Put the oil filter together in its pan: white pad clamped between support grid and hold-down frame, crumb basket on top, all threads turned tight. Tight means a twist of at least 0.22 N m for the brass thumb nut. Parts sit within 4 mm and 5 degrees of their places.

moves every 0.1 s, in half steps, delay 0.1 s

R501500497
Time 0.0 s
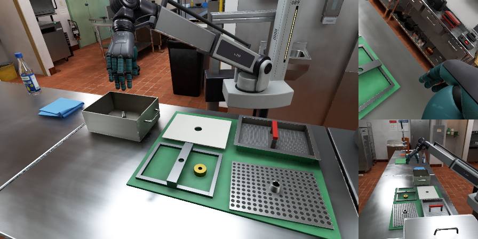C532 R460553405500600500497500400093t515490622i521603619m504605623r487605619l472601598e476514445

hold
Ri501500500r500493502l500498501
Ri502500500m501500500r500464501l501481507
Rm502500500r501442485l504457503
Rm502500500r503440464l509440482
Ri501500500r504462462l509452467
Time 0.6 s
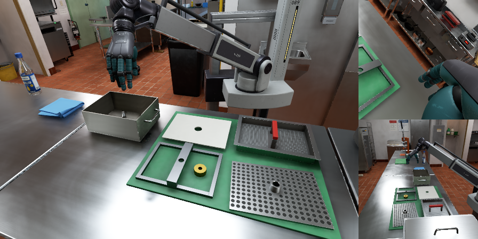C532 R460553405500600500497500400093t515490622i523603619m505605623r487557615l474570605e476514445

Rr503485473
Rr501498490l502495487
Rr500499495l502499498
R518510499r500499497l501499498
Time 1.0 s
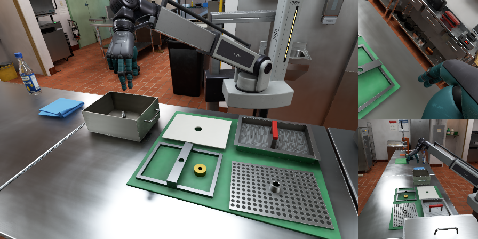C532 R460553405500600500497500400093t515490622i524603619m506605623r491533581l481534574e476514445

R544524500
R573540501500498500500
R592552502l501500499
R603560502r500500499l501500499
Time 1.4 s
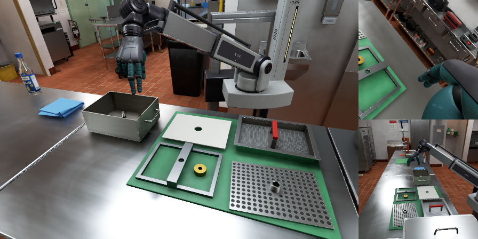C532 R471559406500600500498500400093t515490622i524603619m506605623r491532579l481532572e489522447

R606562503502498499500
R608562502
R605562501500498500500
R603564502500496500500
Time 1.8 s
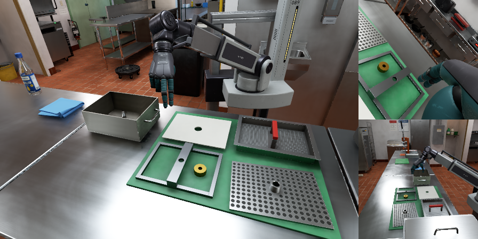C532 R494573407500600500499500400093t515490622i524603619m506605623r491532578l481532571e511535450

R598568501
R572584500
R537602499501498497500
R512596500
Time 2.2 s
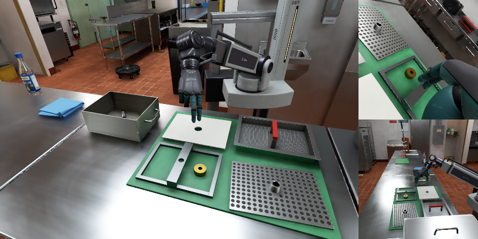C532 R512590408499600500500500400093t515490622i524603619m506605623r491532578l481532571e525551452

R502572499500498500500
R502542499
R501518497
R499504498
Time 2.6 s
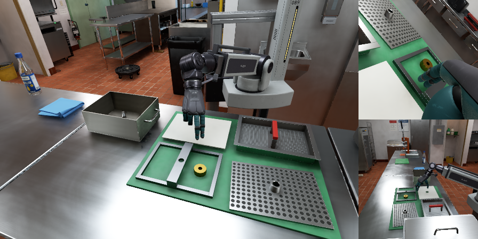C532 R513604408500600500501500400093t515490622i524603619m506605623r491532578l481532571e526560453

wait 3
R501500497
R500500496
hold
hold
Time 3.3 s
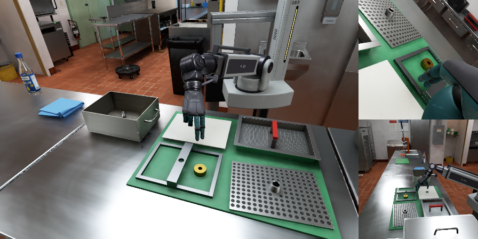C532 R513604408500600500501500400093t515490622i524603619m506605623r491532578l481532571e525560452

R501504497
R504518495
R509532495
R509536495
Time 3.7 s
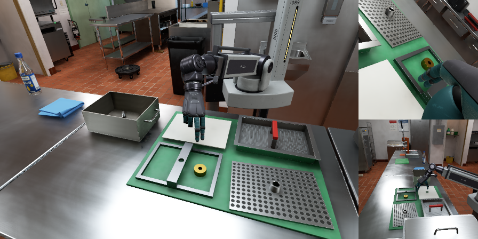C532 R513606407500600500501500400093t515490622i524603619m506605623r491532578l481532571e526563452

R504534495
R502530496
R501526497
R500520500
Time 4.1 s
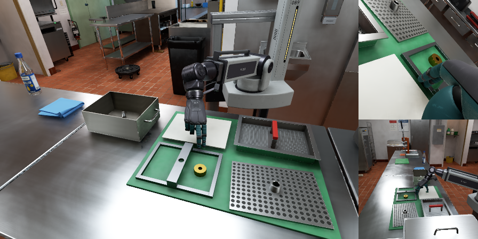C532 R514612407500600499501499400093t515490622i524603619m506605622r491532578l481532571e527567453

hold
R500516496
hold
R500512496m500498502
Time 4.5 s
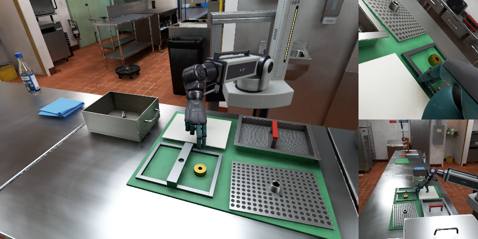C532 R514613407499600496501496400093t515490622i524603619m506606622r491532578l481532571e528568453

R499498498
R499480498m501499502
R500466496
R501464497m500500499
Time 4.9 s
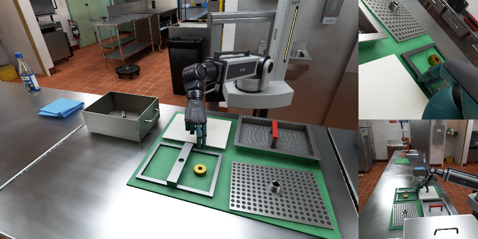C532 R514610407500600499501499400093t515490622i524603619m507604624r491532578l481532571e527564452

R500478500
hold
Rm500501500
hold
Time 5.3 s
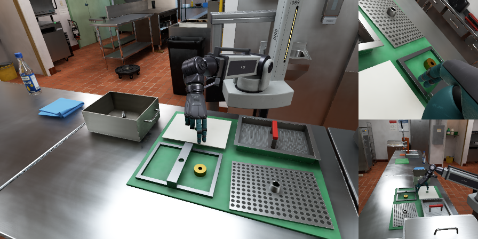C532 R514606407500600500501500400093t515490622i524603619m506605623r491532578l481532571e527562452

Rt500502500i500499500m500498500
R497506499502504499500t500504501
R496514500502506499500t500517502i500493502m500491501r500499497l501500498
R496518500500506500500t500502500i500499501m500498500r500500499l501500500
R497516499500506500500t500509501i500495502m500494501r500500499l501500499
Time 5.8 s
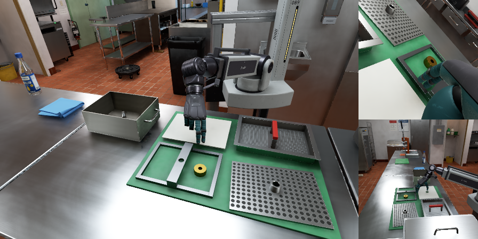C532 R514608407500600501498501400085t515500624i524599620m506599623r491531577l482532570e527564452

R498510501500504500500t500493499i500502500m500503500r500500501l500500501
hold
Rm500503499
Rt500497499m500501499
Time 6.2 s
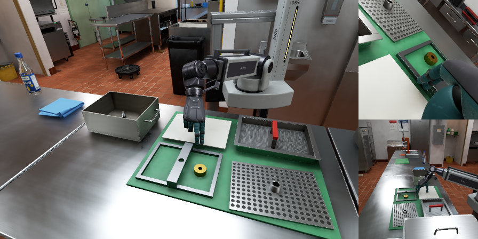C532 R513610408500600500496500400090t515495623i524600620m506601624r491531578l481532570e527565453

R501502497
R501510495
R501518495
R500522496
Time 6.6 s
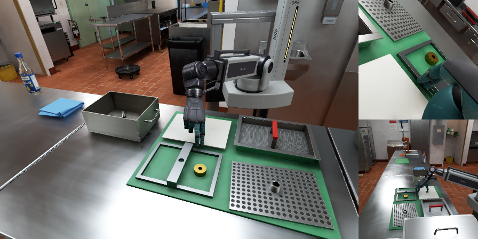C532 R513612407500600500496500400092t515493622i524601620m506601623r491531578l481532571e528566452

R501522497
R501514497
hold
hold
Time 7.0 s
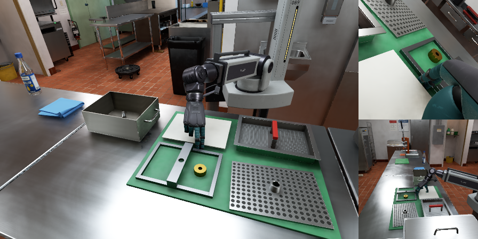C532 R513614407500600500496500400092t515493622i524601620m506601623r491531578l481532571e528568452

R499498498t500504500i500497501m500496500
R499492498t500505500i500496501m500495500
Rt500505500i500496501m500494500
Rt500505500i500497501m500495500
Rt500505500i500499500m500495500
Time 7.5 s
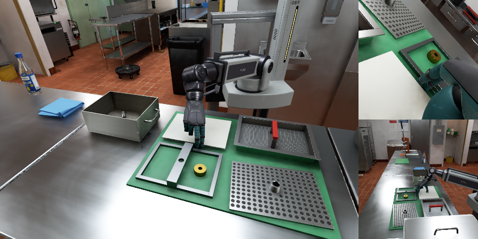C532 R513613407500600500496500400081t515499622i524596621m506594623r491531578l481532571e527567452

Rt500505500i500498500m500495500
Rt500505500i500496501m500495500
Rt500499500i500502499m500495500
Rt500501500i500491501m500499500
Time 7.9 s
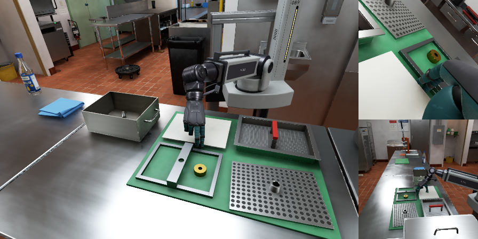C532 R513613407500600500496500400076t515501622i524596621m506590623r491531578l481532571e528567452

Rt500506501i500488502m500498500r500500498l501500499
Rt500512500i500488502m500496500r500499496l502500497
Rt501516500m500494500r500499496l502499496
Ri499491501m500496500r500499496l502499496
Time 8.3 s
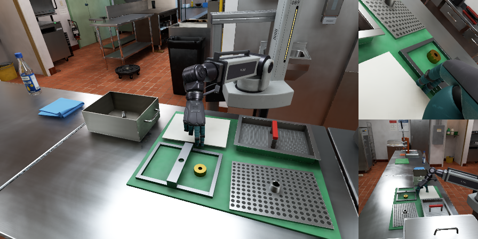C532 R513613407500600500496500400073t515501622i524592622m506588623r492531575l482531568e527567452

Ri499490501m500496500r500499496l502499496
Rt501514500r500499496l501500496
Rr500499496l501500496
Rr500499496l501500496
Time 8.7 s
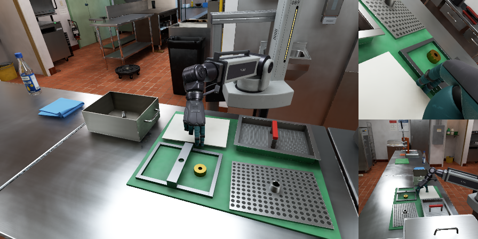C532 R513613407500600500496500400073t515502622i524592622m506588623r492529571l483531562e527567452

Rr500499496l501500496
R501500497r500499496
R501494497r500499496l500500498e501492502
R499482498e500482500
R499470498e500470500
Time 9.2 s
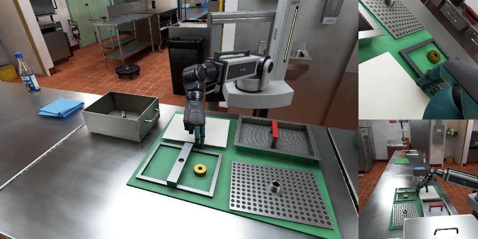C532 R513612407500600500496500400073t515502622i524592622m506588623r492528566l483530558e527566452

R501460497t502514500r500501497l500501499e500460500
R502456499e503456501
R500462500e501462502
R499472498e500470500
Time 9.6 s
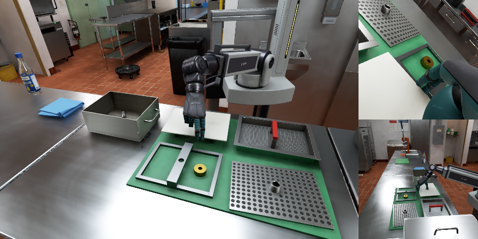C532 R513603407500600500496500400073t515502622i524592622m506588623r492529564l483531556e528557452

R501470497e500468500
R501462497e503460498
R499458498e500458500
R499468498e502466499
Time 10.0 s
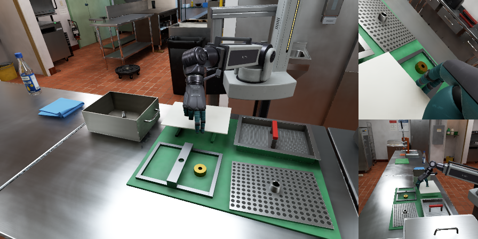C532 R513596407500600500496500400073t515502622i524592622m506588623r492529564l483531556e527549452

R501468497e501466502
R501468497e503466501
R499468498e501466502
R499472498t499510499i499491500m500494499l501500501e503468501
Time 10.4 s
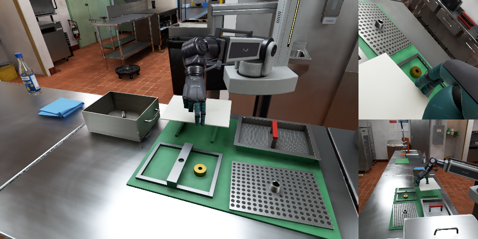C532 R513588407500600500496500400058t516512622i524584623m506585623r492529564l483531556e527542452

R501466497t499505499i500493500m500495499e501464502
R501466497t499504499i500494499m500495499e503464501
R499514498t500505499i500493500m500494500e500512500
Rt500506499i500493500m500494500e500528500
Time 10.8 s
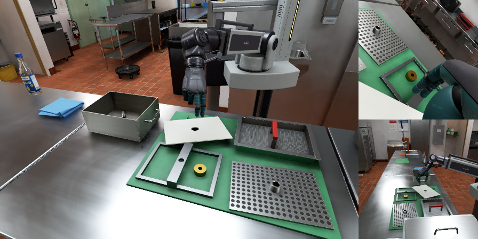C532 R513582407500600500496500400043t516519621i523575623m506579622r492529564l483531556e527539452

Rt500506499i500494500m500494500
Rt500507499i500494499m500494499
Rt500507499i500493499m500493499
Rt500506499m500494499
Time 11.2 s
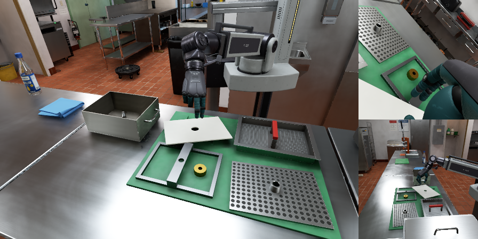C532 R513586407500600500496500400027t516527620i523567622m506571622r492529564l483531556e527540452

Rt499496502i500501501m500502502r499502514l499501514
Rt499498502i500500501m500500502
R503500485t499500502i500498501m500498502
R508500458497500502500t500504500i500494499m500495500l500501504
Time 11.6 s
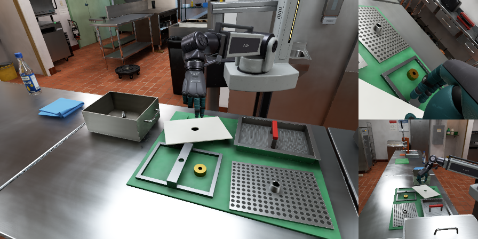C532 R513586407500600500496500400025t515527622i523565623m506569623r492530577l482532568e527540451

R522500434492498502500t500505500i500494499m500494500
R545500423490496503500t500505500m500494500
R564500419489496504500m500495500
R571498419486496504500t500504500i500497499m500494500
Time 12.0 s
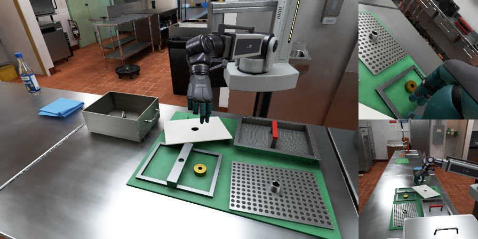C532 R520586393498600495498495400012t515533622i523559622m506561623r491531578l482532570e534541441

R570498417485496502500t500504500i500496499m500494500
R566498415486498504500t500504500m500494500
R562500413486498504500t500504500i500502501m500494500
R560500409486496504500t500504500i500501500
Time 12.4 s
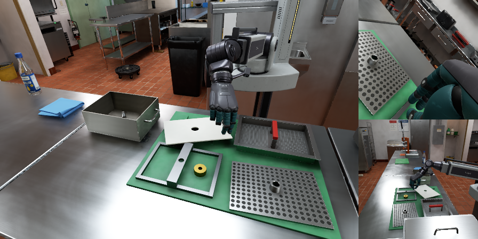C532 R535585374495599486500486401002t515537622i523555621m506554623r491531578l482532570e546544429

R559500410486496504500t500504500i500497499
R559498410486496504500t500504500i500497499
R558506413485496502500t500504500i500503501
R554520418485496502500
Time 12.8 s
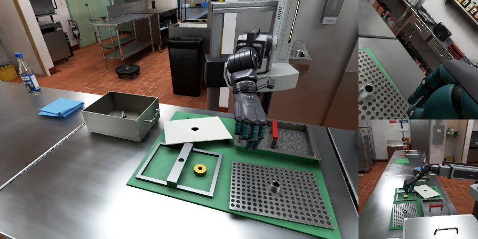C532 R547585355493597477504477403000t515541622i523554621m506552623r491531578l482532570e555546415

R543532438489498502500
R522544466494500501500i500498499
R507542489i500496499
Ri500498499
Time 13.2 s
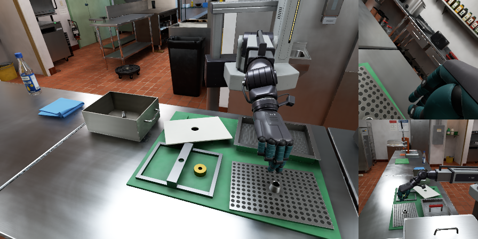C532 R555593344492595471505471404000t516543622i523557622m506552624r491531578l482532570e560555409

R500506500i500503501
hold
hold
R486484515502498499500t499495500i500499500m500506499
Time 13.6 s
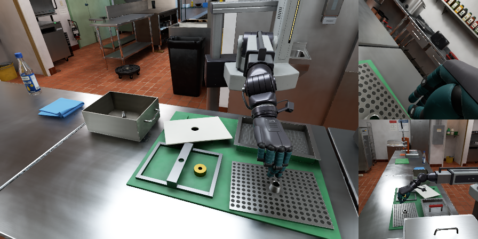C532 R555595344492595470505471405000t516543622i524559622m506552624r491531578l482532570e560555409

R471470538504498500500t499491500i500502501m500510500
R452482565506498499500t500488500i500506501m500512500
R438504585508496498500t500488500i500510501m500511500
R430514594510496497500t500488500i500512501m500511500
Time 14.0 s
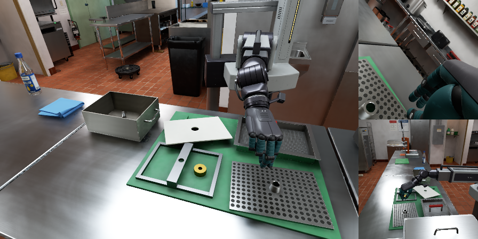C532 R547591355494596473507473404015t515533622i524563623m506563623r491531578l482532570e552552420

R429516597511496496500t500488500i500511500m500511500
R429516597512496497500t500489500i500512500m500511500
R429516597512496497500t500489499i500511499m500511499
R426516595512496497500t500489499i500511499m500511499
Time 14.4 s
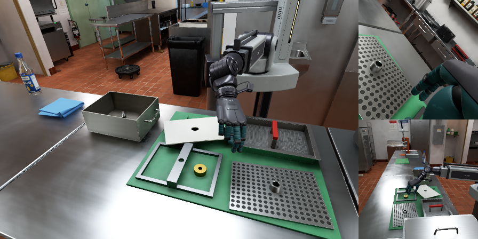C532 R532594376496598480509480402043t515519622i524577624m506577623r491531578l482532570e539552436

R425518593512496497500t500488500i500510500m500511500
R426518592512496497500t500488500i500510499m500511500
R432520586511496498500t500488500i500510498m500511500
R452526565509498499500t500489500i500510498m500511500
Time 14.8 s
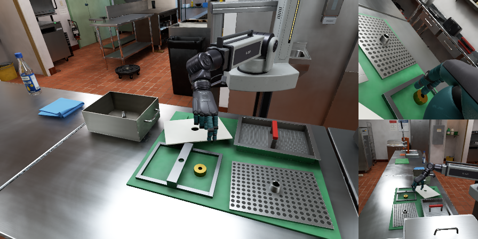C532 R517598397499599486512487402071t515505622i524591623m506591623r491531578l482532570e525553450

R478530541506498499500t500491500i500508498m500508500
R493520520m500505500
hold
R499502498
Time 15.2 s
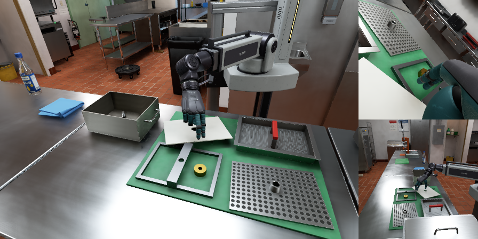C532 R512602405500599489513489401091t515494622i524600620m506601623r491531578l482532570e523556455

hold
R501504497
R502516496500502500500
R501530495
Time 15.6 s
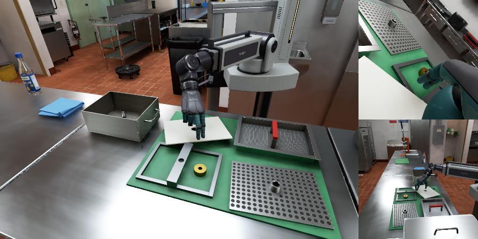C532 R512603405500599490513490401091t515494622i524600620m506601623r491531578l482532570e523557454

R500532493
R501526495501500502500
R501514497
hold
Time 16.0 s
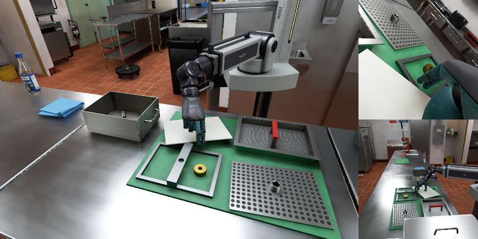C532 R512609404499599490512490401091t515494622i524600620m506601623r491531578l482532570e523561454

hold
hold
R499502498497500499500t500503500i500497501m500497500
Rt500505500i500496501m500495500
Rt500505500i500496501m500495500
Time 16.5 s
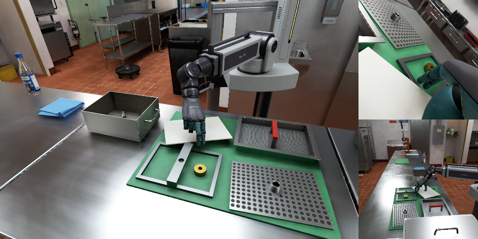C532 R512609405499599489512489401088t515496622i524598621m506599623r491531578l482532570e523562454

Rt500505500i500496501m500495500
Rt500505500i500498500m500495500
Rt500505500i500498500m500495500
Rt500504500i500497501m500495500
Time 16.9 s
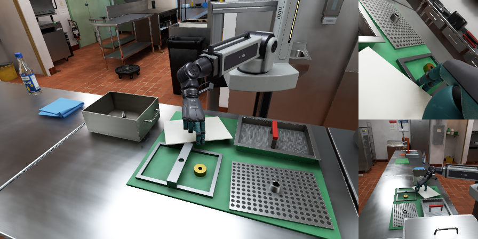C532 R512609405500599488512489401076t515502622i524594622m506593623r491531578l482532570e523562454

Rt500504500i500494501m500495500
Rt500499500i500491501m500500499
Ri500495501m500499500
Rt500506500m500498500r500500499
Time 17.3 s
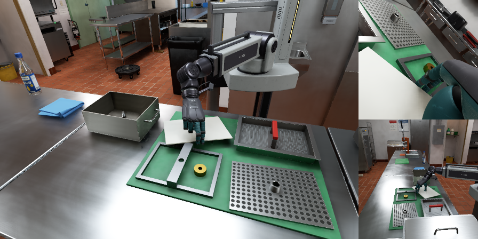C532 R512609405500599488512489401072t515502622i524589623m506590622r491531578l482532570e523562454

Rt500512500i500496501m500495500r500499496l501500497
Rt501515500i500494501m500494500l502499496
Rt501513500i499493501r500499496
Rt501513500i499492501r500499496l501499496
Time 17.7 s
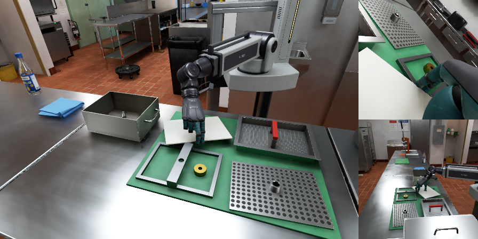C532 R512609405500599488512489401070t515504622i524589623m506589623r492530576l483531567e523562454

Rr500499496l501499496
Ri500493501r500499496l501499496
Rr500499496l501500496
R501500497r500499496
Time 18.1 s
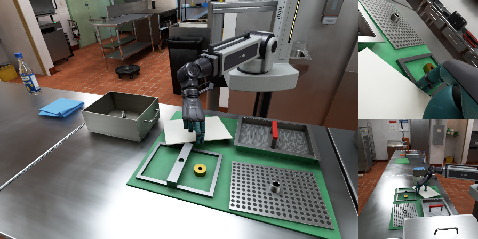C532 R512609404500599488512489401070t515503622i524589623m506589623r492529571l484530561e523562454

R501490497r500499496l500500498e503490501
R501474497r500499496l500500498e501474502
R500460500e501460502
R500452500e501452502
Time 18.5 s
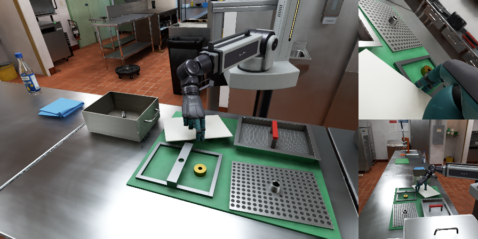C532 R512604405500599488512488401070t515503622i524588623m506589623r492528567l483530558e523557454

R501450497r500500497l500501499e501452502
R501458497e501458502
R501472497e500468500
R499486498
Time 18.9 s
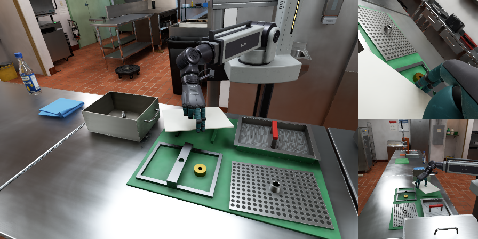C532 R512595405500599488512488401070t515503622i524588623m506589623r492528565l483531556e523548454

hold
hold
hold
R501500497
R501496497
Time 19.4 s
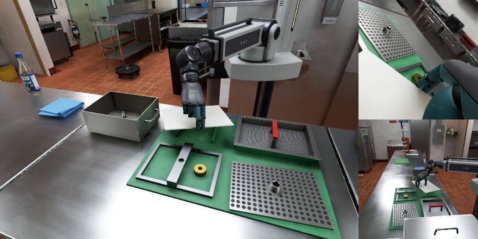C532 R512595405500599488512488401070t515503622i524588623m506589623r492528565l483531556e523547454

R501468495500502500500
R504444486
R520450456497506499500
R538472422493512500500
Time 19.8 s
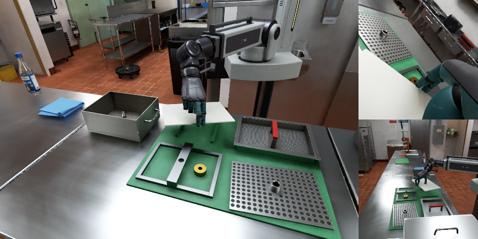C532 R513587402499599488511488401070t515503622i524588623m506589623r492528565l483531556e525540451

R554490410490516499500
R564498412490516499500t502514500r500501498
R572500414490516499500
R576502416489518497500
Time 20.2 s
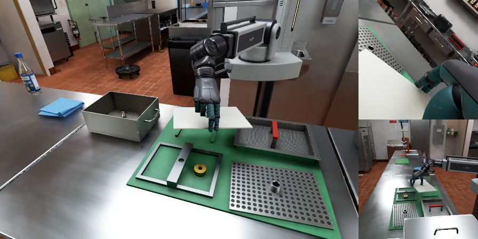C532 R525584384499598482499482402070t515503622i524588623m506589623r492528564l483531556e538541439

R574502417489518497500
R571502415488516500500
R569502411488516500500
R566504410489518497500
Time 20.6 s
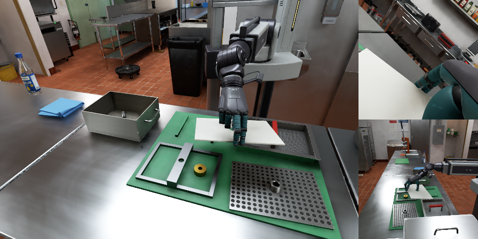C532 R541585365497597475487475404070t516503622i524588623m506589623r492528564l483531556e554544426

R563514414490516499500
R555528424490514499500
R534542452
R514550480497504499500
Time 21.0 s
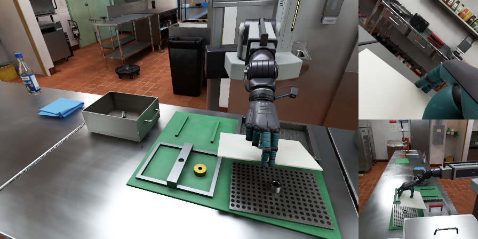C532 R553589348495595470476469408070t516503622i524588623m506589623r492528564l483531556e565550414

R501534495
hold
R498502501t500514500i499494501
hold
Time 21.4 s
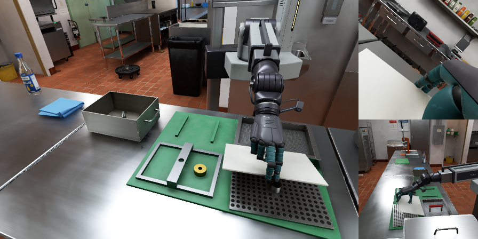C532 R554594347495595469475469409070t516503622i524588623m506588623r492528564l483531556e566554413

hold
hold
R507508480500498500500
R515516459
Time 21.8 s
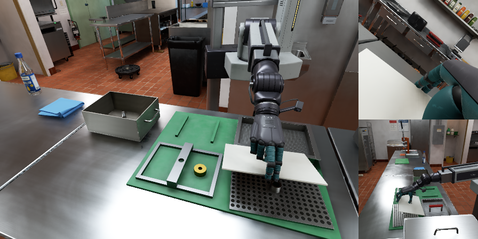C532 R555595346495595469475468408070t515503622i524588623m506589623r492528564l483531556e566554412

R517520450501498502500
R515520454
R512522465
R507522480500498500500
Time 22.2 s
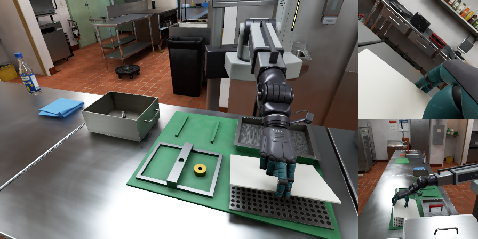C532 R558600336494595469476469408070t515503622i524588623m506589623r492528564l483531556e569558403

R502520492
R501516497
R499510498
hold
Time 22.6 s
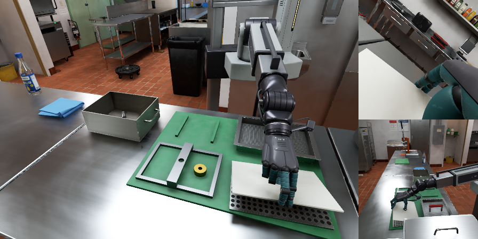C532 R559603335495595469477469408070t515503622i524588623m506589623r492528564l483531556e569561401

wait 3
Rt500511500i499496501m500497500
R499498498t500504500i500499500m500499500
Rt500499500i500501500m500501500r500500499
Rr500500499
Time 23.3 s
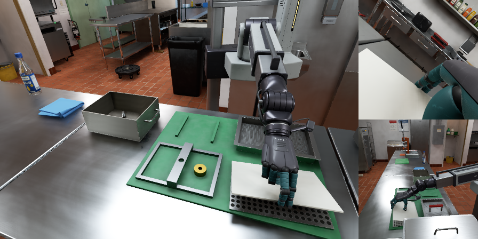C532 R558603335495595469477469408073t515502622i524590623m506590623r492528564l483531556e568561401

Rt500499500i500501500m500501500r499500500
Rt500499500m500501500r499500500
Rt500497500i500503500m500503500r500500499
Rt500494500i500507499m500508500r500500503l500500502
Ri500507498m500508500r500499505l500500508
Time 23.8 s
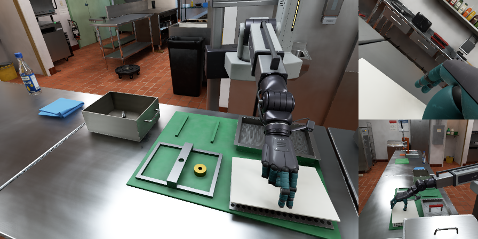C532 R558603335495595469477469408077t515500622i524592622m506592623r492528564l483531556e568561401

Rm500506500r499502509l500499508
R500500500r500501506l500500506
R502500503i500501500r500501503
R504500507r500501503l500501502
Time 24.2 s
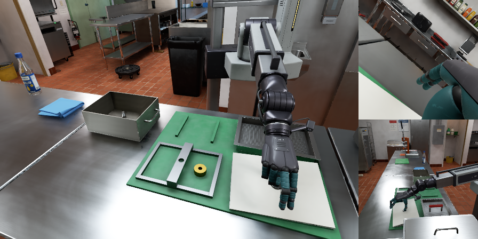C532 R559603335495595469477469408088t515495622i524598621m506599623r492529573l482531564e569561402

R502502508i500501500l500501502
R502502508r500501503l500501502
R502500508r500501503l500501505
R504500507t500500499
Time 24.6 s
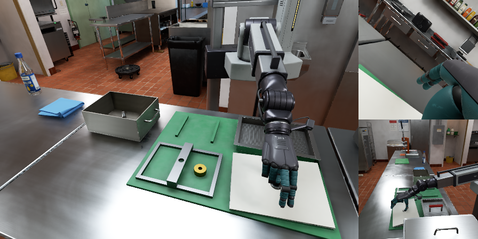C532 R559603337495595469477469408087t515497623i524599621m506599623r492530576l482532567e569561404

hold
Rt500498499
hold
hold
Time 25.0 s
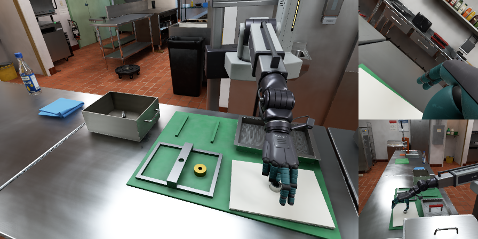C532 R560603338495595469477469408088t515496622i524599621m506599623r492531579l482532570e570561404

R501482509508502498500t500504500i500497501m500497500
R503468517519502496500t500508501i500494502m500494500
R506480526532502495500t500511500i500491502m500491500
R508502533538500494500t500511500i500489502m500489500
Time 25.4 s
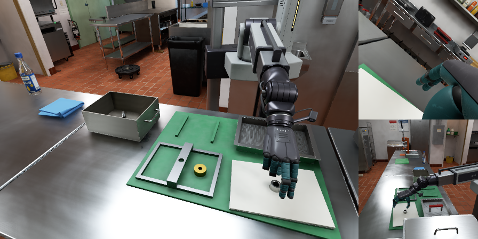C532 R561599342497598482475482405075t515503622i524593622m506594623r492531579l482532570e570553403

R506518526534500494500t500509500i500489501m500489500
R504526519525502495500t500507500i500489500m500489500
R502520508t500506500i500492500m500495500
R501508502504500500500t500505500i500499500m500495500
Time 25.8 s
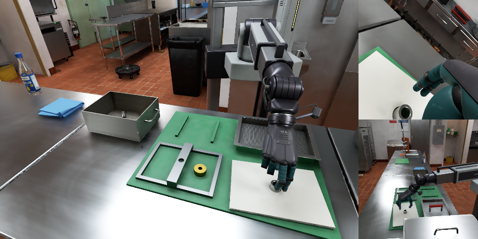C532 R562603347500600500474500403052t515513622i524579623m506581623r492531579l482532570e570552400

Rt500505500i500498500m500496500
Rt500498500r500500499
Ri500503500
Rt499500500i500501500
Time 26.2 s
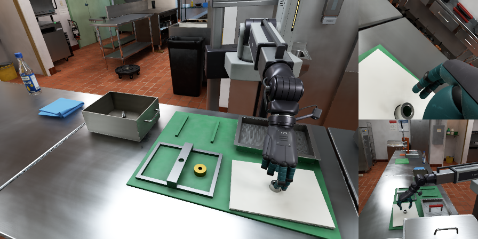C532 R562603348500600500474500403048t515515622i524578623m506577623r492531578l482532570e570552400

R499502498t500502500i500498500m500498500
R497512499500498500500t500501500i500502500
R498524501t500503500i500500499m500495500
R498528501t500504500i500498500m500494500
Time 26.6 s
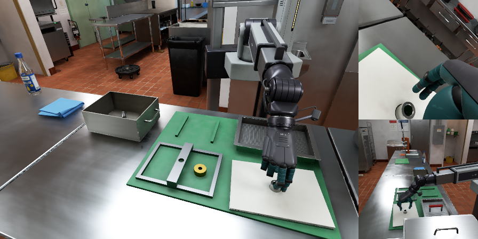C532 R562606348500600500475500403046t515516622i524580623m506574623r492531578l482532570e570554400

R497526499497498499500t500504500i500497500m500494500
R497524499t500503500i500495500m500494500
R500520500500500500500t500504500i500495500m500494500
R500512500t500504500i500494500m500494500
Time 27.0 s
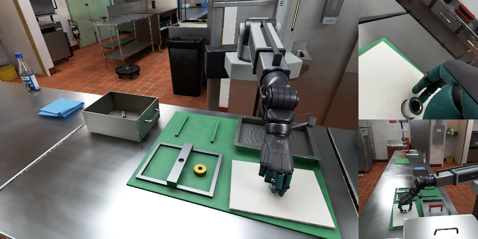C532 R562611348500600499476499403035t515521622i524574623m506567623r492531578l482532570e569558400

Rt500505500i500495500m500499500
Rt500505500i500494500
Rt500506500i500494500
Rt500506500i500494500
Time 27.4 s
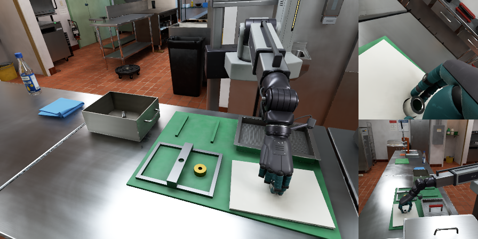C532 R562611348500600499476499403027t515525622i524567623m506567624r492531578l482532570e569558400

Rt500506499i500494499
Rt500506499i500499499
Rt500506500
Rt500507498i499495499m500495498
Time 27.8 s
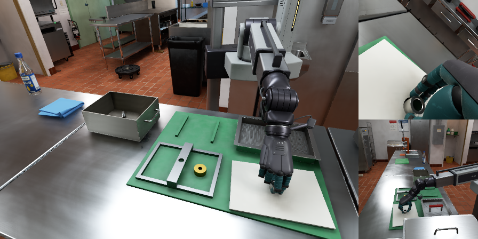C532 R562611348500600500476500403022t515529622i524566623m506567624r492531578l482532570e569558400

Rt501515494i498489498m500490496r500499496l501499497
Rt503523490i498484497m499485494l501499496
Rr500499496l502499496
Rm499487495r500499496l502499496
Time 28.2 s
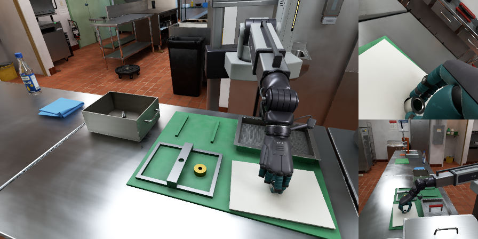C532 R562612348500600499476499403019t515530622i524564623m506565623r492530575l483531566e569559400

Rm500488495r500499496l501500496
Rr500499496l501499496
Rt502522491r500499496l501499496
R500496500r500499496
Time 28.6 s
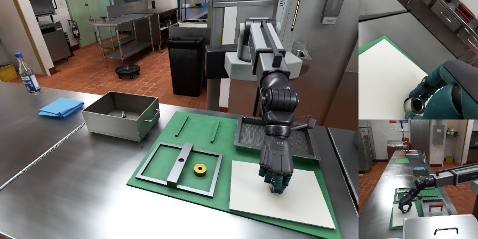C532 R562612348500600499476499403019t516530622i524564623m506565623r492529571l484530561e569559400

R497470502r500499496l500500498
R490438506r500499496
R474416520
R457410534503502501500i498488497r500500497l500501499
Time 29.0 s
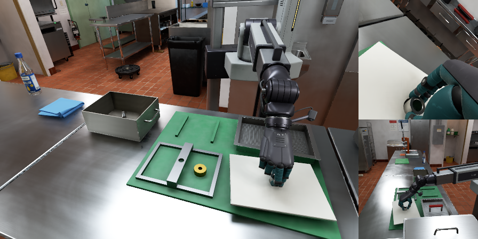C532 R559601350500600499476499403019t515530622i524563623m507565623r492528567l483530559e567550403

R439430550
R425456562503502501500
R419474568503502501500t503523491r500501498l500501499
R418482569503502501500
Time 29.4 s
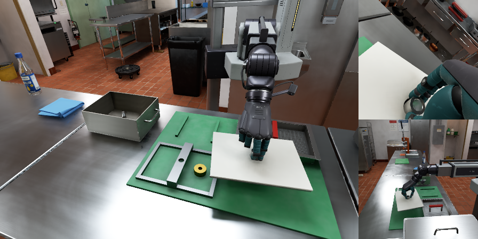C532 R544590363499600501474501403019t515530622i525563623m507565623r492528565l483531557e556540414

R416488570505502501500
R415486568
R415486568504502502500
R416486570504502502500
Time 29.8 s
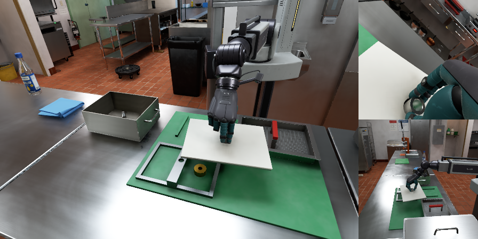C532 R526587378499600503473503404019t515530622i525563623m507565623r492529564l483531556e542538426

R418486569504502502500
R418486569504502502500
R418486569505502501500
R418484569505502501500
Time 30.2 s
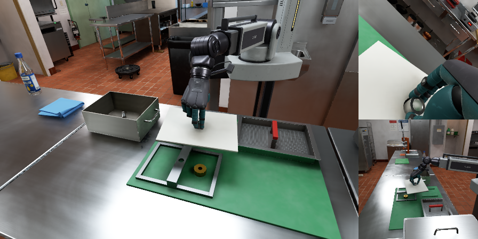C532 R508585394498600505472505404019t515530622i525563623m507565623r492529564l483531556e528535438

R417486567504502502500
R417488567504504502500
R418488569
R418486569505502501500
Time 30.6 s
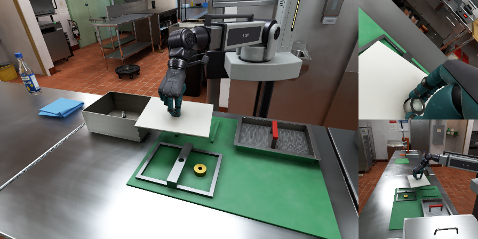C532 R489582409498600507470506405019t515530622i525563623m507565623r492529564l483531556e514533450

R418486569505502501500
R417486567504502502500
R417486567504502502500
R419486568504502502500
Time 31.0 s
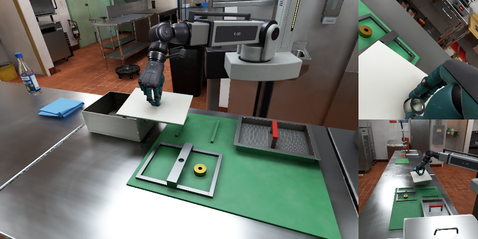C532 R471580425497599510469508405019t515530622i525563623m507565623r492529564l483531556e499530461

R419488568505502501500
R418488566505502501500
R417488567504502502500
R419490568504502502500t504523491i497487497r499500498l501500501
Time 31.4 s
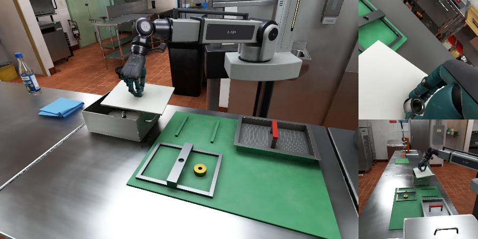C532 R453578440496599512467510406019t515530622i525563623m507565623r492529564l483531556e483528472

R419492568504504502500
R422494564504504502500
R436498554
R455502538504500502500
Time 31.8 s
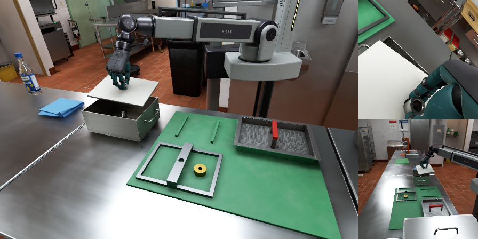C532 R436577455496599514466512407019t515530622i524563623m507565623r492529564l483531556e468527482

R478500518
hold
hold
hold
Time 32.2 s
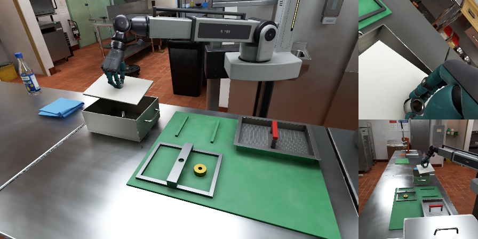C532 R433578457495599515466513407019t515530622i524563623m507565623r492529564l483531556e465527484

hold
hold
hold
R505496497
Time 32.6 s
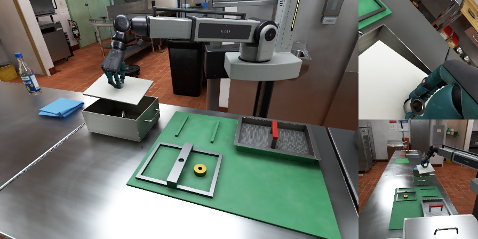C532 R433578457495599515466513407019t515530622i524563623m507565623r492529564l483531556e465527484

hold
hold
R501496497
hold
R504496486500502500500t505524490m499489496
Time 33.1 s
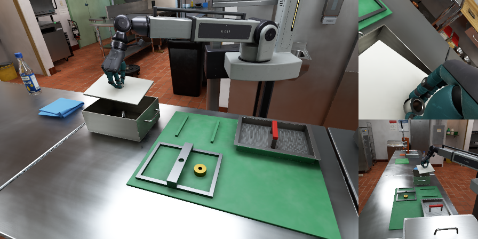C532 R433578457495599515466513407019t515530622i524563623m507565623r492529564l483531556e466527484

R505498469500504500500
R506500455502506499500
R507502449502508499500
R507502452500508500500
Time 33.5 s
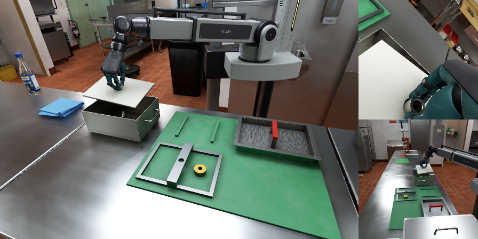C532 R434579450496599516463513408018t516530622i524563623m506564623r492529564l483531556e466528476

R506500462
R505502474500502500500
R504510486500502500500
R501518495t503524490m500490496
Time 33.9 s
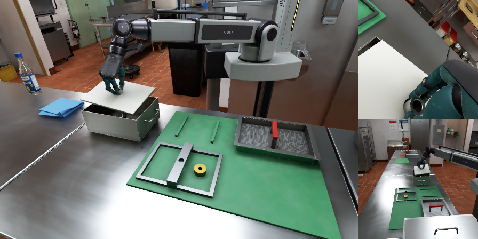C532 R435580444497599516459514410018t516530622i524563623m506564623r492529564l483531556e467530471

R502520499
R504516495
R506510490
R506506487
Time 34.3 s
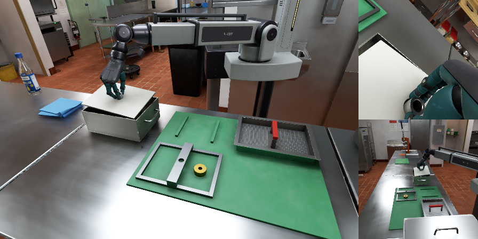C532 R435585443497599516459513410018t516530622i524563623m506564623r492529564l483531556e467533471

R508504486
R508502486
R506502487
R504504491
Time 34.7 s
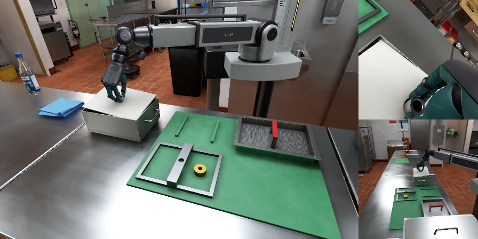C532 R436586441497599516459513410018t516530622i524563623m506564623r492529564l483531556e469534469

R502508496
R503510498
R502512499
R502512499
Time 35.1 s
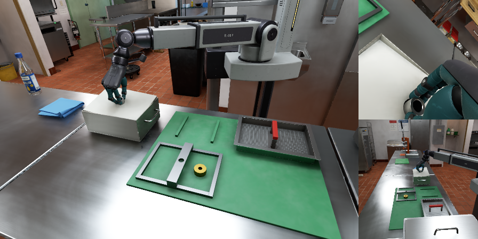C532 R436589440497599516459513410018t515530622i524563623m506565623r492529564l483531556e469537469

R502512499498500501500
R502508499497500499500
hold
hold
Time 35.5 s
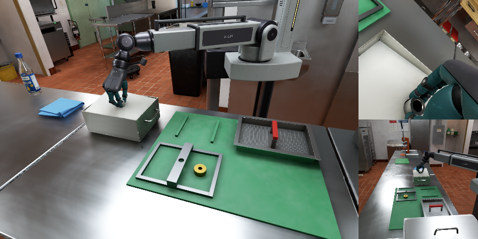C532 R436592440498599515459512410018t515530622i524563623m506565623r492529564l483531556e468539469

hold
R502504499497500499500
R500512500493500500500
R499516503490500499500t503524490i498488497
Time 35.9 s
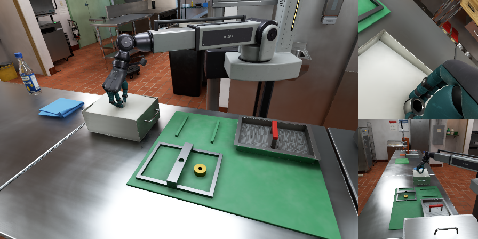C532 R436593441498599513459511409018t515530622i524563623m506565623r492529564l483531556e468541471

R500516504489500497500
R499518503488500495500
R501520502489500497500
R501524502492500498500
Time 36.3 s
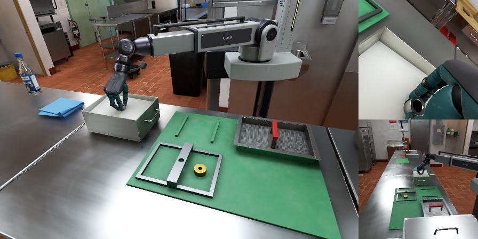C532 R436598441501600504460504409018t515530622i524563623m506565623r492529564l483531556e467547475

R502528499492500498500
R502534499
R502536499
R501532497
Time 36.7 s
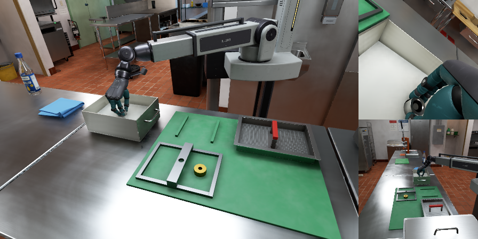C532 R436605442502600500460500408018t515530622i524563623m506565623r492529564l483531556e466554477

R501526497
R502520499
R502514499
hold
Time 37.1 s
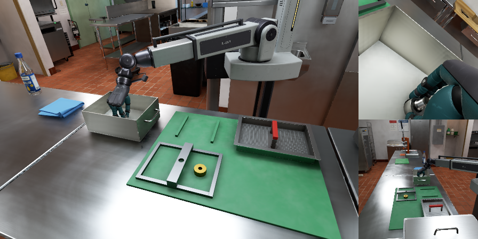C532 R436611442502600500460501408018t515530622i524563623m506565623r492529564l483531556e466559477

hold
R501500497t503518493i499491498m500492497r500500499
R501498497t501506498i499497499m500497499l500500501
Rt500499500i500501500m500501500r499500500l499500500
Rr499500500l501500500
Ri500501500m500501500r500500499l501500500
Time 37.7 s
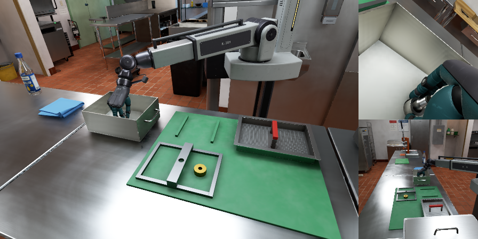C532 R436611442502600500460500408022t515527622i524564623m506566623r491529564l482531556e466558477

R502494499t500500499i500501500m500501500r501500500l501500500
R502470499500502500500t500498500i500503500m500503500
R502438499500508500500t500494500i500508500m500506500r500500503l500500502
R502408496500522500500t500492500i500510500m500509500l500500508
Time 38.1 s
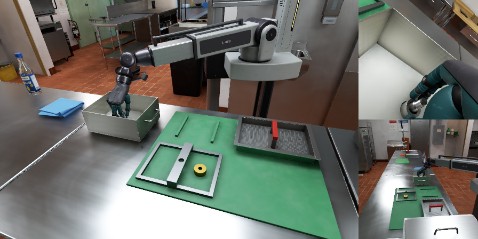C532 R436605442502600500457500410028t514525622i524568623m506569623r492529565l483531556e467553477

R507392491500536500500t500490500i500511500m500510500r499501509l500500510
R528410469501546502500l500501510
R552440442501550502500l500501506
R569470420500550500500t501499500r500501503l500501504
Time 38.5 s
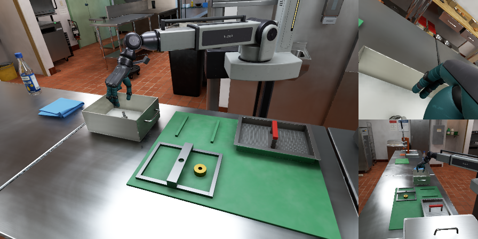C532 R441586436501600499431500428048t514516622i524578623m506579623r492530575l482531567e480537469

R578490408500548500500r500501503
R583500405500546500500l500501502
R583500405500546500500l500501502
R583500405500548500500
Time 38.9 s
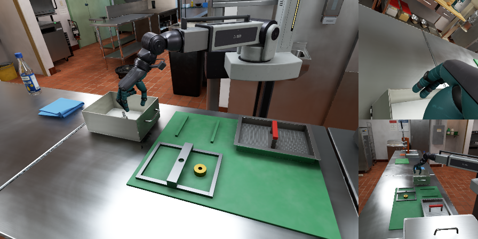C532 R459585416501600499410500457048t515516622i524579623m506579623r492531578l482532569e501536447

R582502403500548500500
R581512404500548500500
R580522407500548500500
R579532410500546500500
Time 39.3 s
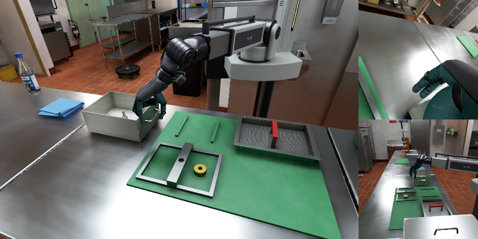C532 R476587396500600499400500492048t515516622i524579623m506579623r492531578l482533570e519538422

R577540411500546500500
R574546413500546500500
R568546418500542500500
R551546440499530498500
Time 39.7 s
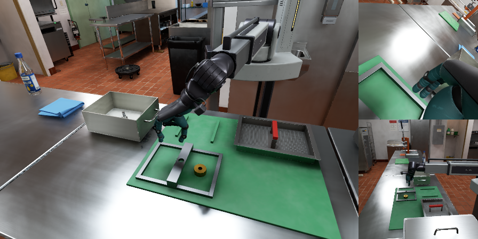C532 R493597378499600499403499526048t515516622i524579623m506579623r492531578l482533570e532546397

R530540464499518498500
R513524486501508497500
R502508496
R500500500500500500500
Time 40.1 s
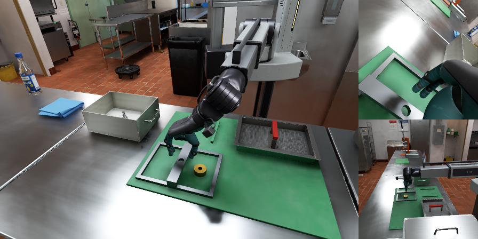C532 R497602373499600499406500534048t515516622i524579623m506579623r492531578l482533570e534551390

R499500498
R499500498
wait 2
R498500501
R497500502
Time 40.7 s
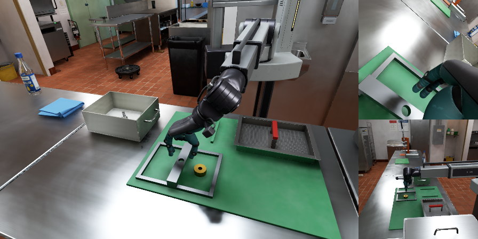C532 R497602373499600499406499534048t515516622i524579623m506579623r492531578l482533570e534551390

hold
hold
hold
R501514497t500503500i500496500m500495500
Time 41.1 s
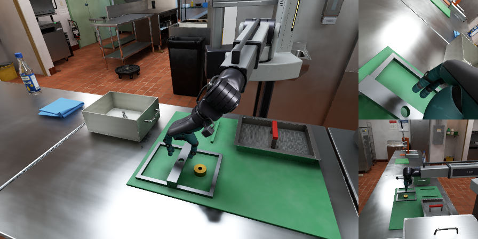C532 R496602373499600499406499534048t515516622i524579623m506579623r492531578l482533570e534551391

R501526497t500504500i500495500m500494500
R501528497502498499500i500495500m500494500
R501526497i500493500m500494500
R501524497t500503500i500493500m500494500
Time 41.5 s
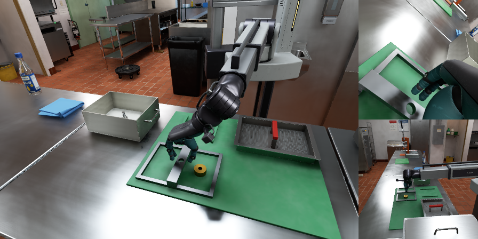C532 R496608373499600500406500533038t515520622i524572623m506572623r492531578l482533570e534556390

R499520498t500504500i500493500m500494500
R500512500t500504500i500495500m500494500
Rt500504500i499499500m500499499
Rt500505500
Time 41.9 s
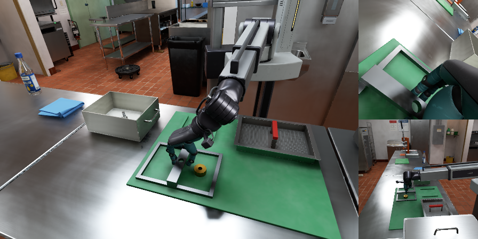C532 R496611373499600500406499533029t516524622i524568624m507568624r492531578l482533570e534558390

Rt499505500
Rt499505500
Rt500506499i500491499m500495499
Rt502516494i499485497m499489497r500499497l501499498
Rt503526489i498480495m499484494r500499496l501499496
Rt503529488i497480495m499484494r500499496l502499496
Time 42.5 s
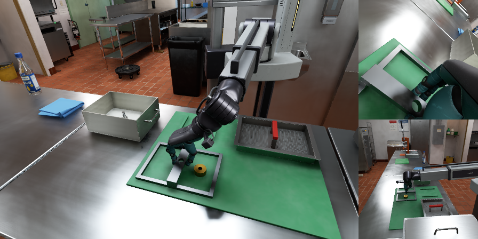C532 R496611373499600500406500533024t515527622i524567623m506567623r492530576l482532568e534558390

Rm499485494r500499496l502500496
Rm499486494r500499496l502500496
Rr500499496l501499496
R502494499t504528488r500499496l500499496
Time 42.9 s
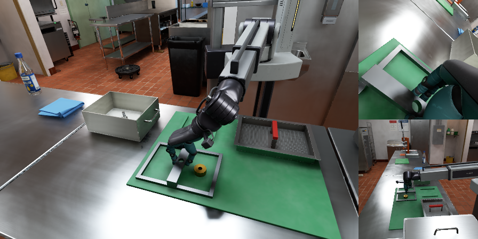C532 R496611373499600500406500533024t515527622i524566623m506567623r492529572l484531562e534558390

R500470500r500499496l500499496
R498440504r500499496
R490414515499500498500r500499496l500500498
R483398526
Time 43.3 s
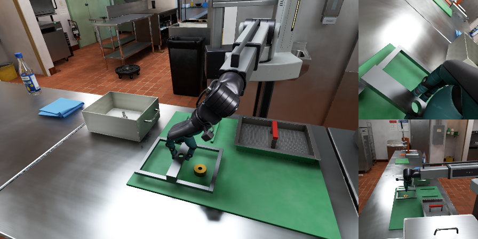C532 R495600374500600499406500533024t515527622i524566623m506566623r492528567l483530558e533549392

R476398535502500499500
R470410543503500498500r500501498l501501499
R459438561502500496500
R449464576502500496500
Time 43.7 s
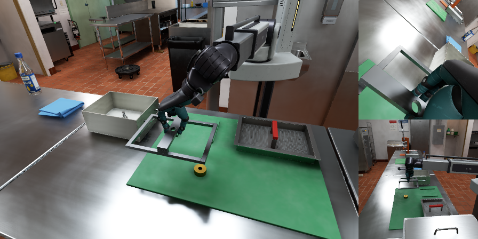C532 R489582384502600501406502533024t515527622i524566623m506566623r492528565l484531557e527533400

R445480583503502498500t503529487r500501498
R443486584505502497500
R444490586504500495500
R444490586502500496500
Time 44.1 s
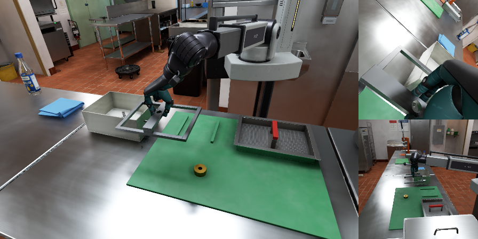C532 R476580403506600503406504533024t515527622i524566623m506566623r492529565l484531556e516531416

R445488583503500498500
R445488583505500497500
R445488583504502495500
R443488584502502496500
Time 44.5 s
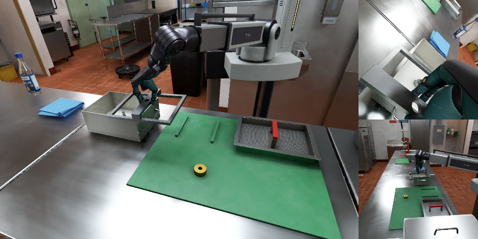C532 R464578422509599505406507534024t515527622i524566623m506567623r492529565l484531556e504529431

R443488584503500498500
R445488583505500497500
R446490582505502497500
R447490580505502497500
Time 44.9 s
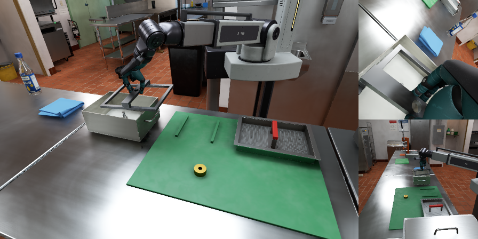C532 R451577441512599507407509535024t515527622i524566623m506567623r492529565l484531556e493528446

R457494565503500498500
R469498546502500499500
R485500522502500499500
hold
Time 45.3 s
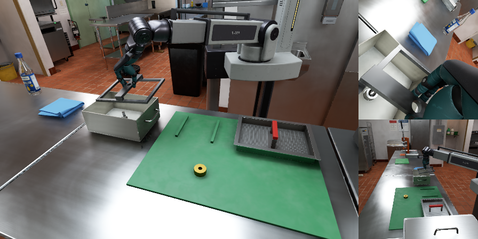C532 R444577452514599508407510535024t515527622i524566623m506567623r492529565l484531556e486528455

hold
hold
hold
hold
R502494496
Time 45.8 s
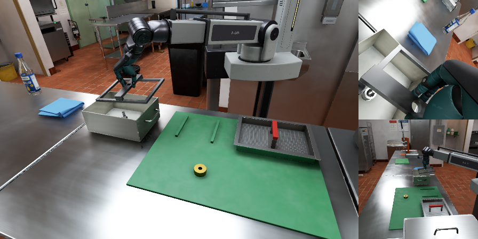C532 R444577452514599509407510535024t515527622i524566623m506567623r492529565l484531556e486528454

R504494495
hold
hold
hold
R491496484
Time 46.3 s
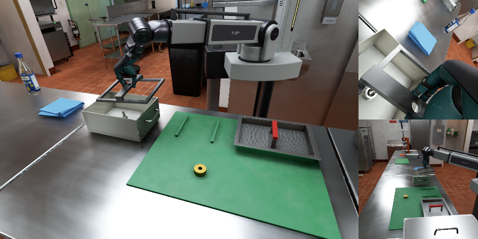C532 R444577452514599509407510535024t515527622i524566623m506567623r492529565l484531556e486528454

R481498472
R475500466
R475500466
R479498468
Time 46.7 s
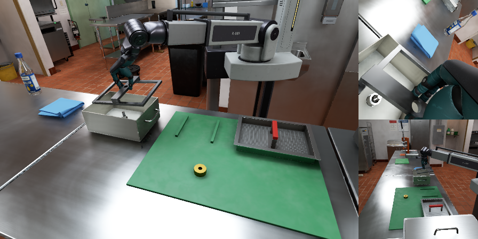C532 R440578446514599509407510535024t515527622i524566623m506567623r492529565l484531556e480528448

R486498476
R493504488
R500512496
R502516499
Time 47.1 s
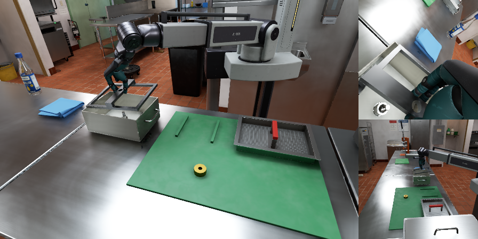C532 R437580442514599509407510535024t515527622i524566623m506567623r492529565l484531556e478530445

R501516497t504529487i497480494m500487495r499500498
R497512495
R491506493
R490502494
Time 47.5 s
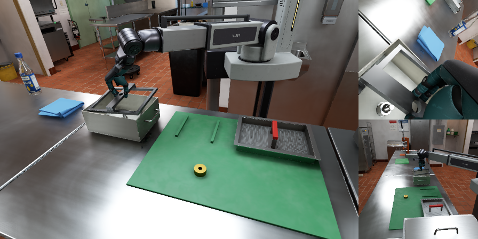C532 R436584442514599509407510535024t515527622i523566623m506567623r492529564l484531556e477534445

R491502493
R491502493
R494500494
R498504497
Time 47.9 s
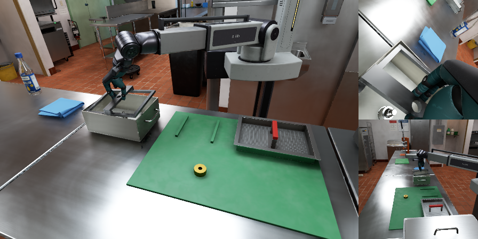C532 R434586441514599509407510535024t515527622i523566623m506567623r492529564l484531556e475535444

R501506497
R501508497
R502510496
R502512496498500501500
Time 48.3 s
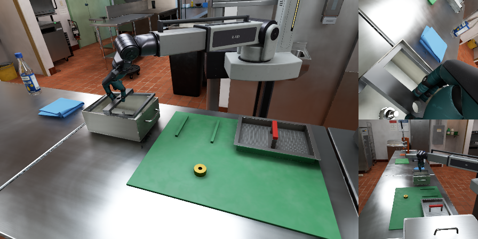C532 R434589441514599509407510535024t515527622i523566623m506567623r492529564l484531556e475537444

R502510496497500502500
R502504496
hold
hold
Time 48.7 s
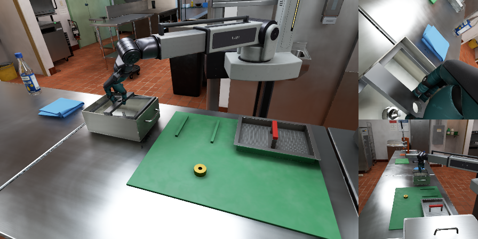C532 R434591441513599507407510535024t514527622i523566623m506567623r492529564l484531556e476539445

hold
R503502498498500504500
R506510499495500507500
R509514499494498510500
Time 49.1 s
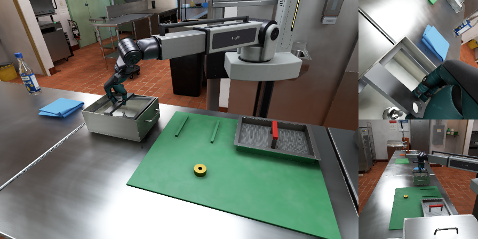C532 R434593441510599505407508535024t515527622i523566623m506567623r492529564l484531556e477541446

R507514500494500510500
R505514501494500510500
R505518501496500509500
R505522501495500507500
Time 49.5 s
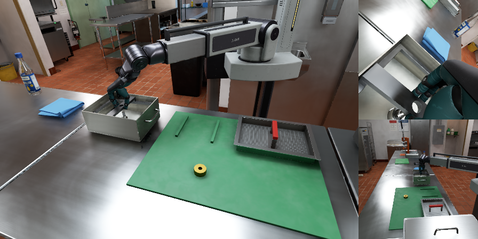C532 R435598441503600501406502534024t515527622i523566623m506566623r492529564l484531556e482546448

R504526500496500505500t505530487i498481495l500500501
R503526498498500504500
R502526499
R502522499
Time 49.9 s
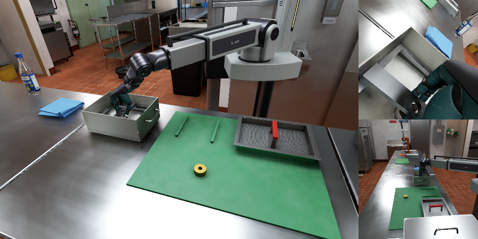C532 R435604442500600499406500534024t515527622i523566623m506566623r492529564l483531556e484553450

R502518499
R503510498
R502506499
hold
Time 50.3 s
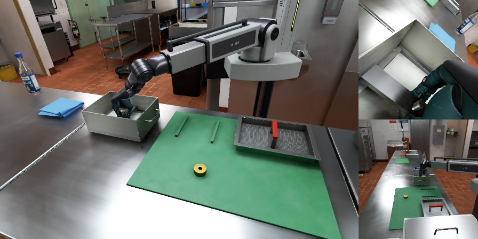C532 R435608442500600499406500534024t515527622i523566623m506566622r492529564l483531556e484556450

hold
R501500497t503523492i498485497m500491497r500500499
Rt501508498i499495499m500497499
Rt500499500i500501500m500501500r500500499l500500499
Rr499500500l500500499
Ri500501500m500501500r499500500l500500501
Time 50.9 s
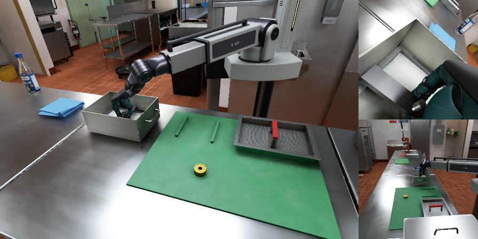C532 R435608442500600499406500534028t515524622i523567623m507567623r492528564l483531555e483556450

R503494498t500500499i500501500m500501500r500501500l500500501
R502470499500498500500t500498500i500504500m500503500r500500501
R501440497500494500500t500494500i500509499m500507500r500500503l501499504
R502410496500484500500t500493500i500510499m500510500r500501507l501499507
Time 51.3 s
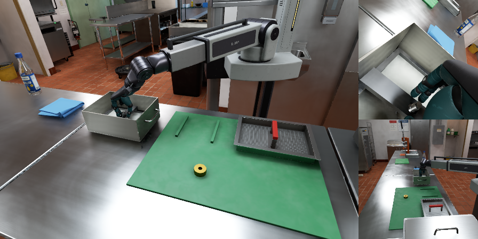C532 R435602442500600499405500532034t515522622i523572624m507571623r492529566l483531557e484550450

R512396488500472500500t500491500i500509499m500511500r500501505l500499508
R540422461500464500500t500494500m500506500r500501503l499501508
R566460431501460502500t500497500r500501503l499501506
R582486415501460502500r500501503l500501504
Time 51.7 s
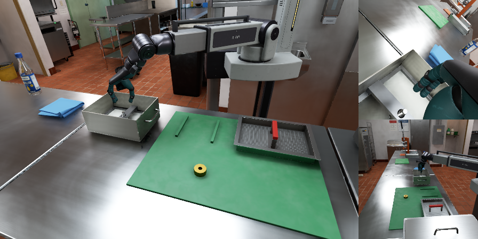C532 R443586434500600499400500508051t515514622i523581623m507581623r492530573l482531566e492537450

R587496412500462500500r500501503l501501504
R587500412499462498500r500501503
R587502412499462498500r500501503
R589502411499464498500l500501502
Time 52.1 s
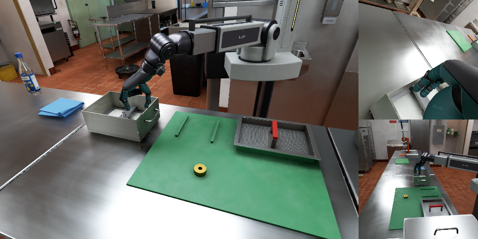C532 R462585415499600500402499479051t515515622i523581623m507581623r492531577l482531569e507537442

R588504409499464498500
R586512410499462498500
R586522413500462500500
R584530414500464500500
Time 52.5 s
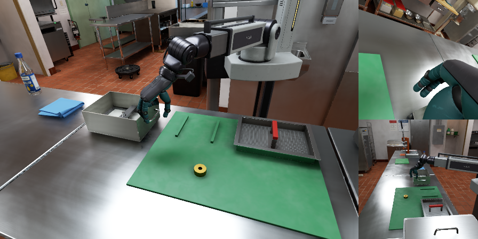C532 R480587397499600500412499453051t515515622i523581623m507581623r492532578l482532570e519538432

R584536414499464498500
R582540415499462498500
R583542417499462498500
R581542418499464498500
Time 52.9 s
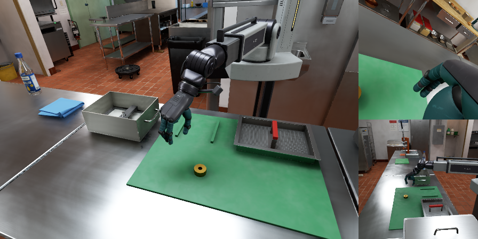C532 R498595379499600500428500431051t515515622i523581623m507581623r492532578l482532570e530545421

R576542423499468498500
R554542443499476498500
R532542467499484498500
R514526485
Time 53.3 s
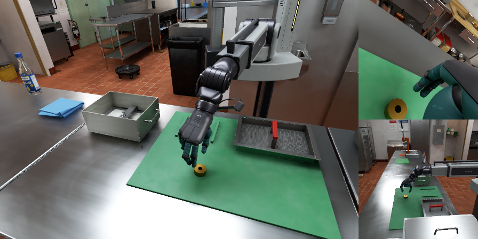C532 R510604367499600500442500419051t515515622i523581623m507581623r492532578l482532570e535552413

R504510495
R501502497
hold
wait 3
R497502499
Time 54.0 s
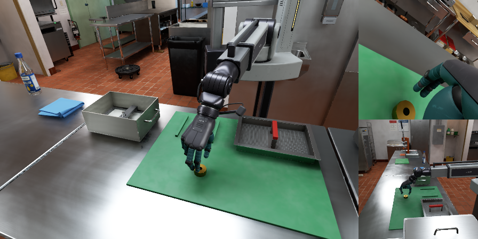C532 R511605366500600500442500418051t515515622i523581623m507581623r492532578l482532570e536553413

hold
hold
hold
R500512500t500503500i500495500m500497500
R501524502499498498500t500504500i500493500m500495500
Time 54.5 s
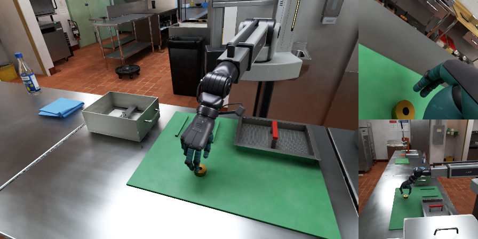C532 R511605366500600500442500418051t515515622i523581623m507581623r492532578l482532570e535554413

R500528500m500495500
R500528500i500495500m500495500
R502524499m500495500
R502520499t500502500i500497500m500495500
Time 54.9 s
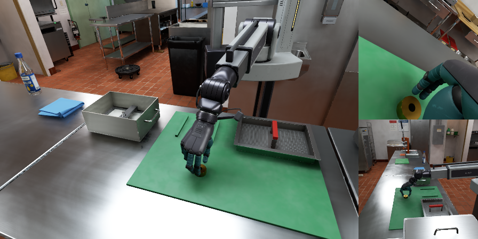C532 R511611367501600499443500418040t515518622i523573623m507574623r492532578l482532570e535559414

R500514500t500503500i500502500m500495500
Rt500504500m499500500
Rt500505500m500501500
Rt500505500
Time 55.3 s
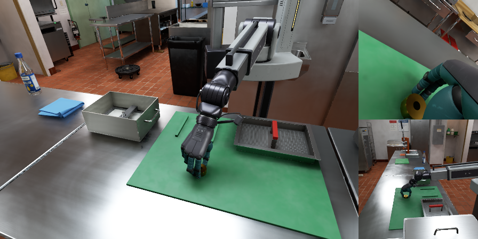C532 R511614367501600499443500418036t515522622i523575623m506573623r492532578l482532570e535560414

Rt499500500i500501500m500499500
Rt500507498i500497500m500495499r500499498l501500499
Rt501515495i499493499m500491497r500499496l501499497
Rt502521493i499490499m499489496l502499496
Rt501519494m499489496r500499496l502499496
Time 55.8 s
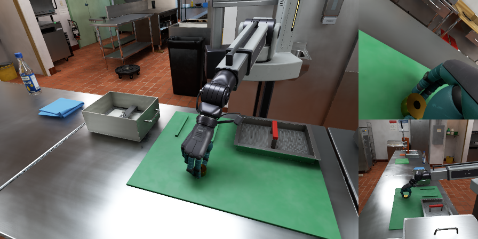C532 R511614367501600499443500418032t516525621i523573622m506571623r492531576l483531568e535560414

Rt501519494i499492499m499487496r500499496l502499496
R499494498t500513497i500495500m500491498r500499496l501499496
R495472503r500499496l501499496
R486448513500496500500r500499496l501500497
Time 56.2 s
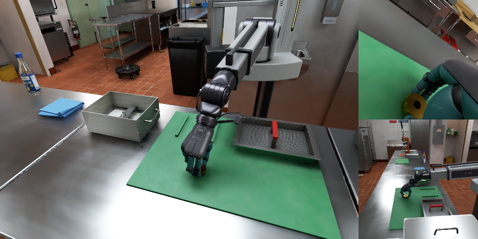C532 R511611367501600499443500418031t516525621i524572623m506571623r492530572l484530562e535558414

R463440536500490500500r500499496l500500497
R437444558500486500500t500515496i499494499m500489497r500499496
R422448569500482500500t501517495i499493499m500488496r500499496l500501498
R421452572502482499500t501519494i499492499m500487496r500500496
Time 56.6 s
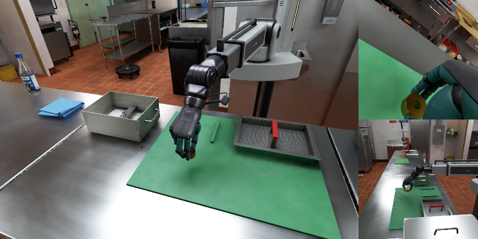C532 R499599378501600499452500413031t515525622i524572623m506571623r492528568l483530559e523548425

R421454572502482499500r500500496l500501499
R420456573500482500500l500501499
R420456573501482502500r499500497
R421458574501482502500
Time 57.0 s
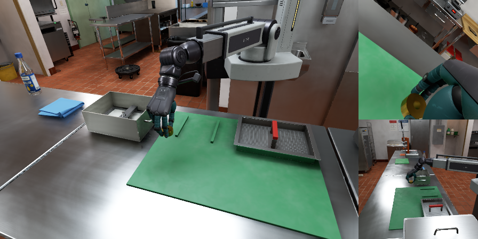C532 R481589394500600499464500407031t515525622i524571623m506571623r492529564l483531557e506540439

R419470575500482500500
R417484576500482500500
R415494577502482499500
R414498578502482499500
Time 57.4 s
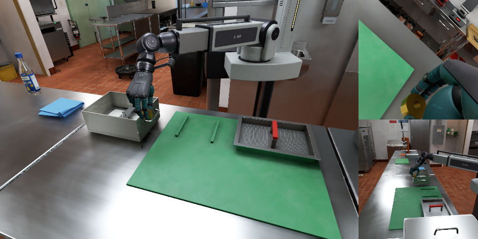C532 R463585411501600499478499403031t515525622i524571623m506571623r492529564l483531556e486536453

R414500578501482502500
R415500577501482502500
R415500577502482499500
R415500577502482499500
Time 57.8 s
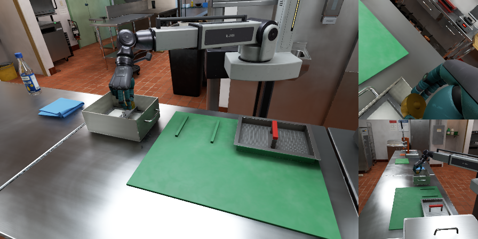C532 R444585429501600499492499400031t515525622i524571623m506571623r492529564l483531556e465536467

R421506574501482502500
R428514567501482502500
R454530541502488499500
R481538516502494499500
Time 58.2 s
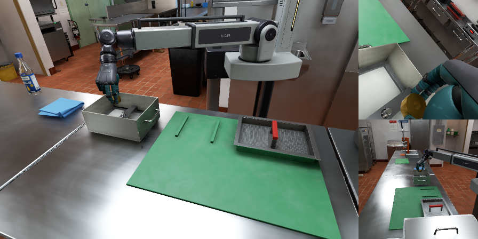C532 R429589443501600499504499400031t515525622i524571623m506571623r492529564l483531556e448539478

R497526502
hold
hold
hold
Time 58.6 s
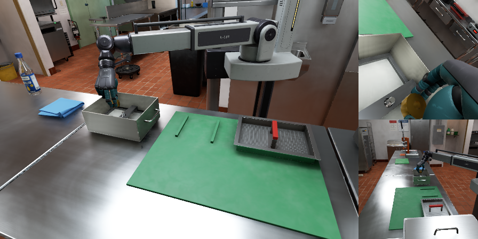C532 R428592444501600500505500400031t515525622i524571623m506571623r492529564l483531556e447542478

hold
hold
R505498497
hold
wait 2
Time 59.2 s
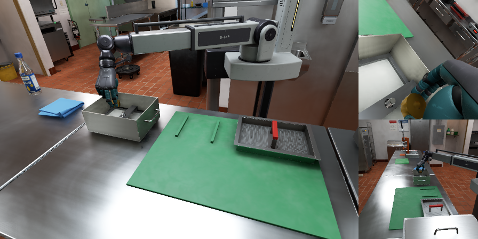C532 R429592443501600500505500400031t515525622i524571623m506571623r492529564l483531556e447542478

R513504495
R525512492499500503500
R532516491
R532516491
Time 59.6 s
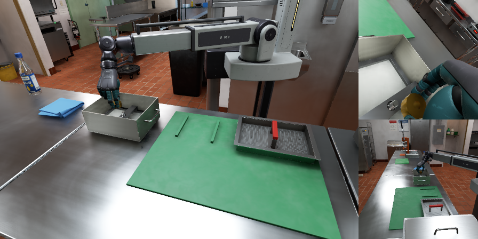C532 R432594443500600499505499400031t515525622i524571623m506571623r492529564l483531556e452544478

R521516492
R511516496
R503510498
Rt500519494i499493498
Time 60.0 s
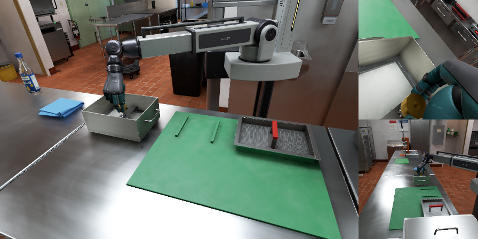C532 R436598442500600499505499400031t515525622i524571623m506571623r492529564l483531556e455547477

R501498497
hold
hold
R502502499
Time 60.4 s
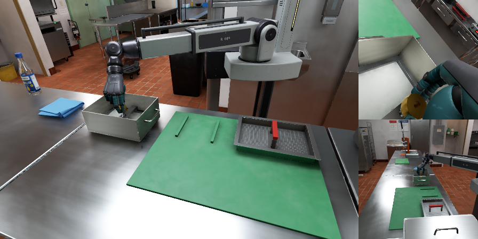C532 R435598442500600499505499400031t515525622i524571622m506571623r492529564l483531556e454547477

R502506499
R503506498
R502506496
R501506497
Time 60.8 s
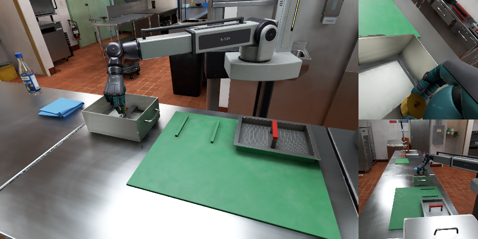C532 R436599442500600499505499400031t515525622i524571622m506571623r492529564l483531556e455549477

R502506499
hold
hold
R501498497
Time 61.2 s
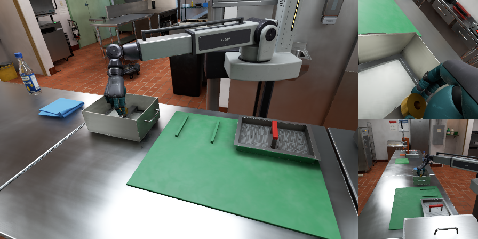C532 R435601442500600499505499400031t515525622i524571622m506571623r492529564l483531556e455550477

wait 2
R502502499
R502506499
R502508499
R502506499500504500500
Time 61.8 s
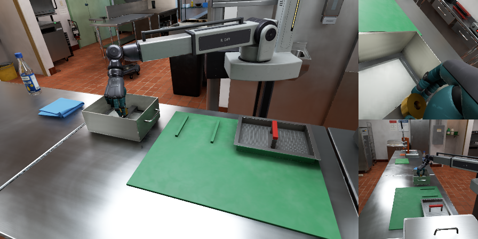C532 R436602442500600499505499400031t515525622i524571622m506571623r492529564l483531556e454551477

R502502499500520500500
R502502499500540500500
R503502498502564499500
R502502496502582499500t502518495m500487495
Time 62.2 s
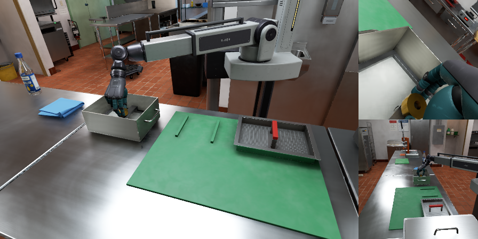C532 R436602442501600499476500403031t514525621i524571622m506571623r492529564l483531556e462551478

R502502499501588502500
R502500499501588502500
R503500498501588502500
R502502496501590502500
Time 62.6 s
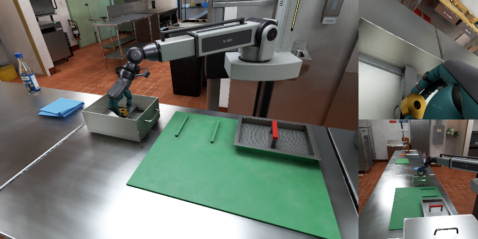C532 R436602442501600499422500438031t515525622i524572622m507571623r492529564l483531556e478551472

R502502496500590500500
R502500496502588499500
R502502496503588501500
R501502497503590501500
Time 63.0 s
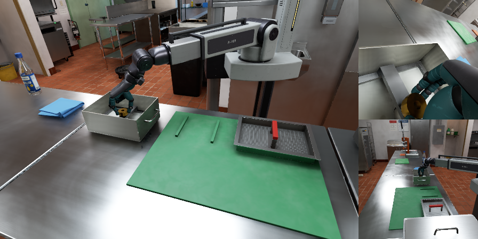C532 R436602441501600499400501500031t515525622i524572622m507571623r492529564l483531556e485551458

R501500497502590499500
R501500497502590499500
R501502497503590501500
R501500497502590499500
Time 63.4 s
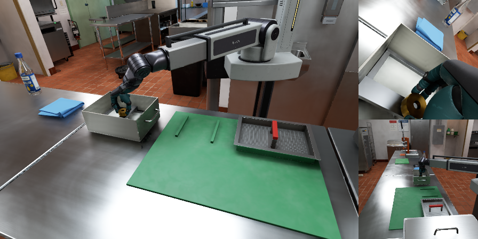C532 R436602441500600499421501562031t515525622i524572622m507571623r492529564l483531556e480551442

R501500497502590499500
R501502497502590496500
R501500497502588496500
R501500497501586497500
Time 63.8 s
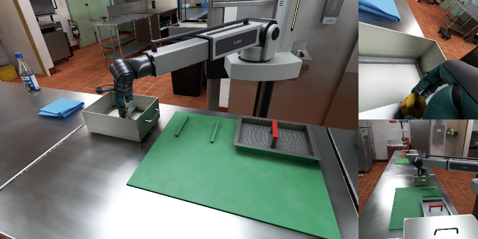C532 R435602441500600499477501597031t515525622i524571622m507571623r492529564l483531556e466551430

R501500497502572499500
R501500497501554497500
R502500499501530497500
hold
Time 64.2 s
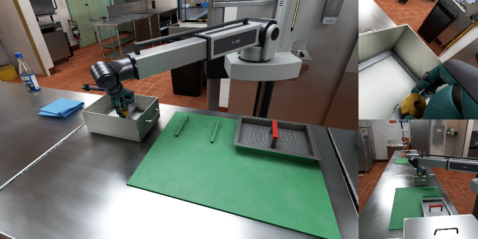C532 R435602441500600499517501598031t515525622i524571622m507571623r492529564l483531556e455551428

hold
R502498496500504500500t501514496i499494499m499491497r500500499
R502494496500508500500t500505499i500498500m500497499
R502494499500504500500t500499500i500501500m501500500r499500500
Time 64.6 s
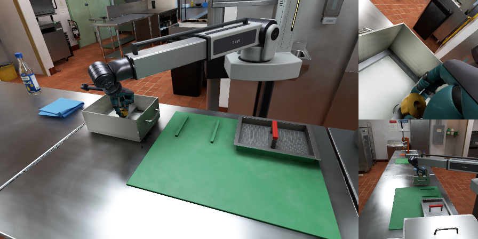C532 R435602441500600499521500598032t515525622i524572622m507572623r492529564l483531556e454551428

R502496499500492500500m501500500r499500500
R503496498500470500500t500499500i500501500m500501500r500500499
R502498496500448500500i500501500r500500499
R503498498500422500500t499497500i500503500m499503500r500500501l500500501
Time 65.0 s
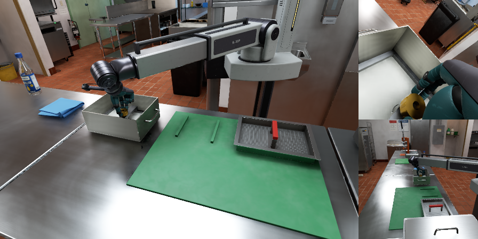C532 R435602441501600499500501600036t516522622i524573623m507573623r492529564l483531556e459550428

R502500499499402503500t499493499i500506500m500505499r500500503l500499504
R502500499499392503500t499494500m500505500r500501506l500500508
R503498498501392502500t500497500m500503500l500500505
R503498498499392503500r500503506l500501508
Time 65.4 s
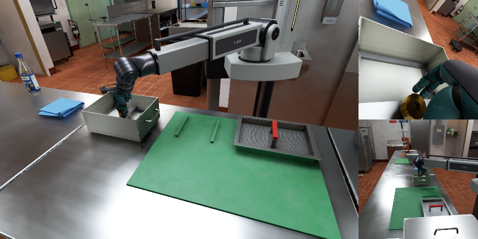C532 R436602441502600500431501572047t515517622i524579622m507578623r492529570l482531562e477550438

R503500501499390503500i500499500r500502505l500501505
R503500501499392503500r500501503l500502504
R502498499497392502500r499500502l500501502
R500498500497392502500r499500502l500501502
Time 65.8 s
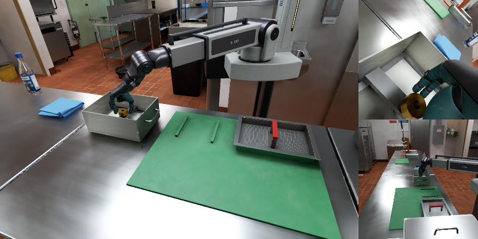C532 R436602441502600501400502499046t515517622i524578623m507578623r492531575l482532567e484550457

R501498502497392502500r500500502
R500500500497392502500r500500502
R498498501497392502500l500500501
R497498499498392501500l500500502
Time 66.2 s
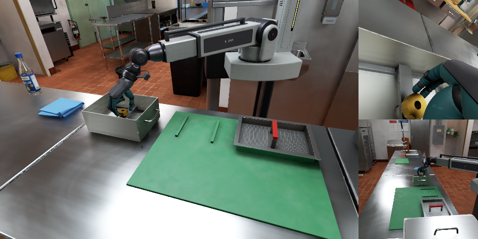C532 R436602442500600501432501427046t515517622i524578623m507578623r491531578l482533569e475550473

R497498499497392499500
R497498499497390499500
R499498498497390499500
R499498498499390498500
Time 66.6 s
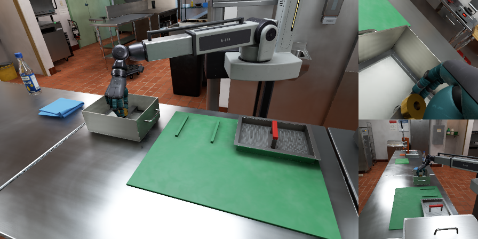C532 R436602442499600500506500400046t515517622i524578623m507578623r491531578l482532570e455550477

R499498498499394498500
R499500498501412497500
R499500498501434497500
R501498497501464497500
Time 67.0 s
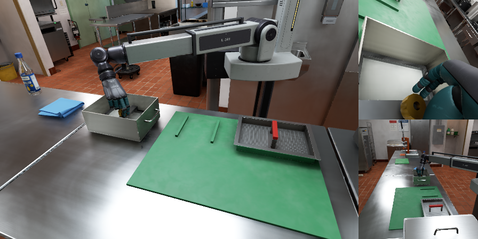C532 R435602442499600499566500425046t515517622i524578623m507578623r491531578l482532570e438551469

hold
R502498499500498500500
R501500497
R501500497
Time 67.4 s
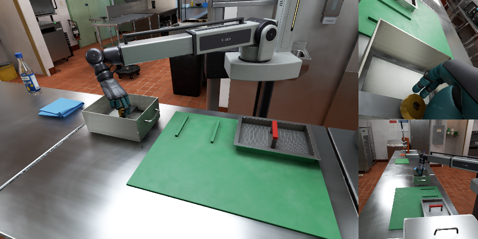C532 R435602442499600499570500429046t515517622i524578623m507578623r491531578l482532570e437550468

hold
hold
hold
R502500499
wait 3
R502498499502504499500t500502500i500497500m500497500
R502498499500510500500t500506500i500493500m500493500
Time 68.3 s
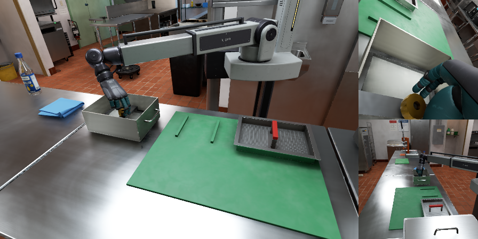C532 R435602442500600499569500428045t515517622i524577623m507578623r491531578l482532570e437551468

R501500497500510500500t500509500i500490500m500490500
R503500498500506500500t500505500i500497500m500495500
R502500499500506500500t500503500i500503500m500501500
R502500499500510500500t500504499i499500500m499497499r500500499
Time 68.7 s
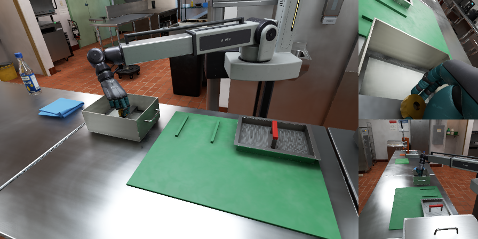C532 R435602442500600499565499424035t515523622i524572623m507573623r491531578l482532570e438551469

R502500499500526500500t501511497i499495500m499492498r500499496l501499498
R502500499500548500500t501512496i499492499m499491497l502499496
R503498498500574500500r500499496
R503498498500594500500t502513496i499493499m500490497r500499496l502500496
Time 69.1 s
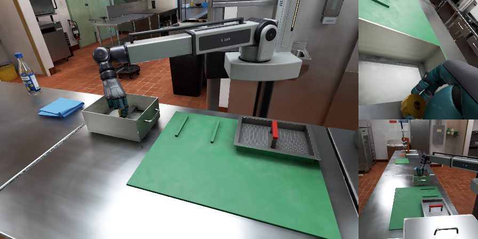C532 R436602442500600499535499406031t515525621i524571623m506572623r491530575l483531566e446551475

R502498499501602502500t502515496i499493499m500490497r500499496l501499496
R502498499501604502500t502517495i499492499m500489497r500499496l501499496
R503498498501604502500r500499496l501499496
R503498498501604502500t501516495i499491498r500499496l501500496
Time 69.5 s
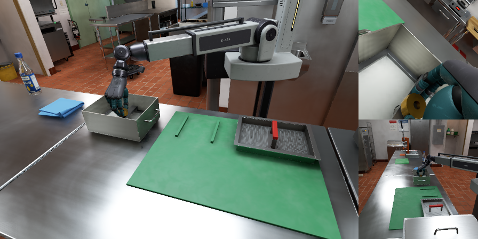C532 R436602442501600500459500409031t515525621i524571623m506572623r491529571l484530561e467551477

R502500499501604502500r500499496
R502500499501604502500r500499496l500500498
R502498496501604502500r500500496l500500498
R502498496501604502500
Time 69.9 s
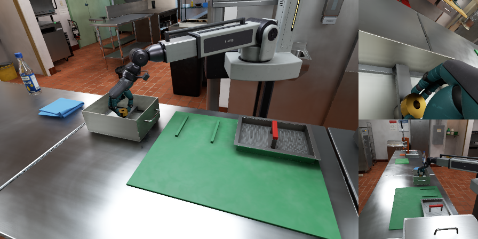C532 R436602442501600499407501464031t516526621i524571623m506572623r492528567l484530557e482550467

R501498497503602501500
R502498499503604501500r500500497
R502498499503604501500
R501498497503604498500
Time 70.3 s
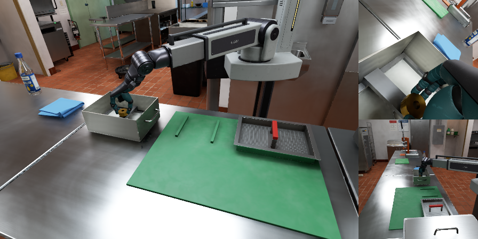C532 R436602441500600498408501539031t517525621i524571622m507571623r492528565l483531556e484551449

R499498498503604498500
R501498497502604499500
R502498499502602499500
R502498499502600499500
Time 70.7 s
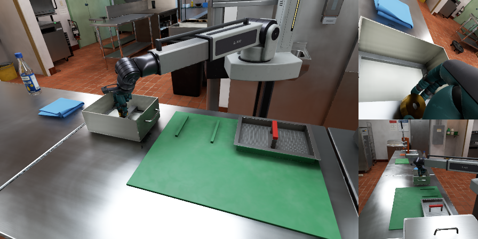C532 R436602441500600499462501593031t516525622i524570622m506570623r492528565l483531556e470551432

R502498499501584497500t499517495r500501498
R502498499501562497500
R502498499501534497500
hold
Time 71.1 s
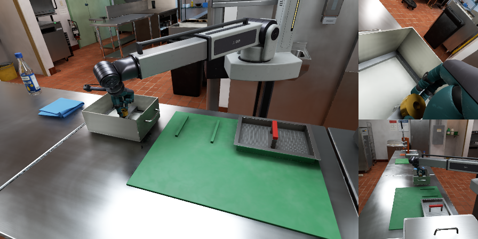C532 R435602441500600499509501600031t515524622i524570622m506570623r492529564l483531556e457551428

R503498498500500500500
hold
R503498498500500500500t500513497i499495500m500493498
R502498499500504500500t500504499i500498500m500498499r500500499
R502498499500506500500t500499500i500501500m500501500r500499500l501500500
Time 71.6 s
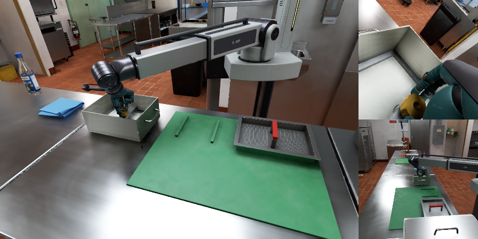C532 R435602441500600499511500599031t515524622i524570623m507571623r492529564l483531556e456551428

R503498498500502500500r499500500l500500499
R503498498500492500500i500501500m500501500r500500499l499500500
R501500497500470500500t500500499i500501500m500501500r500501500l500500501
R501500497500446500500t500498500i500503500m500503500l500500501
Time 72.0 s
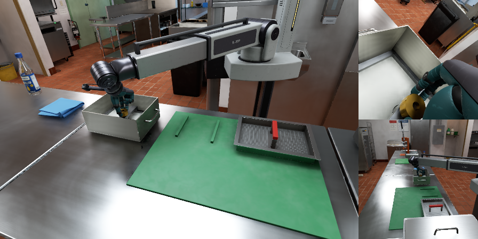C532 R435602441501600499507501600035t516522622i524572623m507572623r492528565l483531555e458551428

R503498498500422500500t499494500i500506500m500505500r500500503l500500502
R504498500499402503500t499494500m500505500r500499505l500500508
R504500500499392503500t500497500i499503500r499502509l500500507
R503500498499390503500r499501504l500501506
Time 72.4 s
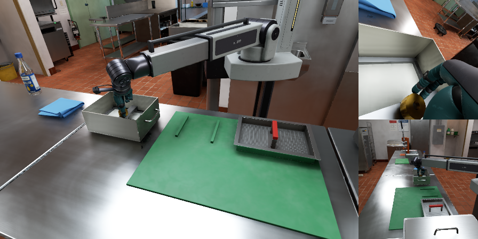C532 R436602442501600499448501585045t515517622i524577623m507577623r492528569l483530560e475551436

R502498499499390503500r500501503l500500505
R502498499499392503500r500501503l500502507
R502498499499392503500
R501498502497390502500r500501503
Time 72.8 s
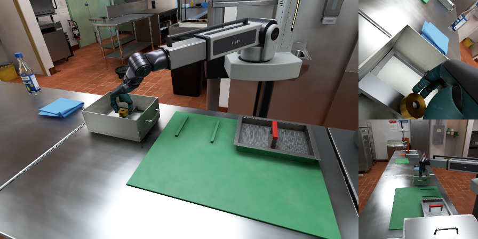C532 R436602441502600501402501521046t515517622i523578623m507578623r492530575l482531567e484550455

R501498502497392502500
R500498500498392504500r500500501l500500502
R497498499497392502500
R497498499498392501500
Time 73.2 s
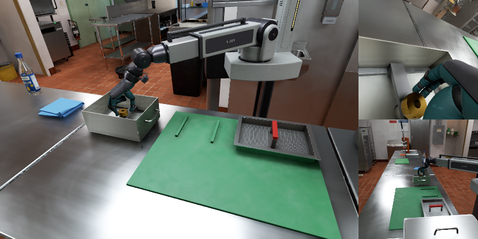C532 R436602442501600501418501443046t515517622i523578623m507578623r492531578l482532570e478551472

R497498499498390501500
R497498499497390499500
R497498499497392499500
R499498498497392499500
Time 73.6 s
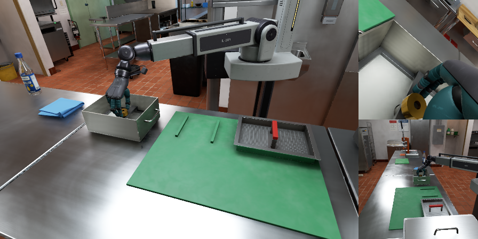C532 R436602442499600501484501401046t515517622i523578623m507578623r492531578l482532570e458551477

R499498498499390498500
R499498498499394498500
R499500498499412498500
R499500498501434497500
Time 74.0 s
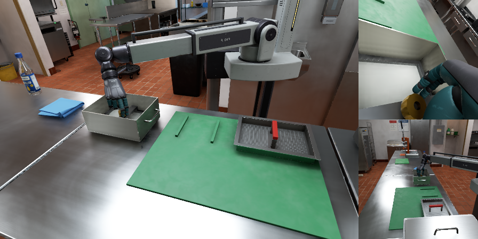C532 R436602442499600499559500419046t515517622i523578623m507578623r492531578l482532570e439551470

R499498498502462499500
hold
hold
hold
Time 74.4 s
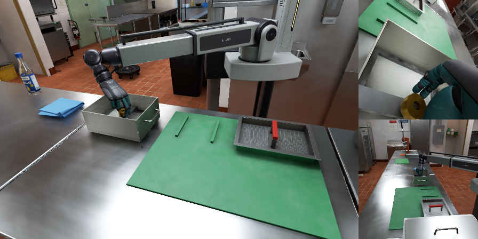C532 R435602442499600499576500435046t515517622i523578623m507578623r492531578l482532570e436551466

R502500496500504500500t500501500i500499500m500498500
R502500496500510500500t500505500i500495500m500495500
R502500499500510500500t500508500i500492500m500492500
R502500499500506500500t500509500i500496500m500495500
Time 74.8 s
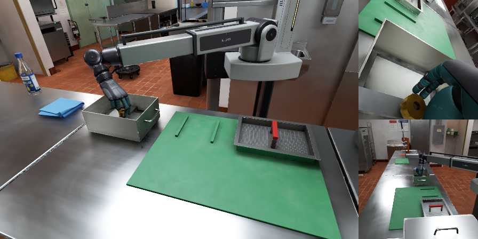C532 R435602442500600499573500432040t515519622i523575623m507575623r492531578l482532570e436551467

R502498499500506500500t500503500i500497500m500495500
R502498499500510500500i500499500m500498499
R501500497500528500500t501509497i500495499m499494498r500499497l501500498
R501500497500550500500t502516495i499492499m499491497r500499496l501499496
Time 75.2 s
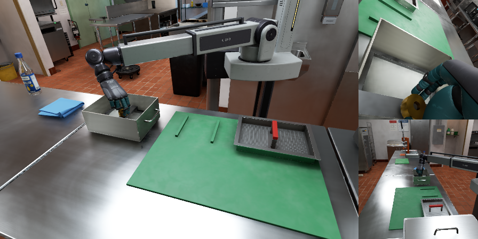C532 R435602442500600499568499426034t515523622i524572623m507572623r492531578l482532570e438551469

R502500499500574500500t502518495i499491499m499490497r500499496l502499496
R503498498500592500500i499490499m500488497r500499496l502499496
R503498498500600500500t501517495i499489498r500499496l502500496
R502500499501604502500t501518495r500499496l501499496
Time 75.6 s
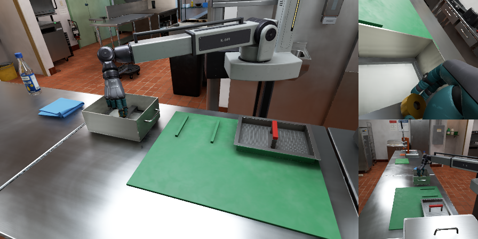C532 R436602442500600499515499401031t515525621i524570623m506571623r492530574l483531565e454551477

R502500499501604502500i498491498r500499496l501499496
R502500499501604502500r500499496l500500497
R502500499501604502500r500499496
R503500498501602502500i498490498r500499496l500500498
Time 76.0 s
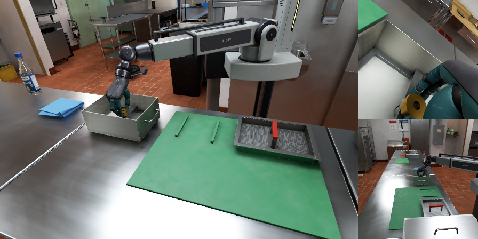C532 R436602442501600500441500419031t515525622i524570623m507571623r492528570l484530560e474551474

R503500498501602502500
R502500499503602501500r500500496l500501498
R502500499503602501500
R502500499503604501500
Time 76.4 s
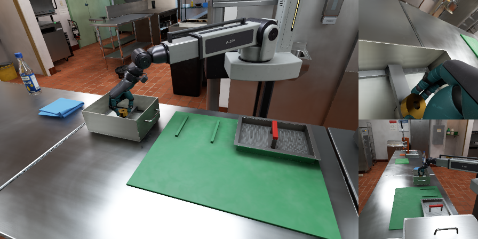C532 R436602442501600499402501483031t516525622i524571623m506571623r492528566l483531557e485551460

R502500499504604500500
R501500497503604498500r500501498
R501500497503604498500
R502500499502604499500
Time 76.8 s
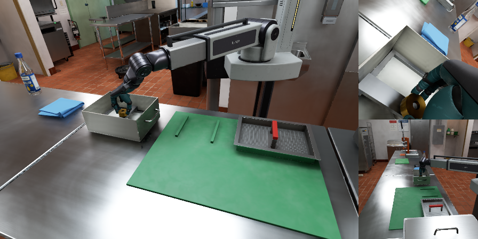C532 R436602441501600498418501557031t516525622i524570623m506570623r492528565l483531557e479551441

R502500499502602499500
R501500497502598499500
R501498497501584497500
R502498499501562497500
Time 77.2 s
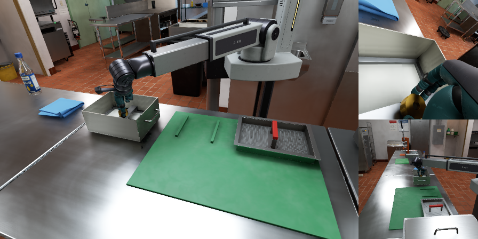C532 R435602441499600499479501598031t516524622i524570623m506570623r492529564l483531557e464551429

R502498499501534497500
hold
hold
R502498499500504500500t500514496i499493499m500492498
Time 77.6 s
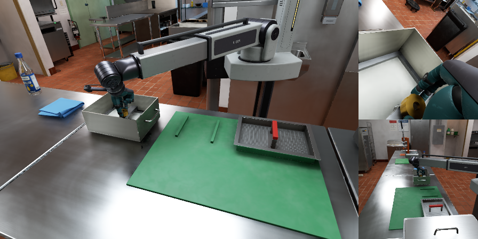C532 R435602441501600499501501600031t516524622i524570623m506570623r492529564l483531557e459551428

R502498499500508500500t500505499i500498500m500497499
R503498498500502500500t500499500i500501500m500501500r501500500
R503500498500492500500r501500500
R503500498500470500500i500501500m500501500r499500500
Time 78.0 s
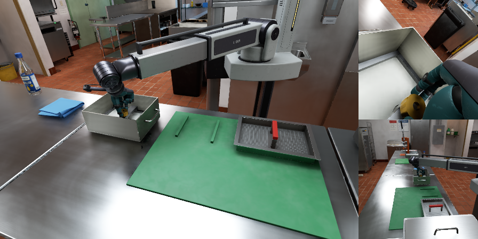C532 R435602441501600499503501600034t516522622i524571623m506572623r493529564l483531557e459551428

R502500499500446500500t500499500i500501500m500501500r499500500
R502498499501422502500t499497500i500503500m500503500
R502498499499402503500t499494500i500506500m500506500r500500503l500500503
R503498498499392503500t499495500r499501507l500500504
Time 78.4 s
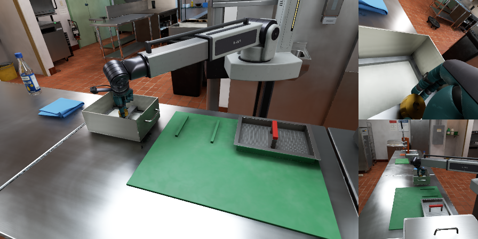C532 R435602441501600499458501591038t516520622i524574623m506574623r492529565l483531557e472551434

R503500498499390503500t499498500i500503500r499501505l500500509
R502500499499390503500l500500505
R502498499499392503500r500501503l500500506
R502498499499392503500r500501503l500500505
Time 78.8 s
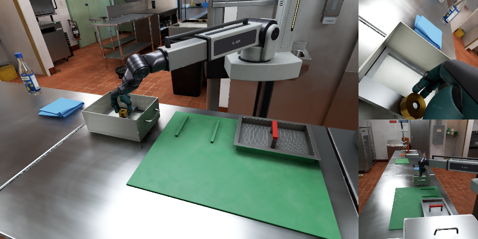C532 R436603441502600500405501532046t515517622i524578623m506578623r492530572l483531564e484551452

R503498501497392502500r500501503
R501498502497392502500r500501503
R498498501497390502500l500501502
R497498499497390502500r500500502l500501502
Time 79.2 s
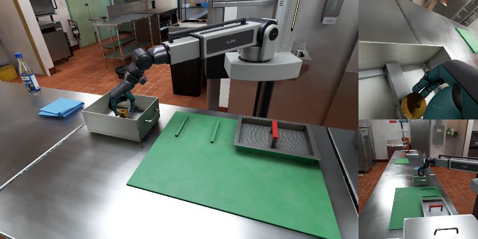C532 R436603442501600501412501453046t515517622i524578623m506578623r492531576l482531568e479551470

R497498499498392501500
R499498498498392501500l500501502
R499498498497390499500
R499498498497390499500
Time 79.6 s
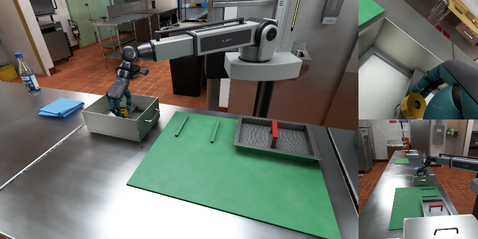C532 R436602442499600501473501404046t515517622i524578623m506578623r492531578l482532570e461551477

R497498499497392499500
R499498498499392498500
R499500498501394497500
R498500497501410497500
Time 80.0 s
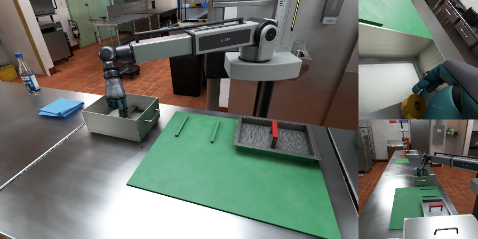C532 R436602442499600499551500414046t515517622i524578623m506578623r492531578l482532570e440551470

R498498497500434500500
R501498497500464500500
hold
R501498497502498499500
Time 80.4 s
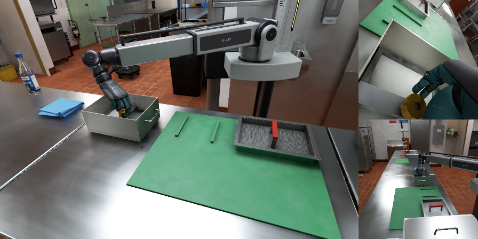C532 R435602442499600499581500441046t515517622i524578623m506578623r492531578l482532570e434551464

hold
Rt500502500i500498500m500497500
R502500499500504500500t500505500i500495500m500494500
R502500499500508500500t500508500i500495500m500494500
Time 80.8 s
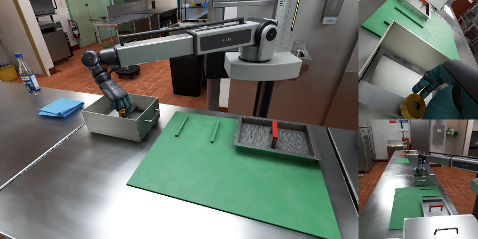C532 R435602442500600499581500441044t515518622i524577623m506577623r492531578l482532570e434551464

R503500498500508500500t500505500i500495500m500494500
R502500496500508500500t500504500i500495500m500498499
R501500497500506500500t500500499i500497500m500498499
R502500499500510500500t501508497m500495498r500500498l501500499
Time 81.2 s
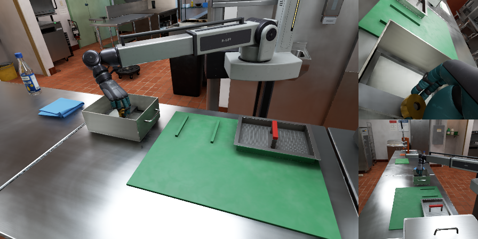C532 R435602442500600499577499437034t515522623i524571623m506572623r492531578l482532570e435551465

R502500499500528500500t501515496i499494499m500491498r500499496l501499497
R502498499500550500500l502499496
R502498499500574500500t502514497i499494499r500499496l502499496
R502500499500592500500m499491498r500499496l502499496
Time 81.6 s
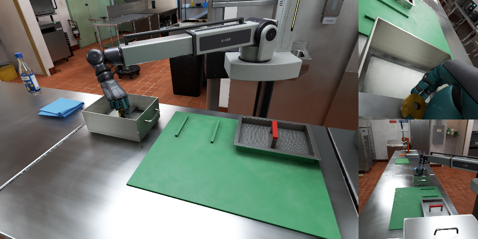C532 R435602442500600499557499418032t515524622i524571623m507572623r492530575l483531567e442551472

R503500498500602500500t502515496i499492499m499490497r500499496l501499496
R502500499501604502500t502517495i498491498m499489496r500499496l501499496
R502500499501604502500t502519494i498491498m500488496r500499496l501500497
R502500499501604502500r500499496l501500497
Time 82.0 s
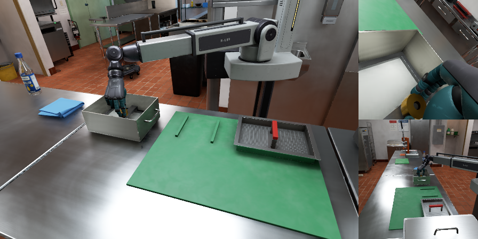C532 R436603442501600500485500401031t515524622i524571623m506571623r492529571l484530562e462551478

R502500499501602502500r500499496l500500498
R502498499501602502500r500499496
R502498499501602502500
R502500499501602502500i499490498r499500497l500501499
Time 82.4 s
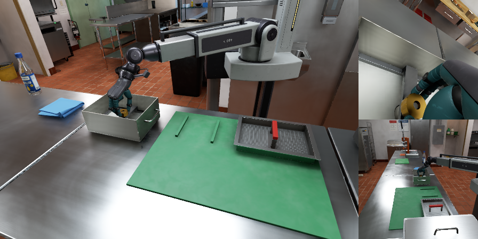C532 R436603442501600499420501440031t516525622i524571623m507571623r492528567l483530559e480551470

R502500499503604501500
R501498497504604500500
R501498497504604500500r500501497l501501499
R502498499503604501500
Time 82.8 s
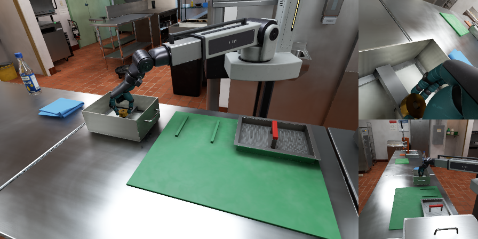C532 R436603441501600498401502513031t516525622i524570623m507571623r492528566l483530557e484551453

R500498500503604501500
R500498500504604500500
R501498497503604498500
R499498498501600497500
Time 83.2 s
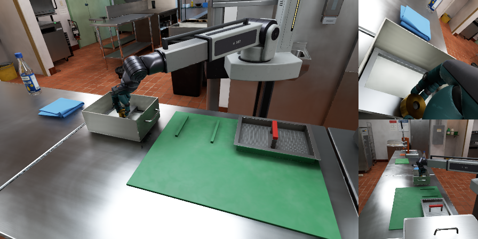C532 R436603441500600499439501579031t516524622i524570623m507571623r492529564l483531556e474551435

R500498500502582499500
R502498499502562499500
R502498499501534497500
Rt500517495i499493499m499491497l500500501
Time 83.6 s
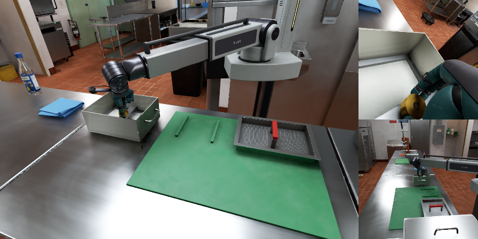C532 R435603441500600500490500600031t516524622i524570623m507571623r492529564l483531556e462551429

Rt500514496i499495499m499493498
R502498499500500500500t500515496m499492498
Rt500517496i498493499
Rt500514497i499494499m500493498
R504498500500504500500t500505499i500498500m500498499r500500499
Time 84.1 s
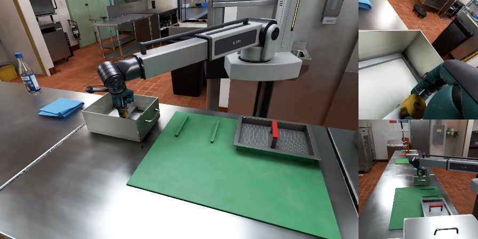C532 R435603441500600500492500600032t515524622i524570623m506571623r492529564l483531556e461551429

R503498498500508500500t501500500i501500500m500501500r500500501
R502498499500502500500t500499500i500501500r499500500
R502500499500490500500i500501500m500501500r500500499
R502500499500470500500t500499500i500501500m500501500r500500499
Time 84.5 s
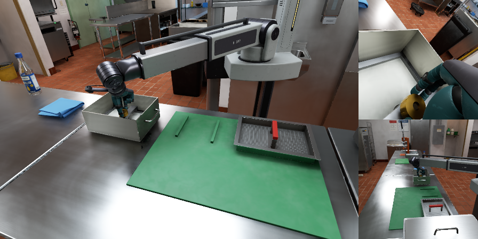C532 R435603441500600500493500600035t515521622i525571623m506572623r492529565l483531557e461551429

R503500498500448500500t500498499i500503500m500503500
R503498498498422501500t500495499i500506500m500506500r500500503l500500504
R503498498498402501500i499505500r500501507
R503498498499392503500t500497500r499501505l500500507
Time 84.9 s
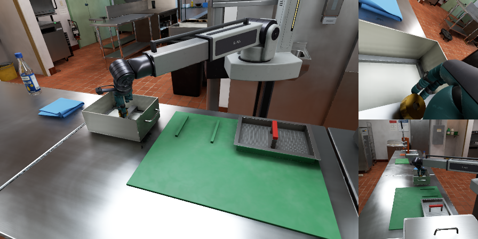C532 R436603442502600499442502582044t515517621i525576623m506578623r492529568l483531559e474551436

R503500498499390503500r499500503l500501509
R502500499499390503500t500500501i500501500r499502507l500501509
R502500499499390503500
R502498499499392503500r500501503
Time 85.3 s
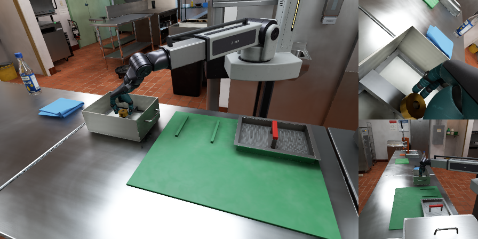C532 R436603442502600501401501513046t515516622i524578623m506578623r491531577l482532568e484551454

R502498499497392502500r500500501l500501502
R500498500497392502500
R498498501497392502500
R497498499497392502500
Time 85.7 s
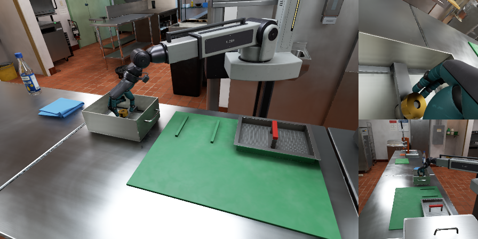C532 R436603442500600501422501438046t515517622i524578623m506578623r491531578l482532570e478551471

R499498498497392499500
R499498498497390499500
R499498498497390499500
R499500498497390499500
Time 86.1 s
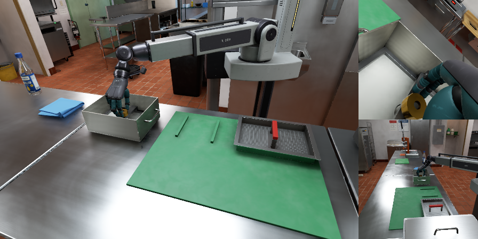C532 R436603442499600501492500400046t515517622i524578623m506578623r491531578l482532570e459551477

R499500498499390498500
R498498497499392498500
R498498497499396498500
R500498496499410498500
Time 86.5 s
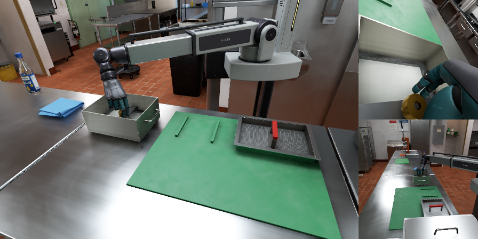C532 R435603442499600499566500425046t515517622i524578623m506578623r491531578l482532570e439551469

R501498497502434499500
R501498497502464499500
R501498497502486499500
hold
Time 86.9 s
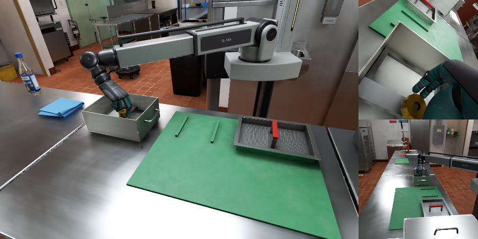C532 R435603442500600499586500449046t515517622i524578623m506578623r491531578l482532570e433551462

hold
R501500497500506500500t500502500i500498500m500498500
R502500496500510500500t500505500i500495500m500494500
R502500496500508500500t500508500i500494500
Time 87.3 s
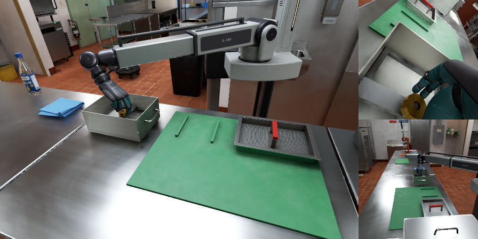C532 R435603442500600499584500446042t515518622i524576623m506576623r491531578l482532570e433551463

R501500497500506500500t500504500m500494500
R502500499500506500500t500504500i500496500m500494500
R502498499500510500500t500499499i500496500m500499499
R502498499500528500500t501507498i499498500m500496499r500500499
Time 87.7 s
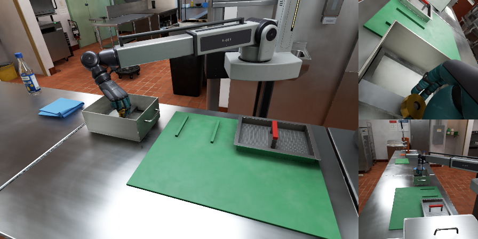C532 R435603442500600499581499441035t515522622i524571623m506572624r491531578l482532570e434551464

R502500499500550500500t502515496i499495499m500493497r500499496l501499497
R502500499500574500500t502520494i498491498m499489496l502499496
R502500499500594500500t501512497i499494499m500492498r500499496
R503500498500602500500t501513497i499493499m500491498r500499496l502500496
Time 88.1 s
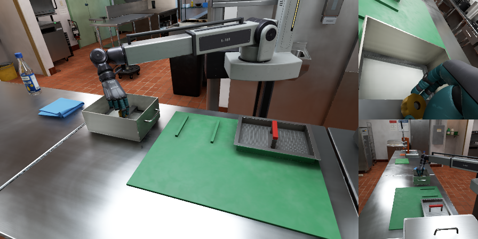C532 R435603442500600500541499409031t516525621i524571623m506572623r491530575l483531566e444551474

R502500496501604502500t501514496i499492499m500490497r500499496l501499496
R501500497501604502500t501517495i499491498m499489496r500499496l501499496
R502500499499604503500r500499496l501499496
R502500499499604503500r500499496
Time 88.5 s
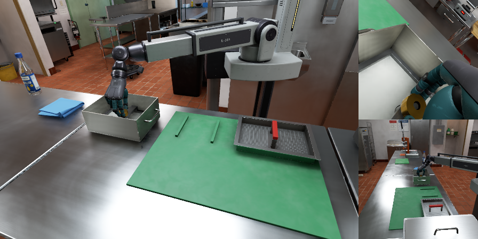C532 R436603442501600500464500407031t515525622i524570623m506571623r492529571l484530561e465551477

R502500499501602502500m500490497r500499496l500500498
R502500499501602502500r500499496l500501498
R502500499501604502500
R502500499503604501500t500516495r500500496l500501499
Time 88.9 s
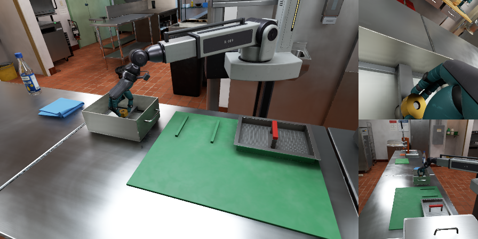C532 R436603442501600499409500458031t516525621i524571623m507572623r492528567l483531558e482551468

R501500497503604501500
R501500497503604501500
R500498500503604501500
R500498500502604499500
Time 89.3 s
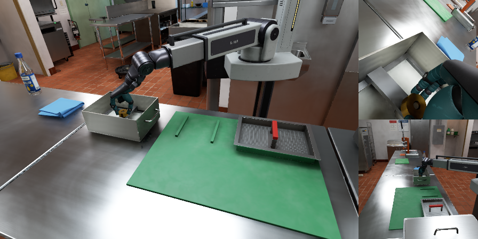C532 R436603441500600499406501534031t516525621i524570622m507571623r492528565l483531557e484551450

R500500500502604499500
R500500500502604499500
R500498500502600499500
R502498499501584497500
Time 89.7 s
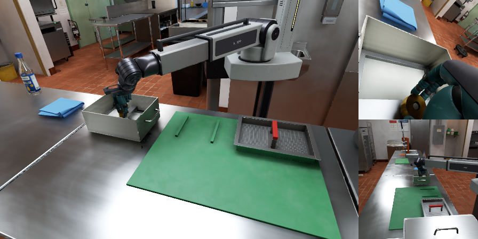C532 R435603441499600499457501590031t516524622i524569622m507570623r492528565l483531557e471551433

R502498499501562497500
R502498499501534497500
hold
Rt500516495i499494499m500492497r500501498l501500500
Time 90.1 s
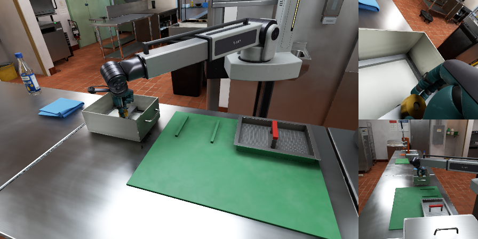C532 R435603441500600499486501599031t515524622i524569622m506570623r492528565l483531557e463551429

Rt500518495i499493499m499491497
R503498498500500500500t500514496i499495499m500493498
R503498498500504500500t500505499i500498500m500497500r500499500l500500501
R502498499500506500500t500499500i500501500m501500500
R502498499500502500500m500501500
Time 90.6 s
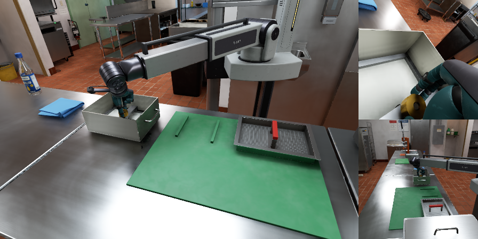C532 R435603441500600500488501599033t515523622i525570623m507572623r492528565l483531557e462551429

R502500499500492500500t500499500
R503500498500470500500i500501500m499501500
R503500498500446500500t500498500i500503500m500503500
R503500498500420500500t500495500i500506500m500505500r500500503l500500504
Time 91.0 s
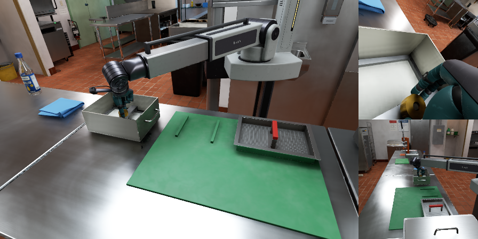C532 R435603441501600500468501595037t515521622i525572623m506573623r492528565l483531557e468551431

R502498499498402501500t500495500r499502507l500500505
R503498498499392503500t500497500i499503500m500503500r499502507l500501509
R503498498499390503500r500501505l500501506
R503500498499390503500i499501500r500501503l500500503
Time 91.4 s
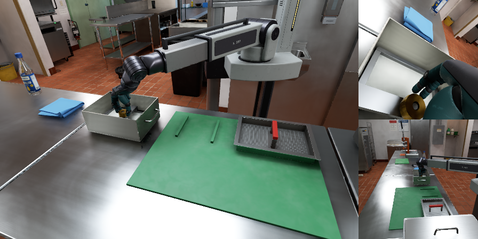C532 R436603442501600500411501546045t515517622i524577623m507578623r492529573l483531565e482551446

R502500499498390501500r500501503l500500502
R503498501497390502500r500501503l500501502
R500498500497390502500r500501503l500501502
R500498500497392502500l500501504
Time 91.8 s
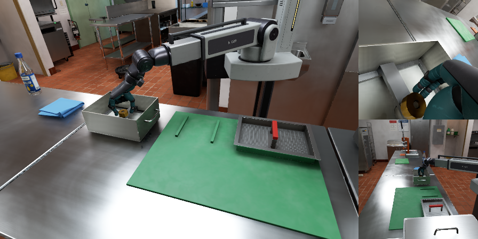C532 R436603442501600501406502466046t515517622i523578623m507578623r492531577l482532567e482551465

R499498498497392502500
R499498498497390502500l500500503
R497498499498390501500
R497498499497390499500
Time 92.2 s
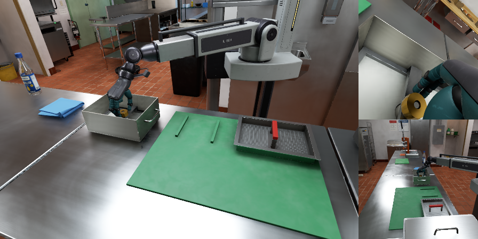C532 R436603442500600501460501408046t515517622i523578623m507578623r492531578l482532570e467551477

R499500498497390499500
R499500498497390499500
R498498497499390498500
R498498497499390498500
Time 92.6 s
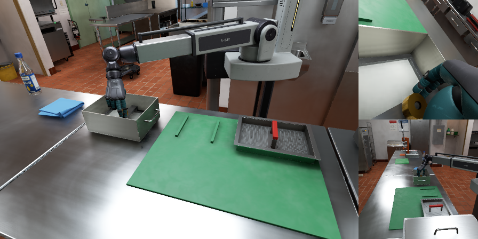C532 R436603442499600500540500408046t515517622i523578623m507578623r492531578l482532570e446551474

R500498496499394498500
R500498496501412497500
R500498496502434499500
R501498497502462499500
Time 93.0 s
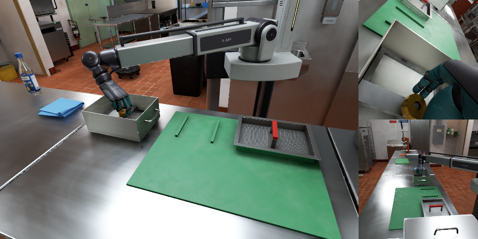C532 R435603442500600499587500451046t515517622i523578623m507578623r492531578l482532570e433552462

R501498497
R501498497500498500500
hold
hold
R501500497500504500500t500501500i500499500m500498500
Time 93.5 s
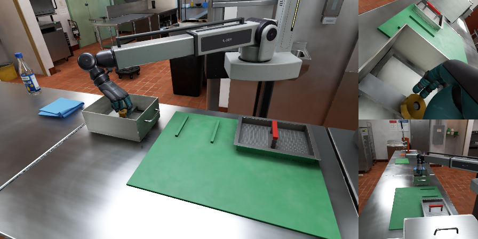C532 R435603442500600499590500457046t515517622i523578623m507578623r492531578l482532570e432551460

R502500496500510500500t500505500i500495500m500494500
R503500498500510500500t500508500i500492500
R502500499500506500500t500510500i500496500m500495500
R502500499500506500500t500503500i500497500m500495500
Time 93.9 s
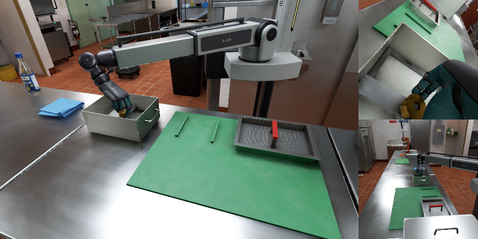C532 R435603442500600499587499452035t515522622i523572623m507573623r492531578l482532570e433552462

R501500497500510500500i500501500m500497499
R501500497500526500500t501509498i500496500m499494498r500499497l501500498
R502500499500548500500t502517495i499493499m499491497r500499496l501499496
R502500499500572500500t502518495i499491499m499490497r500499496l502499496
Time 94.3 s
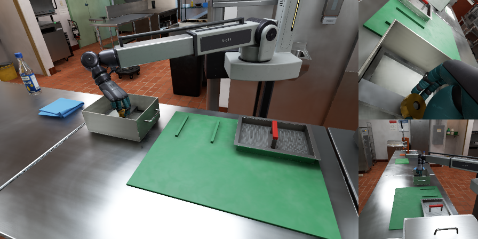C532 R435603442500600499576499435032t515524622i524571623m506572623r492530576l482532568e435552466

R503498498500590500500t502519494i499489498m500488496r500499496l502499496
R503498498500600500500r500499496l501499496
R503500498500602500500r500499496l501499496
R502500499501600502500r500499496l501499496
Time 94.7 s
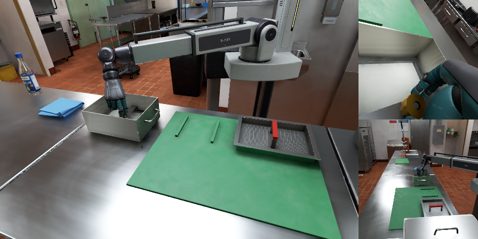C532 R436603442501600500514500401031t514524622i524570623m507571623r492529572l484530563e451552476

R502498499501600502500t503519494r500499496l501500497
R502498499501602502500r500499496
R502500499501602502500r500499496l500500498
R502500499499600503500
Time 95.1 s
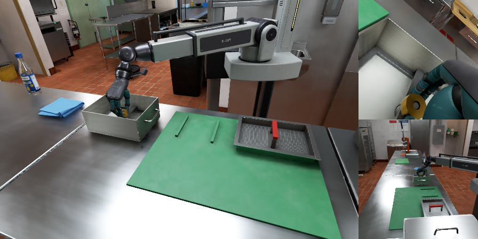C532 R436603442501600500442501418031t515525622i524571623m507571623r492528568l484530559e471551475

R503500498501600502500
R503500498503600501500m499488497r500500497l500501499
R501500497503600501500
R501500497503602501500
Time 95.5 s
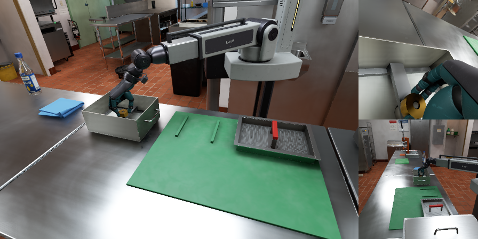C532 R436603442501600499402501479031t516525622i524571623m506571623r492528565l483530557e483551463

R501500497503602501500
R501500497503602501500r499501498
R501500497504602500500
R499498498504600500500
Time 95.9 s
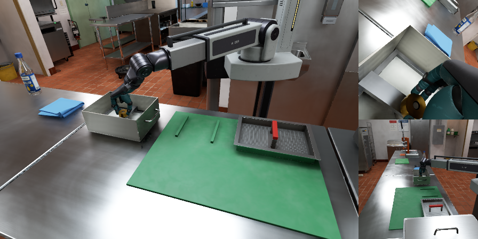C532 R436603441500600498415501553031t516524622i524570623m506570623r492528564l483531557e482551445

R499498498503598498500
R502498499502582499500
R502498499502562499500
R502498499502534499500
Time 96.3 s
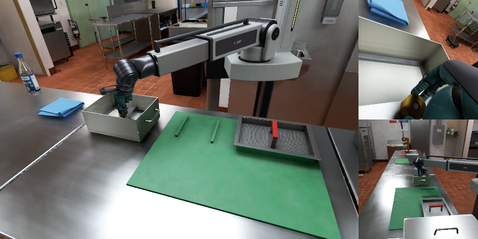C532 R435603441499600499461501592031t516524622i524570623m506570623r492528564l483531557e470552433

Rt500517495i499492498m500492497
Rt500515496i499494499m500493498
R502498499501500497500
Rt500517495i498492499m500492497
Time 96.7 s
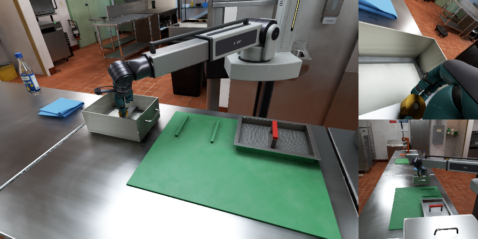C532 R435603441500600500465501594032t516523622i524570623m506570623r492528564l483531557e469552432

Rt500519495m500490497
Rt500515496i499493499m500492498
R502498499500504500500t500505499i500498500m500498500r500500499
R502498499500508500500t500499500i500501500m500501500r500500499
R502498499500504500500i500501500r499500500
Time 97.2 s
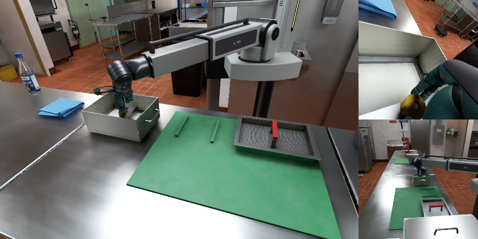C532 R435603441501600500467501594033t515523622i524570623m507571623r492528564l483531557e468552431

R502500499500492500500i500501500m500501500r499500500
R502500499500468500500t500499500i500501500m500501500r500500499
R502500496500444500500t500498500i500503500m500503500r500500499
R503500498498418501500t500495500i500506500m500507500r500500503l500500503
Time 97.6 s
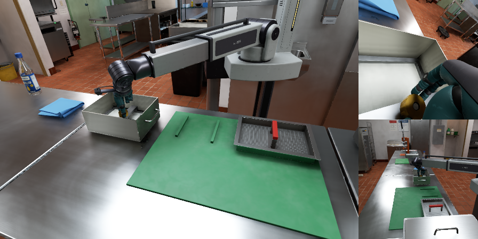C532 R435603442501600500454501589037t516520622i524572623m507572623r492528565l483531557e473552434

R502500499499396503500m500505500l500500505
R503498501499386503500t500498500r500502509l500501510
R504498500499384503500l500500506
R503498498498386501500r500501505
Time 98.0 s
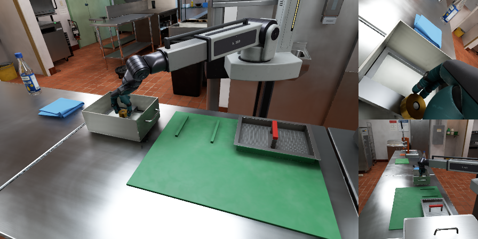C532 R436603442501600500405501531046t516517622i524577623m507578623r492529572l483531564e484551453

R502500499498390501500t499500500r499501503l500501502
R500500500497390502500r499501503l500502505
R500500500497390502500
R498498501497390502500l500501502
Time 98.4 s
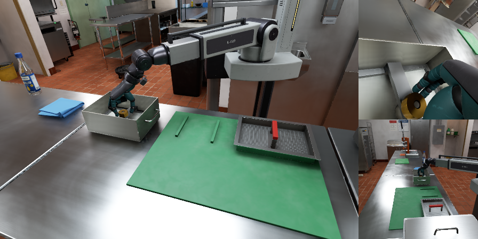C532 R436603442501600501413501451046t515517622i524578623m507578623r491531577l482532568e479551470

R497498499497386499500l500500502
R497498499497384499500
R499498498497384499500
R499498498497384499500
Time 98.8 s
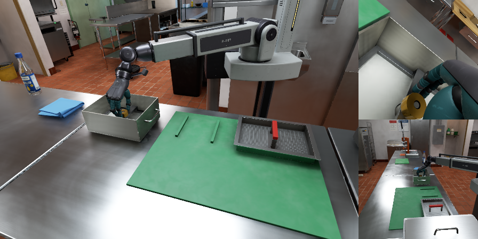C532 R436603442499600501479501402046t515517622i524578623m507578623r491531578l482532570e459551477

R499500498499384498500
R499500498499386498500
R500498496499386498500
R500498496501402497500
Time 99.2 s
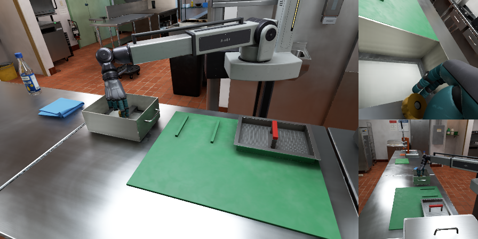C532 R435603442498600499560500420046t515517622i524578623m507578623r491531578l482532570e438552468

R500498496501424497500
R501498497501454497500
hold
hold
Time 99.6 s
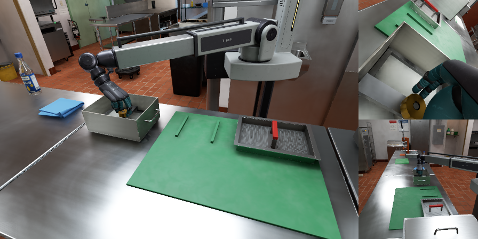C532 R435603442500600498590499457046t515517622i524578623m507578623r491531578l482532570e432552460

R501498497502504499500t500501500i500499500m500498500
R501500497500508500500t500505500i500495500m500494500
R501500497500510500500t500508500m500494500
Ri500494500m500494500
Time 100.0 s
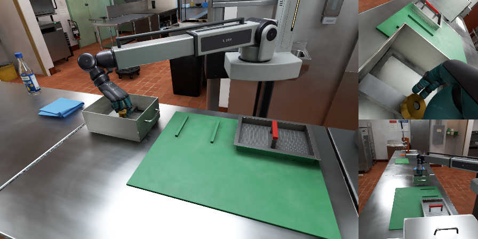C532 R435603442500600499589499454040t515519622i524575623m507574623r491531578l482532570e432552461

R503498498501506502500i500494500m500495500
R502498499501510502500t500500499i500499500m500497499
R502500499500524500500t501511497i499495499m499493497r500500498l501500499
R501500497500542500500t503522493i499490498m499488495r501499496l501499497
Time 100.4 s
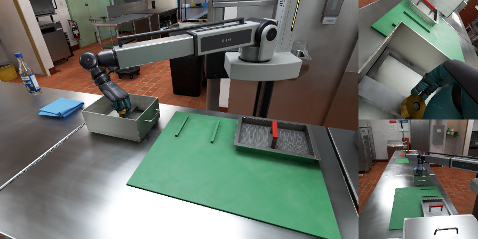C532 R435603442500600499585500447034t515523622i524571623m507572624r491531578l482532570e434552463

R501500497500564500500t503528490i498486497m499484494l502499496
R502498499500580500500t503526490r500499496l502499496
R502498499500586500500t502526490i498485497m499483494r500499496l501499496
R502498499500586500500r500499496l501499496
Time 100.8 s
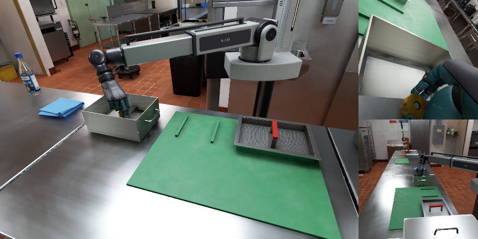C532 R435603442500600500548500412030t516526621i524570623m506571623r492530574l484531565e444552473

R502498499498586501500r500499496l501499496
R502498499499588503500r500499496l501500497
R502500499501588502500t502525491i498486497r500499496l500500498
R502500499500588500500t501523492m500484495r500499496l500500498
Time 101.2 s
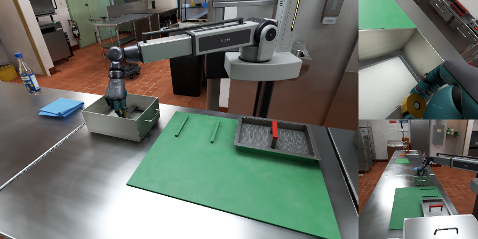C532 R436603442500600500484500401030t516526621i524570623m506571623r492529570l484530560e462552478

R502498499501586502500i498487497m500485495r500499496l500501498
R502500499501586502500t501522492r500500496
R502500499501586502500t501521493i498488497m499485495l500501499
R502498499503588501500t501520493r500500497
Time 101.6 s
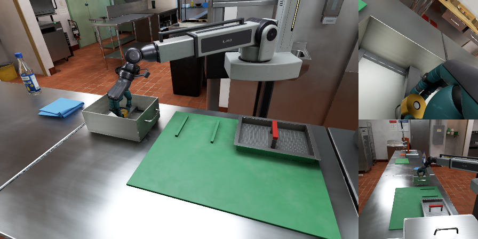C532 R436603442501600499427500431030t516526621i525570623m507571623r492528566l484531557e478552472

R502498499503588501500t501521493r500500497
R502498499502588499500t501523491i498486497m499484494
R502498499502588499500t501525491r500501498
R500498500503588501500i497485497m499483494
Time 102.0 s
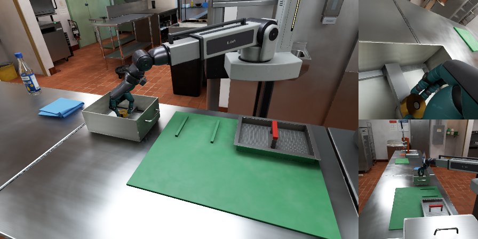C532 R436603441501600499400501490030t516526621i525570623m506571623r492528565l483531556e485551459

R500498500503588501500t500526490
R500498500502588499500m500484494
R502498499502588499500t500525491i498486497m500485495
R503498501502586499500i498487497
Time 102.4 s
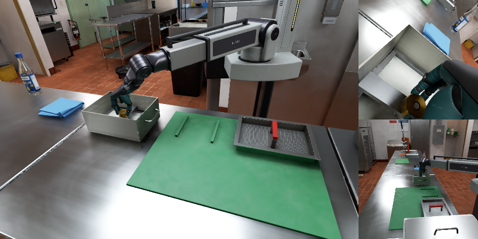C532 R435604441500600499415501553030t514525622i524569623m507570623r492529564l483531556e480552442

R503498501502572499500t503523492i498488497m499485495
R503498501502554499500t504522493i498490498m499486495
R505498501501530497500t507521493i498491498
Rt509520494i498492499m499487496
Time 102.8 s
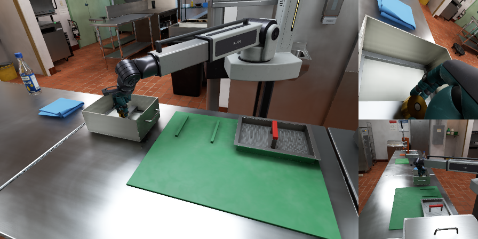C532 R435604441500600500449500586029t509525621i525568623m508571623r492529564l483531556e473552434

Ri497493498
R505498501500502500500t510519494
Rt510518495m498487496
Rt511519495
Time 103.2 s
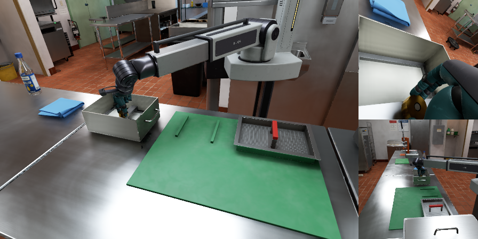C532 R435604441500600500450500587030t510524621i525568622m508571623r492529564l483531556e473552434

Rt507517496i498493499m498490497
R504496500t500506499i500497500m500497499r500500499
Rt496500499i501500500m501501500r500499500
Rm501502500r499500500
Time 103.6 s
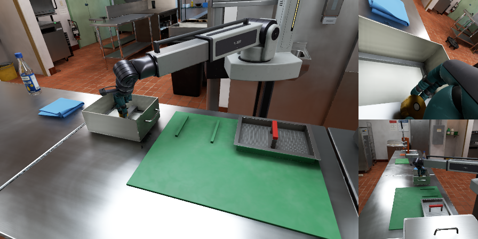C532 R435603441500600500451500587032t513523622i525569623m507571623r493529564l483531556e473552434

Rt497500499i500501500r500501500
Rm500502500r500501500
R502494496t499498500i499502500m500503500r500500499
R501470497i499502500
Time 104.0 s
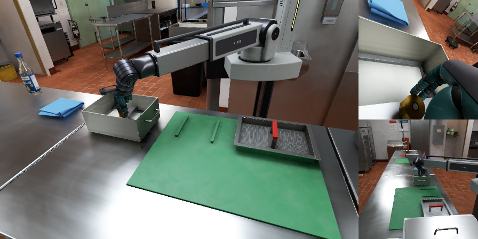C532 R435603442500600500451500587036t511521621i525571623m508573623r493529565l483531557e472551434

R505444497500498500500
R519422493500492500500t501499500r500500502l500500502
R539416487500486500500t503500500m499500500r499501507l500500506
R573446478500484500500t503501500m499499499r499501505l500499507
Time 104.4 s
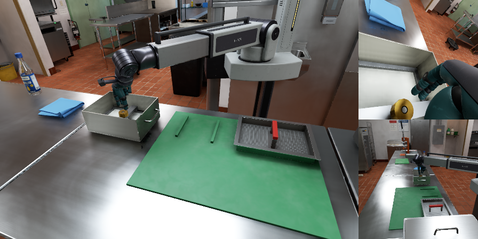C532 R438590441500600500448500585039t511520622i524573623m508575623r492529566l483531558e478538434

R603482470500484500500t503501500i500501500l499501506
R615498467500484500500r500501503l500501504
R617500466502484499500m499500500r500501503
R616500465501484497500r500501503l500501502
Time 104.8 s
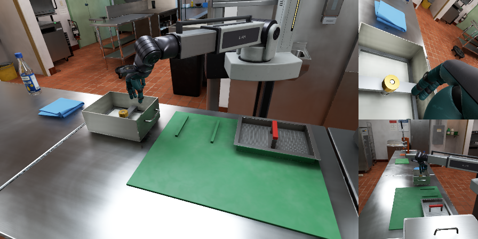C532 R460585435499600499438500578038t514520622i524574623m507574623r492530572l482531564e502536433

R616502465499486498500r500501503l500501502
R617504466499486498500r500501503l500501502
R617506466501484497500r500500503l500501505
R616508465501484497500l500500504
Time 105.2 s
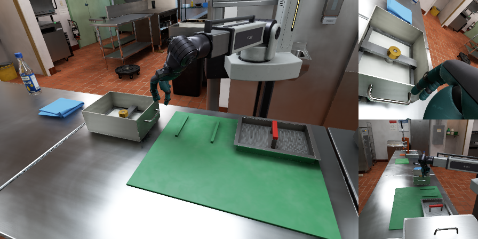C532 R485585428499600499429500571038t514521622i524574623m506575623r492531576l482532567e526537431

R614510466499484498500
R614510466499484498500
R616510465501484497500
R616512465501484497500
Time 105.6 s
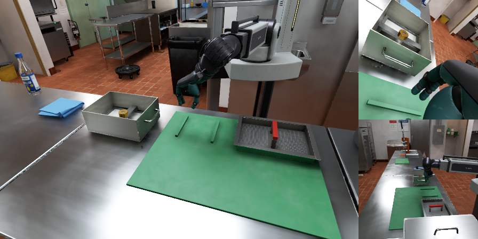C532 R510587421499600499421500561038t514521622i524574623m506575623r492531578l482532570e548538429

R615512463499486498500
R612510458499486498500
R612508453501484497500
R612510453501484497500
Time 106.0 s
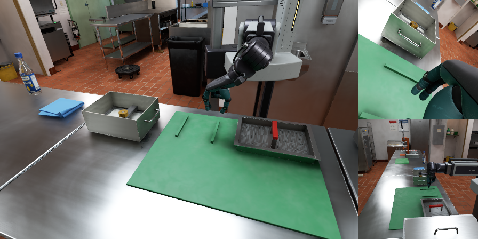C532 R535589413499600500415499552038t514521622i524574623m506575623r492531578l482532570e570540425

R612510458501484497500
R614510466501484497500
R616510472499484498500
R614512477499484498500
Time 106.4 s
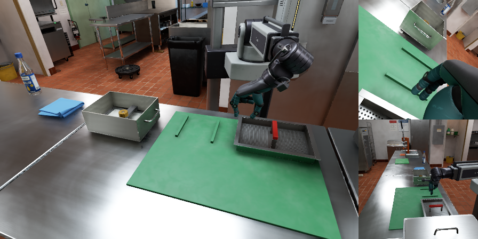C532 R559590406499600500409499542038t514521622i524574623m506575623r492531578l482532570e590541422

R607516481500486496500
R579524484500490496500
R548528488501494497500
R523520491
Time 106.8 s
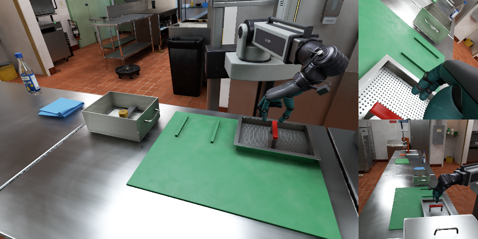C532 R579594402499600500406499533038t514521622i524574623m506574623r492531578l482532570e605545421

hold
hold
hold
hold
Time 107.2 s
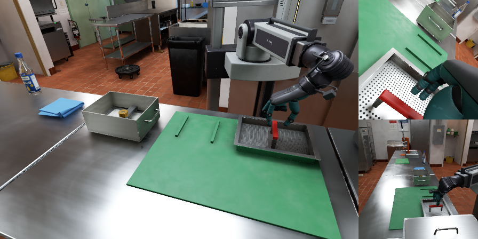C532 R581596402500600500406500533038t514521622i524574623m506574623r492531578l482532570e605545421

hold
R496502498
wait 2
R497500499
hold
R497502499t501501500i499499500m500499500
R497516499t501504500i499495500m500495500
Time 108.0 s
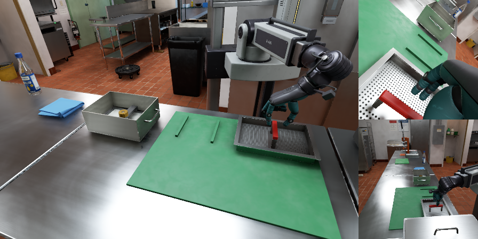C532 R581596402500600500406500533038t514521622i524574623m506574623r492531578l482532570e605546421

R497532499498500501500
R499536498t500504500i500495500m500495500
R499530498t500504500i500495500m500495500
R500516500i500495500m500495500
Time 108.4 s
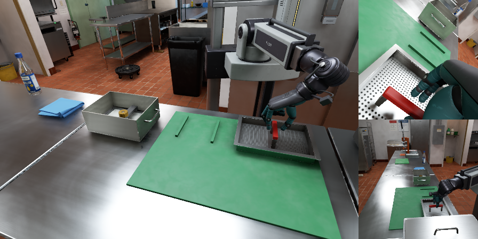C532 R580602402500600499406500533029t515525622i523568623m506569623r492531578l482532570e605551421

Rt500504500i500495500m500495500
R499500498t500504500i500495499m500495500
Rt500504500i500495499m500495500
Rt500504500i500501500m500495500
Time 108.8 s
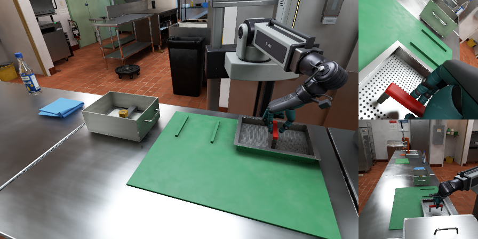C532 R581604402500600499406500533018t515529622i524562623m506563623r492531578l482532570e605552421

Rt500504500m500501500
Rt500504500
Rt500504500i500501500m500501499
Rt499500500i500501500m500499500
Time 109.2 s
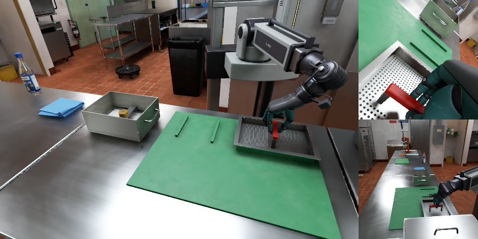C532 R581604402500600499406500533015t515534622i523564623m506563623r492531578l482532570e605552421

Rt501509497i499496499m500494498r500500498l501500499
Rt502519492i499490498m500489496r500499496l501499497
Rt503525488i498487497m499486494l502499496
Rr500499496l502499496
Rt503524489m499486494r500499496l502499496
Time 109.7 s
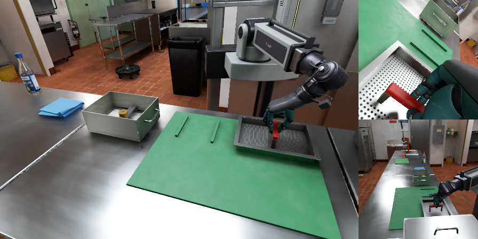C532 R581604402500600499406500533010t515536621i523561623m506561623r492530575l483531567e605552421

Rr500499496l501499496
Rr500499496l501499496
Rr500499496l501500497
Rr500499496l500500497
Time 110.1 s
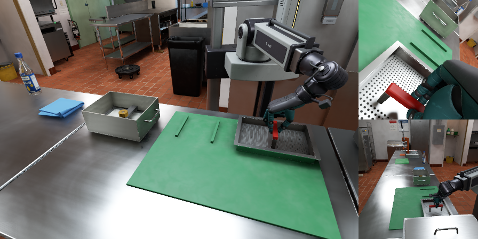C532 R581604402500600499406500533010t515535621i523561623m506561623r492529570l484530561e605552421

R497496499r500499496
R491472501r500499496l500500498
R478448501
R448442503501500497500
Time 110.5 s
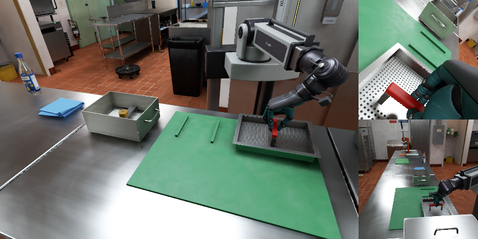C532 R579598402500600499406500533010t516536621i523561623m506561623r492528567l483530558e603547422

R419448504i499488497r500500497l500501499
R403456504502500499500
R399462506502500499500
R399464510502500499500
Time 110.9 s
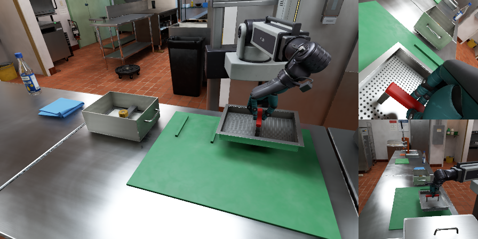C532 R559588403502600500406502533010t516535622i523561622m506561623r492528565l483531556e587539423

R401466514
R402466518502500499500r499501498
R402466523
R402468527
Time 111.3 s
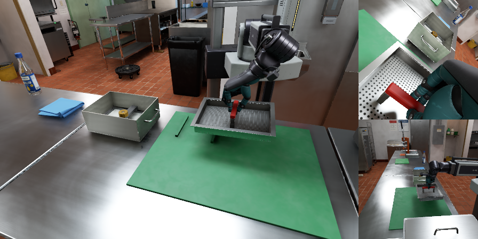C532 R538581408504600501406504533010t516535622i523561622m506561623r492528564l483531556e569533425

R403468532501502502500
R406468537503502501500
R408468540502500499500
R410472544
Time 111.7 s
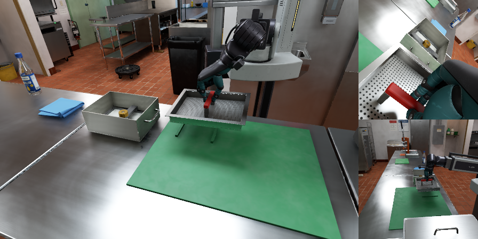C532 R518575415506600502406505533010t516535622i523561622m506561623r492528564l483531556e552527431

R411476550503500501500
R413484553503500501500
R414492559502500499500
R418494562502500499500
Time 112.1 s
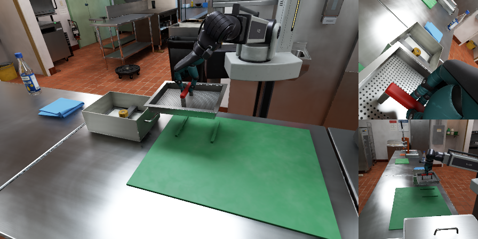C532 R499572428507600503406506533010t516535622i523561622m506561623r492528564l483531556e536525440

R420494565
R420494565503502501500
R418494562502502499500
R412494552503500498500
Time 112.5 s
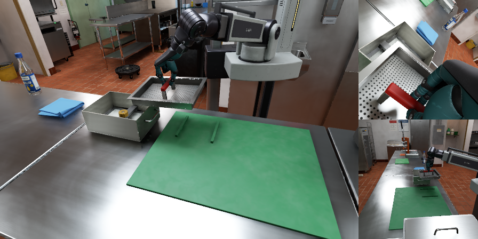C532 R481571442509600504406507534010t516535622i523561622m506561623r492528564l483531556e521524451

R407494543
R404496538503500501500
R404496538502500499500
R403494536
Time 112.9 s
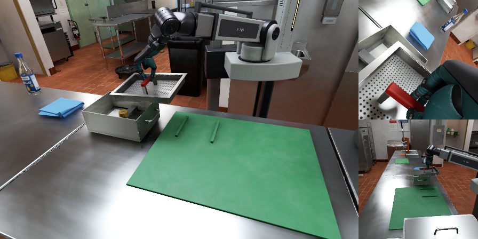C532 R460570452511599505406508534010t516535622i523561622m506561623r492528564l483531556e502522457

R406496534503502501500
R424500528503502501500
R447504520
R475504508
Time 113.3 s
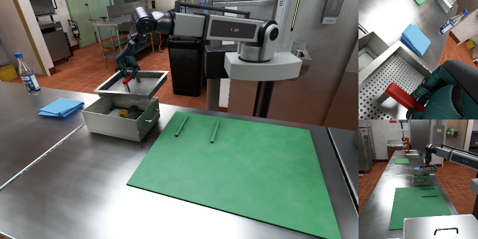C532 R443570458511599506407509534010t516535622i523561622m506561623r492528564l483531556e487522461

R493500500
hold
hold
hold
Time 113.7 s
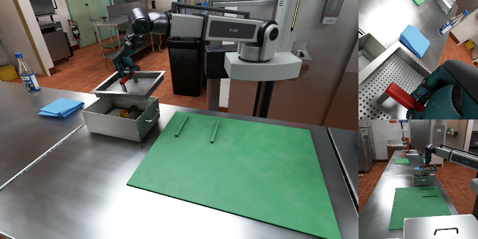C532 R442571459511599506406508534010t516535622i523561622m506561623r492528564l483531556e486523462

hold
R504496495
hold
R504496495
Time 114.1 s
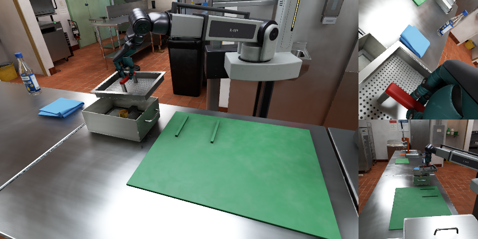C532 R443571458511599506406508534010t516535622i523561622m506561623r492528564l483531556e486523461

hold
hold
hold
R494498482
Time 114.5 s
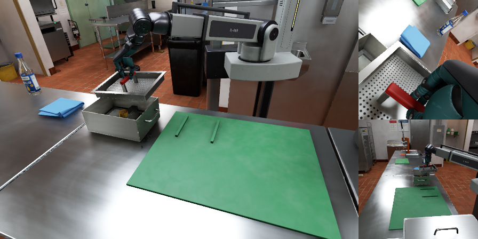C532 R443571458511599506406508534010t516535622i523561622m506561623r492528564l483531556e486523461

R490500467502498499500
R486500457
R484500454
R484500454
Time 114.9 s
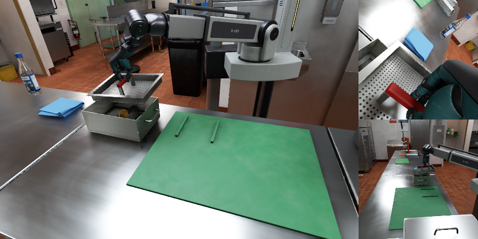C532 R440571450511599507406508534010t516535622i523561622m506561623r492528564l483531556e483523454

R486500457502498499500
R490500464
R493502472
R497506483t502524489i499490497m499486493
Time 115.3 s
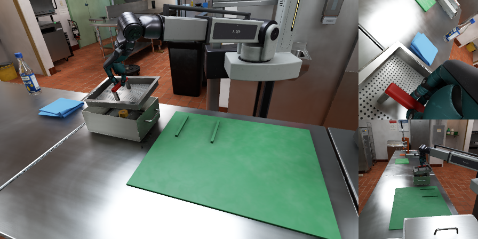C532 R437572443512599508406509533010t516535622i523561622m506561623r492528564l483531556e479524447

R499512494
R502516499
R502516499
R498512497
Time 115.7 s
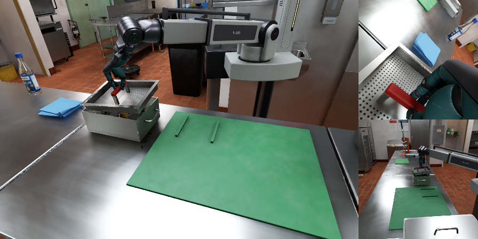C532 R437576442512599508406509533010t515535622i524560622m507561623r492528564l483531556e479527446

R491508493
R489504493
R491502493
R494502494
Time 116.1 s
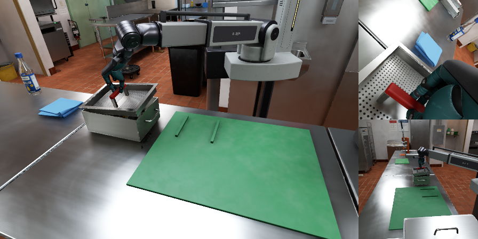C532 R435578441512599508406509533010t515535622i524560622m507561623r492528564l483531556e477528445

R494502494
R497504495
R501508497
R503512498498500501500
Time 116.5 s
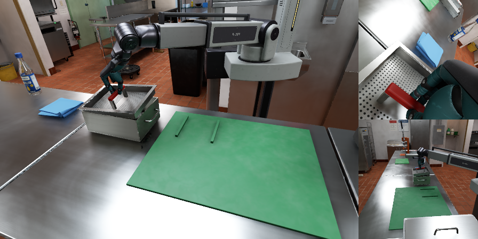C532 R434580441512599508406509533010t515535622i524560622m507561623r492528564l483531556e476530445

R504512500497500502500
R505510501498500504500
R505508501499500505500
R504504500498500504500
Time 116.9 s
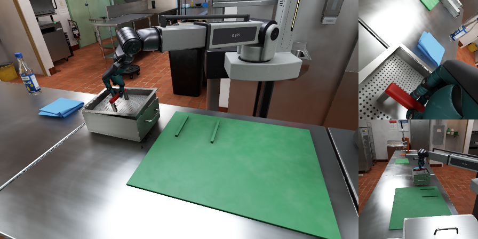C532 R434583441509599506406507533010t516535622i524560622m507560623r492528564l483531556e478533446

hold
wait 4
R502496499
hold
hold
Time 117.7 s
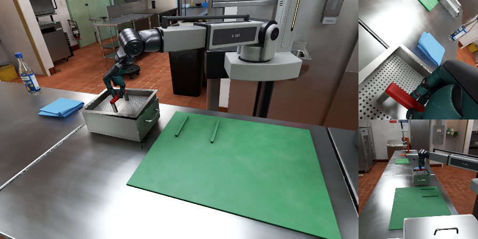C532 R434584441509600505406507533010t516535622i524560622m507560623r492528564l483531556e478533447

hold
R504502500498500504500
R507510500495500507500
R508512502496500509500
R507510500496500509500
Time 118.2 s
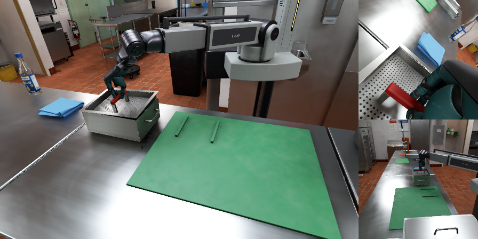C532 R435585442505600503406504533010t516535622i524560622m507560623r492528564l483531556e481536449

R505508501495500507500
R504506500
R503500501499500503500
R502498499
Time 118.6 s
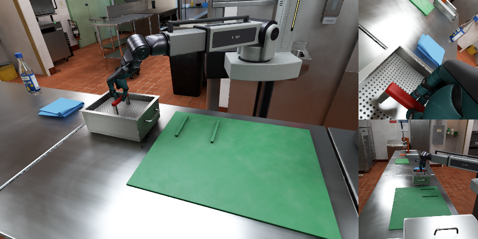C532 R436588442501600500406501533010t516535622i524560622m507560623r492528564l483531556e484538450

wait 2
Rt501512496i499495499m499493497r500500499
Rt501500500i500499500m500499500r500500501
Rt500499500i500501500m500501500r499500500
Rr500500499
Rt500500499i500501500m500501499r500500499
R502494496t500500499i500501500
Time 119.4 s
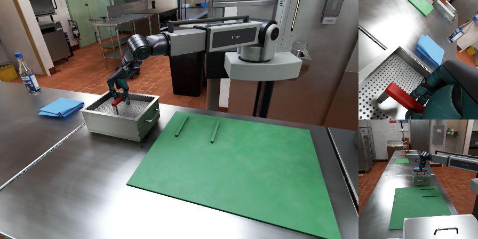C532 R436587442500600500406500533015t516533622i524562623m507562623r492528564l483531556e484538450

R502470496t500495499i500505500m500505499r500500501l500500501
R503444498t499492500i500511500m500508500r500501506l500500502
R511424503t499490501i500511500m500510501l500500508
R518412508t499489501i500510500m500511501l500499508
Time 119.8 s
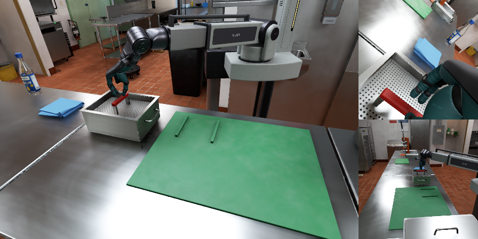C532 R437577443500600500406500533030t515526622i524572623m507570623r492529569l483531559e485529451

R531410514r499502508l500501509
R542414517t500495500l500501505
R540430516l500502505
R530450512r500501502
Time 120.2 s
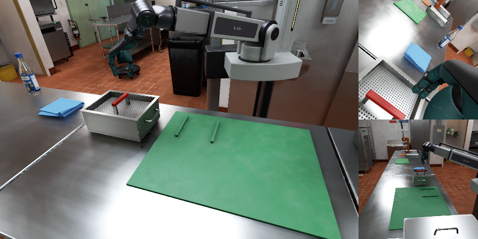C532 R444558446500600500406500533044t515518622i524577623m507578623r491531577l482531568e492514454

R517474506
R506492499l500501502
hold
hold
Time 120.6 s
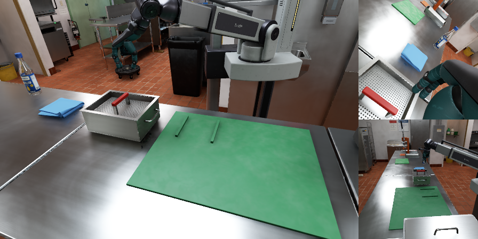C532 R446555447500600500406500533045t515518622i524577623m507578623r491532578l482532570e494511455

hold
hold
hold
hold
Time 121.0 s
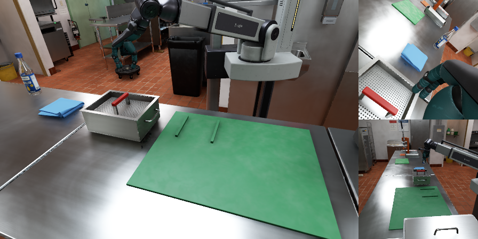C532 R446555447500600500406500533045t515518622i524577623m507578623r491532578l482532570e494511455

hold
hold
hold
hold
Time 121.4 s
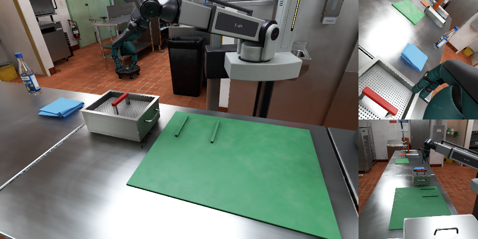C532 R446555447500600500406500533045t515518622i524577623m507578623r491532578l482532570e494511455

done
